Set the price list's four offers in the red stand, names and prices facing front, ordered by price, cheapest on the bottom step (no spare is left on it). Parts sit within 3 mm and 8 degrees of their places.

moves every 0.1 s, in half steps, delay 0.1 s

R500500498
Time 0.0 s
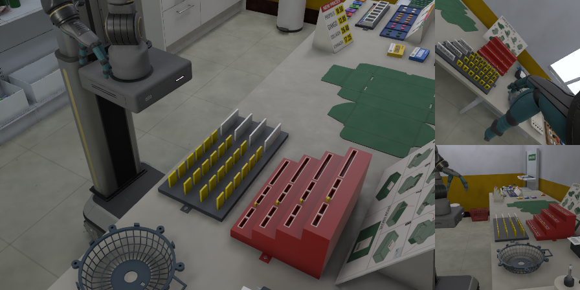C540 R424619469500600500580500440080t513490603i518589604m503590605e422566557

R500494498
R500480498e500482500
R502464498e500464500
R502452498e500448500
R502452498e500448500
R500466500e500462500
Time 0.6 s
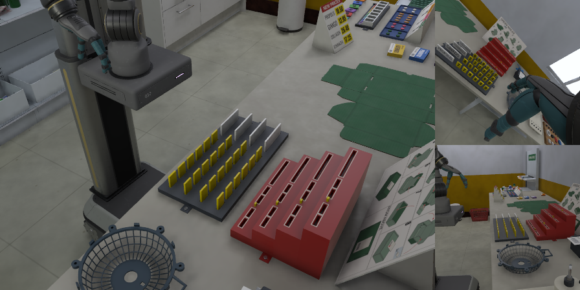C540 R424614468500600500580500440080t513490603i518589604m503590605e422562557

R500482500
hold
hold
hold
B501498500
B504492501
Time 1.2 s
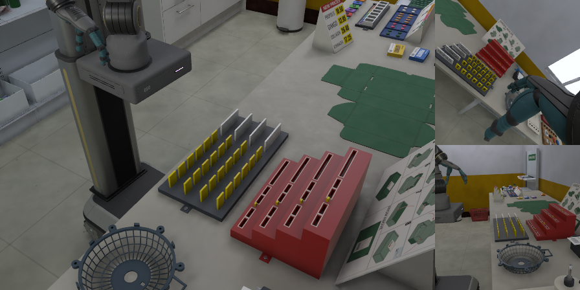C540 R424610469500600500580500440080t513490603i518589604m503590605e422557557

B507484502
B511476503
B515468504
B519461504
R501500494 B522454505
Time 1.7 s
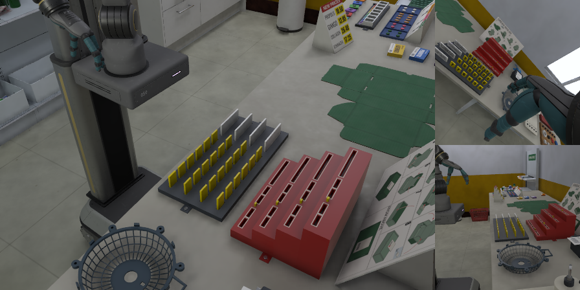C540 R423610459500600500580500440080t513490603i518589604m503590605e420557547

B524448506
B526443507
B528440507
B530437507
B531434507
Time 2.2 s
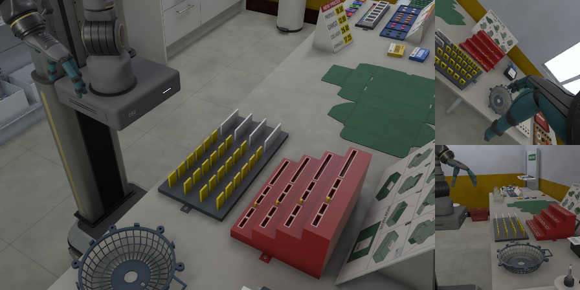C540 R419610430500600500582500442080t513490603i518589604m503590605e415557518

B532433508
B532433508
B531434508
B530436507
B529439507
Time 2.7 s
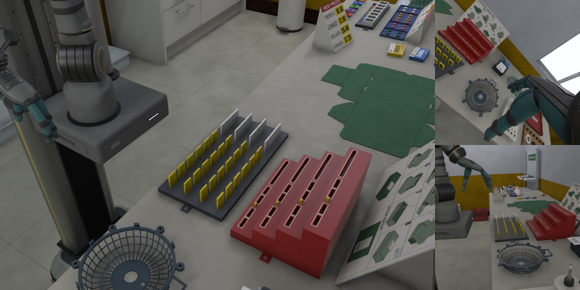C540 R415610393500600500583500444080t513490603i518589604m503590605e409557481

B527443507
B524447506
B522453505
B519460504
B516468504
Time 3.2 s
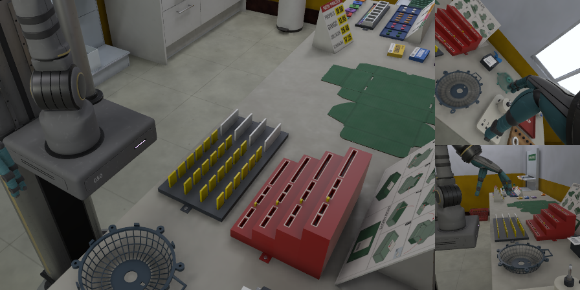C540 R412610362500600500584500446080t513490603i518589604m503590605e404557450

B512475503
B508483502
B504491501
hold
hold
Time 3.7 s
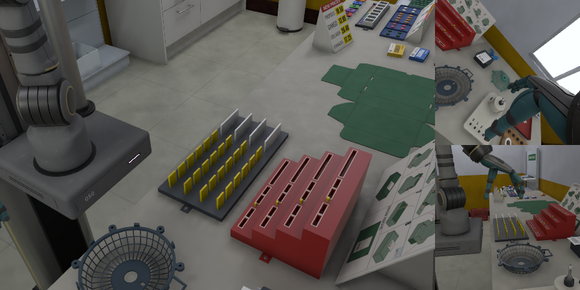C540 R412610349500600500585500447080t513490603i518589604m503590605e403557437

hold
hold
hold
R504500499
R514504501505498503500
R534512505511498506500
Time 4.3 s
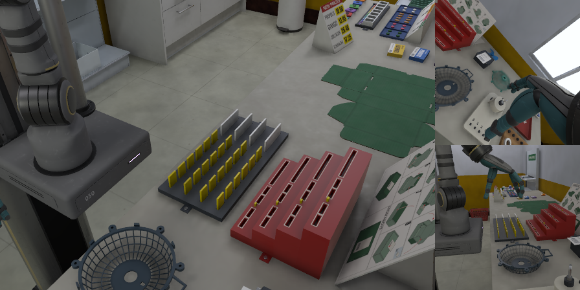C540 R412610349500600500585500447080t513490603i518589604m503590605e403557437

R557520510520496512500
R582530517527494518500
R605536526531494527500
R627542536534494534500
R643544548530494543500
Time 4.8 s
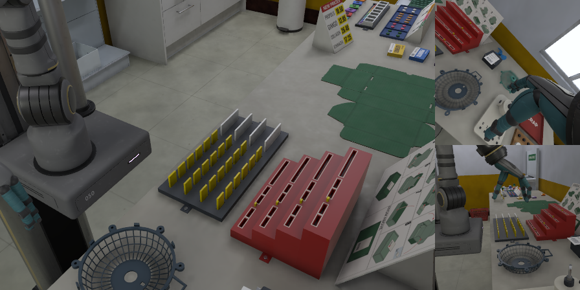C540 R423614352491599513586514450080t513490603i518589604m503590605e404557434

R657546563523496548500
R668544577512496551500
R677542592498498551500
R684536609484498546500
R688530627470498537500
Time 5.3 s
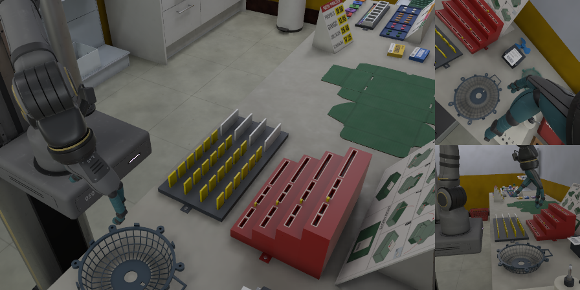C540 R453623366459588526577548457080t513490603i518589604m503590605e410558428

R689522645461498521500e552510486
R686512667454496503500e553512492
R678502686454496484500e551512498
R666492706458494467500e550512506
R649482719467494452500e547512512
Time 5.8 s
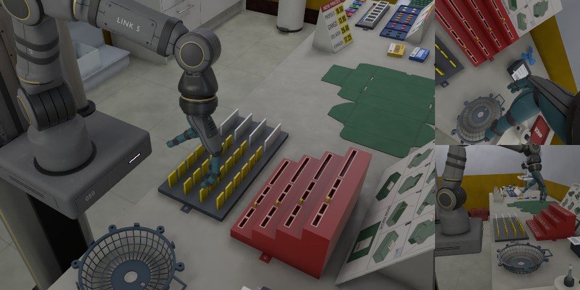C540 R489627394446584503570547447080t513490603i518589604m503590605e420560425

R627472726477492444500e544512515
R602464727490492439500e539512518
R578458718500492439500e533510519
R553454699510492443500e527508520
R534456670514492452500e521506517
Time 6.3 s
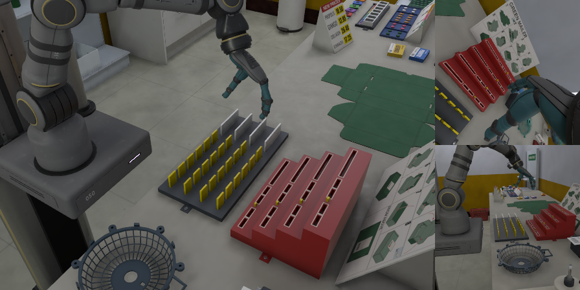C540 R515622438479597487583511445080t513490603i518589604m503590605e430563428

R521460637516492460500e516506513
R510470600514494472500e512504511
R506480562510496482500
hold
R500496510503500496500
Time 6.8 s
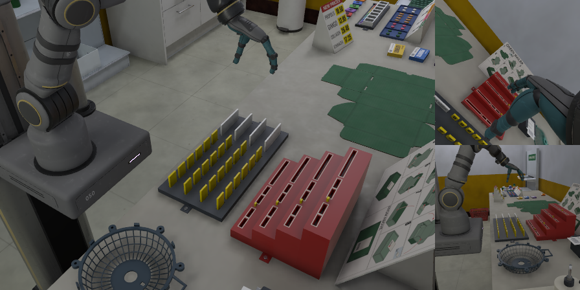C540 R521615466505600495586493449080t513490603i518589604m503590605e433564430

hold
hold
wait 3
R499498494
hold
hold
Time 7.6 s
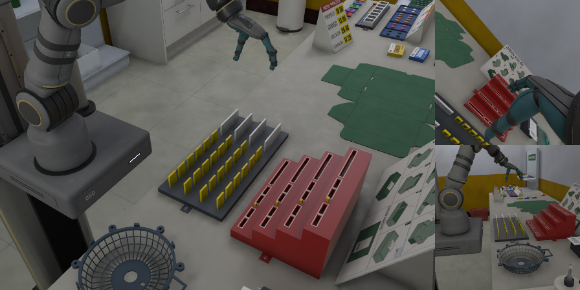C540 R521615467506600496586492449080t513490603i518589604m503590605e433564431

hold
R498512510t500501500i500499500m500499500
R498526522t500506501i500494501m500493500
R497542534t500511501i500488501m500488500
R498548540t500515501i500486501m500488500
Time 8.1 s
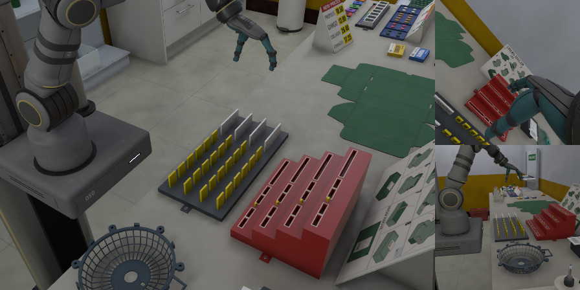C540 R521616468506600496586492449080t513491604i518587605m503588605e434564431

R497552542t500513500i500488500m500488500
R497554542t500512500i500489500m500488500
R496554540t500512500i500489500m500488500
R496556540t500513500i500489500m500488500
R496556538t500512500i500488500m500488500
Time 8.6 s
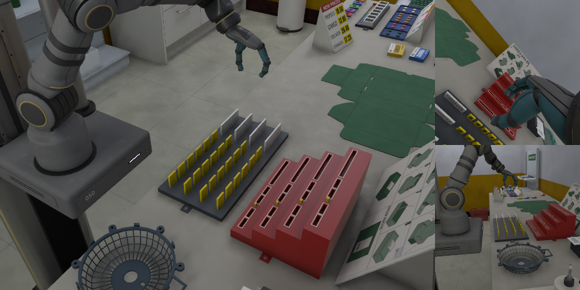C540 R520627477506600496586492449046t513510605i518568606m503569605e440567434

R496556538t500510500i500489500m500488500
R497558536t500503500i500494500m500495500e536528515
R497558536t500503500i500496500m500495500
R497560534t500502499i500497499m500499499
R497560532t501511497i500492497m500496498
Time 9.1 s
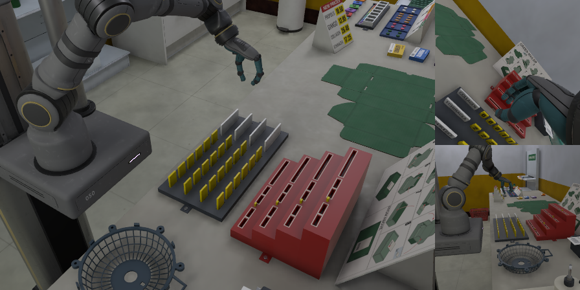C540 R519638485506600496586492449021t513522605i518555606m503556605e447572437

R497560532t500501500i500499500m500499500
R498560530t501507499i500496499m500497500
R498562528t501511496i499493498m500496499
R497564526t500498501i500503501m500500501
R497564524m500502501
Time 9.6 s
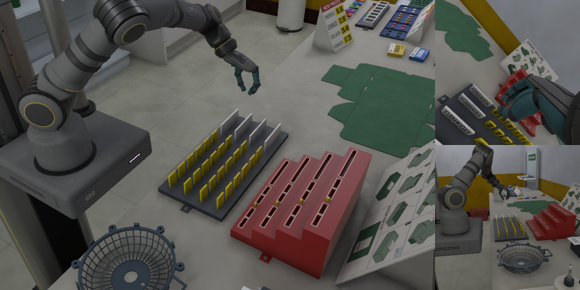C540 R519651492506600496586492449007t514530603i517548604m504552605e452578442

R498564522
R498564520
R499566516e525538517
R497568514
R498568510
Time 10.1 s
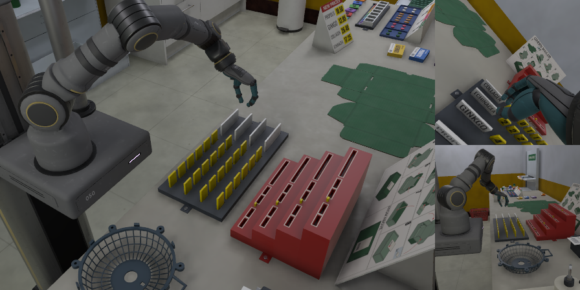C540 R519664496506600496586492449015t513525605i518554606m503553605e457585447

R498568508
R499568506
R500568502
R500566500
R498554498502500500500
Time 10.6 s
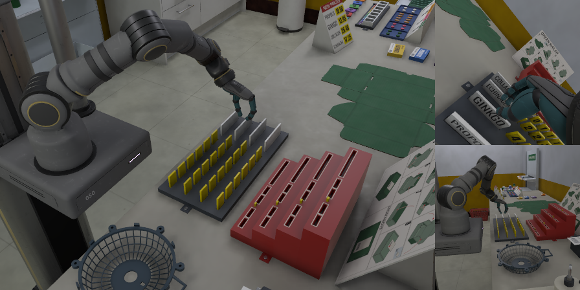C540 R519678498506600496586492449016t513525605i518554606m503553605e461592451

R500540498
R501522496
R500510498
hold
hold
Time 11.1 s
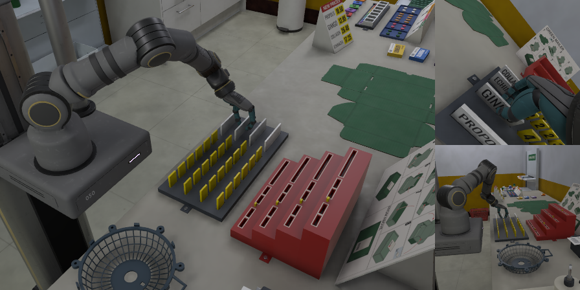C540 R519686498506600496586493449016t513525605i518554606m503553605e463596453

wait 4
R500498500
hold
hold
hold
Rt500506500i500494500m500494500
Rt500508500i500492500m500492500
hold
hold
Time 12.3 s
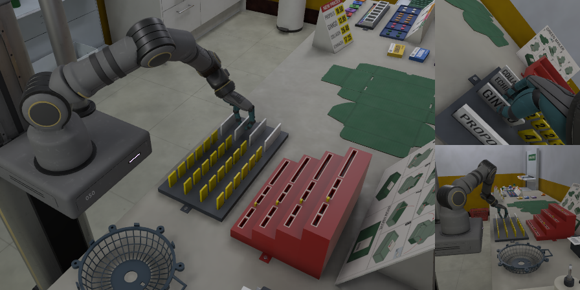C540 R519686499506600496586493449008t513529605i518550606m503549606e463597453

hold
Rt500504499i500497499m500498499
Rt500505498i500496498m500497498
Rt500507497
Rt500508497i500496498m500496498
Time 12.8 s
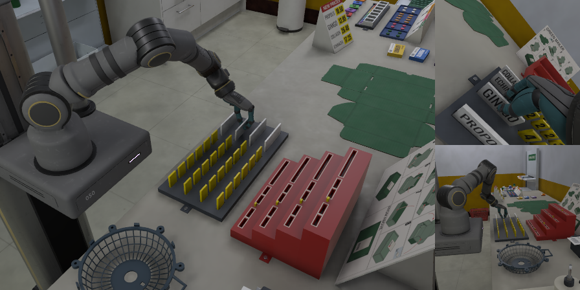C540 R519686499506600496586493449002t513532605i518546606m503546606e463597453

Rt500509497i499496498m500496498
Rt500510497i499495498
hold
hold
R498472498
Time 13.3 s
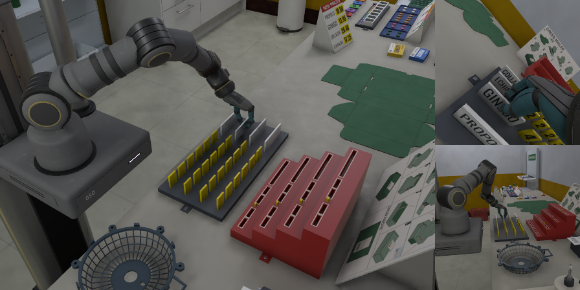C540 R519686499506600496586493449001t512532604i517546605m503546605e463597453

R501446496e491474484
R504418489e485458474
R509406475e481450465
R522412443e478446450
R537430408e478450436
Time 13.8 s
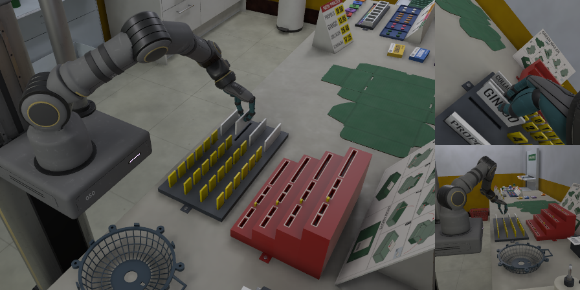C540 R519676497506600496586493449001t512533604i517546605m503546605e461591450

R552454378e480460427
R558472365e485470425
R560490359e488482428
R560502357e491492433
R558518359e498504438
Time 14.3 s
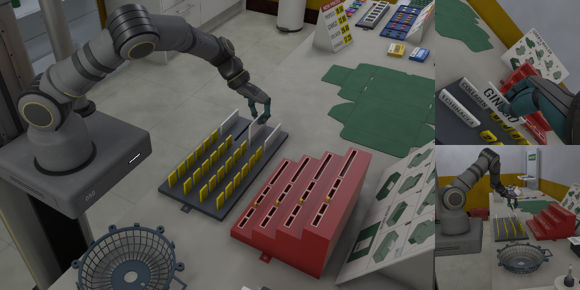C540 R529666476506600497586493449001t512533604i517546605m503546605e457583436

R556530367e503514444
R545542389
R534550415
R519548449
R510538473
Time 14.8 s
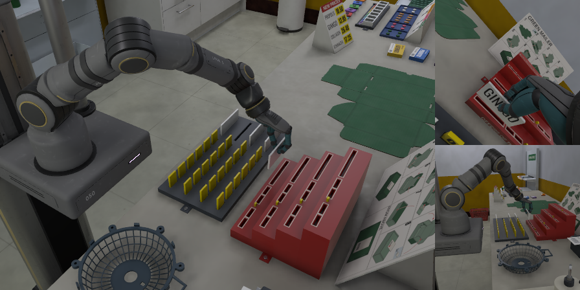C540 R539672452506600497586493449001t512533604i517546605m503546605e458586426

R502524490
hold
hold
hold
hold
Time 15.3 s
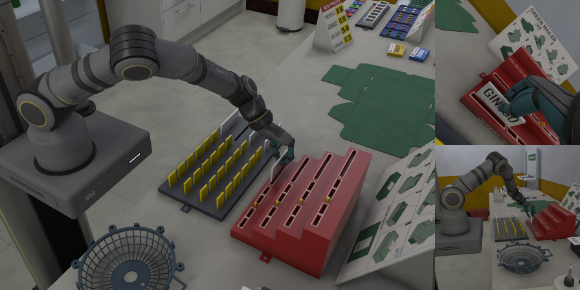C540 R540678449506600496586493449001t512533604i517546605m503546605e460588425

R500504500498496498500
R502512502498494498500
R502526502
R500536500
R500530498
hold
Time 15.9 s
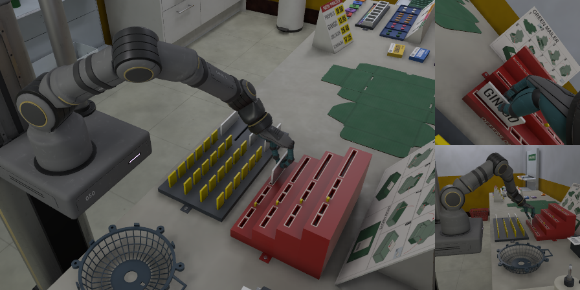C540 R541681449507600496587492451001t512533604i517546605m503546605e461590425

R500506500
hold
hold
hold
R498498498t499500500i500499500m501500500
Rt499500500i500499500m500499500
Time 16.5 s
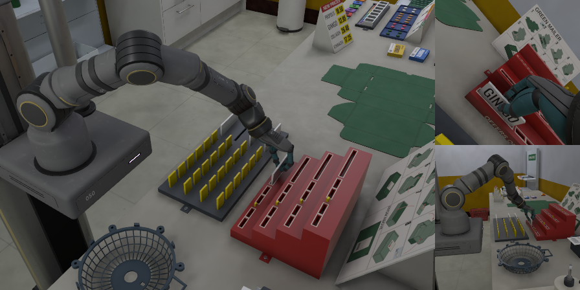C540 R541684449507600496587492452001t512533604i517546605m503546605e462592426

Rt500499500i500501500m500501500
R498496498t500499500i500502500m499502500
Rt500498500i500503500m500503500
R500494498t500497500i500503500m500503500
R500492500t500495500i500505500m500506500
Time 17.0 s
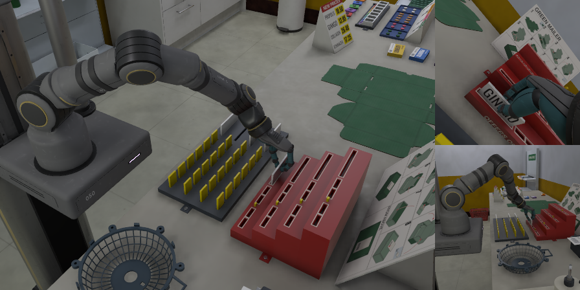C540 R541683449507600496587492452005t512530605i517548605m503548605e461591426

R498484500m500505500
R496466497
R489446496
R460432486
R426430474500502500500
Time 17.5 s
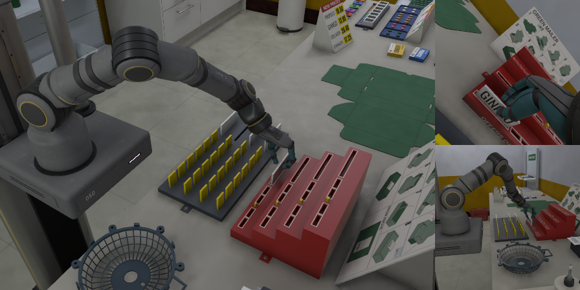C540 R540679449507600496587492452015t512526605i517553605m503554605e460589425

R389448465e419414479
R372476459
R372518459500502502500
R385552462502504502500
R420574473
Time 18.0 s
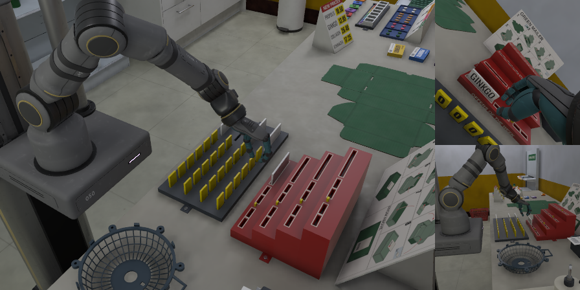C540 R521670443508600496587491451015t512525605i517553605m503554605e446573422

R456578485
R483568494
R494550499
R498528500
R498512498
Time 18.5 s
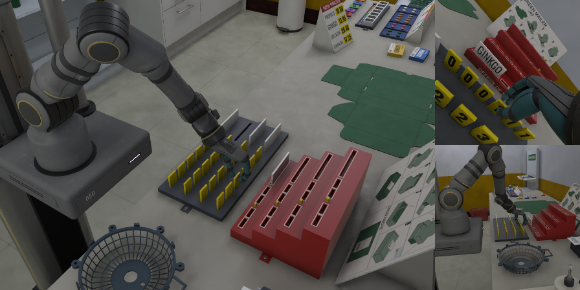C540 R511684440507600496586492450015t512525605i517553605m503554605e449577420

hold
hold
hold
Rt501507500i500494500m500494500
Ri500492500m500492500
hold
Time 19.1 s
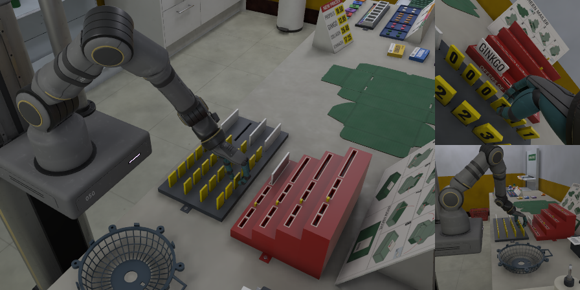C540 R511686440507600496586492450014t512526605i517552605m503553605e450578420

hold
Rt500503500
Rt500505498i500498499m501498499
Rt500507498i501497499m501497499
Rt500508497
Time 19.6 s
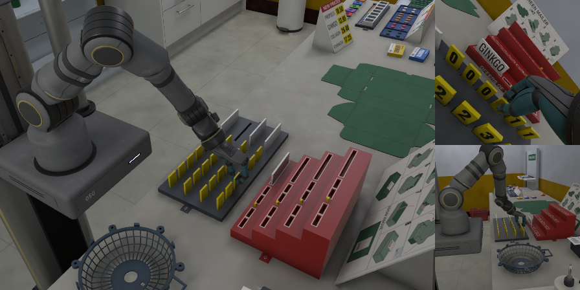C540 R511686440507600496586492450002t513531605i518546606m503547606e450578420

Rt500508496i500496498m501496498
Rt500509496i499495498
Ri499494498m500495498
hold
hold
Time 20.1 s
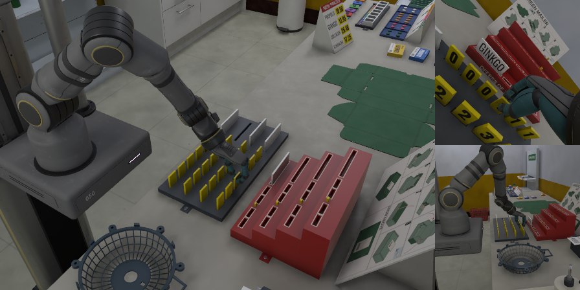C540 R511686440507600496586492450001t513532604i518546605m504546605e450578420

R500478500
R500456498
R507422495
R518402491
R545402481
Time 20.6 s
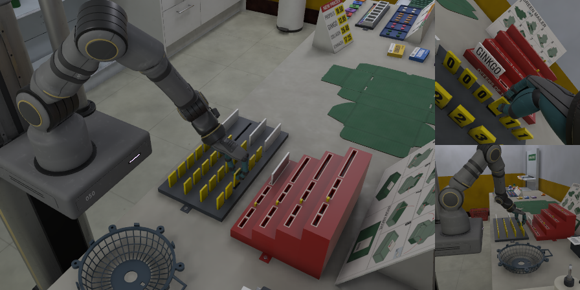C540 R511680440507600496586492449001t513532604i518546605m504545605e446574421

R571422472
R589468463
R592510462
R572542468
R547556479e551552480
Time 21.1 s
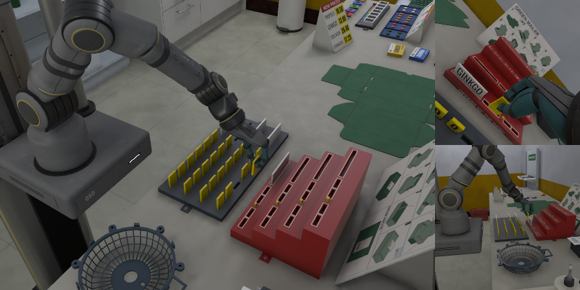C540 R524668435506600496586493449001t513532604i518546605m504545605e444572420

R523550488e538540485
R509538496
hold
R500510498
hold
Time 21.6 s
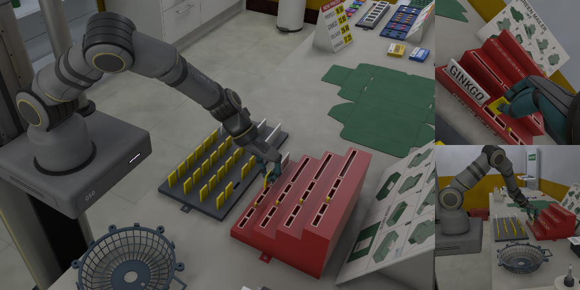C540 R530677432507600496586493450001t513532604i518546605m504545605e451580418

hold
hold
R498504498496498497500
R497512495495496495500
R497526495495496493500
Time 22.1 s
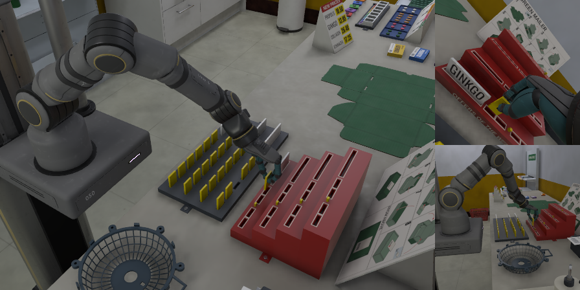C540 R531678432507600496586491450001t513532604i518546605m504545605e451580418

R496536497
R498532500498498498500
hold
hold
hold
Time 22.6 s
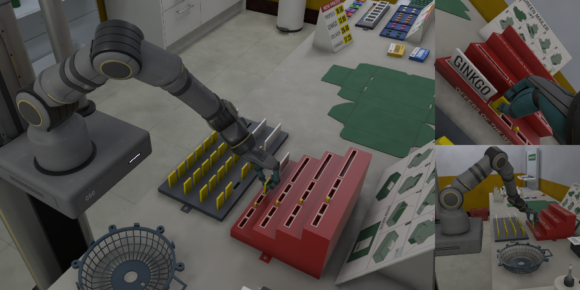C540 R530683432510599494587488452001t513532604i518546605m504545605e454583418

hold
Rt499501500i499500500m500501500
Rt500501500i500499500m500499500
R500498498t500499500i500501500m500501500
R500496498t500499500i500501500m500501500
Rt500498500i500503500m500503500
R498494498t500497500i500503500m500503500
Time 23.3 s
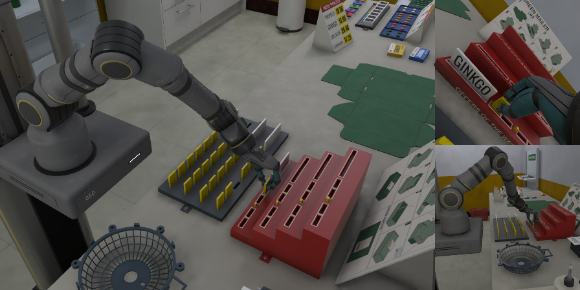C540 R530683432510599494587488452004t513530604i518547606m504546606e454583418

R498492498t500495500i500506500m500506500
R498486498t500496500
R498470500
R493452503
R471434514502502502500
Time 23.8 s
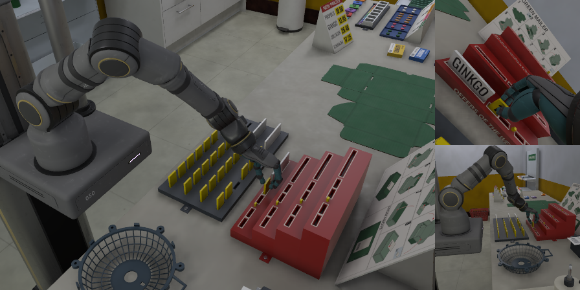C540 R530681432510599494587488452014t513526604i518553606m504553606e453582418

R443428527
R412438541
R394458550502502502500
R382488555501502504500
R385514554503502505500
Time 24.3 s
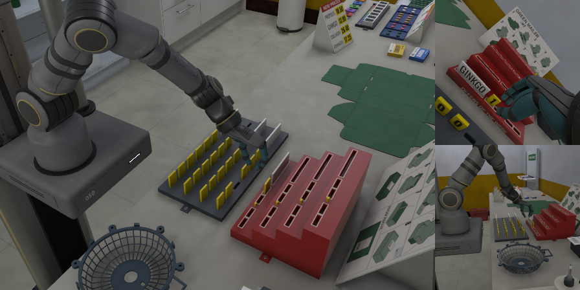C540 R519669438509599495586489451015t513525604i518553606m504553606e442570422

R403546543
R430568531501502504500
R460580516
R482576509
R493560503
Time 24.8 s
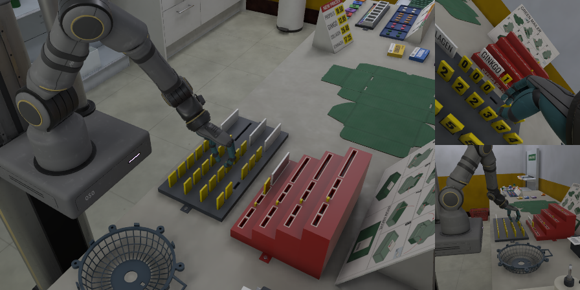C540 R501677446507600495586492450015t513525604i518553606m504553606e442569426

R498542500502500500500
hold
R500510498
hold
hold
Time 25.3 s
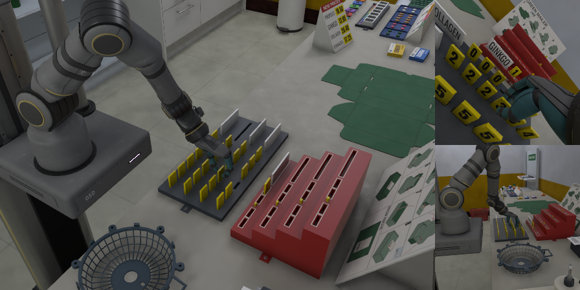C540 R500686446506600496586493450015t513525604i518553606m504553606e448575425

hold
Rt500506500i500494500m500495500
Rt500508500i500492500m500493500
hold
hold
hold
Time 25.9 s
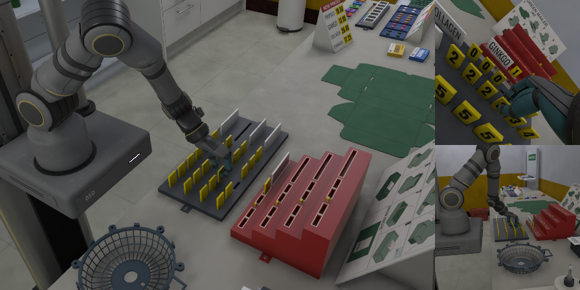C540 R500686447506600496586493450003t513531605i518547606m504548606e449575424

Rt500504499i499497498m499497498
Rt500505499m499496498
Rt500506498i499498498m500495497
Rt500508498i500497499
Rt500509497i500496499
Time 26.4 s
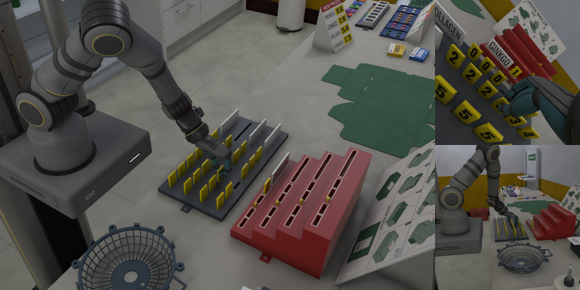C540 R500686447506600496586493450001t512532605i517546605m503546605e449575424

Ri500495499
hold
hold
R500478498
R501456496
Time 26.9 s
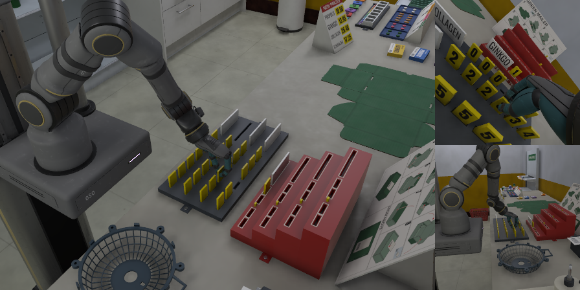C540 R500686447506600496586493450001t512533605i518546606m503546605e449575424

R506422493
R513402484
R535400466t499501500i500499500m500500501
R558416447t499501499i500498499m501500501
R580450429500498500500t499502499i501497499m501500501e489500473
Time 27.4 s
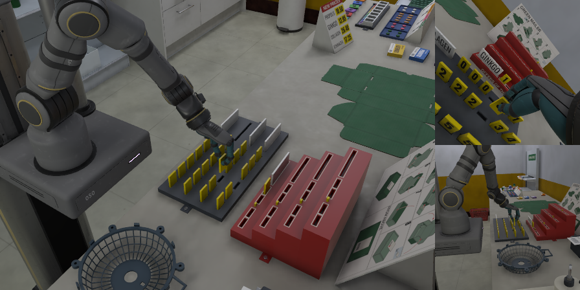C540 R503672445506600496586493450001t512532605i518547606m503546605e437566427

R593484417t499504498i501496498m501499500e523524456
R593518415t500506498m500497499
R586538422t500507498i499497499m500496498
R566550438
R546554456
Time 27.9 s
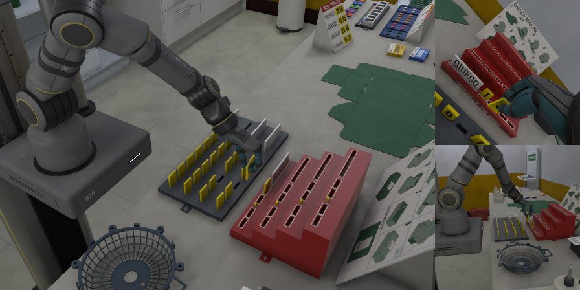C540 R520669430506600496586493450001t512532604i519545605m504547606e440570419

R526546475
R511534488
R503520495
hold
hold
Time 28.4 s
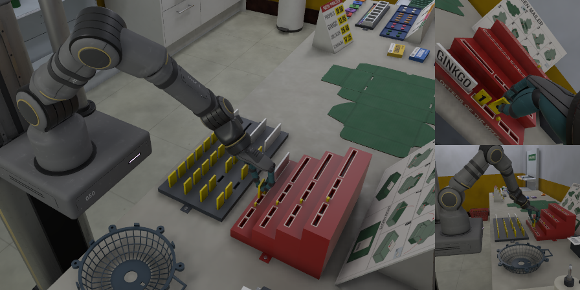C540 R526677424506600496586493450001t512532604i518546605m504546606e447577415

hold
hold
R500504502494506501500
R500512502487512503500
R502524502
R500532500491508502500
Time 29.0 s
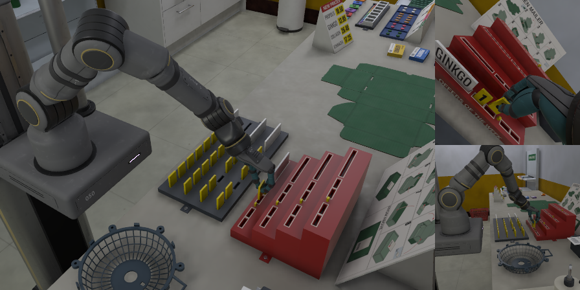C540 R526678425506600493585492448001t512532604i518546605m504546606e448578416

R500528498
R498520498
hold
hold
hold
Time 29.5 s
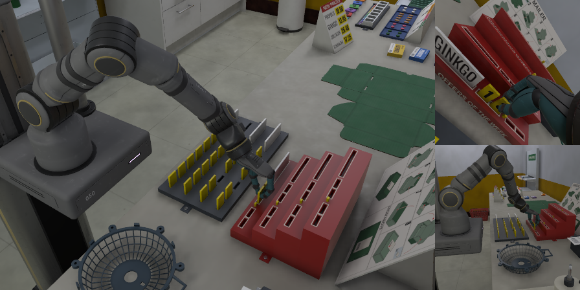C540 R526683425504599489584490446001t512532604i518546605m504546606e452582417

R500500500
hold
hold
Rt500501500i500499500m500500499
Rt501500500i500499500m500499500
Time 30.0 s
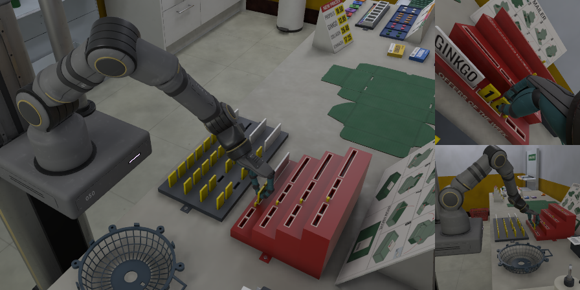C540 R526683425504599489584490446001t512532604i518546605m504546606e452582417

R498498498t500499500i500501500m500501500
R498496498t500499500i500502500m500502500
Rt500498500i500503500m500503500
R500494498t500497500i500503500m500503500
R500492498t500495500i500506500m500506500
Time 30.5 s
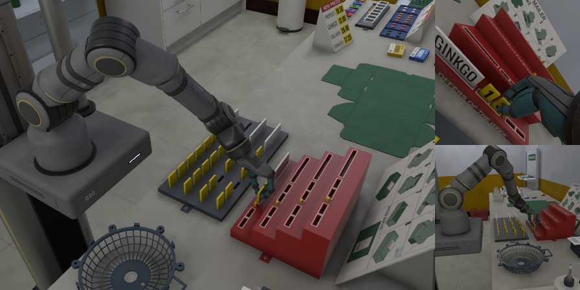C540 R526683425505599489584490446005t512530605i518548606m504548606e452581417

R500486500
R498468500498500502500t501497500
R491450504495498503500m500501500
R469430514493498507500
R441420531490498508500
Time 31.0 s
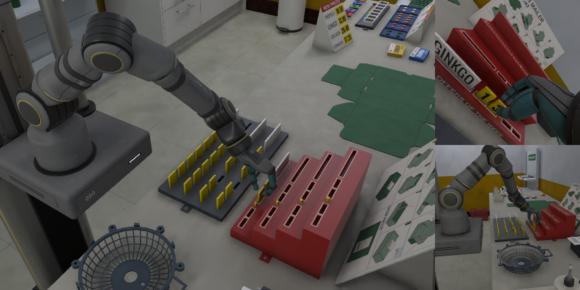C540 R525679425504599488584490446016t512525605i518553606m504554606e450579418

R413426545487498512500
R393440556485498511500
R381460561485498513500
R374476566485498511500e440458545
R372492566485498513500
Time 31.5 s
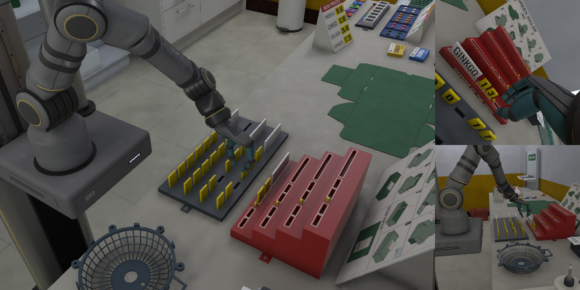C540 R509666433498598480585491448016t513525605i518554606m504554606e437567426

R372504566485498511500
R375520564485498513500
R379538561485500511500
R400562551485500511500
R424582540485498511500
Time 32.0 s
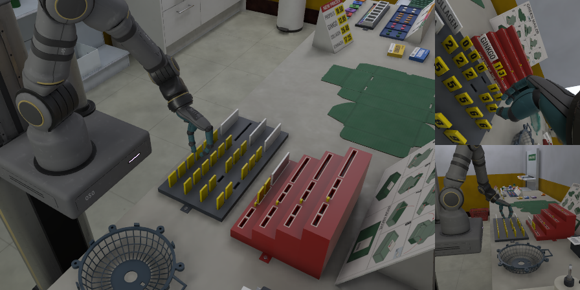C540 R484667446491595470586492450016t513525605i518554606m504554606e431562433

R454590523488498510500
R477584512490498508500
R491566502493498507500
R498546500
R500526498
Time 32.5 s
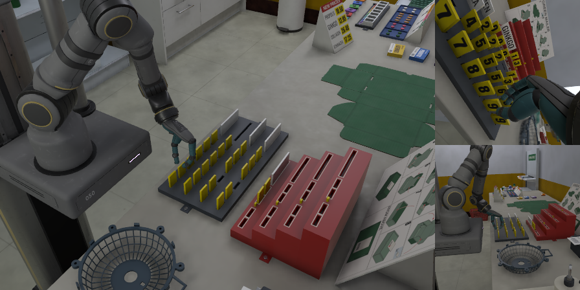C540 R474683451486592462587494452016t513525605i518554606m504554606e449574438

hold
hold
hold
hold
Rt500508500i500492500m499492500
hold
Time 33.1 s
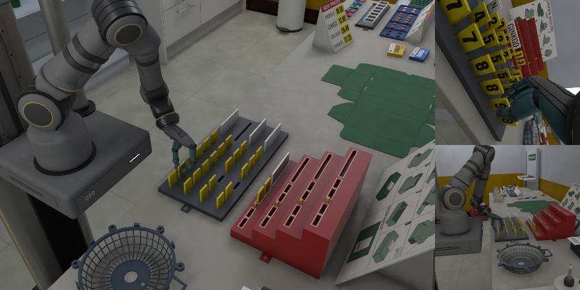C540 R474686451485591461588494452016t513525605i518554606m504554606e452577438

hold
Rm500497499
Rt500503499i500498499
Rt500504498i499497498m501498498
Rt500506497i499496498m501497498
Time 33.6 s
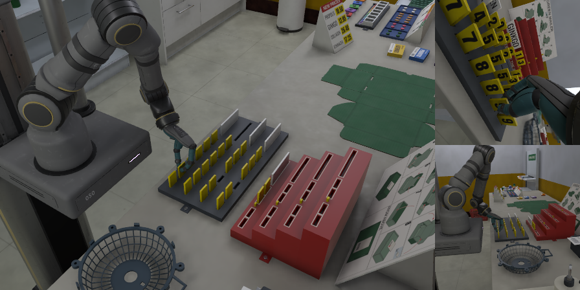C540 R474686451485591461588494452002t513531605i518547606m503547606e452577438

Rt500507497i499495498
Rt500508497i500495499m501496499
Rt500509497
hold
hold
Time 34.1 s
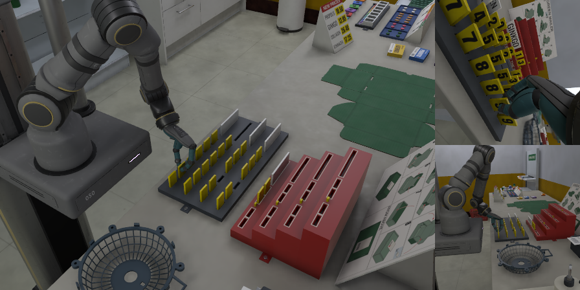C540 R474686451485591461588494452001t513532604i518546605m505546605e452577438

R498478500
R500454498
R503426496e439448481
R510412490
R533416468
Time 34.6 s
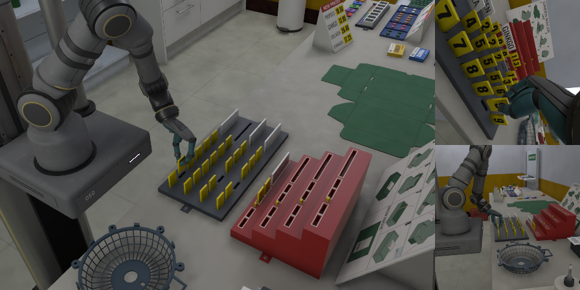C540 R474679451485591462588494452001t513532604i518546605m505546605e447572437

R560428447
R585448426
R599466414
R604482409
R607492406
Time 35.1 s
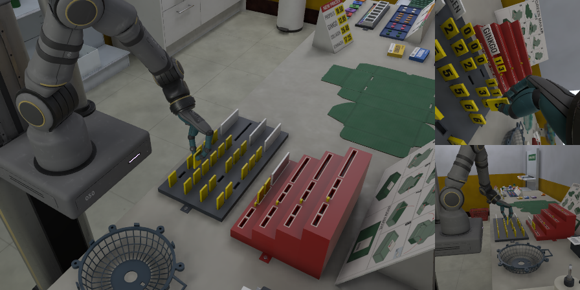C540 R488667440485591462588495452001t513532604i518546605m505546605e435565432

R607504406
R607512406e547538452
R604524409e555548452
R599534414498500498500e556554454
R580544431
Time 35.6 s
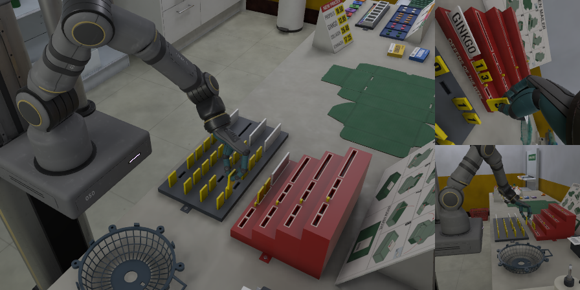C540 R509668422485591462588495452001t513532604i518546605m505546605e442570424

R558550449
R532546472
R515536487
R505522497
hold
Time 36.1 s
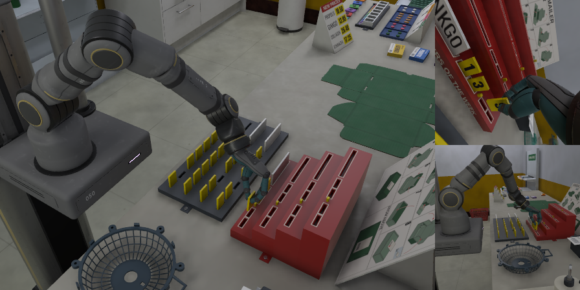C540 R519677414485591461588494452001t513532604i518546605m505546605e450579419

hold
R498500498
hold
hold
hold
R498504498499498496500
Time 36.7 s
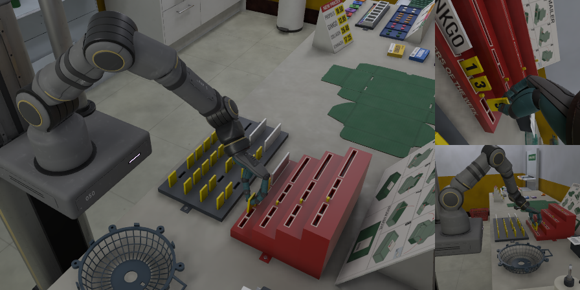C540 R519678414485591461588494452001t513532604i518546605m505546605e451580419

R496512497498498491500
R496526497498498491500
R496536497
R498532498
hold
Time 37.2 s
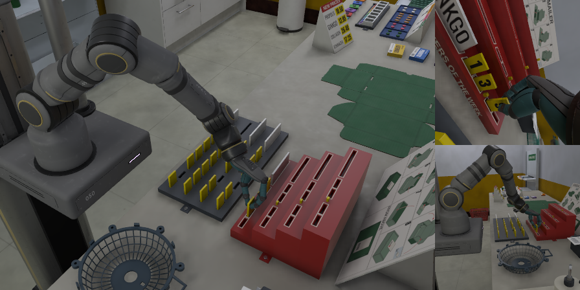C540 R519682413489591460588490453001t513532604i518546605m505546605e452581419

hold
hold
hold
Rt499501500i500500499m499500500
R500498498i500500499
Rt500499500i500501500m500501500
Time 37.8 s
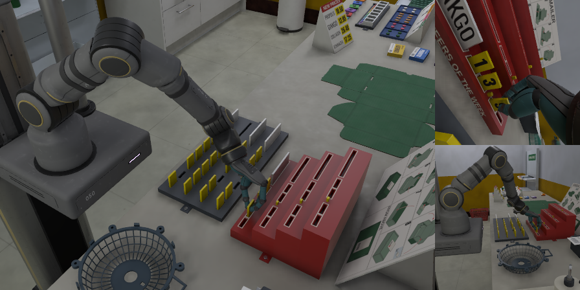C540 R519683413490591460588489453002t512531604i518546605m504546606e454583419

R500496498
R500496500t500498500i500502501m501502500
R500494500t500498500i500502500m501503500
R498492500t500495500i500506500m500506500
R498486500
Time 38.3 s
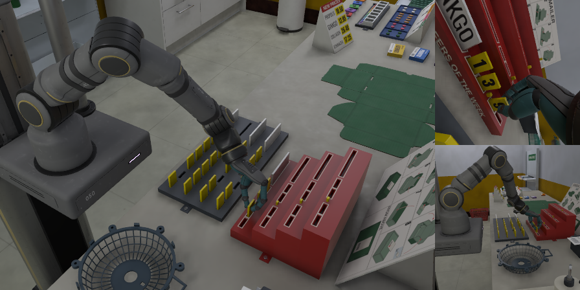C540 R519683414490591460588489453007t512529604i518548606m505549606e454582419

R498468500502500498500m499504500
R495446505505500497500
R478428526509500496500
R459420553513500495500
R439430579516500493500
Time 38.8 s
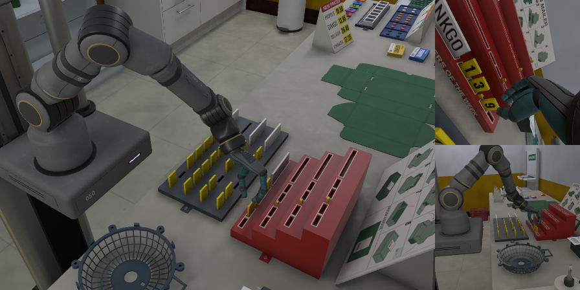C540 R517674416491592463588489453015t512526604i518553606m504554606e449577419

R425448599518500493500
R418472610518500493500m499500500e448458536
R415492613517500495500
R415512613517502495500
R416528609517502495500
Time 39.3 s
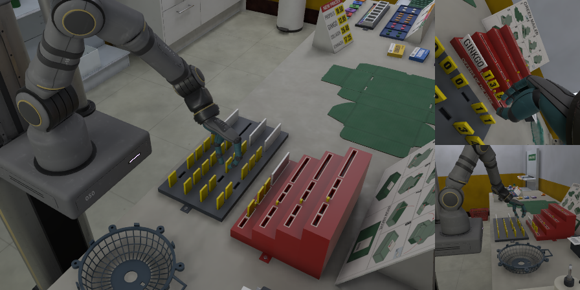C540 R502667436496596474587490452015t512525604i518553606m503554606e437566426

R428552593518502493500
R444570574515500495500
R464580544513500495500
R483580521513500497500
R493564505
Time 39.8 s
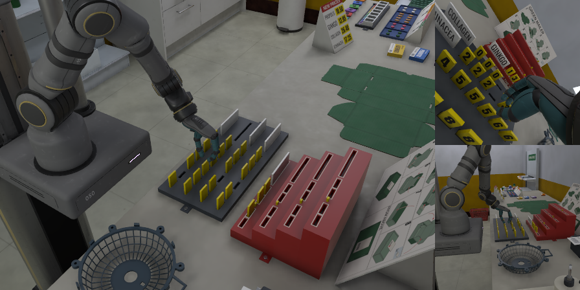C540 R491678453500599484586492450015t512525604i518553606m503554606e442569431

R496546499507500497500
R498526498
hold
hold
hold
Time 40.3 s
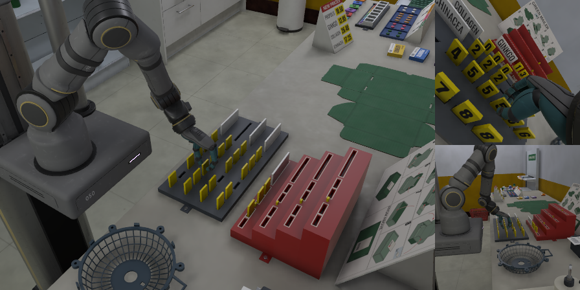C540 R490686453501599487586492450015t512525604i518553606m503554606e449575431

hold
Rt501507500i500492499m500492499
hold
Rt501507500i500493500m500493500
hold
Rt500503500
Rt500505499i499497499m501498499
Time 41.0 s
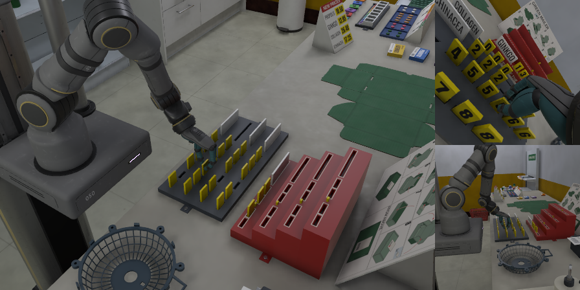C540 R490686453501599487586492450003t513531605i518547606m503547606e449575431

Rt499506499m501497499
Rt499507498i499496498m501497498
Rt499508497i500496498
Rt500509496i500495498m500496497
hold
hold
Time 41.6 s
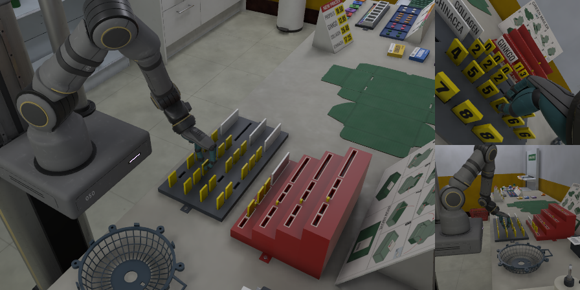C540 R490686453501599487586493450001t513533605i517546605m504546605e449575431

hold
R500476498
R500450498
R504418493
R508400481
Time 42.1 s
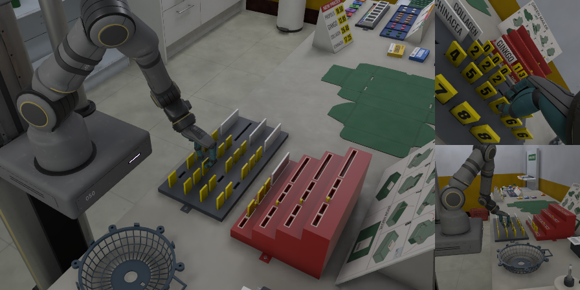C540 R490683453501599487586493450001t513532604i517546605m504546605e447573431

R522396453
R536404426
R549418400
R557434383
R563452374
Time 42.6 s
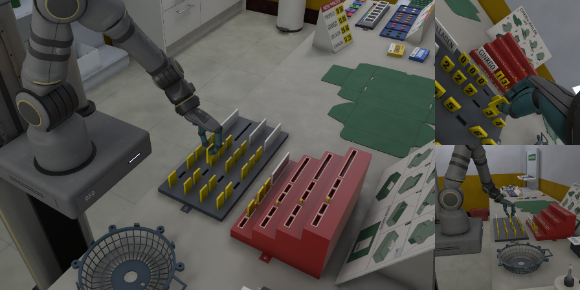C540 R495665444501599487586493450001t513532604i517546605m504546605e427561432

R563468370
R564490368e521514447
R563514370
R556548385498500498500
R546574403
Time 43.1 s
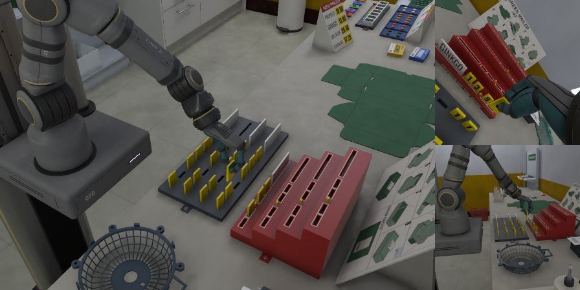C540 R508659419501599488586493450001t513532604i517546605m504546605e426562425

R529588437
R515586464
R507570487
R503548496
R500526498
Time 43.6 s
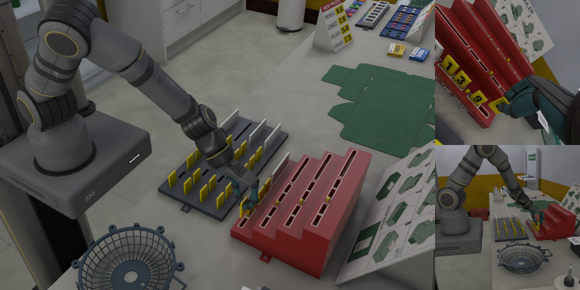C540 R514674406501599487586492450001t513532604i517546605m504546605e438571413

hold
R498504500
hold
R500500500
hold
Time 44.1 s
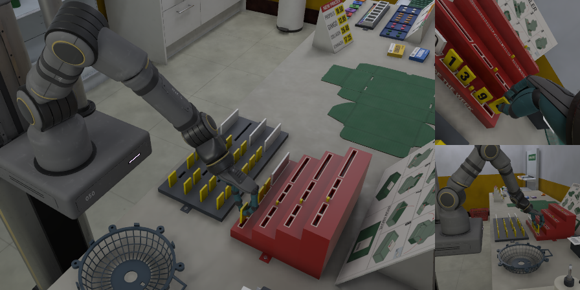C540 R514678406502599487586492450001t513532604i517546605m504546605e440573411

R500502498502498500500
R498510498506496499500
R498520498507496497500
R498532498
R498534500
hold
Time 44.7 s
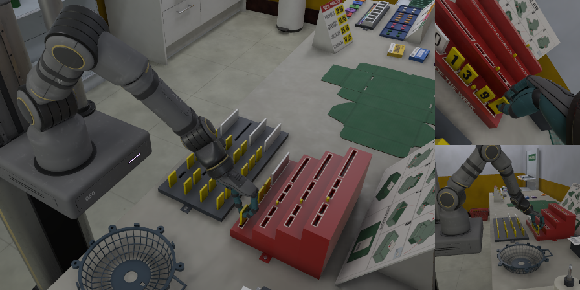C540 R514680406503599490587492451001t513532604i517546605m504546605e440574410

R500512500
hold
hold
hold
Rt499501500i500499500m500500501
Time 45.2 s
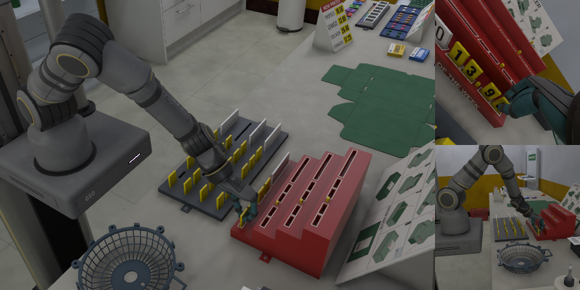C540 R514683406503599490587492452001t513532604i517546605m504546605e442577408

R498498498t499500500i500499500m500500501
Rt500499500i500501500m500501500
Rm500501499
R500496500t500499500i500502500m500502499
R500494500t500498500i500503500m500503500
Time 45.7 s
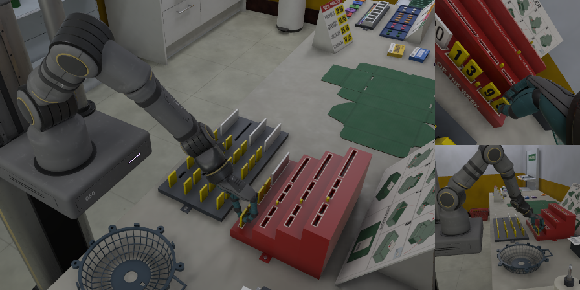C540 R514683406503599490587492452004t513531605i518547605m504547605e442576408

R500492500t500495500i500506500m500505500
R500486500
R500470500502500500500m500504500
R500450508
R507436536
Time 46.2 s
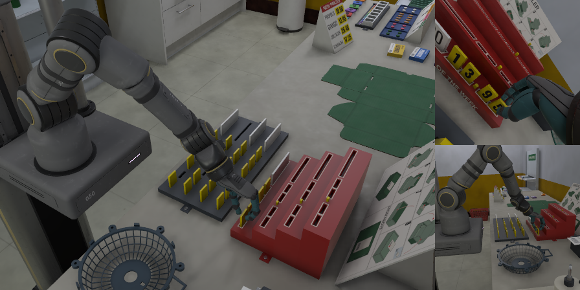C540 R514680406503599490587492452014t512526605i518553605m504553605e441575409

R512430570502500498500
R519438604t500499500
R522452623
R524468633502502498500
R525478638
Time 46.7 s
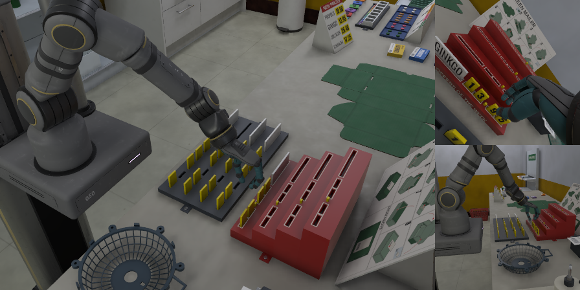C540 R517668423504600491587492451015t512525604i518553605m504554605e437569418

R524488642504502499500
R524492642e551530531
R524498640504500499500
R524504640
R524510640502500498500
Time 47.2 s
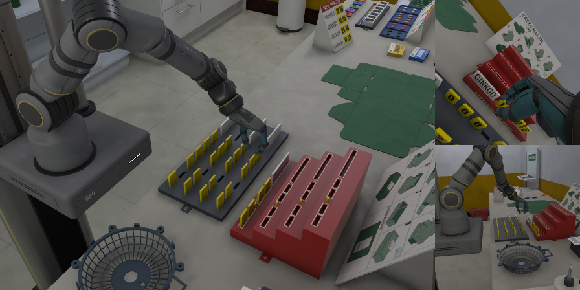C540 R522666451504600493586493450016t512525604i518553605m504554605e446573425

R524516640502500498500
R525524638503500496500
R523532635505500497500
R523546627
R520560612e544584574
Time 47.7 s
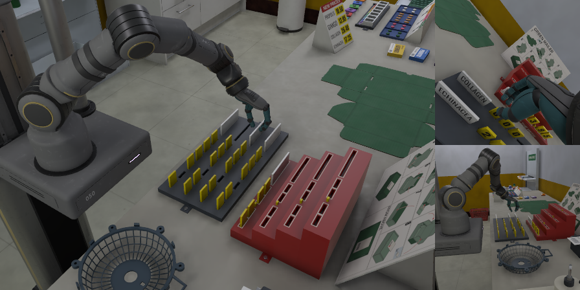C540 R527671479505600495586493450016t512525604i518553605m504554605e457584437

R514570580502500498500
R507572546
R502560519
R499542504
R500524500
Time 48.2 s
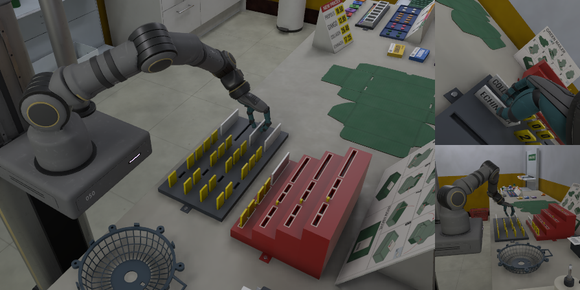C540 R529684492506600496586493450016t512525604i518553605m504554605e464598449

hold
hold
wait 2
Rt501508500i500492499m500492500
hold
Ri500493500
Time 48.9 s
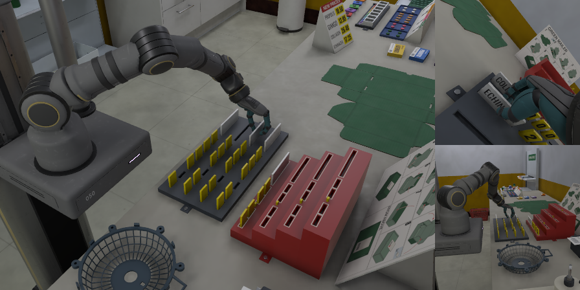C540 R529686492506600496586493450014t513526605i518552605m504553605e465599450

hold
Rt500503499i500498500
Rt500505499i500497500m499498500
Rt499506498i500496499m499497500
Rt499507499i500495499m499496500
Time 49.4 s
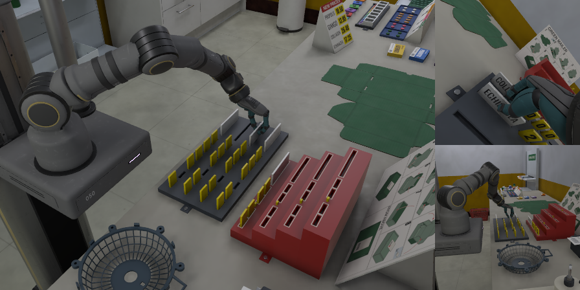C540 R529686492506600496586493450002t513532605i518546606m503546606e465599450

Rt499508498i500495498m500496499
Rt499509497m501496498
hold
hold
hold
R500478498
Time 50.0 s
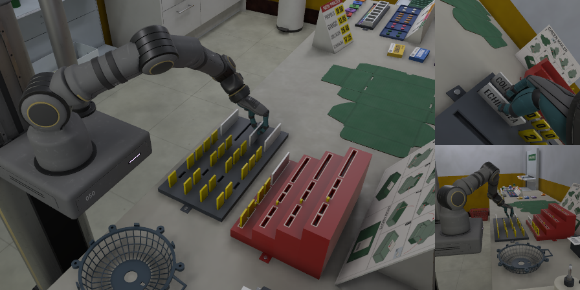C540 R529686492506600496586493450001t512532605i518546606m503545606e465599450

R501454496
R501424494
R503408486
R516406460e481450461
R530414433e484456448
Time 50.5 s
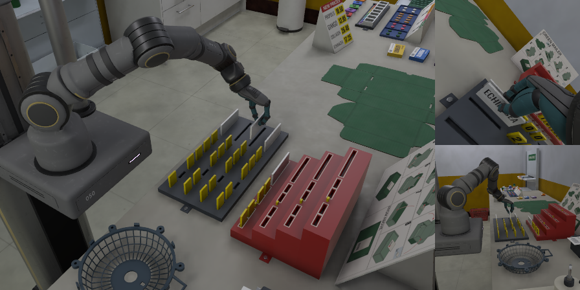C540 R530675491506600496586493450001t512532605i518546606m503545606e463594448

R542430405
R550444388
R553458380
R556468375
R557480373498502498500
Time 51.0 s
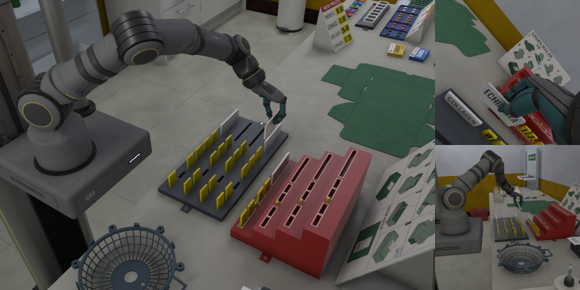C540 R538663473506600496586493450001t512532605i518546606m503545606e459586436

R557488373
R554500376e503514447
R551510382
R540526404
R531536431
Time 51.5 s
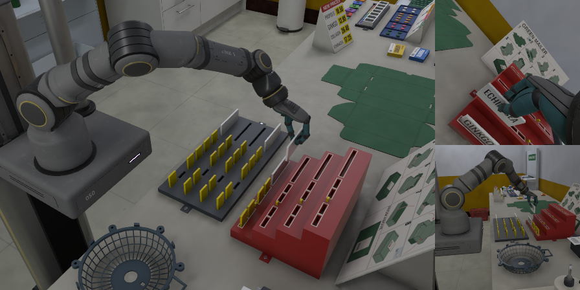C540 R550662448507600496586492449001t512532605i518546606m503545606e459587426

R516536460
R508530479
R502518492
hold
hold
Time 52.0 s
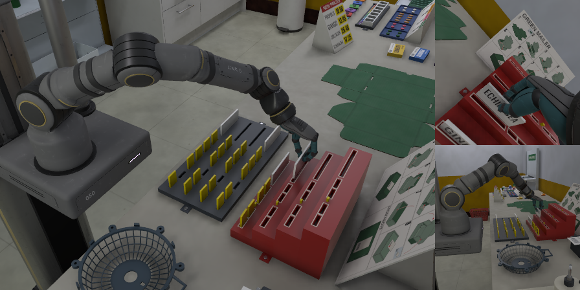C540 R553668442507600496586492449001t512532605i518546606m503545606e461591423

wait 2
R500506500
R500514500500500502500
R500528500
R500534500
R498530500
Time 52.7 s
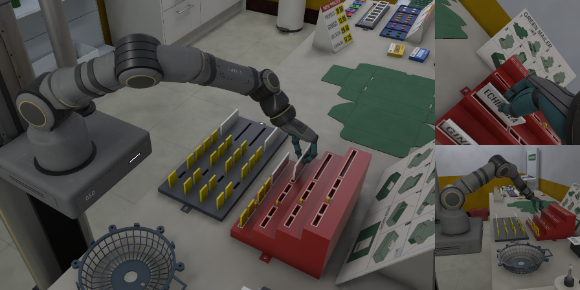C540 R553670442506600495586492449001t512532605i518546606m503545606e462592424

hold
hold
hold
hold
Rt499501500i499500500m500500499
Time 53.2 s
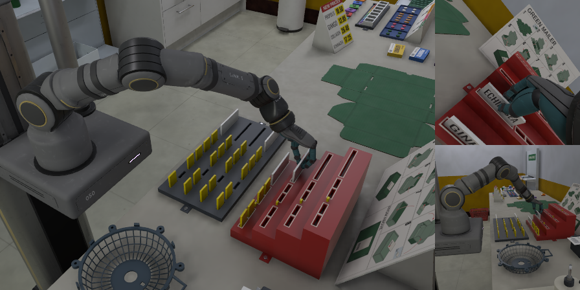C540 R553674442506600495586492449001t512532605i518546606m503546606e463594424

Ri499500500m500500499
Rt500499500i500501500m500501500
R500496498
Rt500498499i501502499m500502500
R500494498t500498500i500503500m500502500
R498490500t500494500i500506500m500506500
R498484498i500506500m500506500
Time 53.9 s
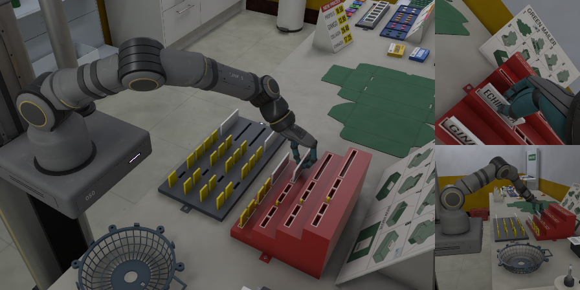C540 R553674442506600495586492449005t512530605i518548605m503548606e463594424

R496470497i500504500
R491456496t500499500
R463446490
R430448484
R397464475e428416471
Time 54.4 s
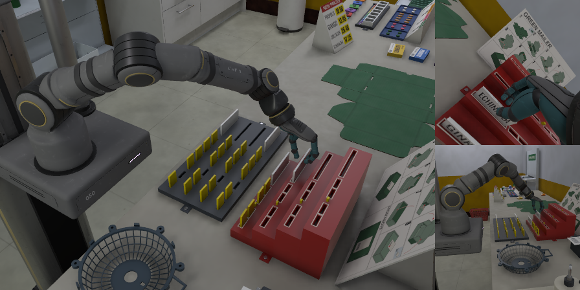C540 R552668442506600495586492449016t512525605i518554606m503554606e460590423

R375484470e419416475
R366506466
R364522468
R364536468
R370548469502500502500
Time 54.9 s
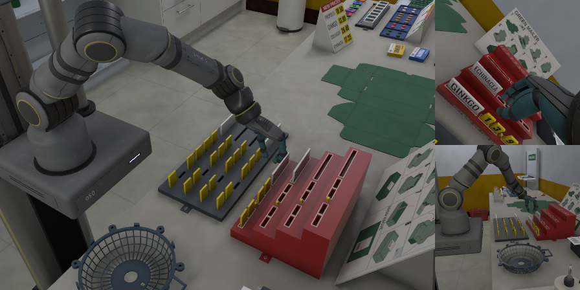C540 R529665436507600495586492450016t512525605i518554606m503554606e445574419

R383564472
R403578476
R436582485
R465578491502500500500
R486562497
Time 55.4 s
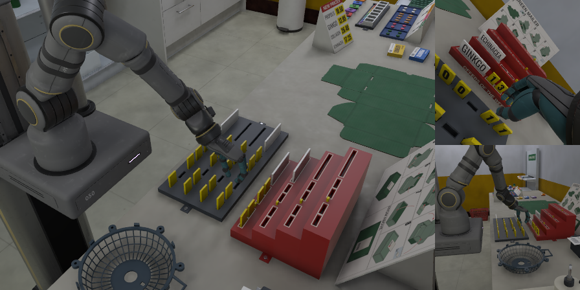C540 R507677431506600496586492450016t512525605i518554606m503554606e440570419

R496544499
hold
R500510498
R500502498
hold
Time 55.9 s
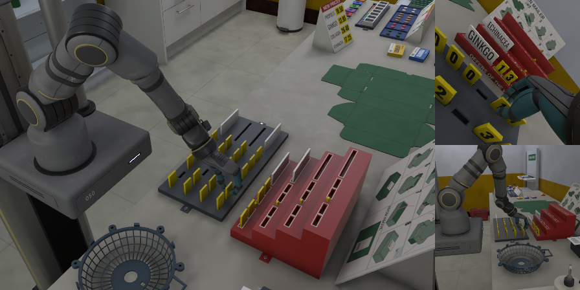C540 R506686431506600497586493449016t512525605i518554606m503554606e445575416

hold
hold
Rt501508500i500492500m500492500
hold
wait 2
Rt500503499i499498499m500498499
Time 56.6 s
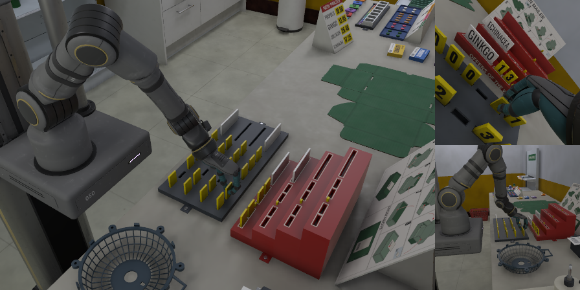C540 R506686431506600497586493449003t513531605i518547606m503547606e445575416

Rt500504498i499497499m501497499
Rt500505497i499496498m501496498
Rt500506497i499495498m501496498
Rt500507497i499494498
Rt500509497m500497498
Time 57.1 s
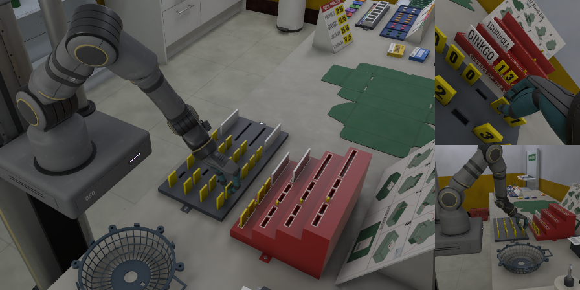C540 R506686431506600497586493449001t513531604i517546605m504545605e445575416

hold
hold
R500476498
R500452498
R507418497
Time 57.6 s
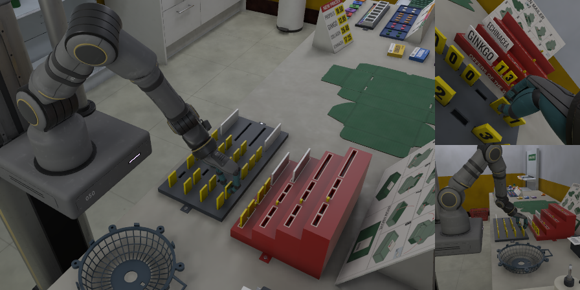C540 R506684431506600496586493450001t513532604i517545605m504545605e445575416

R517398495
R547396491
R580404486e476484507
R610424482
R627446477498500500500
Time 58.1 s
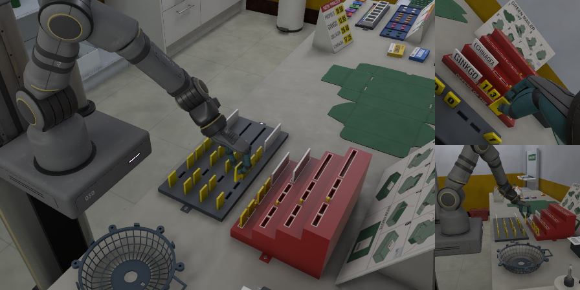C540 R514666430506600496586493449001t513532604i517545605m504545605e435566421

R632470474
R630494476
R606518479
R577536483
R543542488
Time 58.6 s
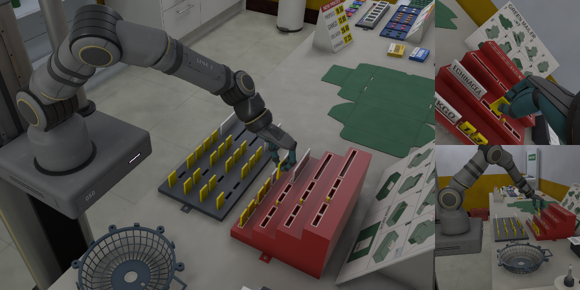C540 R538662426506600496586493449001t513532604i517545605m504545605e446576416

R520536494
R507522497
hold
R500504500500500498500
hold
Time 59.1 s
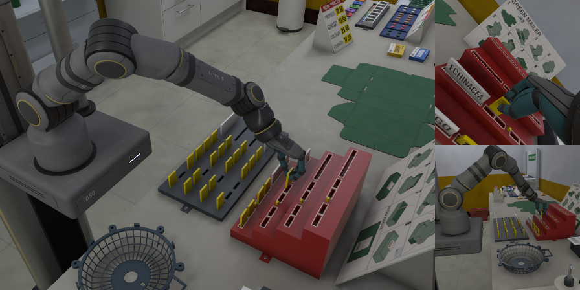C540 R542668425506600495586492449001t513532604i517545605m504545605e452582416

hold
R498498498
R498502498502496498500
R499508496507492495500
R499520496509490494500
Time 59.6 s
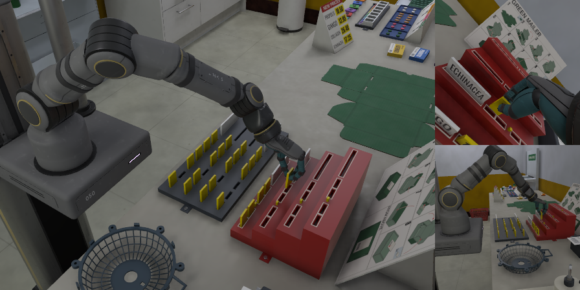C540 R542668425507600496586492450001t513532604i517545605m504545605e452582416

R499532496
R498536500
hold
hold
hold
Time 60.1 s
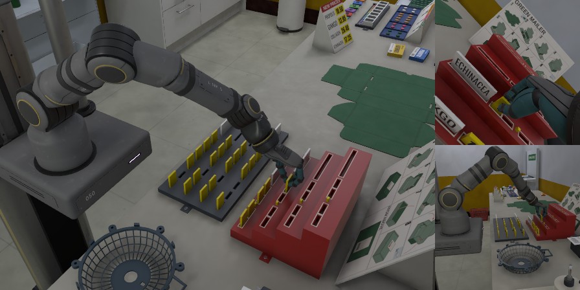C540 R542674425510600500588491453001t513532604i517545605m504545605e453583414

hold
Rt499501500i501500500m500500501
Rt500501500m500500501
Rt500499500i500501500m500501500
R500496498i499501500m500501499
Rt500498500i499502500m500502499e499502494
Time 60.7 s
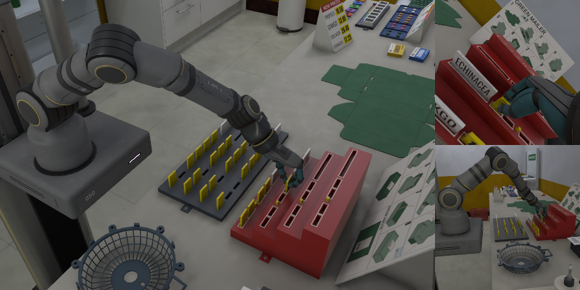C540 R542674425510600500588491453003t513531604i517547606m504546606e453584414

R500494498t500498500i499503500m500503500
R498492498t500495500i500506500m500506500
R498486500t500496500
R496468501i501504500
R491448506
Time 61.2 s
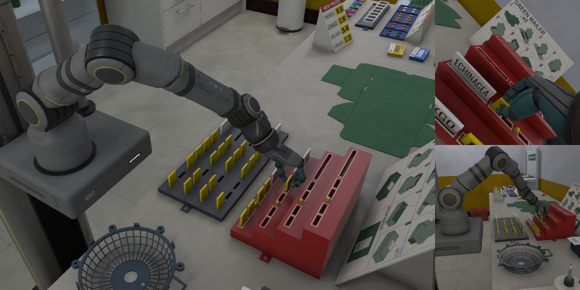C540 R542673425510600500588491453012t512527604i516552605m504551605e452583414

R470430528500502502500m500501501
R446426556
R422436582498502502500
R407454595498502502500
R397474601e450450547
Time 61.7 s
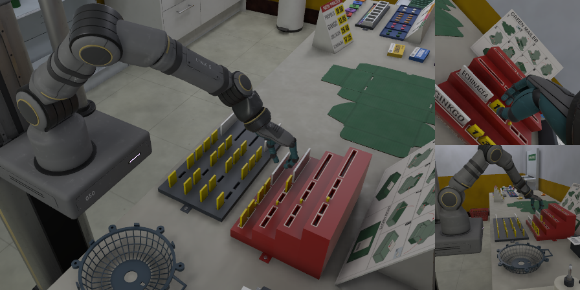C540 R536661432510600500588491453015t512525604i517554605m504553606e445574417

R395488605497502504500
R393500605
R394508607
R395518605500502502500
R397528603500502502500
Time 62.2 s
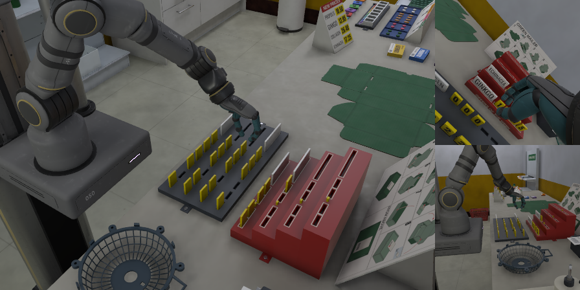C540 R515658453509600498587491452015t512525604i517554605m504553606e436566427

R400542600499504504500
R405556595e544524536
R420580582497502504500e568544534
R438598563e584560538
R462602537
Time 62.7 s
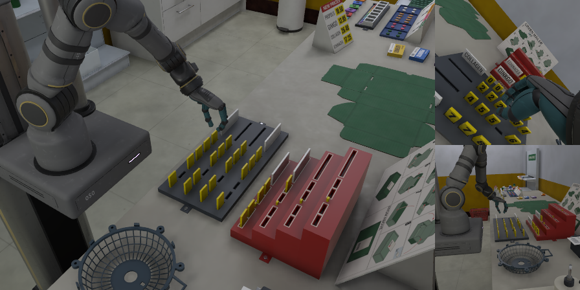C540 R495667473507600497586492450015t512525604i517554605m504553606e440568435

R480594518
R491572504
R496550499
R498526498
R498512498
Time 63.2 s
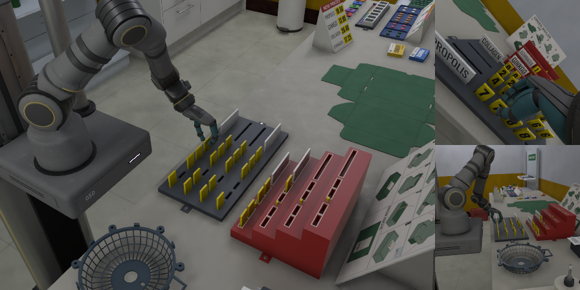C540 R490684477507600496586492450015t512525604i517554605m504553606e453579441

hold
hold
hold
R500498498500502500500t501506500i500494500m500494500
Rt501507500i500492500m500492500
hold
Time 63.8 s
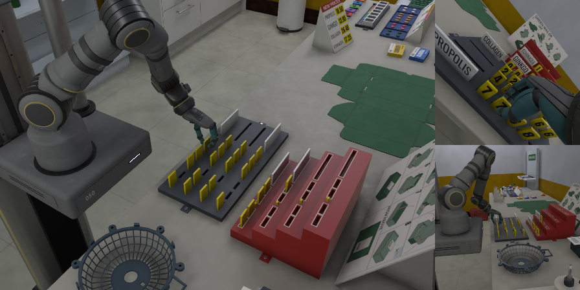C540 R490686477507600496586492450014t513526604i517553606m504553606e454580442

Rt500504500
hold
Rt500504500i501497499m499499499
Rt499506499m499498498
Rt499507498i501496498
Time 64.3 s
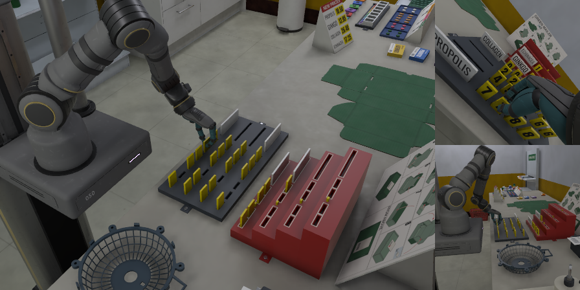C540 R490686478507600496586492450002t513531605i517547606m504546606e454580442

Rt499508497i500495497m500497497
Rt500509497
Rt500509496i499495498m501496498
hold
hold
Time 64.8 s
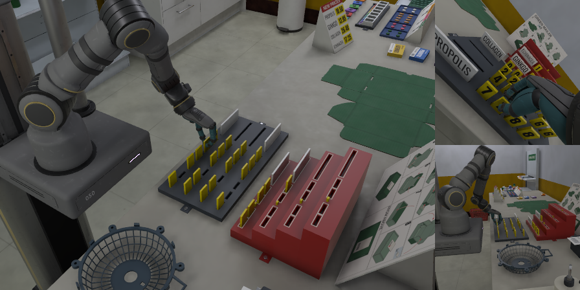C540 R490686478507600496586492450001t513533605i519546605m503546604e454580442

R500476498
R501450496
R504422493
R510408484
R529408459
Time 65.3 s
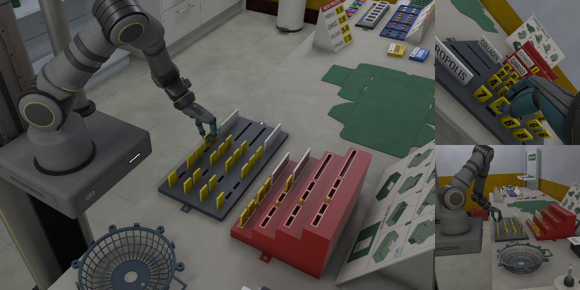C540 R491680477507600496586492450001t513533604i518546605m503546605e450576440

R551414431
R570428408e438460453
R579440394
R584450389
R587456385
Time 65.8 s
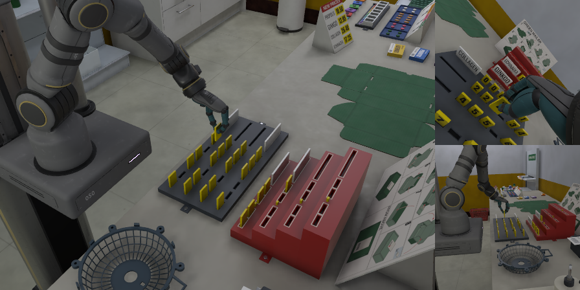C540 R500664465506600496586493450001t513533604i518546605m503546605e437566432

R587464383
R590468382
R590474380
R590478380e521524449
R588486379
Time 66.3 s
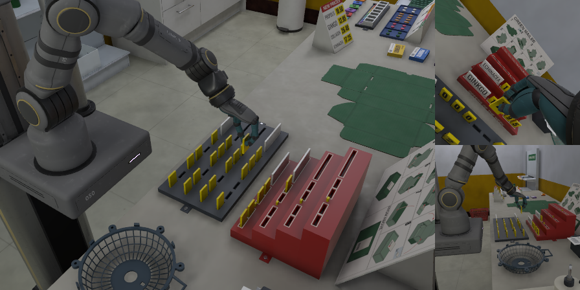C540 R518657442506600496586493450001t513533604i518546605m503546605e435566425

R588496381
R577516395
R563534413
R540554445
R520564471
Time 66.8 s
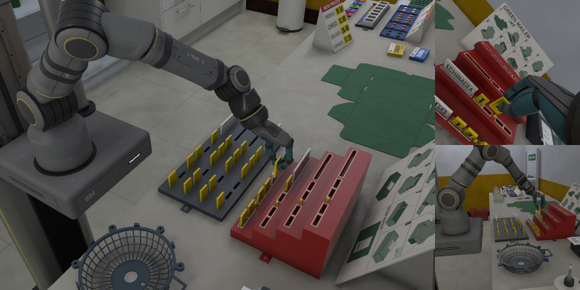C540 R535657421506600496586493449001t513533604i518546605m503546605e442573415

R506558489
R501544496
R500526500
hold
hold
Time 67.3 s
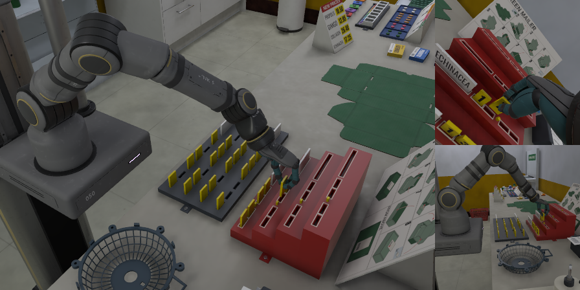C540 R537668417506600496586492450001t513533604i518546605m503546605e448579413

hold
hold
R498506500502502500500
R498516498504502501500
R500528498
R500536498
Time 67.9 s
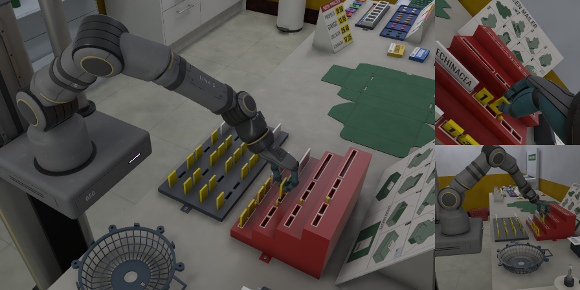C540 R537670417506600497586493449001t513533604i518546605m503546605e448579413

R500528500
hold
hold
hold
R498500498
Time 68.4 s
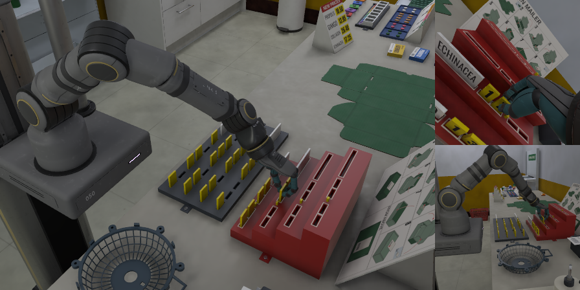C540 R538674417506600498586494449001t513533604i518546605m503546605e450582413

Re500504492
hold
hold
hold
hold
Rt499500500i499500500m500500501
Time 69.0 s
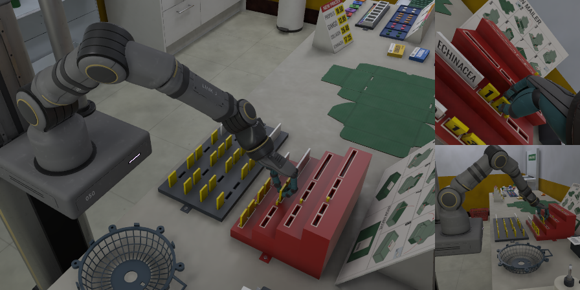C540 R537674417506600498586493449001t513533604i518546605m503546605e450582412

Rt499500500i500499500m500499500
R500498500t500499500i500501500m500501500
R500496500t500499500i501502500m500502499
Rt500498500i500503500m500503500
R500494498t500497500i500503500m500503500
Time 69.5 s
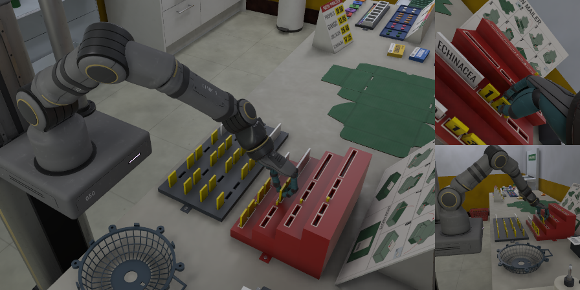C540 R538674417506600498586494449004t512531604i519548605m503548605e450582412

R498492498t500495500i500505500m500505500
R498486498i500504500m500504500
R498468500
R494448507
R476432528i499501500
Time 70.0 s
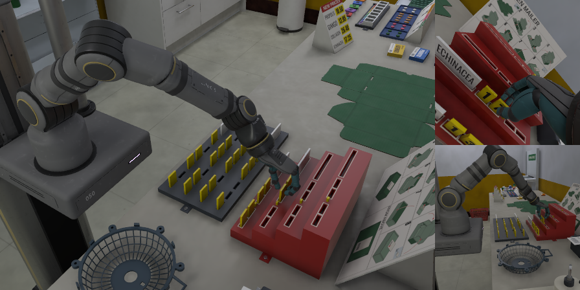C540 R537671417506600498586493449014t512526604i518553605m503553605e449581412

R454428554
R432446582
R418470600
R410498608498500500500
R408518610e479474543
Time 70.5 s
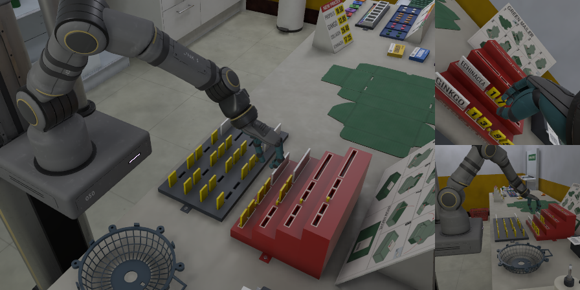C540 R527660431507600497586493449015t512526604i517554605m503553605e441571418

R411538606
R416554601500498502500
R427576587
R438592573
R460596547500500500500
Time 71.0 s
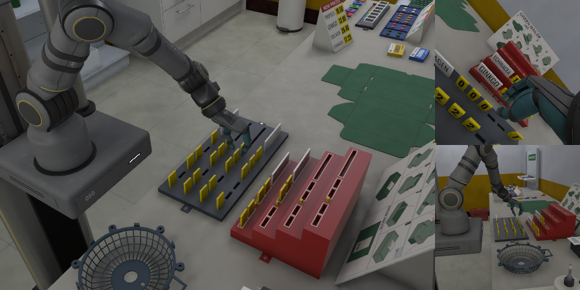C540 R510670451507600496586493449015t512526604i517554605m503553605e440569426

R479590524
R492568509
R498548500
R498526498
R498512498
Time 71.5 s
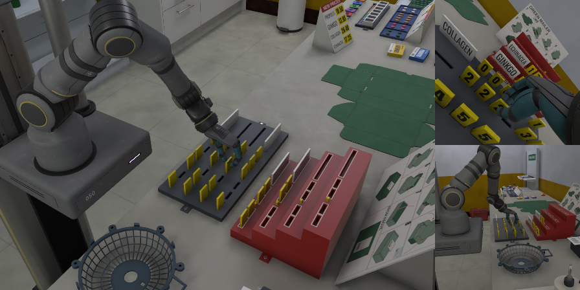C540 R506685455507600496586492449015t512526604i517554605m503553605e452578428

hold
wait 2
Rt501507500i500492500m500493500
hold
Ri500492500
Ri500497500m500497500
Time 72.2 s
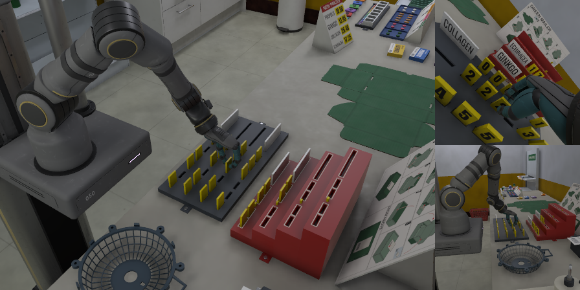C540 R506686455507600496586492449006t513530605i518549606m503549605e453579428

Rt500503500i500498500
Rt500505499i500497499m500498500
Rt500506499m501497500
Rt500508498i500496498m501496499
hold
Rt499509497i500496498m500496498
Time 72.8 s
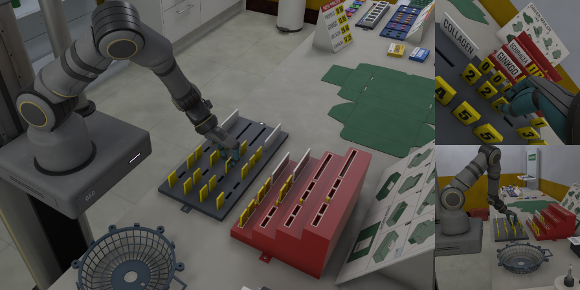C540 R506686455507600496586492449001t513532605i518546606m504546606e453579428

hold
hold
R500478498
R500456498
R501428496
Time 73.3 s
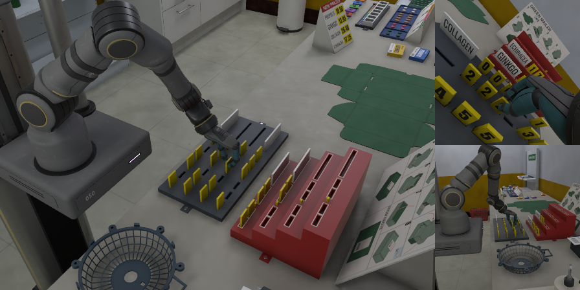C540 R506685455506600496586493449001t513533605i518546605m504546606e452578428

R504410489
R518408463
R532414435
R544430407
R551444390e459482469
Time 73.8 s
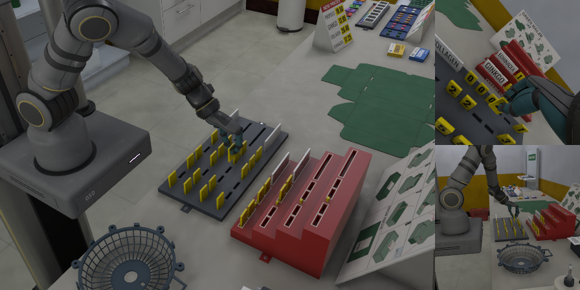C540 R508670451507600496586492449001t513533605i518546605m504546606e441568427

R555458381
R558468379
R560478378
R560488378498500498500
R558500377
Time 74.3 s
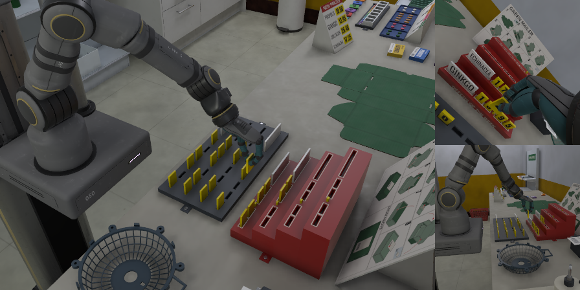C540 R519661429506600497586493449001t513533605i518546605m504546606e435567421

R554512385
R544526407
R530536433
R516538462
R508530483
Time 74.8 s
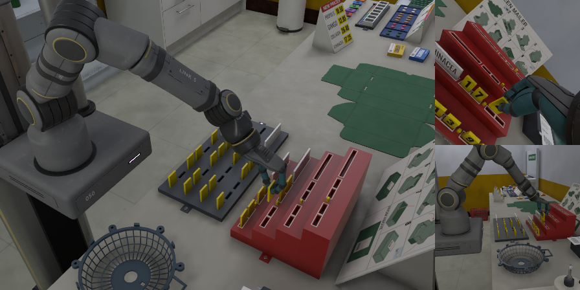C540 R530664408507600496586492449001t513533605i518546605m504546606e440573412

R503520495
hold
hold
hold
hold
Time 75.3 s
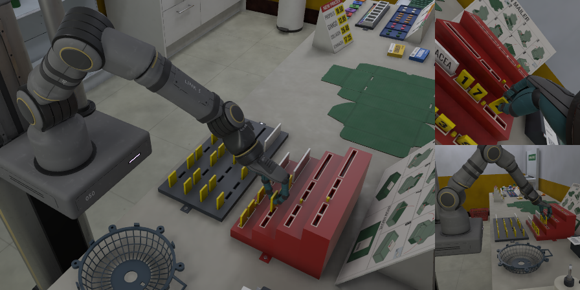C540 R531668406507600496586492449001t513533605i518546605m504546606e442575411

R498504498499498504500
R500512498496496507500
R500526498496496507500
R500534498
R500530498
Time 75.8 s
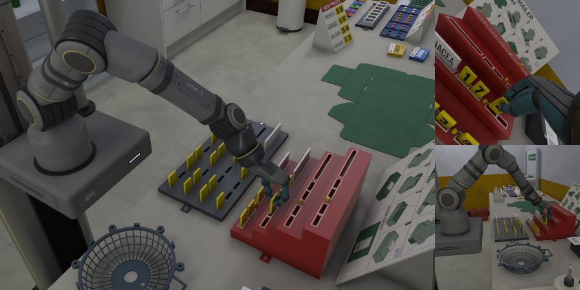C540 R531671406504600494587494451001t513533605i518546605m504546606e443576411

hold
hold
hold
hold
Rt499500499i500499500m500500499
Rt499500500i500499500m500500499
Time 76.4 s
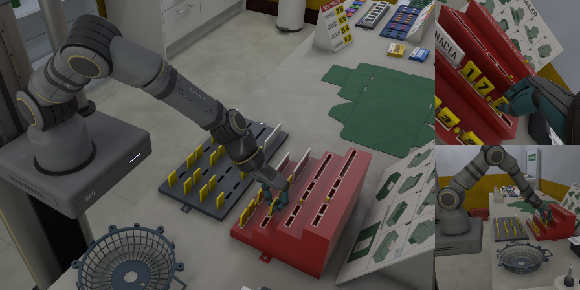C540 R531674406504600494587494451001t513533605i518546605m504546606e445578410

Rt500499500i500501500m500501500
R498496498i500501500
Rt500499500i500502500m500502501
R498494500t500498500i500503500m500503500
R500492500t500494500i500506500m500506500
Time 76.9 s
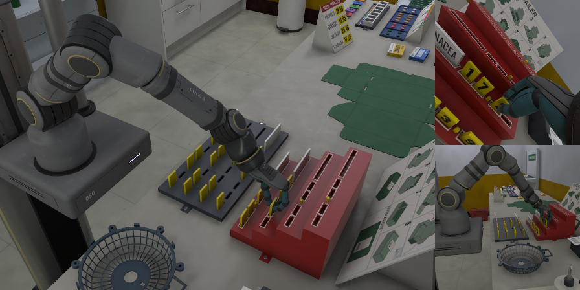C540 R531673406504600494587494451004t513531605i518548605m504547606e445578410

R500486500
R498470502
R492452511e474478505
R474442539e463462519
R455442570
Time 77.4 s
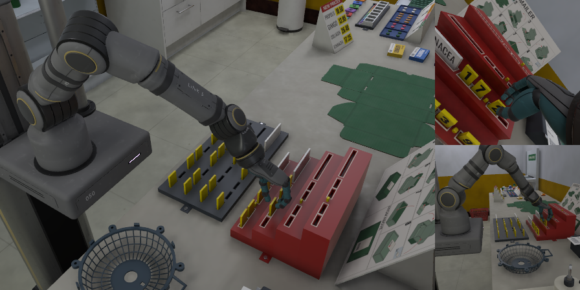C540 R530670407504600494587494451016t512525605i518554605m504553606e443576411

R436456601502500500500
R425472617
R419488624502502498500
R419498626
R419510628
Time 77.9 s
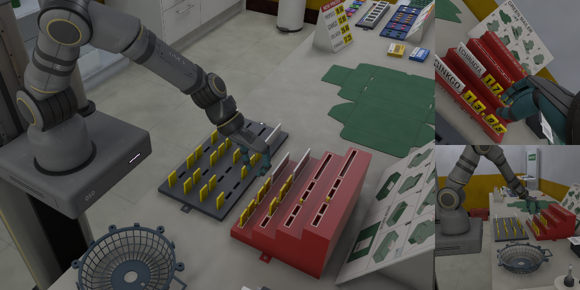C540 R519661425504600495587494451016t512525605i518554605m504553606e434566420

R419518626
R419532624502500500500
R422544619502500498500
R434566605
R446584585e585550515
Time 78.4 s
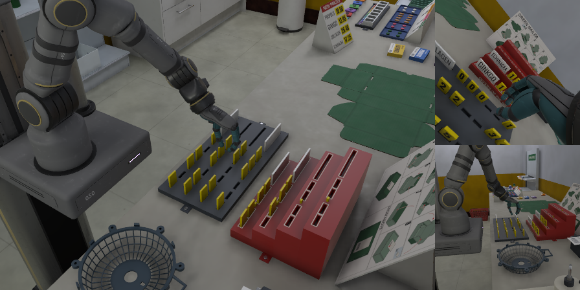C540 R503665450506600495586493450016t512525605i518554605m504553606e433564429

R464594554e592562509
R482590527
R494572509
R498550502
R498528500
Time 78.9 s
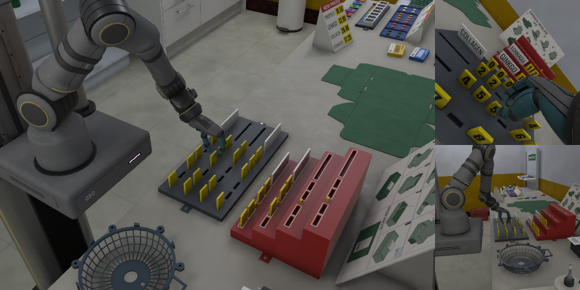C540 R496682462506600496586493450016t512525605i518554605m504553606e449574432

R498512498500502498500
hold
hold
hold
hold
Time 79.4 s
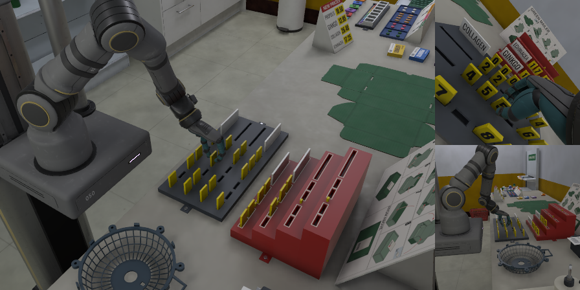C540 R495686462507600496586492450016t512525605i518554605m504553606e452577432

Rt501508500i499492500m500492500
hold
Rm500493499
hold
Rt500503499i500498499
Rt500505498i501497499m500499499
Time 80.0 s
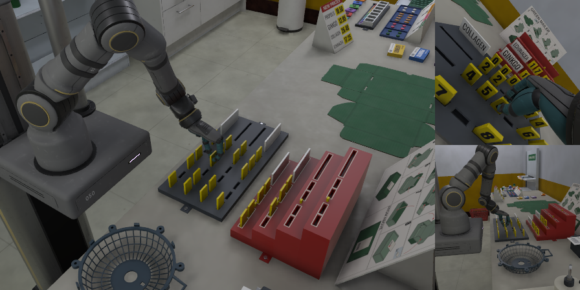C540 R495686462507600496586492450003t513531605i517547606m504546606e452577432

Rt500506497i501496499m500498499
Rt500507496i501495498m499498498
Rt499508496i500495498m499497498
Ri499495498
hold
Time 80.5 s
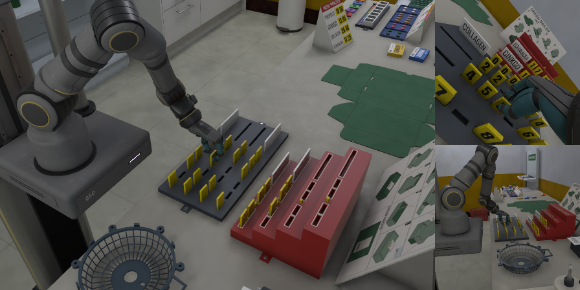C540 R495686462507600496586492450001t513532604i519545605m503546605e452577432

hold
R500476498
R501452496
R502422492
R505408485
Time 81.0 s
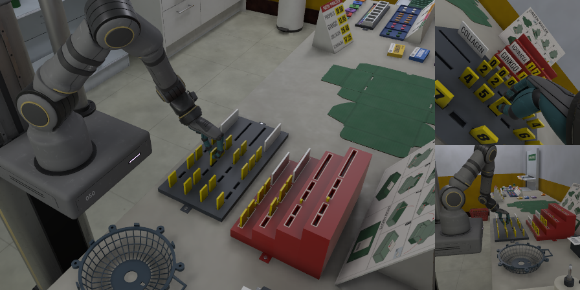C540 R496682462507600496586492450001t512532604i518546605m502546605e450575432

R519402459
R533406431
R544416405
R549426390
R553434382
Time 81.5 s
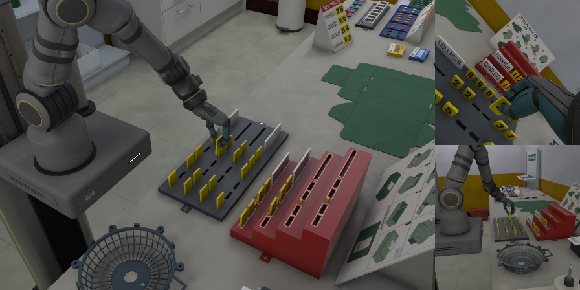C540 R501664451507600496586492450001t512532604i518545605m502546605e432563431

R556442379
R558450375
R559456373
R560464369
R560474369e518516444
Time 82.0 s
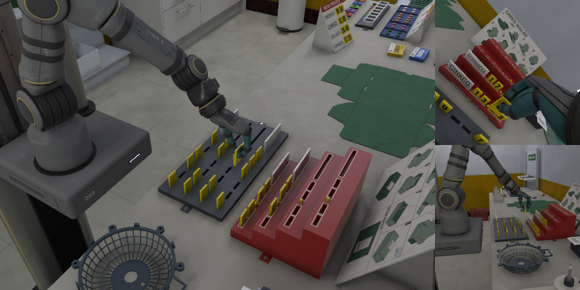C540 R512653427506600496586493450001t512532604i518545605m502546605e424561428

R560490369
R559506371
R549536390
R538564414
R523580448
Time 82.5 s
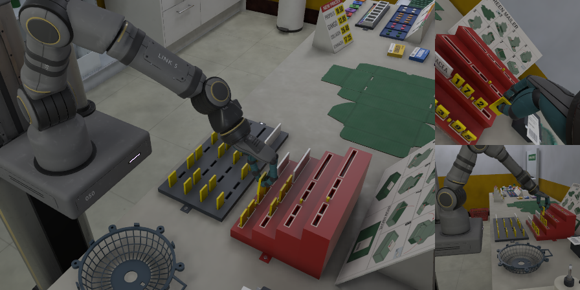C540 R524654403506600496586493450001t512532604i518545605m502546605e430566416

R511580476
R504564493
R500544498
R500524500
hold
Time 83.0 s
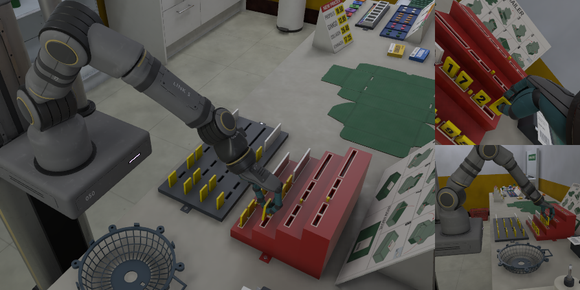C540 R526667398507600496586492450001t512532604i518545605m502546605e438572410

hold
hold
hold
R498506498502502492500
R496514497502502488500
R496526497502502488500
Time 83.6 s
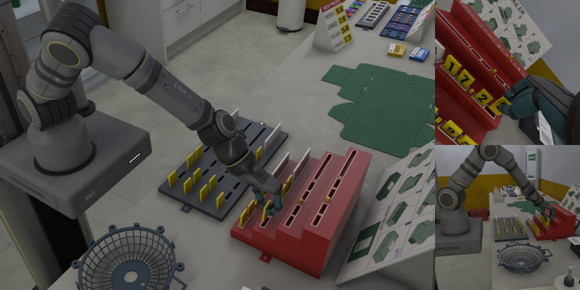C540 R526668399507600496586492449001t512532604i518545605m502546605e439573410

R498532500502500492500
R500528500
R500520500
hold
hold
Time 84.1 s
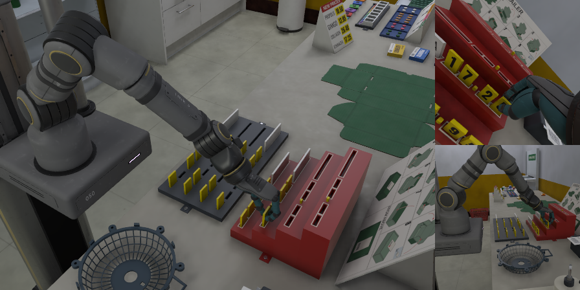C540 R526673399513599497585488449001t512532604i518545605m502546605e440575407

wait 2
Rt499501500i499500500m501500500
Rt500499500i500499500m500499500
Ri500501500m500501500
R500498500t500499500i501502500m499502500
R500496500t500499500i500503500m500503500
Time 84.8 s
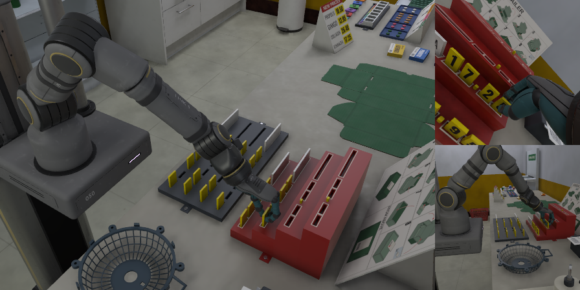C540 R526674398513599497585487449003t512530604i518546605m502546605e440576407

R500494500t500497500i500503500m500503500
R500492498t500496500i500505500m500505500
R498486500i500505500m500504500
R500470502m501503500
R498452510t501498500m501502500
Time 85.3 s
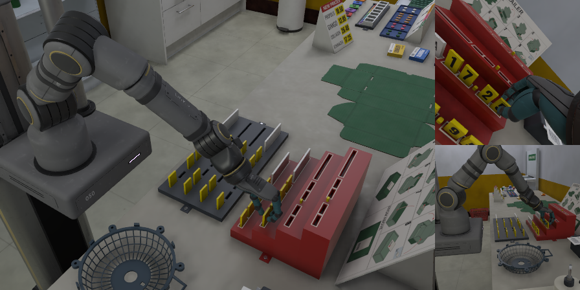C540 R526673398513599497585487449012t512527604i518551605m502552605e440575408

R494440540
R487436573500500502500i499500500
R482446607
R478458626t500500501
R476472638502500502500
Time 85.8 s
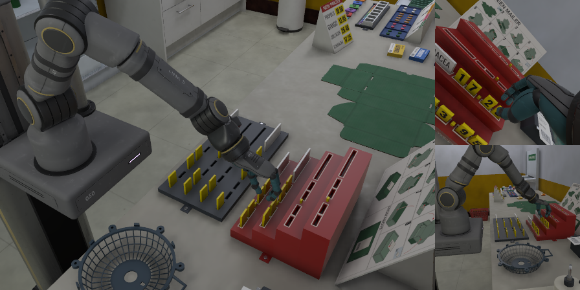C540 R524662408513599497585488449015t513525604i518553605m503554605e435568415

R475482642501500504500
R477488642
R477494642
R477500642500498502500
R475504642500498502500
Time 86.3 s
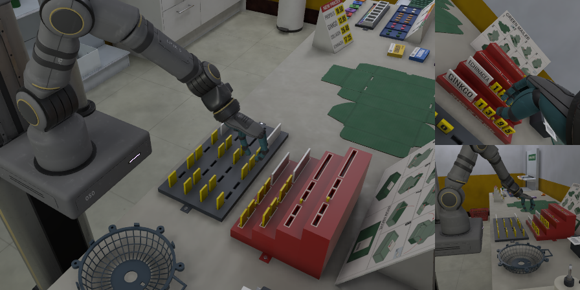C540 R520658436511599497585489449015t513525605i517553605m503554605e434565425

R475508642
R475510642500500502500
R477516642501500504500
R477520640e560542545
R478526638e561548551
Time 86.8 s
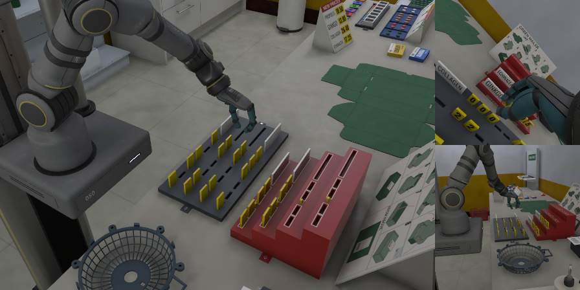C540 R515660465509599496586490449015t513525605i517553605m503554605e442569433

R476530638500500502500e559554561
R476538636
R477548632500498502500
R480568616
R482582596
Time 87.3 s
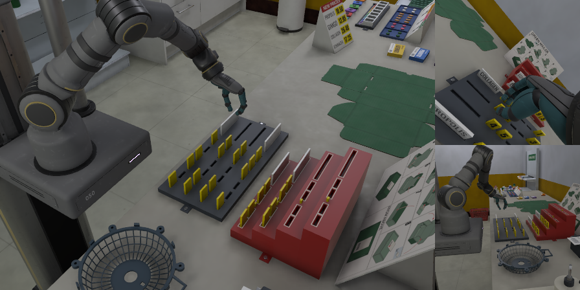C540 R510667492507600496586492449015t513525605i517553605m503554605e453580446

R487588563
R493582533502500502500
R498564512
R500546502
R500526498
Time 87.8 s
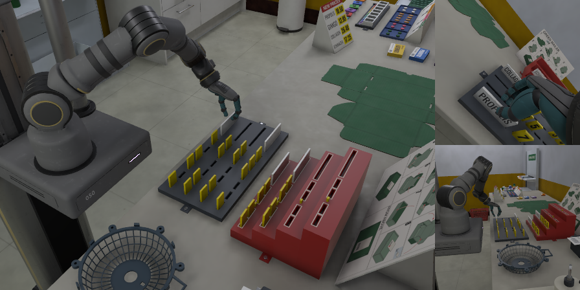C540 R508683506506600496586493450015t513525605i517553605m503554605e459593457

hold
hold
hold
hold
Rt500508500i500492500m500492501
hold
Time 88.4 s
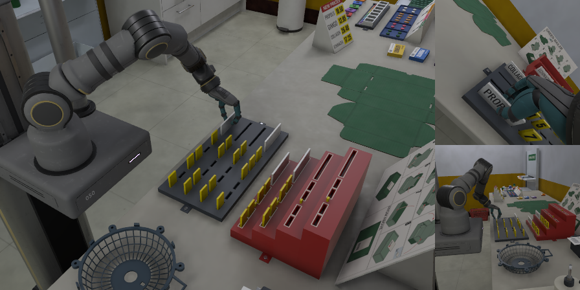C540 R508686506506600496586493450015t513525605i517553605m503553605e460594458

Rm500493500
hold
Rt500503499i500498499
Rt500504498i501497499m501498499
Rt500506497i501496498m501497498
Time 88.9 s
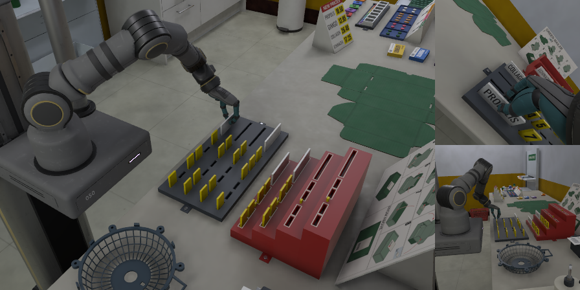C540 R508686506506600496586493450002t513531605i517547606m503547606e460594458

Rt500507497m501496498
Rt500508497i500495499
Rt500509497i499495499m500496498
hold
hold
R498476498
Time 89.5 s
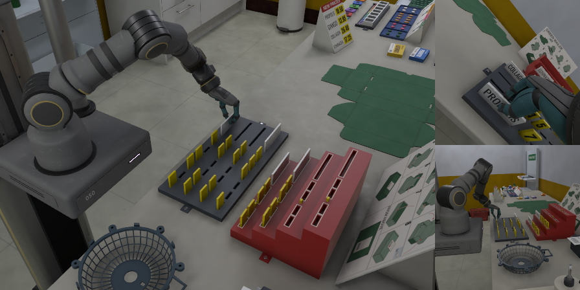C540 R508686506506600496586493450001t513532604i519545606m504546605e460594458

R498454498e493478486
R501426494e488464479
R509414487e483458472
R525412466e484454460
R545418440
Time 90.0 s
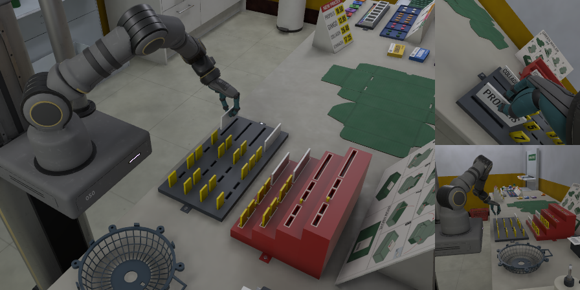C540 R508677505506600497586493450001t513532604i518545606m504546605e458590455

R564430417
R575440403498500498500
R581450396
R583456393
R584460391e498490442
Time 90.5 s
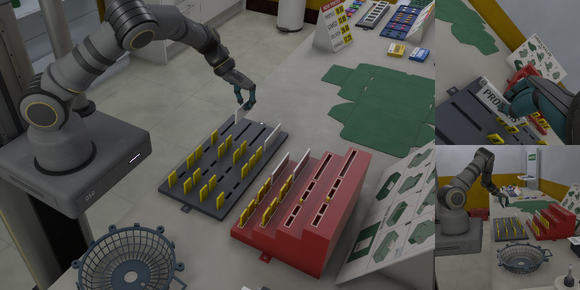C540 R520663491507600496586492450001t513532604i518545606m504546605e455582444

R584464389
R584468389
R584472389
R586474389
R586476389
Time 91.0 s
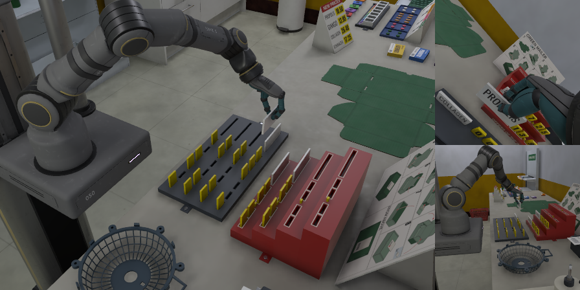C540 R537656469507600496586492450001t513532604i518545606m504546605e455581434

R587482387e519534459
R587486387
R584494389
R579502394
R565514411
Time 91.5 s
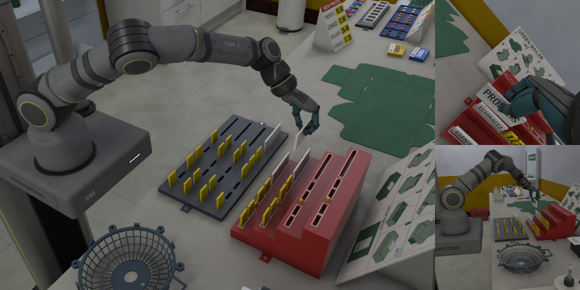C540 R555653447506600496586492450001t513532604i518545606m504546605e459587427

R551524431
R529528457
R515526479
R504518493
hold
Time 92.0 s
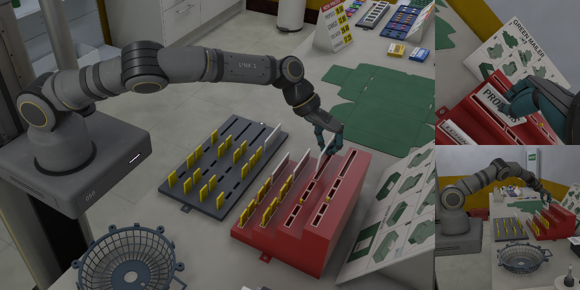C540 R565657435507600496586492450001t513532604i518545606m504546605e464596425

hold
hold
hold
R498502498503500495500
R498508498506502491500
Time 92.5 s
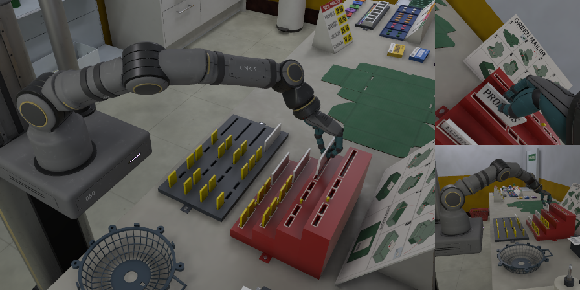C540 R565659435507600496586492450001t513532604i518545606m504546605e464597425

R497522495508502491500
R499532496
R498532498
R498522500
R498510500
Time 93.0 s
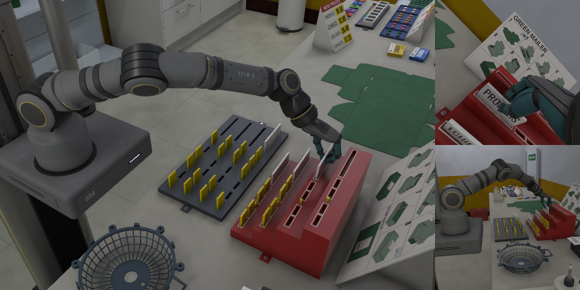C540 R565664434511599499585490449001t513532604i518545606m504546605e464597423

hold
hold
hold
Rt499501500i499500500m500500501
Ri499500500m500500501
Rt500499500i500501500m500501500
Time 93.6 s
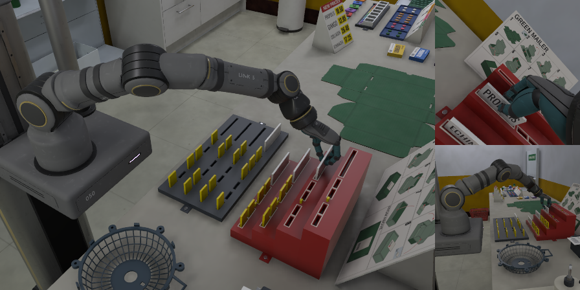C540 R565664434511599499585490449002t512531604i518546606m504546606e464597424

R498496498m500501499
Rt501498500i501502500m500502499
R498494498t500498500i500503500m500503500
R498492500t500495500i500507500m500506500
R498486500t500496500
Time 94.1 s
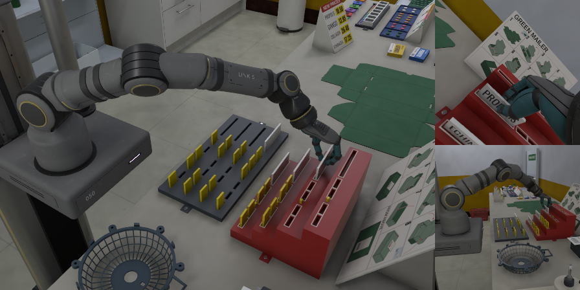C540 R565664434511599499585490449007t513529605i518549606m504549605e464597423

R498470500
R493452496e488480489
R465440491
R433438486498498502500
R400454479
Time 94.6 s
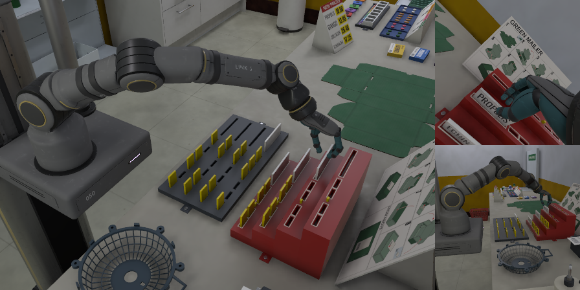C540 R562657434511599500585490449015t513526605i518554606m504553605e462594422

R378474477
R367498473499500504500
R363514472
R363528472499500506500e414432501
R365538472
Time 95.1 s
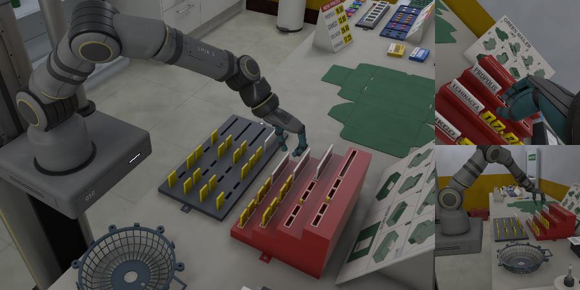C540 R539653429511599498586490450015t513526605i518554606m504553605e446575418

R367548473
R370556475499500504500
R376566477
R384576478499500506500
R402590480
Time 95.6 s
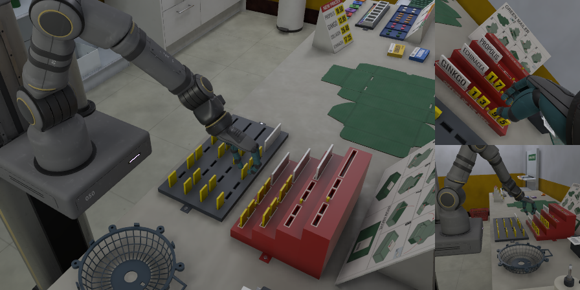C540 R513664424509600497586491450015t513526605i518554606m504553605e432565421

R422598484499500504500
R449596490
R472584496
R490562500
R496542499
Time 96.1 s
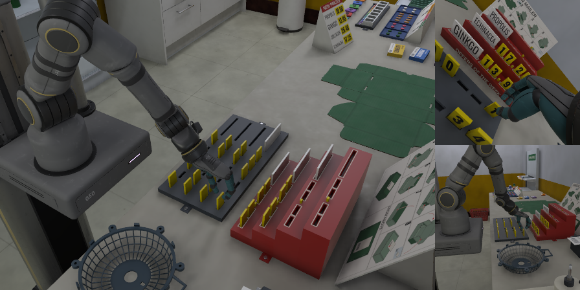C540 R500682422507600497586492450015t513526605i518554606m504553605e436569415

R498522498
hold
R500502498
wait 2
Rt501507500i500492499m500492500
hold
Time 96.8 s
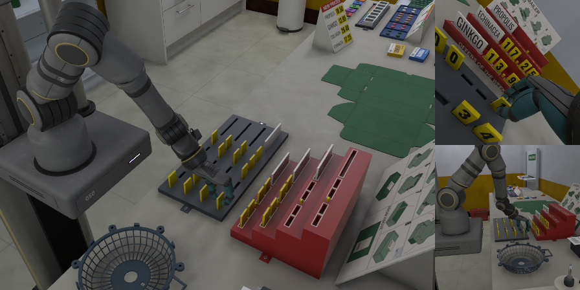C540 R500686422507600497586492450015t513526605i518554606m504553605e440573412

hold
hold
Rt500503500i499498500
Rt499505499i499496500m499499500
Rt499507499i498493499m499498500
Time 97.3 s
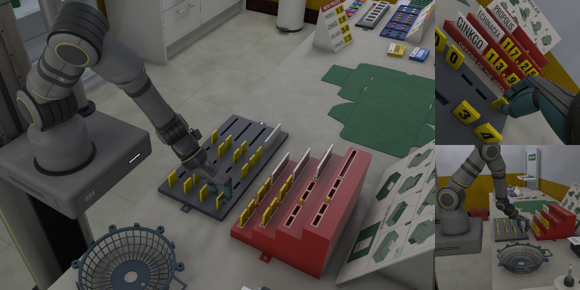C540 R500686422507600497586492450003t513531605i518547605m504546605e440573412

Rt499507497m499498499
Rt500508497i499493498m500497499
Rt500509496i501493497m501497498
Rt500510496i502497499
hold
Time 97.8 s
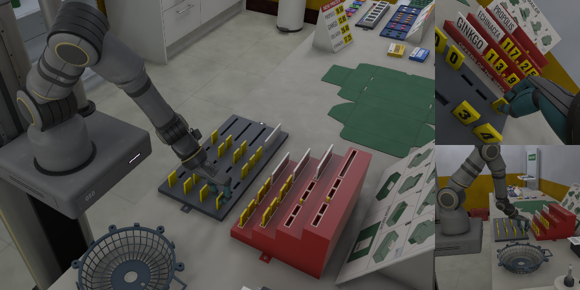C540 R500686422507600497586492450001t512532605i517545606m503546606e440573412

hold
R500480500
R500456498
R502426498
R511406498
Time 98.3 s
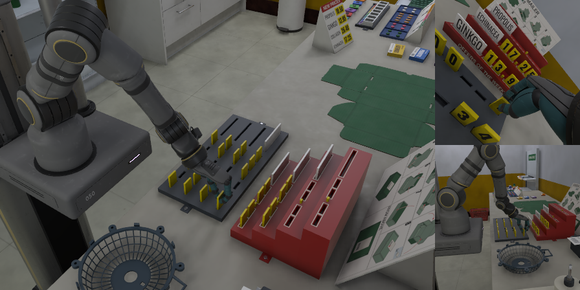C540 R500683422507600496586492450001t512533604i519546606m503546605e438571413

R538400495t498501500i498501499m500499499
R569404494t498501501i497504500m500498500
R598416492500500500500i497505500m500497499
R614426491t499503500i498501499m500496499
R621438488t500504499i501497499e545530470
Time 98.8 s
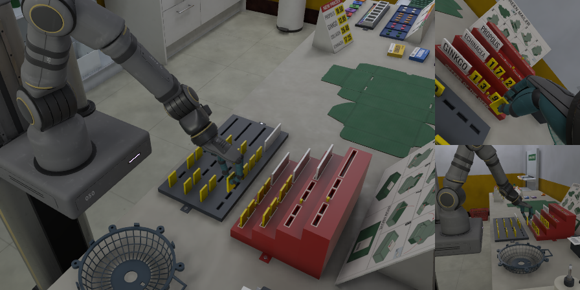C540 R509665421507600496586492450003t511532605i516549606m503546606e429563422

R625446489t500505498e557540463
R627456487e567552461
R630464486498500500500e576562467
R630476486t499501499i501496500m500501500
R625488487t500502498i501494499m501501499
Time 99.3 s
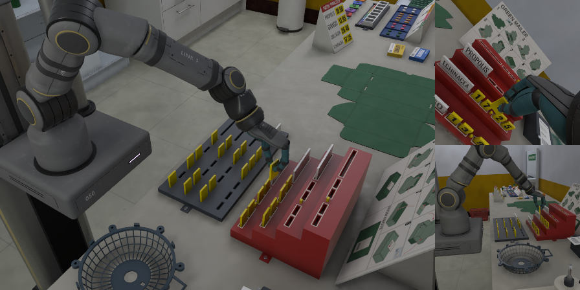C540 R534655419506600496586493450002t512532605i517548606m503545605e440571416

R602508488i501492498
R575524491t500504498i500491498
R544532495t501506498i499493498m500498499
R521528496t502509498i498496498m500496499
R506518499
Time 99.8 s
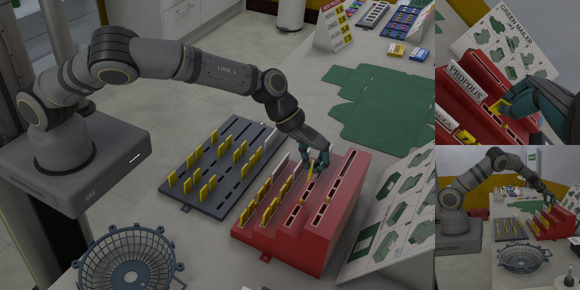C540 R553656418506600496586493450002t510531604i519543606m504547605e454585414

R500508498
hold
hold
R500500498501514496500
R500502498503528495500
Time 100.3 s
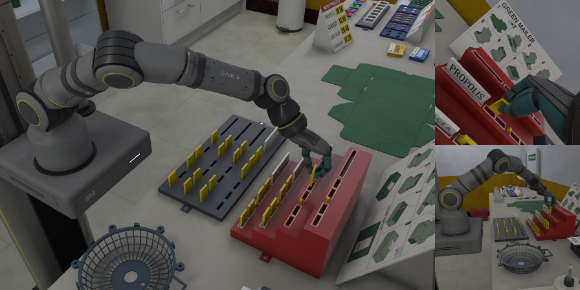C540 R554658418507600495586492450001t511532604i517544605m504546605e455586414

R500506498504536493500
R500514498504536493500
R500526498501526494500
R500534498
R500528498500506498500
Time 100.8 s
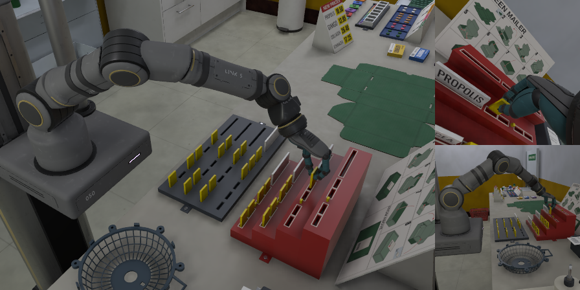C540 R555661417510599496574490433001t511532604i517544605m504546605e457588418

Rt501502500i501502500m499499500
R498510500t502503500i501503501m499498500
Rt503505500i502504501m498498500
Rt503507499m499496499
Rt504508498i500499500m500494497
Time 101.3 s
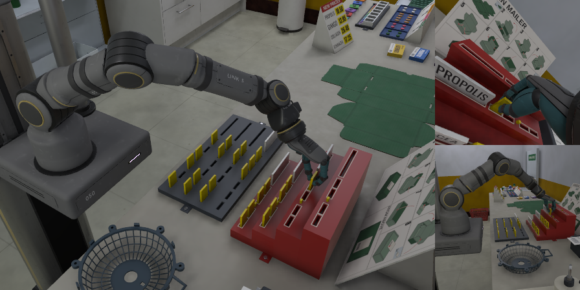C540 R555664417511599496572489431003t511531605i518547606m503547606e458589419

Rt502504499i499499500m501497499
Rt500499500m501500500
R500498498t500498500i500501500m501501500
Rt500498500i500502500m500502500
R500496498t500497500i500503500m500502500
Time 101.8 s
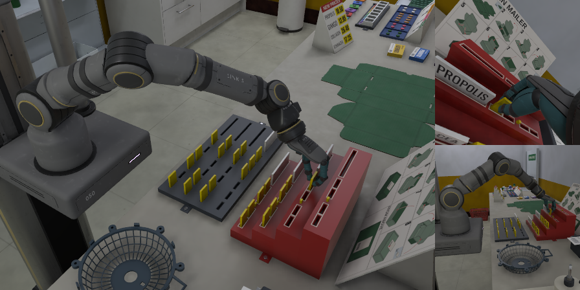C540 R555664417511599496572489432005t511530605i518547606m503549607e458589419

Rt500497500i500504500m500503500
R498492498t501494500i500506500m500506499
R498490498m501504499
R498478500t502497500i500503500
R496462501500498500500t501499499
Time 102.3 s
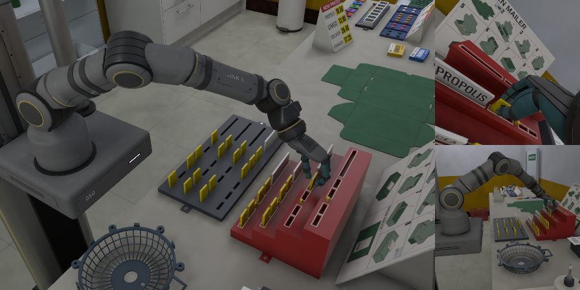C540 R555663417511599496572489432016t511525605i518554606m503554606e458589419

R481448512500496500500m500500499e476470495
R455440530500494502500e460448498
R428450551500494502500e446434505
R406464569500492502500e438426516
R393484576500492502500
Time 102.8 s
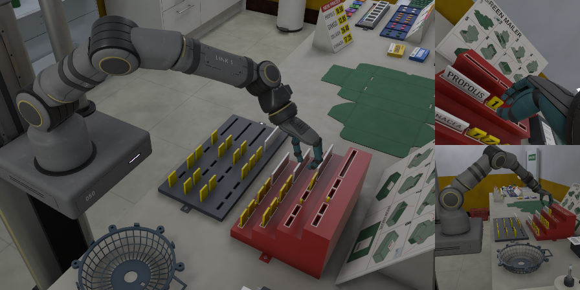C540 R548654423510599496574489434017t512525604i518554606m503554605e453582419

R387498583500492502500i499499499
R385510583499492504500t500501500
R385516583499492504500
R385522581501492504500
R387526581501492504500
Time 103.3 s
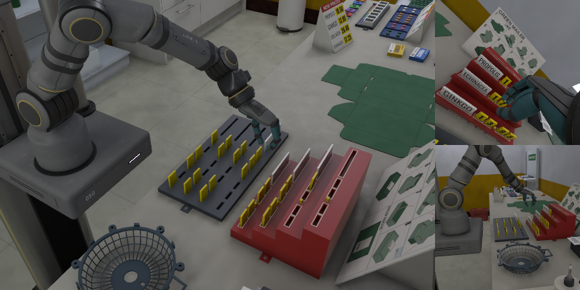C540 R526654439510599495578490438016t512525604i517553605m503554605e440569425

R387530581502492502500e461474533
R388534579500492502500
R390538579500492502500
R392542578499492504500
R394550576499492504500
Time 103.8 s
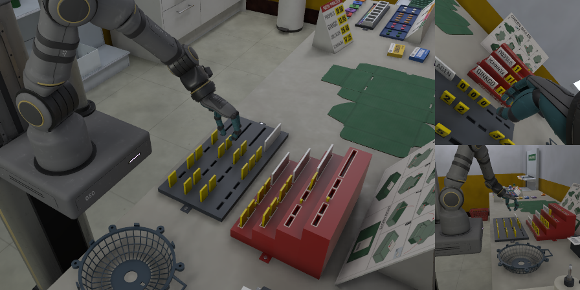C540 R503660455509600496582490443015t512525604i517553605m503554605e432563432

R399558573499492504500
R416570560499492504500
R443580541500492502500
R467586522502494502500
R484584509502494502500
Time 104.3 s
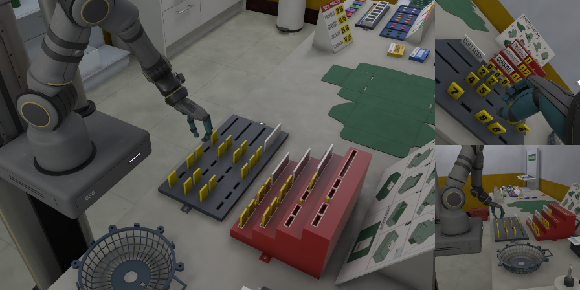C540 R486673468507600495585491448015t512525604i517553605m503554605e437566437

R493570503
R498552500
R500532498500498500500
hold
R500506498
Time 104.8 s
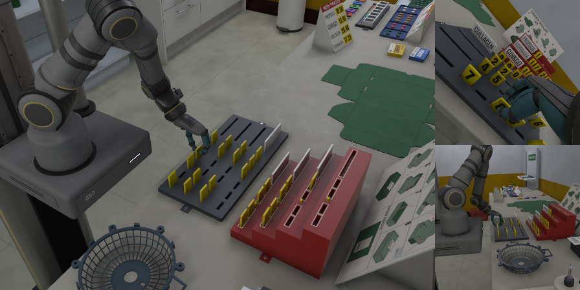C540 R485685469506600496586492449015t512525604i517553605m503554605e449574440

hold
hold
hold
Rt501507500i500492500m500492500
hold
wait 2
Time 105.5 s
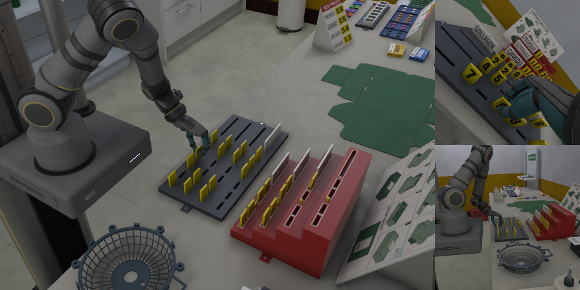C540 R485686469507600496586492450006t513529604i517548605m503549605e450575440

Rt500503500i501498500
Rt500505499m500498500
Rt499507499i501497500m500497500
Rt499508498m500496500
Rt499509498i499496499m501495499
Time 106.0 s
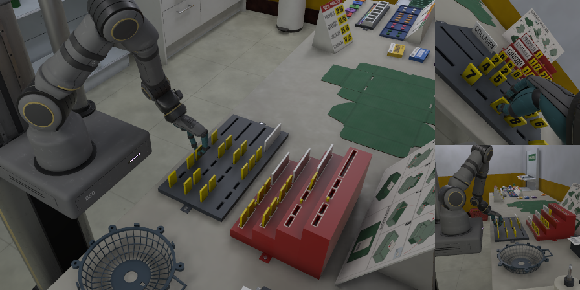C540 R485686469507600496586492450002t513532605i518546606m503547606e450575440

Rt499509497i499495498m501495498
hold
hold
R498476498e484486489
R500450498
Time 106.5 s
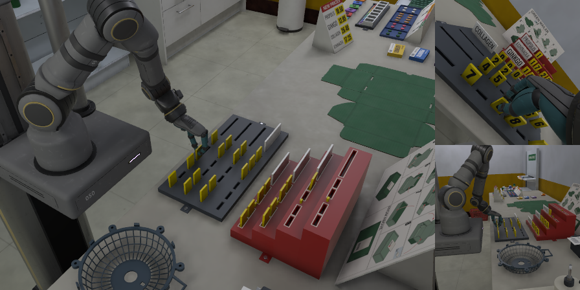C540 R485686469507600496586492450001t513532605i518546606m504546606e450575440

R504422493
R513410484
R538410463
R563418442
R586428420
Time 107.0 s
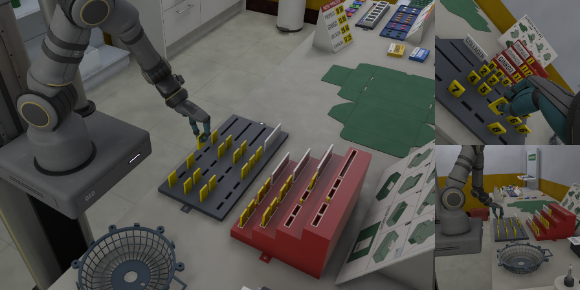C540 R488671466507600496586492450001t513532605i518546606m504546606e438566436

R596438410
R602448402
R604454401
R607460397
R607464397
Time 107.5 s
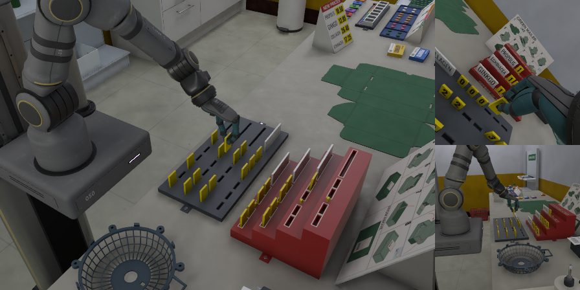C540 R507660448506600496586493450001t513532605i518546606m504546606e430562431

R607468397e537524450
R607472397e544532446
R609478396e548540445
R609482396e552548447
R607490397498500498500e556556448
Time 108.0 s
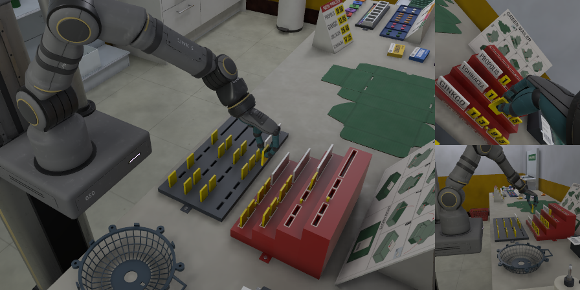C540 R529654428506600496586493450001t513532605i518546606m504546606e437567422

R604498401
R589512414
R569524433
R543530460
R521530480
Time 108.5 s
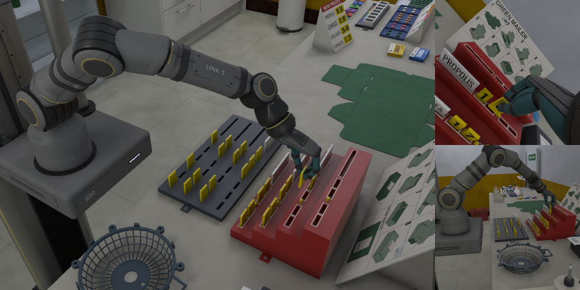C540 R548655411506600496586492450001t513532605i518546606m504546606e448579413

R507520493
hold
hold
hold
R500506500498502500500
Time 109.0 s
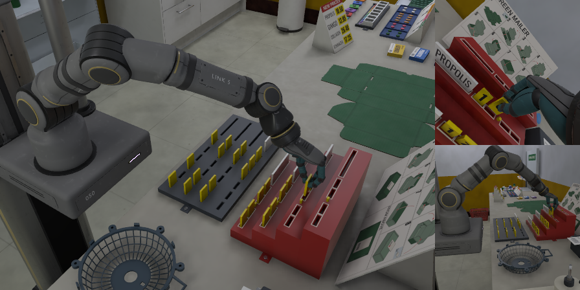C540 R550659410507600496586492450001t513532605i518546606m504546606e451583412

R500514500496504499500
R500528500
R500534500
R498530498500502500500
hold
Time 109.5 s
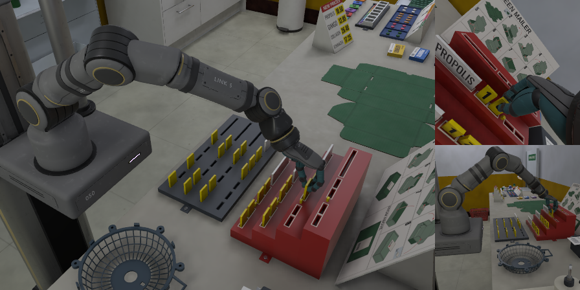C540 R550663410507600494585491448001t513532605i518546606m504546606e452584413

R498506498
hold
hold
Rt499501500i499500500m500500499
Rt501500500i500499500m500499500
R500498498t500499500i500501500m500501500
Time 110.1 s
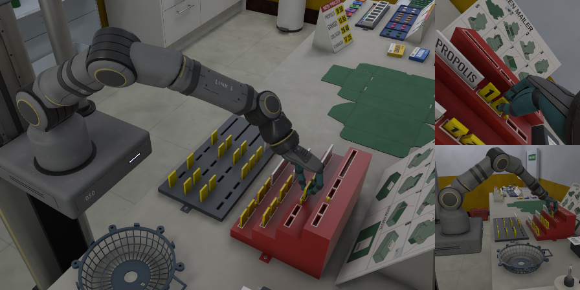C540 R550664410507600494585491448002t512532605i518546606m504546606e453585413

R500496498t500499500i500501500m500501500
Rt500498500i500503500m500503500
R498494500t500497500i500503500m500503500
R498492500t500494499i500507499m500507499
R498486500i500505499
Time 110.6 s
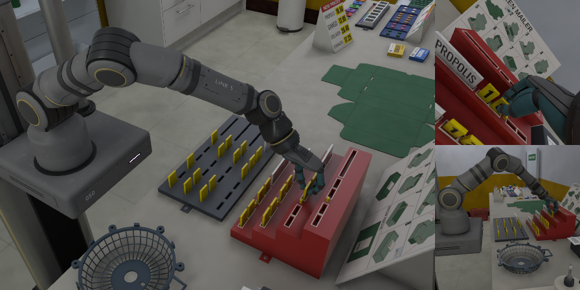C540 R550664410507600494585491448008t513529605i518549606m504549606e453585413

R498472500t500497499m500504499
R493456505
R476448528
R456448556e461452519
R434458582502498500500
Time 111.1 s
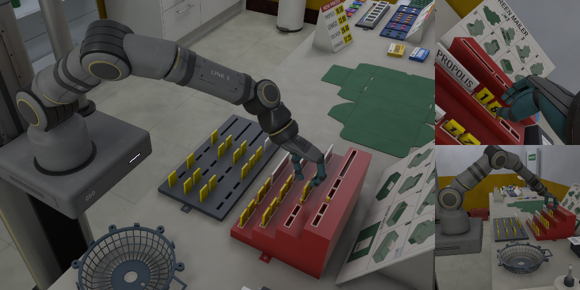C540 R548657412507600494585491448016t513525604i518553605m504554605e451581414

R421472598
R415486605
R412498609
R412508609
R412514609
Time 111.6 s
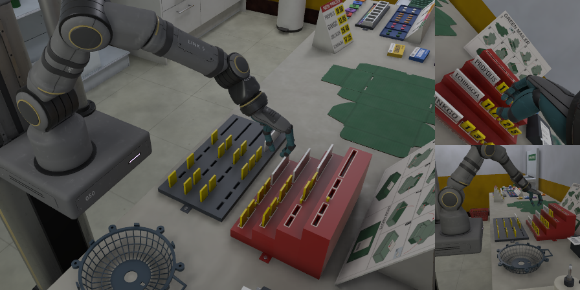C540 R532653432507600495585491448016t513525604i518554605m504554605e442570421

R413522607502498502500e478480536
R415530605
R415540603
R418548602
R421560596502498500500
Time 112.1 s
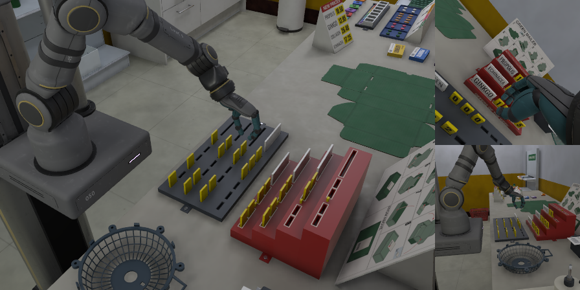C540 R515658453507600495586492449016t513525604i518554605m504554605e437566429

R427574589
R440590573
R453600558
R470598537
R484586519e560554516
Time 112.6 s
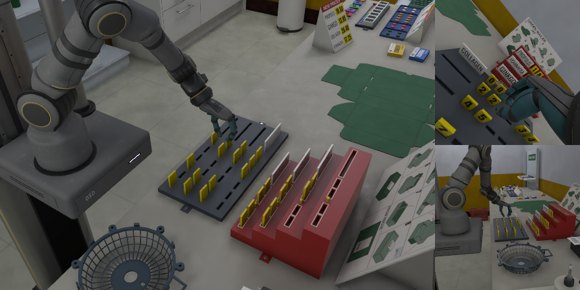C540 R502675469507600496586492450016t513525604i518554605m504554605e445571436

R493564507
R498544500
hold
hold
R500502498
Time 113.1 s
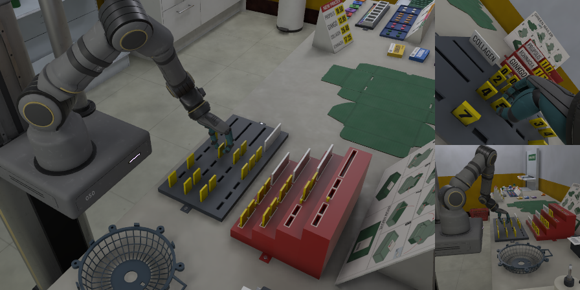C540 R501686471507600496586492450016t513525604i518554605m504554605e454580439

hold
hold
hold
R498498498
hold
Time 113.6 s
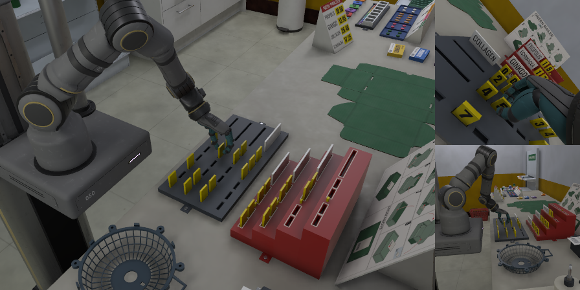C540 R501686471507600496586492450016t513525604i518554605m504554605e454580439

Rt500508500i500492500m499492500
hold
Ri500492500
Ri500497500
Rt500503500i499498500m501498500
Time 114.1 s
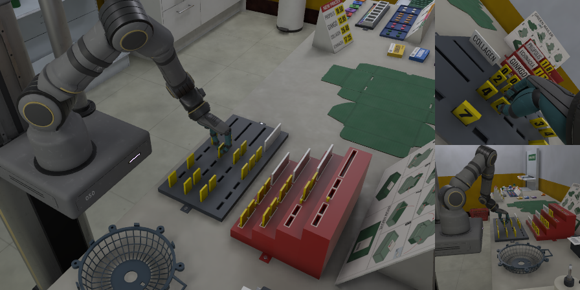C540 R501686471507600496586492450003t513531605i518547606m503547605e454580439

Rt500504500i499497500m501497500
Rt500506499i499496499m501496499
Rt500507498i499496498m500495498
Rt500508497i500499499
Rt500509496i500500499m500495497
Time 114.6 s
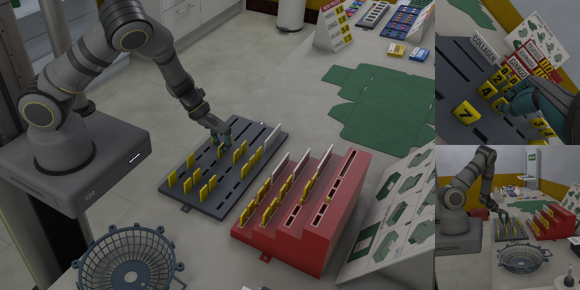C540 R501686471507600496586492450001t513532605i517546606m504546606e454580439

hold
hold
Rt499501500i501497500m500500499
Ri501496499
R500494498t498501500i501494499
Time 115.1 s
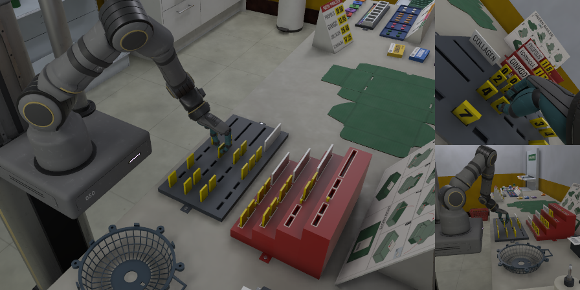C540 R501686471507600496586492450002t512532605i518547606m504546605e454580439

R500476498t499503500i500494499m499499500
R500452498t499505499i499494498m499498500
R501426494t500508498i498495498
R508410483
R523406456
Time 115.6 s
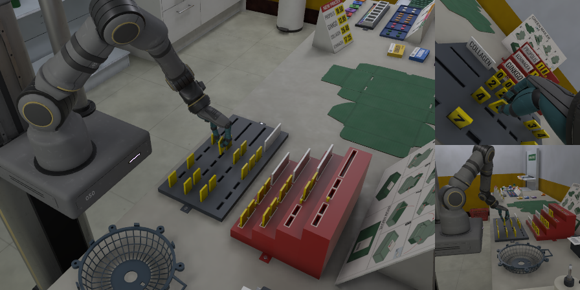C540 R501678471507600496586492450002t511531605i518544605m502546606e451576438

R540412426t501504498i500503500m502499499
R553422401t501506497i501505500m503498499
R562432388t501507496i502507500m502497498
R565440381t501507496i502503500m501496498
R568448377t501507497i501498500m500495498
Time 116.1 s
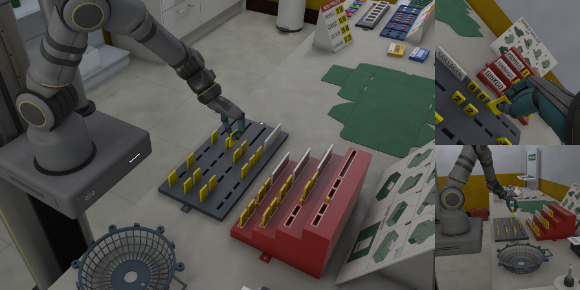C540 R510662455507600496586492450002t513534603i518550606m505546605e438566432

R569454375t500505499i500493499m499495498
R569460373e495506456
R571464372
R571468372t499500501m499500501
R571474372t498501501m499501501
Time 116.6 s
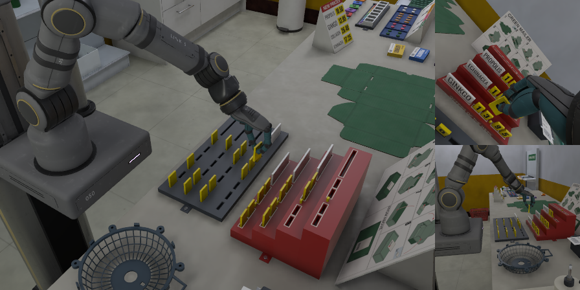C540 R524654431506600496586493450001t513532604i519548606m504545605e434565424

R571482372
R569494371t499504500m499500500
R566506377t500506499m500499499
R554524397498500498500t501508497m500498497
R540536425
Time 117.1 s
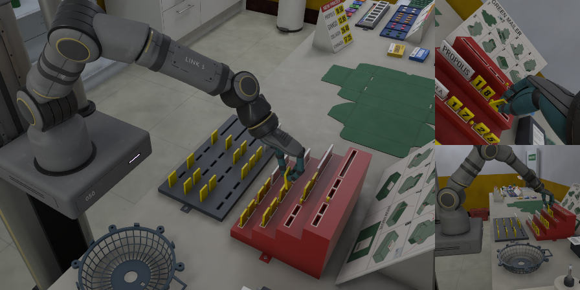C540 R538652406506600496586493450002t511532606i519546605m503547606e440572414

R523540456
R512534480t500501499m501498500
R504520493m502496501
Rm502494501
Rt501503498m502493500
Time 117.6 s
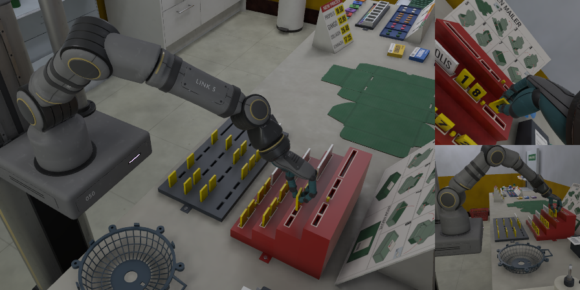C540 R543658399507600496586492450002t511531605i519546605m504547606e445578409

Rt501506498m500493499
Rt501508497m499495497
hold
R500500500497502504500e503506495
R502502500490504508500
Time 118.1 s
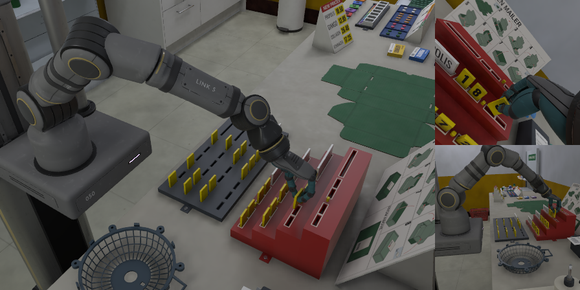C540 R543659399507600496586492450001t512531604i519546605m504544606e445578410

R502506500485506511500
R504510501483508515500
R502518498485506511500
R502530500490504508500
R500534500
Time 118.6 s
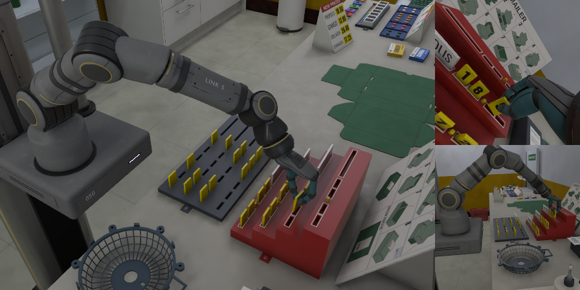C540 R543661399499599486585493447001t512531604i519546605m504544606e449581411

hold
R498516498t499502500m500502499
Rt500503501m500503498
Rt500504501m500504498
Rt501506500m500502498
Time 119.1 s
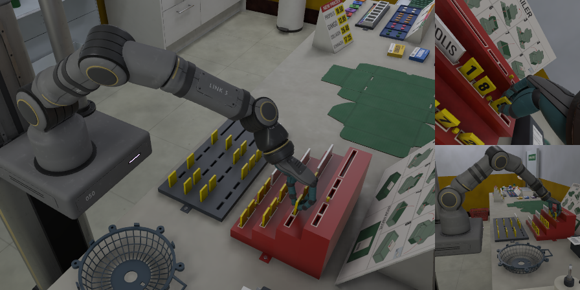C540 R543665399498599485584494447002t511531605i519546605m503547605e451583411

Rt501505499m500500499
Rt500501500i500499500m500499501
Rt500498500i500500499
R500496500t500497500i500501500m500500501
Rt500497499i500502500m500502500
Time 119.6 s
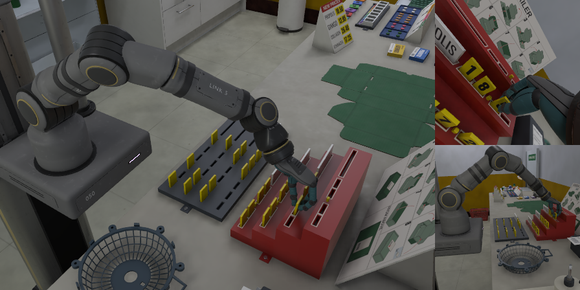C540 R543665399498599485584494447004t511531606i519547605m503548605e451583411

Rt500497499i500503500m500503500
R498494498t500493499i500506500m500506500
R498492498t501495500i499505500m500504500
R498486498m500502500
R498470500t501499500i499501500
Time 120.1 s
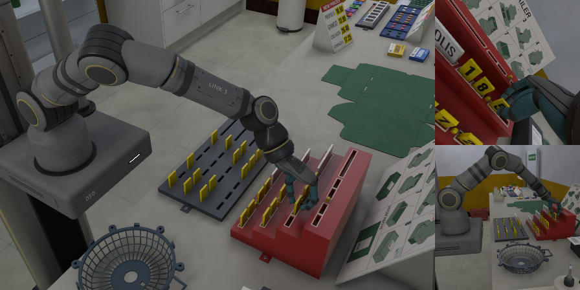C540 R543664399498599485584494447015t512525605i519553605m503554605e450583412

R496452507502500498500
R483444531
R468448559505498497500
R451470588505498497500
R443492607507496495500
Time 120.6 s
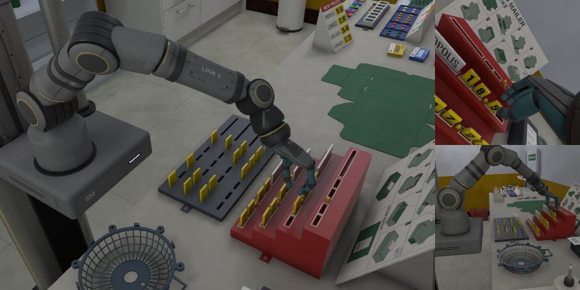C540 R540655404499599486584493447016t512525605i518553605m503553605e447578413

R437518616e474464538
R437534618507498495500
R437546616507498497500
R440554614507498495500
R441564610507498497500
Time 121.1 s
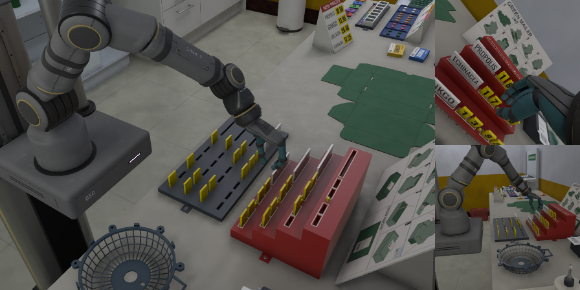C540 R528660427503600491585493448016t512525605i518553605m503553605e442570421

R444572605507498495500
R449582592507496495500
R458590577507496495500
R471590549
R484582527
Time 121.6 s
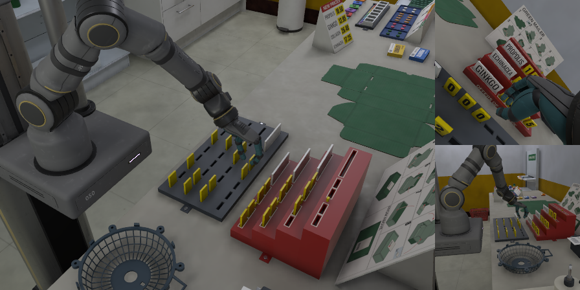C540 R518675447506600495586492450016t512525605i518553605m503553605e446573427

R494562509e538538495
R498542502502500500500
R498524498
hold
hold
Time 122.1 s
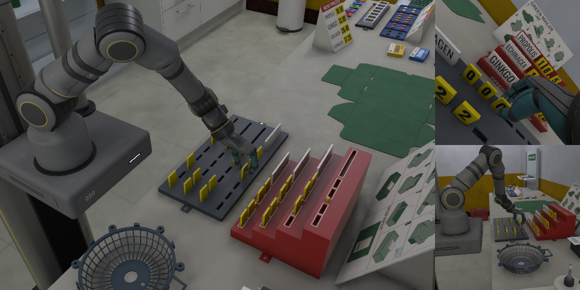C540 R517686449506600496586493450016t512525605i518553605m503553605e454580428

hold
R500498498
hold
Rt501508500i499492500m500492500
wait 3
Rt500503499
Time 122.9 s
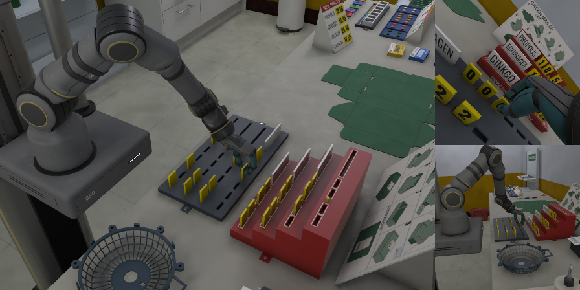C540 R517686449506600496586493450003t513531605i517547606m503547605e454580428

Rt500505499i501497499
Rt499507498m500498500
Rt499508497i501496498m500498499
Rt499508497i500495498m500497499
Rt499509497
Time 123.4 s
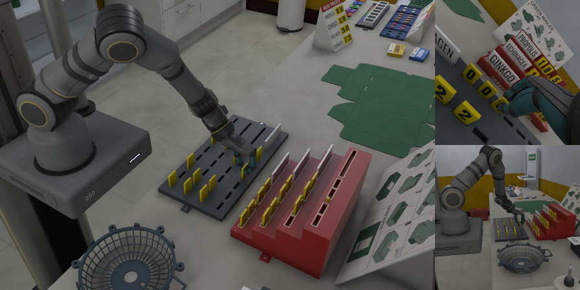C540 R517686449506600496586493450001t513532605i519546606m503546606e454580428

hold
hold
R500478498
R500454498
R501424494
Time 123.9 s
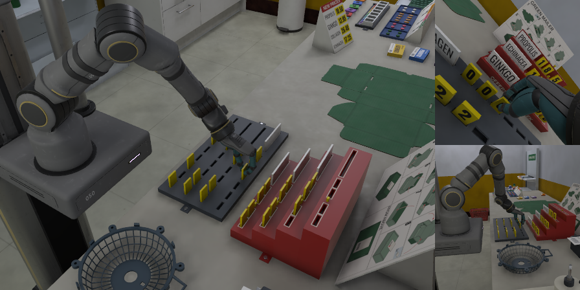C540 R517686449506600496586493450001t512533605i519546605m503547606e454580428

R503406486
R512398462
R522398435
R531406410
R536414395500500498500
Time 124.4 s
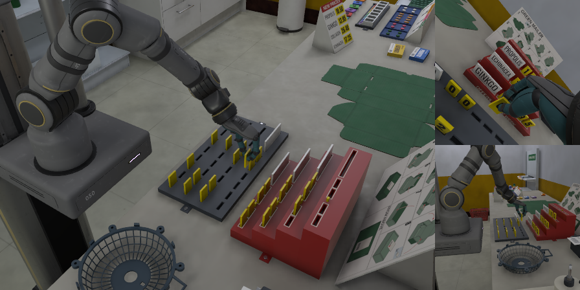C540 R518669444506600496586493450001t512533605i519546605m503547606e443570427

R539424388
R543430382
R543436380
R544440376
R544446374e496514450
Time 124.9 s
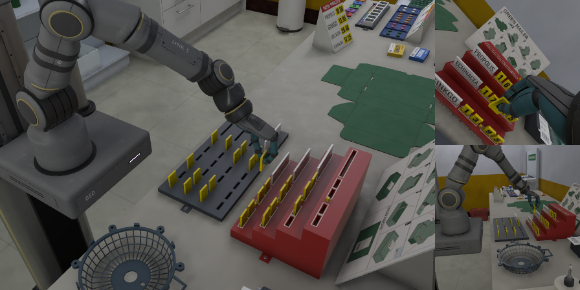C540 R526653423507600496586492450001t512533605i519546605m503547606e434566422

R545454372e503522444
R542468374e512530439
R541486382e518536442
R531516410e523536456
R520544441498502498500e524532470
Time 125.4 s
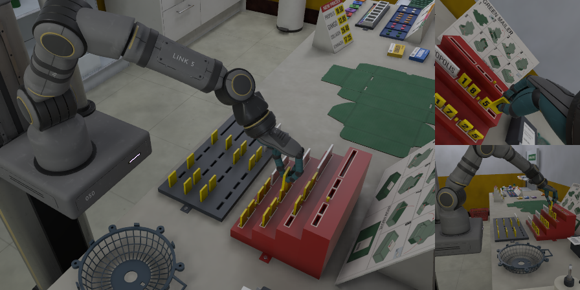C540 R535645399507600497586493450001t512533605i519546605m503547606e436570411

R508564471e526526485
R502568490e526522495
R498558498500500500500e520516500
R500542500
R500524498
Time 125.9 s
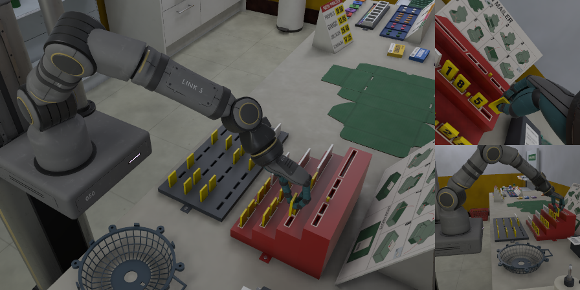C540 R538656391507600496586492449001t512533605i519546605m503547606e440576407

hold
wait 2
R498498500
hold
R498502500496504499500
R498508500492508500500
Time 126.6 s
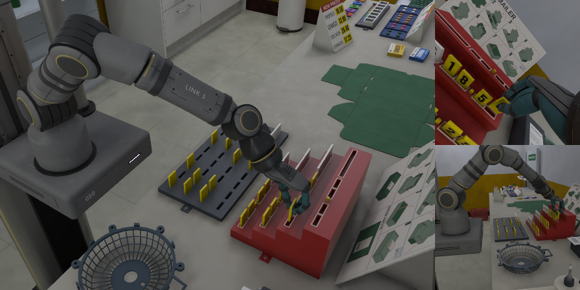C540 R538659391507600496586492449001t512533605i519546605m503547606e442577407

R498516500490510500500
R498528500492508500500
R498530500
R498526500
R500516500
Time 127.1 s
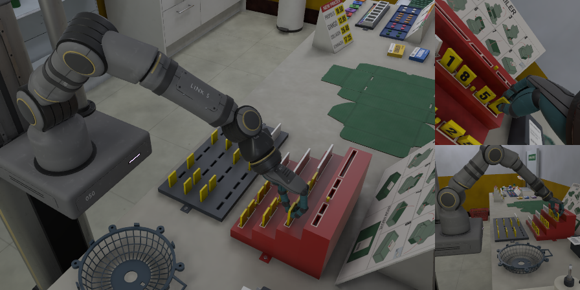C540 R538662391507599491583489445001t512533605i519546605m503547606e444577410

hold
R500502500
hold
hold
Rt499500500i499500500m500499500
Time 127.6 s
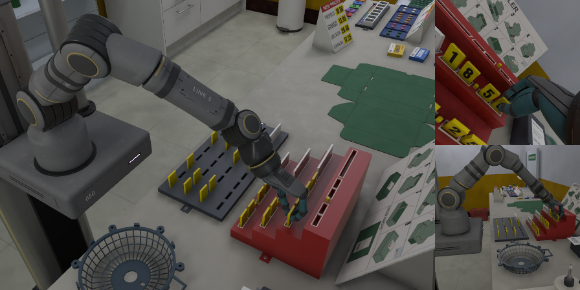C540 R538664391507599491583489445001t512533605i519546605m503547606e445578410

Rt499500500i500499500m500499500
R500498498t500499500i500501500m500501500
R500496498t500499500i501502500m500502500
Rt500498500i500503500m500503500
R498494500t500497500i500503500m500503500
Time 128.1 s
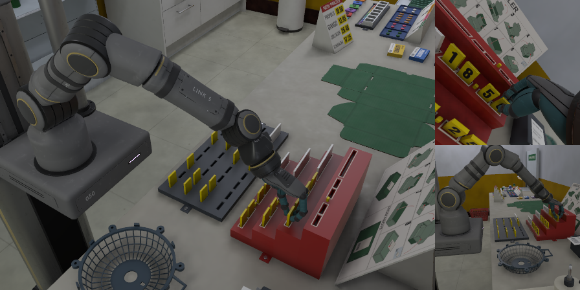C540 R538664391507599491583489445004t512531605i519547606m503548606e445578410

R498492500t500495500i500505500m500506500
R498486500i499505500m500505499
R500470500502500498500m500503499
R500452508505500497500t501498500
R501442537507498495500
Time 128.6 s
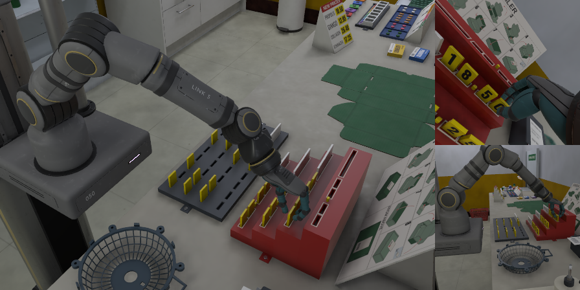C540 R538662391507599491583489445015t512526605i518553606m503554606e444577411

R500444571509498494500
R501456606511498494500
R500472627514498493500
R502488637516498493500
R502500639516498493500e507492534
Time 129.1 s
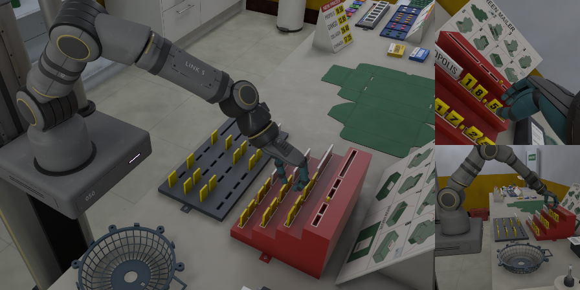C540 R538653406511599497583489445016t513525605i518554606m503554605e440572416

R502510639516498493500e514498531
R502516639514498491500e518502532
R502522639516498491500
R502526639516496491500
R502530637516496493500
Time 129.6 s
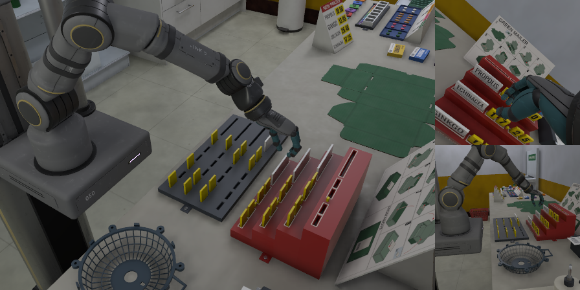C540 R539654434516598507583490445016t513525605i518554606m503554605e443571423

R501536635514496493500
R501542633514498493500
R501546633514498491500
R502554629516498491500
R501564625516498491500
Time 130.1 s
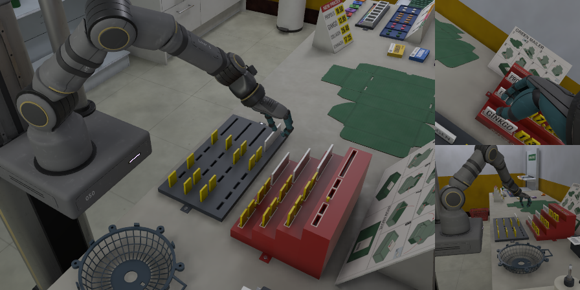C540 R539662462521596517584491446016t513525605i518554606m503554605e450576431

R502576611516498491500
R501588594514498491500
R499588563512498492500e543566527
R497582534509498494500
R498562512509498496500
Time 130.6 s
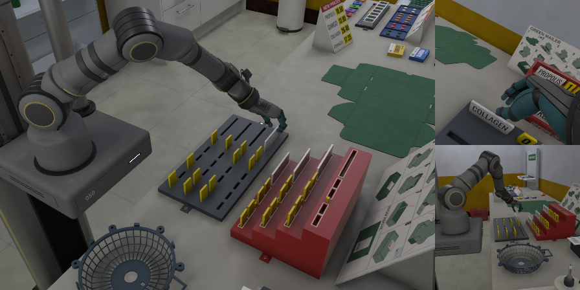C540 R540677484526593527584492446016t513525605i518554606m503554605e460587440

R498544502
R500524500
hold
hold
hold
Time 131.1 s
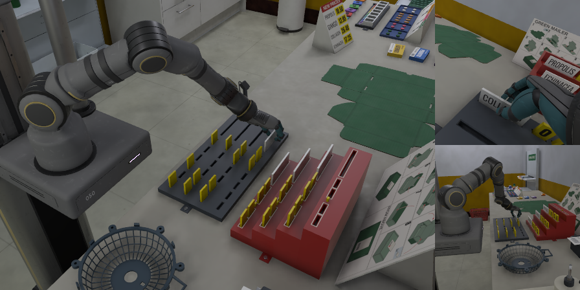C540 R540686486528591531584492447016t513525605i518554606m503554605e463593441

hold
Rt500508500i500492500m500492500
hold
hold
hold
Rt500503499i499498499
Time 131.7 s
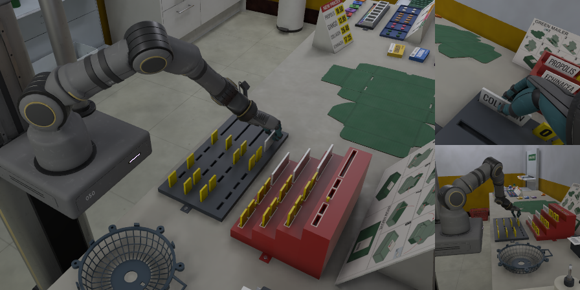C540 R540686486528591531584492447003t513531605i518547606m503547606e463593441

Rt500504498i499497499m501498499
Rt500506497i499496498m501497499
Rt500507497i500495499m501496499
Rt500508497i500494498m501496498
Rt500509497m500496498
hold
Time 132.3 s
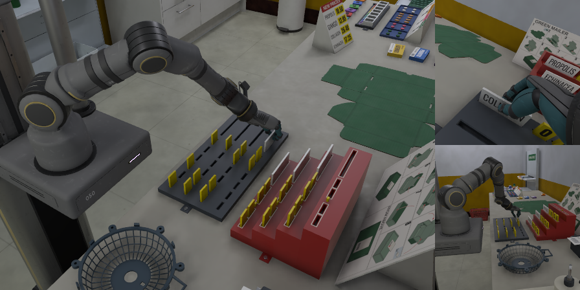C540 R540686486528591531584492447001t513532604i518546606m504546606e463593441

hold
R498476498
R498452498
R502422492
R507404485
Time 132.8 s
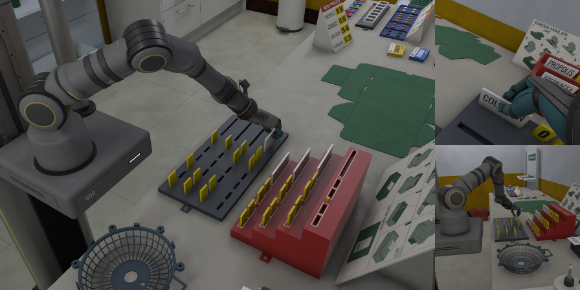C540 R540683486528591531584492447001t512532604i518545605m504545605e463592440

R523398460
R540400435
R553410411
R562418398
R565428391
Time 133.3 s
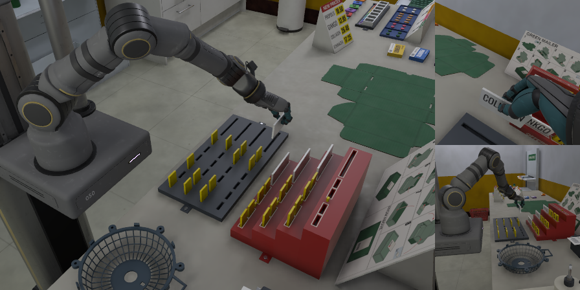C540 R545665478528591531584492447001t512532604i518545605m504545605e456582435

R568434387
R569440383500502498500
R571442384
R572448380
R572454380
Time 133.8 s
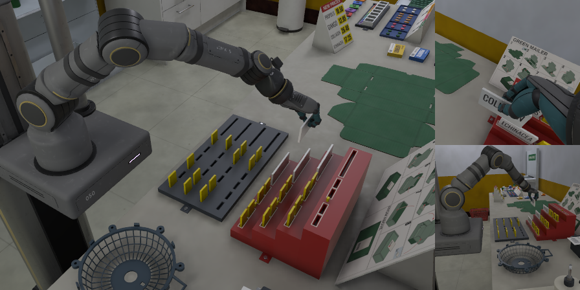C540 R558652456528591531584492446001t512532604i518545605m504545605e455582425

R572462380
R569472383e530572455
R559492400
R546512417
R527524448
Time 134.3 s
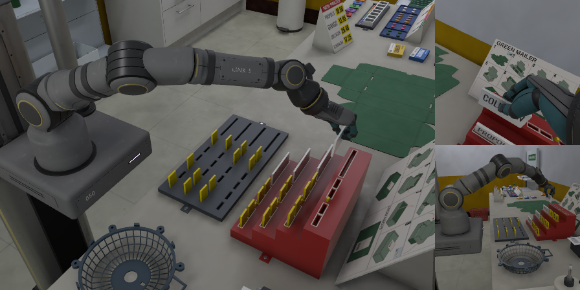C540 R573645433528591531584492446001t512532604i518545605m504545605e460593416

R513526474
hold
hold
R500502498
hold
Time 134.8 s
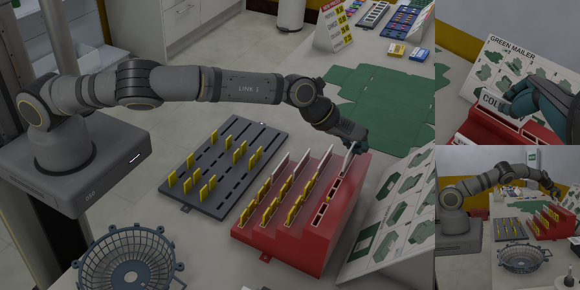C540 R577649427528591531584492446001t512532604i518545605m504545605e462600415

hold
hold
R498506500498500498500
R498514500
R498528500
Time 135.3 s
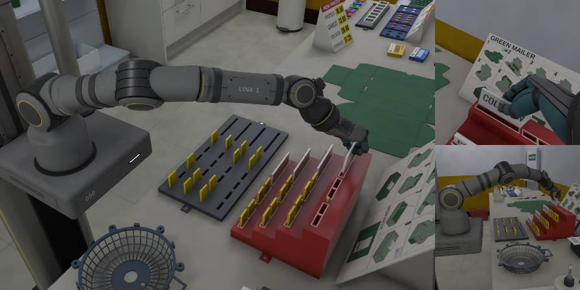C540 R577650427529591530584491446001t512532604i518545605m504545605e463600415

R500534498
R500528498
hold
hold
hold
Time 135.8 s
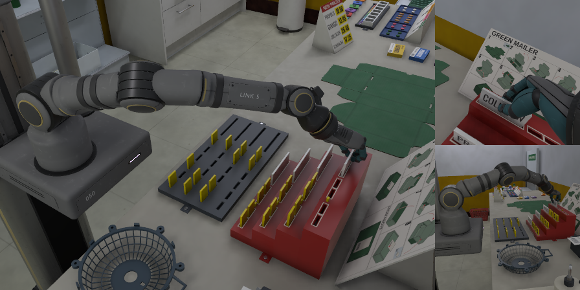C540 R577655427529591530584491446001t512532604i518545605m504545605e463601415

R498500500
hold
hold
Rt500501500i500501500m499500500
R498498498t501500500i500500501m500499500
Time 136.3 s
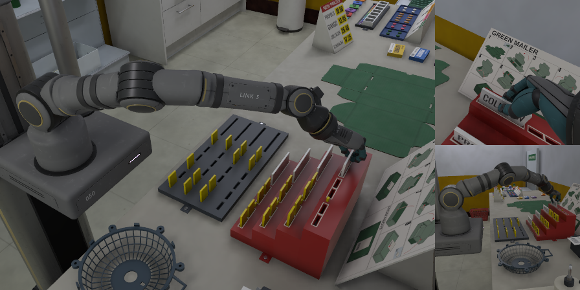C540 R577655427529591530584491446001t512532604i518545605m504545605e463601415

Rt500499500i500501500m500501500
R498496498t500499500i500501500m500502500
Rt500498500i500502499m500503500
R498492498t500497500i500503500m500503500
R498490498t500495500i500506500m500506500
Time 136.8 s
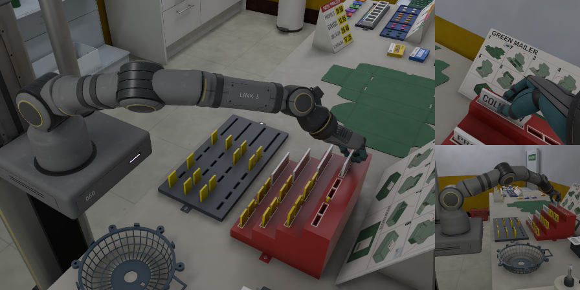C540 R577655427529591530584491446006t513529605i518548605m503548606e463601415

R500484498t500496500
R500468500500500502500
R496452501498500502500
R477442512
R454444527495498503500
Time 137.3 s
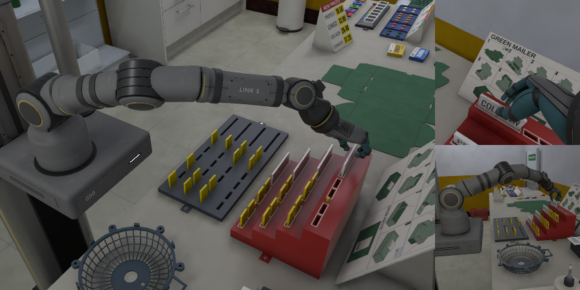C540 R577649427529591529584491446015t513525605i518553606m503553605e463600415

R423462545495498503500e448410495
R398484559493500505500e436398505
R380506565493500505500
R373520570493500507500
R373532570494500507500
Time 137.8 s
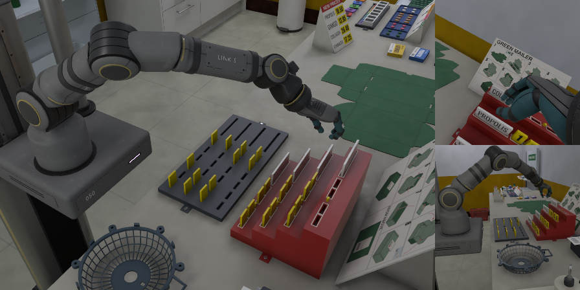C540 R560644437527593526584490447015t513525605i518553606m503553605e453583416

R373538570494500507500
R376544568494500507500
R378550567493500507500e455460542
R382558568493500507500
R386564566493500507500
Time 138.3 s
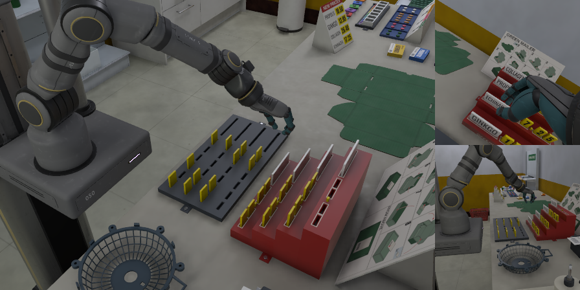C540 R535653451523595521585491447015t513525605i518553606m503553605e441569425

R391574561493500507500
R398584557493498507500
R417600546
R437610536495498505500
R463606521495500505500
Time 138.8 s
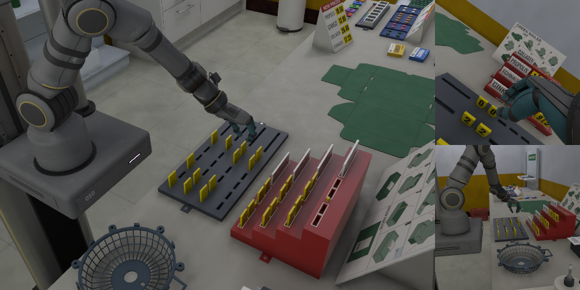C540 R515669462520597517585491448015t513525605i518553606m503553605e440568431

R482592510
R493568503497500504500
R498548500
R498526498
hold
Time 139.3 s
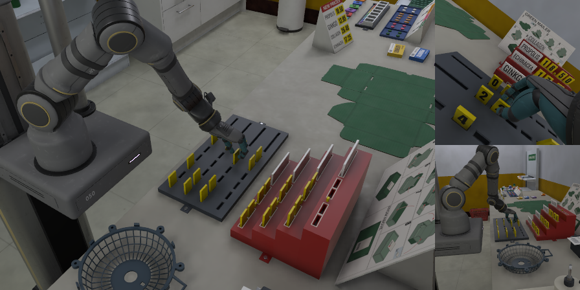C540 R512685464517597514585492448015t513525605i518553606m503553605e452578432

hold
hold
Rt501506500i500495500m500494500
Rt501508500i500492500m500492500
hold
Rt500504500
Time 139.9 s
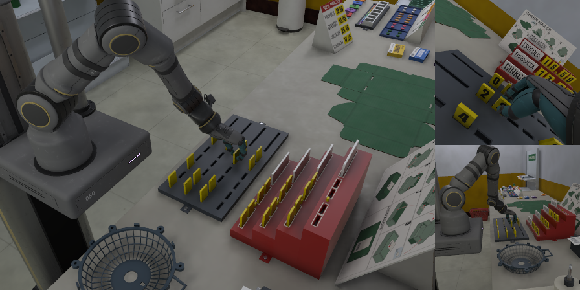C540 R511686464517597514585492449005t513530605i518548606m503548606e453579432

Ri500498499
Rt499504499i500497498m500498499
Rt499506498
Rt499507498i499496498m500498498
Rt500508497m500497498
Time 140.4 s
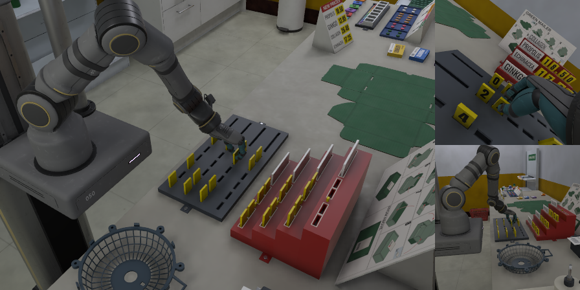C540 R511686464517597514585492449001t513532605i518546605m503546606e453579432

Rt500509497i499495499
hold
hold
R500478498
R500454498
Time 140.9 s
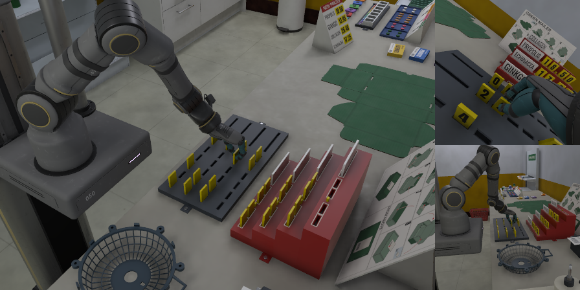C540 R511686464517597514585492448001t513533604i517546606m503546605e453579432

R503426496
R508410489
R526404471
R547408448
R567416430
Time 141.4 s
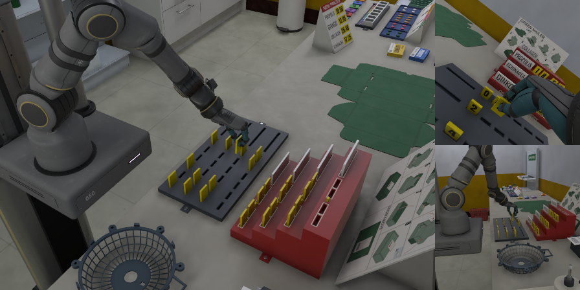C540 R514671462517597514585492448001t512533604i517546606m503546605e444570432

R580424418
R586430411498500500500
R588436408
R591442406498502498500
R593448405
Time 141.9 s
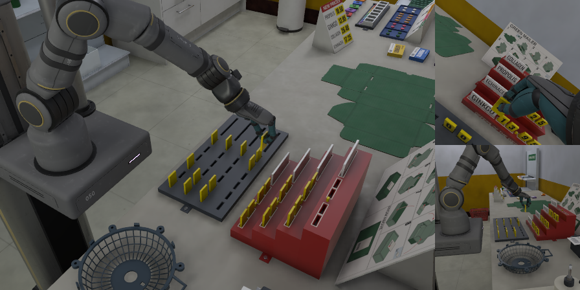C540 R530657446517598513585492448001t512533604i517546606m503546605e439567427

R593452403e529534449
R593454403e536542444
R594458401
R594462401
R593472403
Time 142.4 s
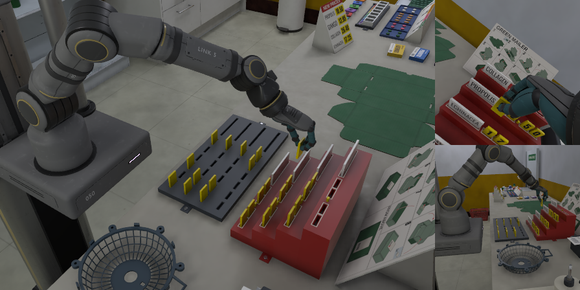C540 R549647427518598513585492448001t512533604i517546606m503546605e445574418

R591482406
R576500420
R558514438
R534524462
R516524481
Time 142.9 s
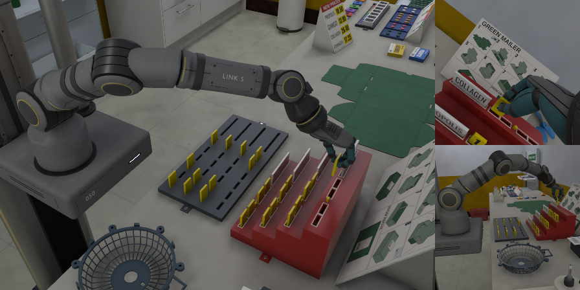C540 R565646412517598514585492448001t512533604i517546606m503546605e455588411

R506516493
hold
R498502498
hold
hold
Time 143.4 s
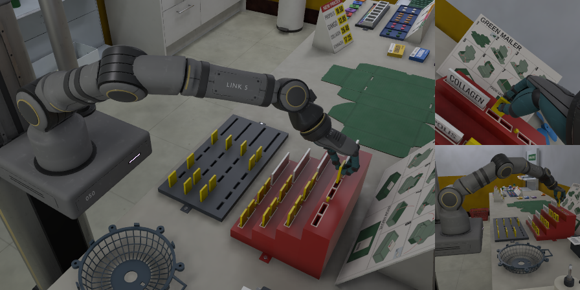C540 R566649410518597513585491448001t512533604i517546606m503546605e457592411

hold
R498506498503498496500
R496516497505494495500
R496528497
R496536497505496497500
R498530498
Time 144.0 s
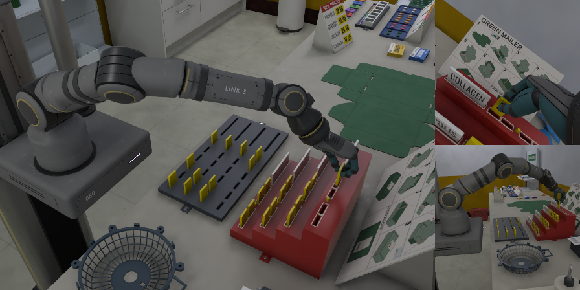C540 R566651410520597515586491449001t512533604i517546606m503546605e456592410

hold
hold
hold
hold
Rt499500500i500499500m500499500
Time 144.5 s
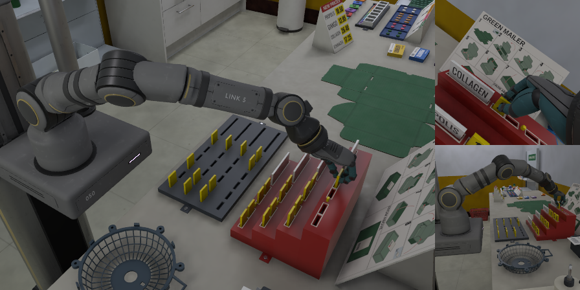C540 R566655410520597517586491450001t512533604i517546606m503546605e457593409

Rt501500500i500499500m500499500
Rt500499500i500501500m500501500
R498496500t500499500i500502500m500502500
Rt500498500i500503500m500503500
R498494500t500497500i500503500m500503500
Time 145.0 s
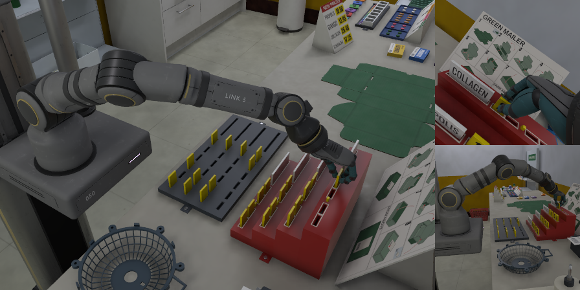C540 R566655410520597517586491450004t513531605i517548606m503548605e457593409

R498492498t500495500i500506500m500505500
R498486498
R498468500498500502500
R493450505495500503500i500501500e490484500
R466438516493500507500
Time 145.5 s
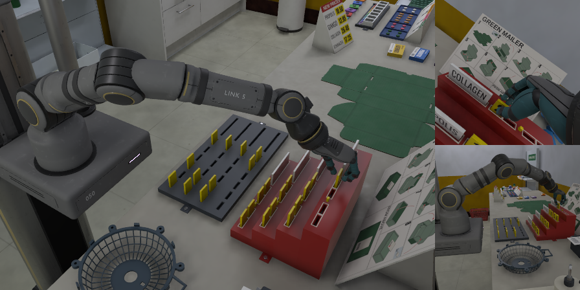C540 R566652410520597516586491450015t512526605i517554606m503553605e456592409

R437440528491500506500
R404458541488500508500
R384482550486500509500
R373506553486502509500
R369522553485502511500
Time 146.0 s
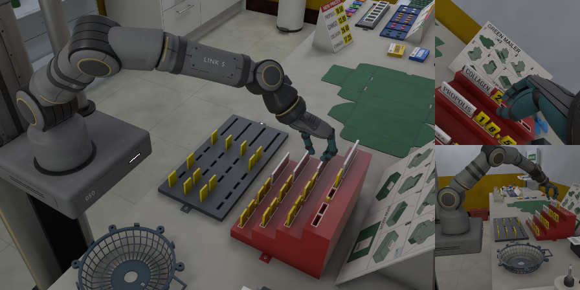C540 R551643417516598509586491451015t513526605i517554606m503553605e447579412

R368534555485502511500e430434553
R370540555487502512500e434446552
R372546555487500512500e440456551
R373550553488500510500e446464552
R375554552486500509500
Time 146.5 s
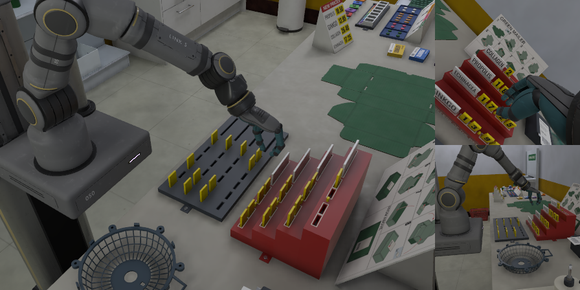C540 R525650427509600499586491451015t513526605i517554606m503553605e433565422

R377556552486502509500
R379560551485502511500
R381564551487502512500
R384570548487500512500
R390576547488500510500
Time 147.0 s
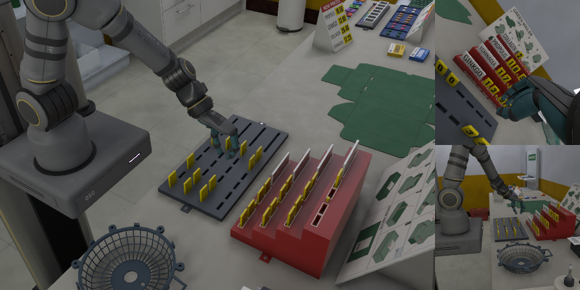C540 R501662438503599489586492450015t513526605i517554606m503553605e425560431

R408584540488500510500
R430588531488500508500
R458586518490500508500
R480580508491500506500
R491564502
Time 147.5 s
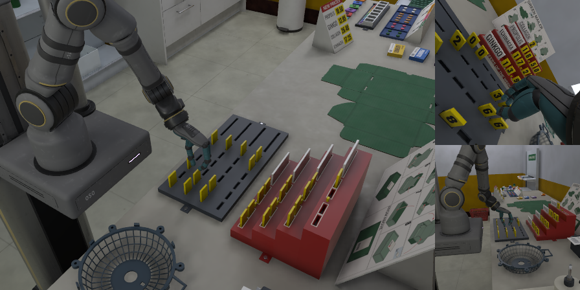C540 R485678444497598481587493451015t513526605i517554606m503553605e436565432

R498546500495500503500
hold
hold
R500502498
hold
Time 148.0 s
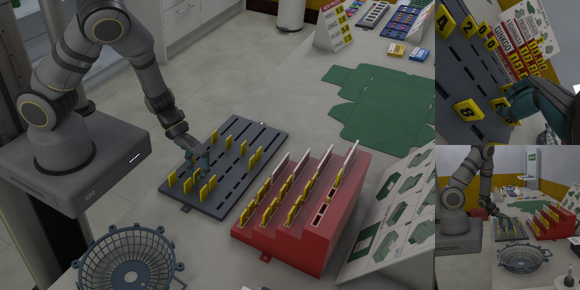C540 R484686444496598478587493451015t513526605i517554606m503553605e446572431

hold
Rt501507500i500495500m501494500
Ri500492500m501493500
hold
Ri500495499
Rt500502499
Rt500504499i501497498m499498499
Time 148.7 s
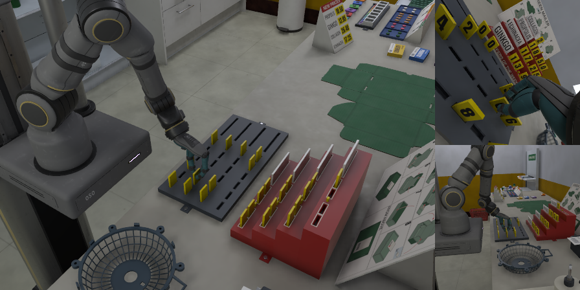C540 R484686444496598478587493451003t513531605i517547606m504547606e446572431

Rt499505498i501496498m499497499
Rt499507498
Rt499508498i500495499m500497499
Ri499495499m500497499
Rt499509497m501497499
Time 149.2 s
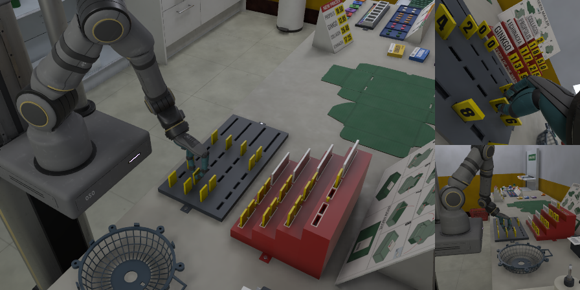C540 R484686444496598478587493451001t513532605i519546605m503546605e446572431

hold
hold
R500474498
R502448498
R512410492
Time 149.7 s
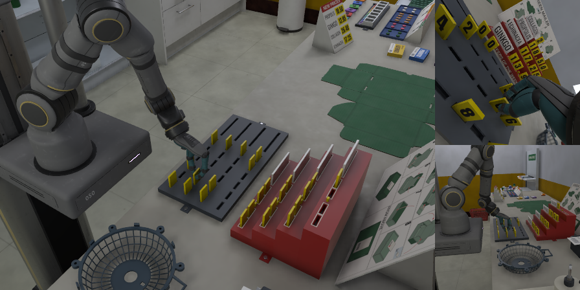C540 R484685444496598478587493451001t512532605i518546606m504546606e446572431

R526386485
R549380469
R572386458
R595400446
R608412441
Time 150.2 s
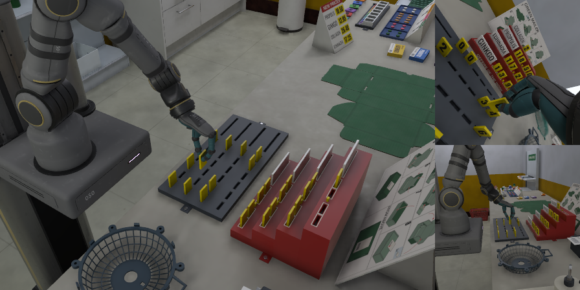C540 R491665441496598478587493451001t512532605i518546606m504546606e426561433

R616426434e523512466
R620436431
R623446427
R626452426
R627460426498500498500
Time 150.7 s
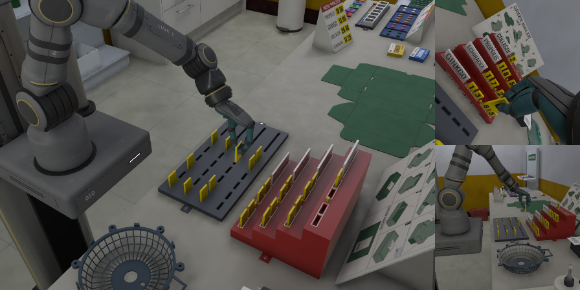C540 R514650429495598479587494451001t512532605i518546606m504546606e430563428

R629466427
R631474427
R631482427
R632492425e590594471
R627502428e591606482
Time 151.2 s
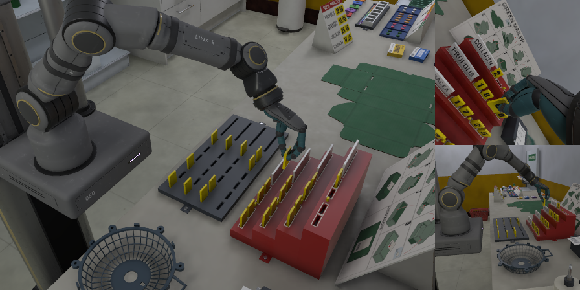C540 R540643415495598479587493451001t512532605i518546606m504546606e445574419

R607516438e581606492
R583528452
R551534472498500498500
R526532485
R509522494
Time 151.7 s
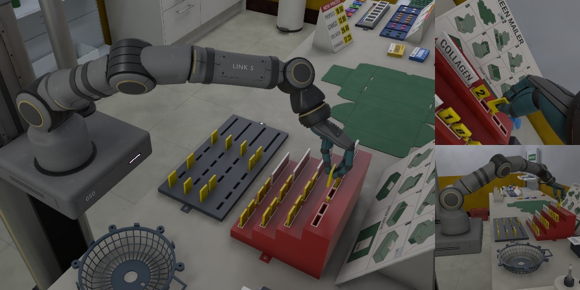C540 R560646403495598479587493451001t512532605i518546606m504546606e460593418

hold
hold
hold
hold
hold
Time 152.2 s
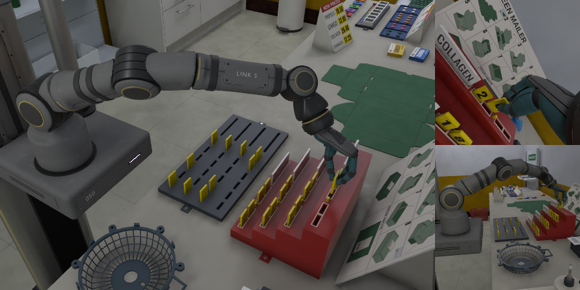C540 R562649402496597478587492451001t512532605i518546606m504546606e461595418

R498506500498504500500
R498514502496508499500
R498528502
R498534500496504499500
R498528498
hold
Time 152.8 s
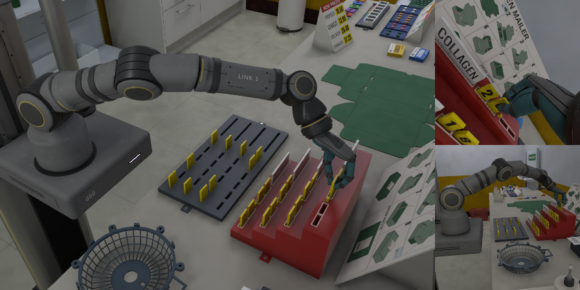C540 R561653403496597476585491448001t512532605i518546606m504546606e462596419

hold
hold
hold
Rt499501500i499500500m500500499
Rt499500500i499500500m500499500
Rt500499500i500501500m500501500
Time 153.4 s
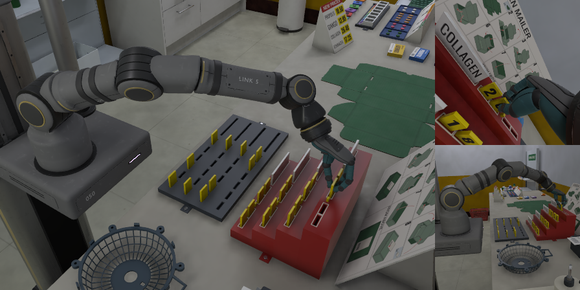C540 R561655403496597476585491448001t512532605i518546606m504546606e462597419

Rm500501500
R500496498t500499500i501502500m500502500
R500494500t500498500i500503500m500503500
R500490500t500494500i500506500m500506500
R498486500i500506500
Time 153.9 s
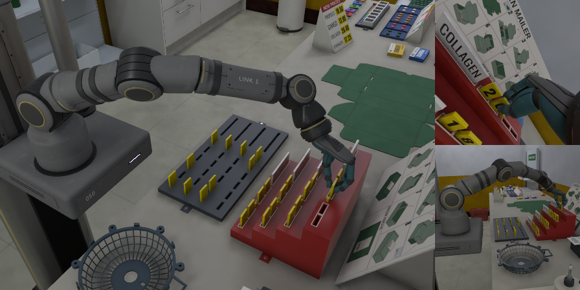C540 R561654403496597475585491448005t512530605i518548606m503549606e462597419

R496468499
R492450500i500502500
R467438510500500502500m500500499
R438438522
R405458534497500504500t501500500
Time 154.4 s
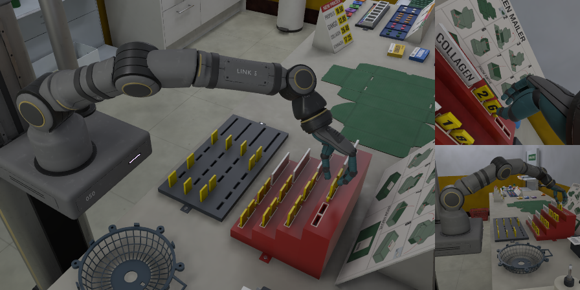C540 R560648403496597475585491448016t512525605i518554606m503554606e461593419

R383482541e415396495
R370508545497498504500e414406503
R366526546499498504500
R366540546499498506500
R370548545
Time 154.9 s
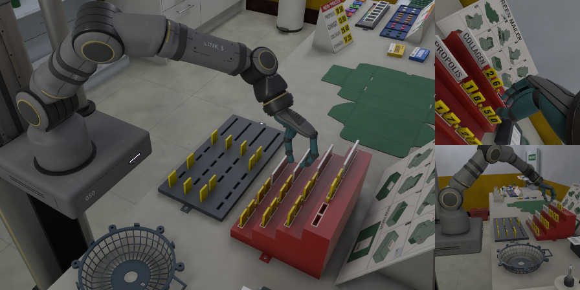C540 R539644411495596474586491450016t513525605i518554606m503553605e445574419

R372554545499500506500
R375560544497500504500
R377566544497500504500
R381572541497498504500
R388578540499498506500
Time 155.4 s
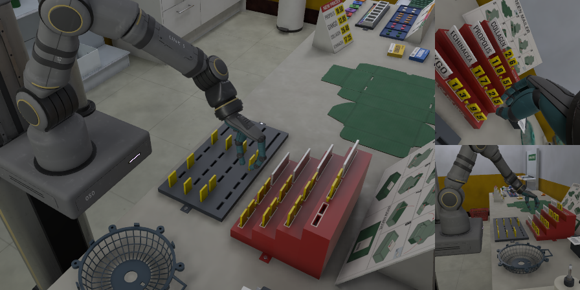C540 R514655420493596472586492450016t513525605i518554606m503553605e433564426

R392584537
R405594534499500504500
R421602527499500504500e556532487
R447598518e574546478
R473588511500498502500
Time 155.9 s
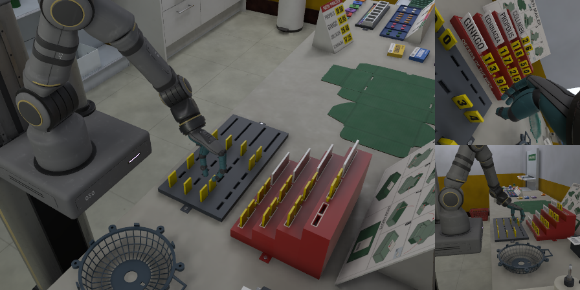C540 R493672427491595470587493451016t513525605i518554606m503553605e434565428

R489566504
R498546502
R500524498500500500500
R500510498
hold
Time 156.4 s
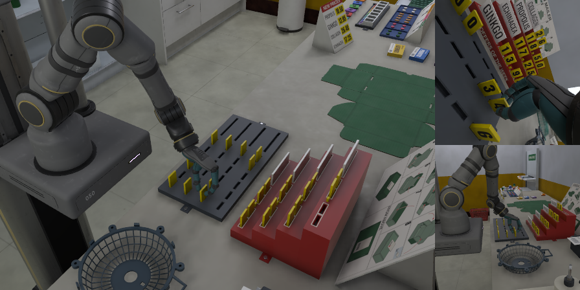C540 R490685429490595470587494452016t513525605i518554606m503553605e446572425

hold
hold
Rt500508500i500492500m500492501
hold
Rm500493500
hold
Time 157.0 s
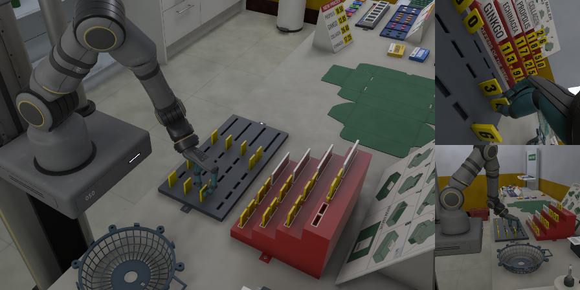C540 R490686429490595470587494452004t513531605i518548606m503547606e446573425

Rt500503499i500498499
Rt500505498i499497498m500498498
Rt500506497i499496498
Rt500507497i499495498
Rt500508497i500495498m500497499
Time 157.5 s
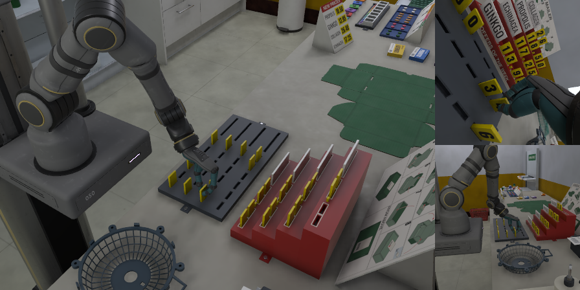C540 R490686429490595470587494452001t513532604i517546605m503546605e446573425

Rt500508497i500494498
hold
hold
R500474498
R500448498
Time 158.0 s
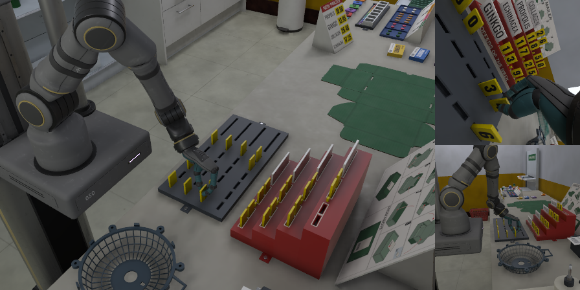C540 R490686429490595470587494451001t512532604i518546605m503546605e446573425

R505418495
R517404489
R544400472
R572402456
R596412442
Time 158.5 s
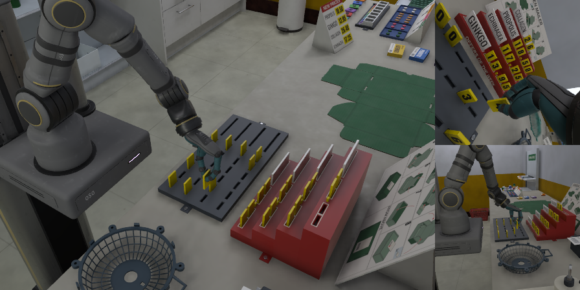C540 R493670427490595470587494451001t512532604i518546605m503546605e433564428

R609420435
R616430430
R621436429
R621442427
R624446425498500498500e554544454
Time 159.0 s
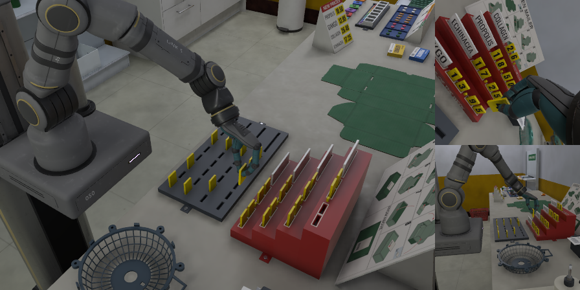C540 R516655414490595470587494451001t512532604i518546605m503546605e433564425

R624452423
R626456424
R626464424
R624474425
R605494436
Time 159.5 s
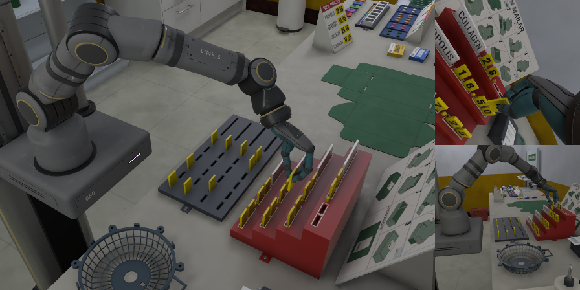C540 R541645400490595470587494451001t512532604i518546605m503546605e446575416

R582514447
R552526468
R528528483
R511520494
R502510498
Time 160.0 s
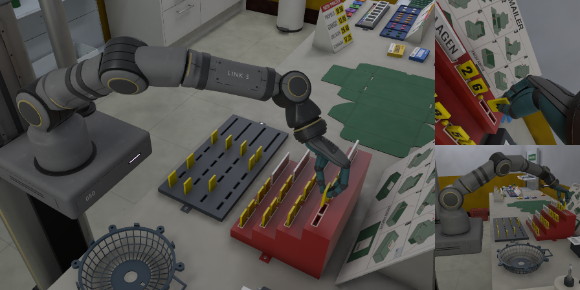C540 R555648392490595470587493451001t512532604i518546605m503546605e457590415

hold
hold
hold
R498506498498502498500
R498516498496502497500
R498528498
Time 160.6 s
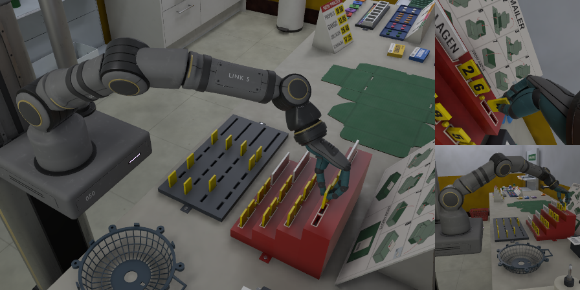C540 R555649392491595470587493451001t512532604i518546605m503546605e458590415

R498536500
R498530500
hold
hold
hold
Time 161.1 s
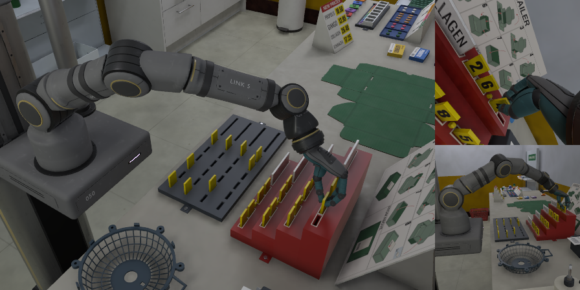C540 R555655392492594468587491451001t512532604i518546605m503546605e459591415

hold
Rt499501500i500500501m501500500
Rt500501500i500500501m500499500
Rt500499500i500500499m500501500
R500496498i500501499
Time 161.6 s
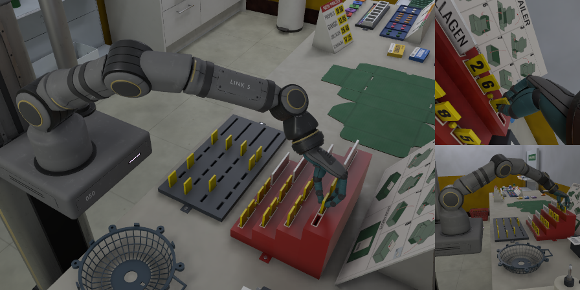C540 R555655392492594468587491451003t512531604i518547606m503546606e459592415

Rt500498500i500502499m500502500
R500494498t500498500i500503500m500503500
R498492500t500495500i500505500m500506500
R498486500i500505500
R498468500502500498500
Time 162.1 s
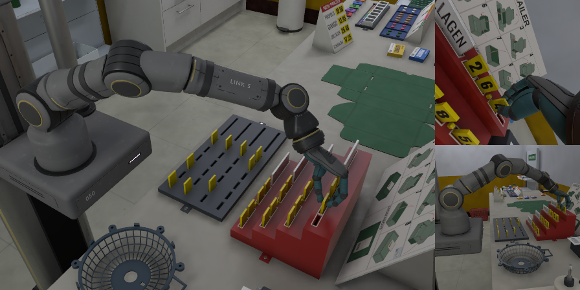C540 R555654392492594468587491451010t512528604i518550605m503551605e459591415

R495450503e487484493
R485436525507500497500t501499500i500501500
R470436555509500496500
R456454587511500494500
R445478607511500494500
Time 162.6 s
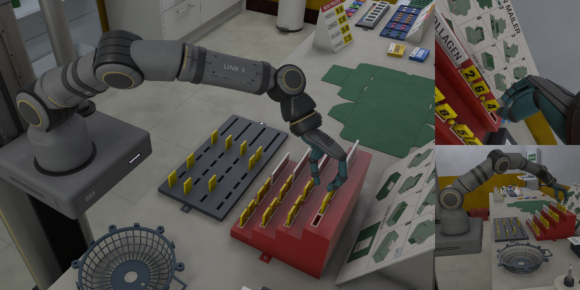C540 R552644397493596472586491450015t513525604i518553605m503553605e455587415

R439504616511500494500
R439524620511500494500
R439536618511500494500
R439546616511500496500
R442552615511498496500e488482526
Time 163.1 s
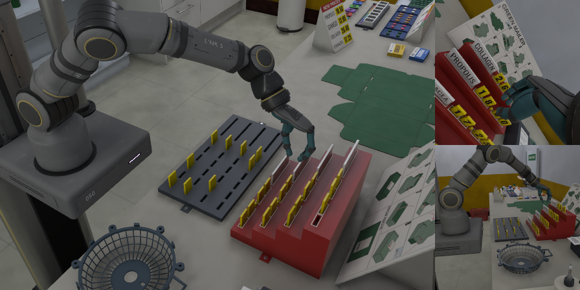C540 R541647420498598479586491450015t513525604i518553605m503553605e447575421

R444558611513498495500
R445566609513498495500
R446572605513500495500
R449580600511500494500
R452588592511500494500
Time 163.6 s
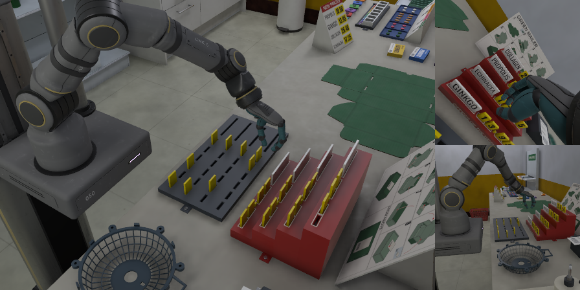C540 R530659443502599487586492450015t513525604i518553605m503553605e446573427

R457598579511500494500
R464604566511500496500
R475598542511500496500
R487584524509498496500e538542506
R494562507
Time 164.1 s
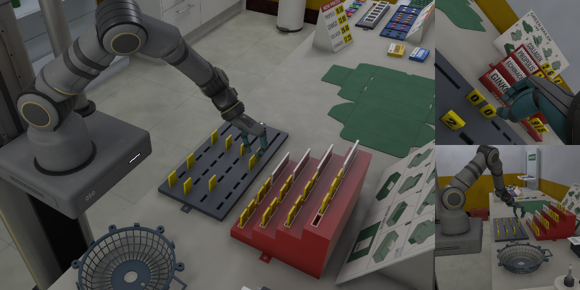C540 R523679457505600494586492449015t513525604i518553605m503553605e453579433

R498542502
R498524498502500498500
hold
hold
hold
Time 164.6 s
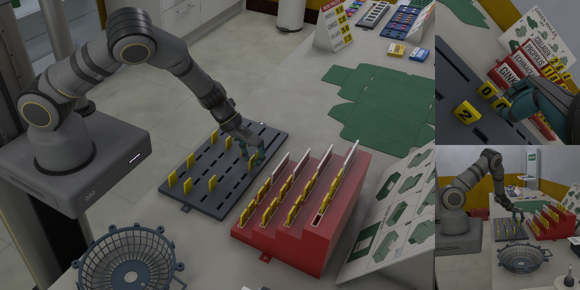C540 R522686458507600496586492450015t513525604i518553605m503553605e457584433

hold
Rt500508500i500492500m500492500
hold
hold
Ri500497500
Rt500503500
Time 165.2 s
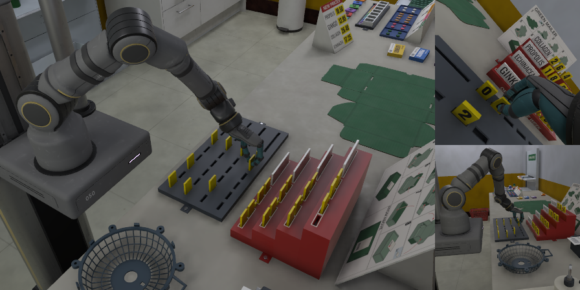C540 R522686458507600496586492450003t513531605i518547605m503546606e457584433

Rt500505500i499497500m501498499
Rt500507499i499496499m501498498
Rt500508498m501497498
Rt500508497i500496498m500497497
Rt500507496i500498498m499496497
hold
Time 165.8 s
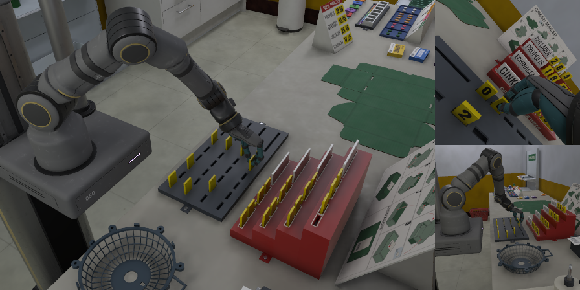C540 R522686458507600496586492450001t513533605i517546606m504546605e457584433

hold
hold
hold
R500474498
R500446498
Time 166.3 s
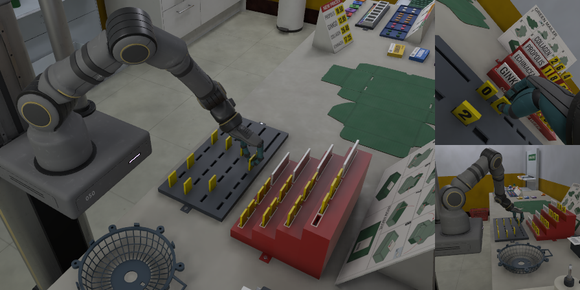C540 R522686458507600496586492450001t512533604i517547605m503546604e457584433

R504410489
R507386475
R516376452
R522378431
R531388410
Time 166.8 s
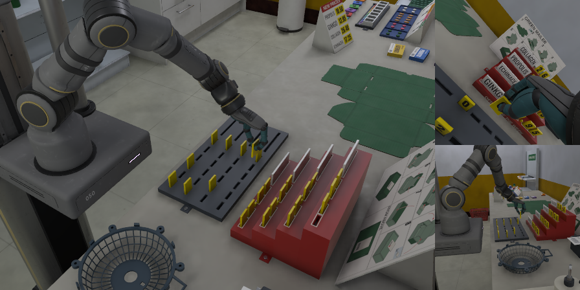C540 R524667454507600496586492450001t512533604i517547605m503546604e449574431

R535398397
R540410386
R543418380e472490459
R546426375
R547432371
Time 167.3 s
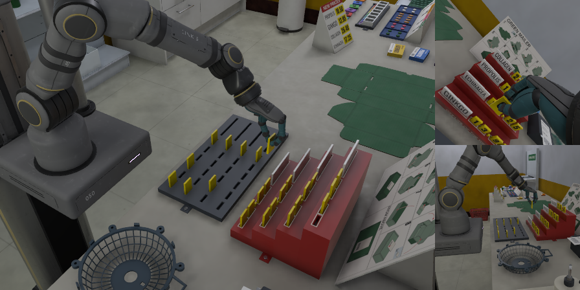C540 R532648433507600496586492450001t512533604i517547605m503546604e439568425

R547440369
R546448366
R547454363
R549462361
R549474361
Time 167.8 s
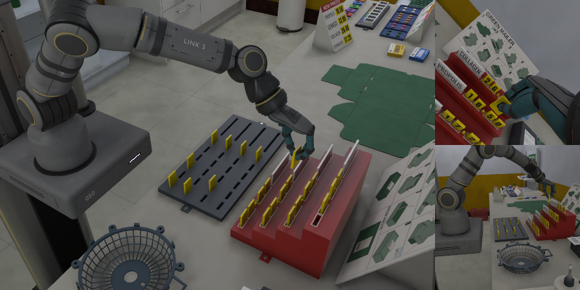C540 R541637407506600496586493450001t512533604i517547605m503546604e438570415

R548488367498502498500e534560444
R536516393
R524542425
R512562460
R506570483
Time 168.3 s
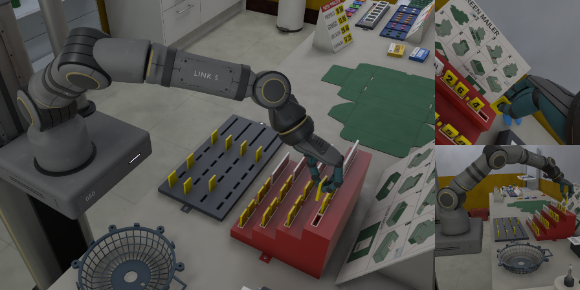C540 R549639385507600496586492449001t512533604i517547605m503546604e444581405

R501562494
R500548500
hold
R498514500
hold
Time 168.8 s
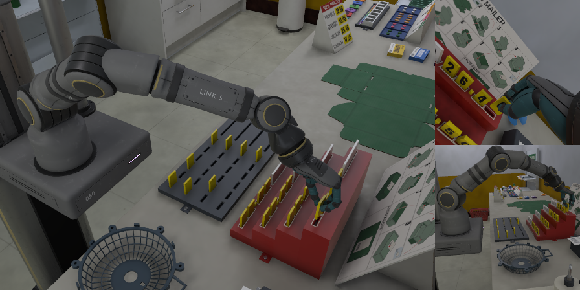C540 R550649384507600495586491449001t512533604i517547605m503546604e447584404

hold
hold
R498506498502490498500
R496514497505480497500
R496528497505480495500
R496536497
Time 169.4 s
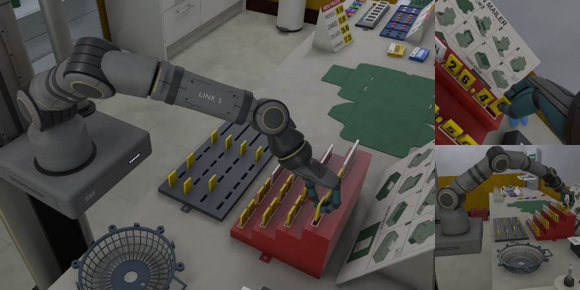C540 R550650384508600497587491452001t512533604i517547605m503546604e446585403

R498532500
hold
hold
hold
hold
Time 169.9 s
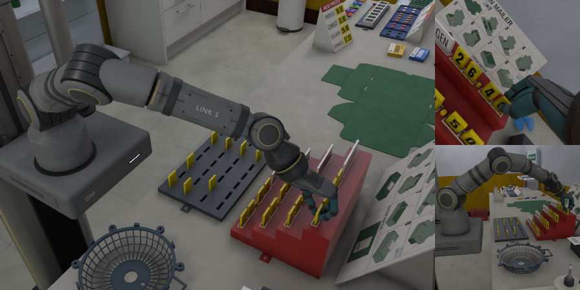C540 R550655384510599499590490457001t512533604i517547605m503546604e446586401

Rt499500500i500499500m500500501
Rt499500500
Rt500499500i500501500m500501500
Ri500501500m500501499
Rt500499500i500502500m500502499
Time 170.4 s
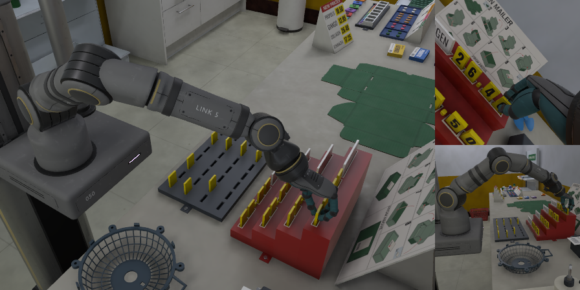C540 R550655384510599499590490457003t512531604i517547605m503546605e446586401

Rt500498500i500503500m500503500
Rt500494500i500506500m500506500
Rt500493500i500507500m500507501
Rt500493500m500506501
Rm501504501
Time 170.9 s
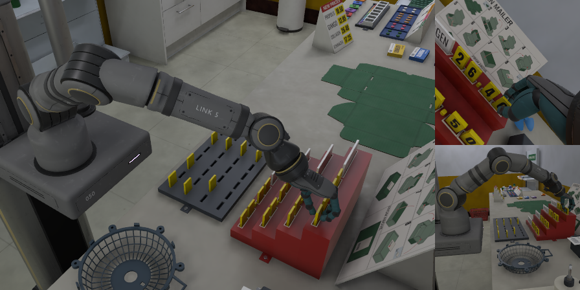C540 R550655384510599499590490457013t512527604i517553605m503552604e446586401

hold
Ri500501500
Rm500501500
R500496498
hold
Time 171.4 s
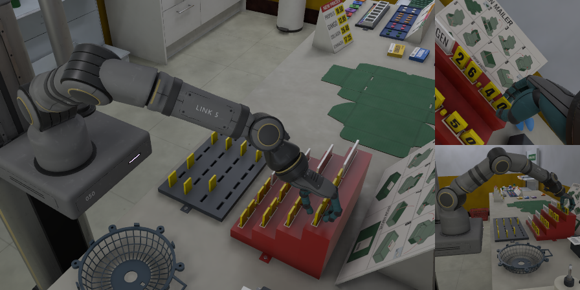C540 R550655384510599499590490457021t512522604i518556605m504556605e446586401

hold
R498494500
R498492500
R498486500
R500470500
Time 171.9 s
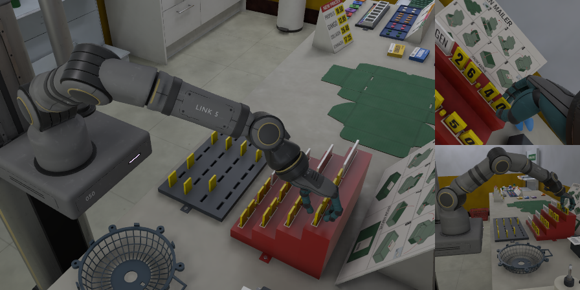C540 R550654384510599499590490457021t512522604i518557605m503557605e446586401

R496452501500502500500
R479438512500502502500
R456436526500504502500e456448513
R427448546500504502500
R404466562500504502500
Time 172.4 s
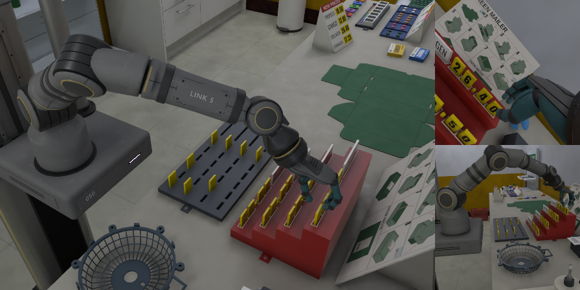C540 R547646385510600498589491456021t512522604i518557605m503557605e442581402

R387484571500504502500
R380498575499506504500
R378506575499506504500
R378512575499506504500
R379516573
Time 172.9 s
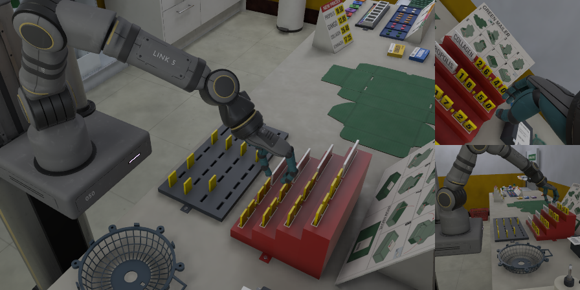C540 R526642399509600497588491453021t512522604i518557605m503557605e427565415

R383518572501506504500
R397518563
R419516549
R442512533500504502500
R463508521
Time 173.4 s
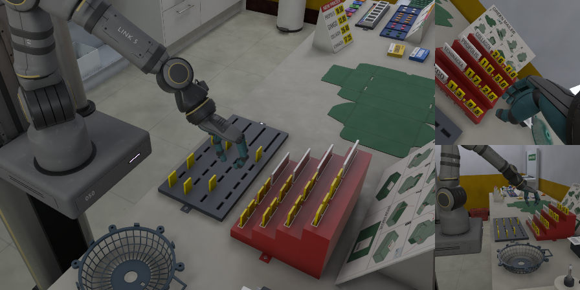C540 R504645412507600496587492451021t512522604i518557605m503557605e412558436

R479506512
hold
hold
R500500498
hold
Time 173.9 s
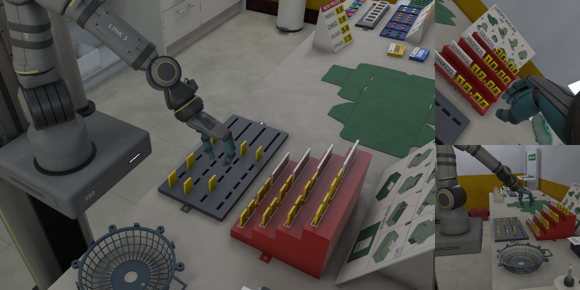C540 R499646415507600496586492450021t512522604i518557605m503557605e409558442

hold
hold
hold
R500500498
hold
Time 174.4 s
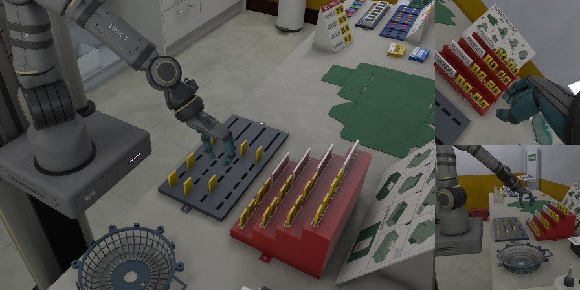C540 R499646415507600496586492450021t512522604i518557605m503557605e409557442

hold
hold
hold
hold
hold
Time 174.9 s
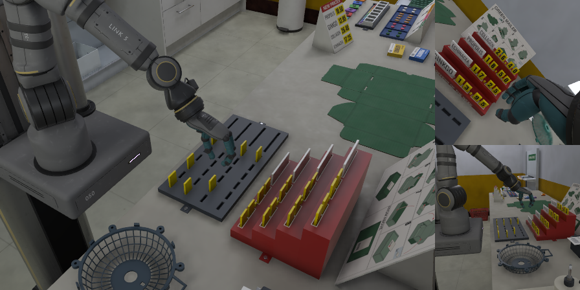C540 R499646415507600496586492450021t512522604i518557605m503557605e409557442

done
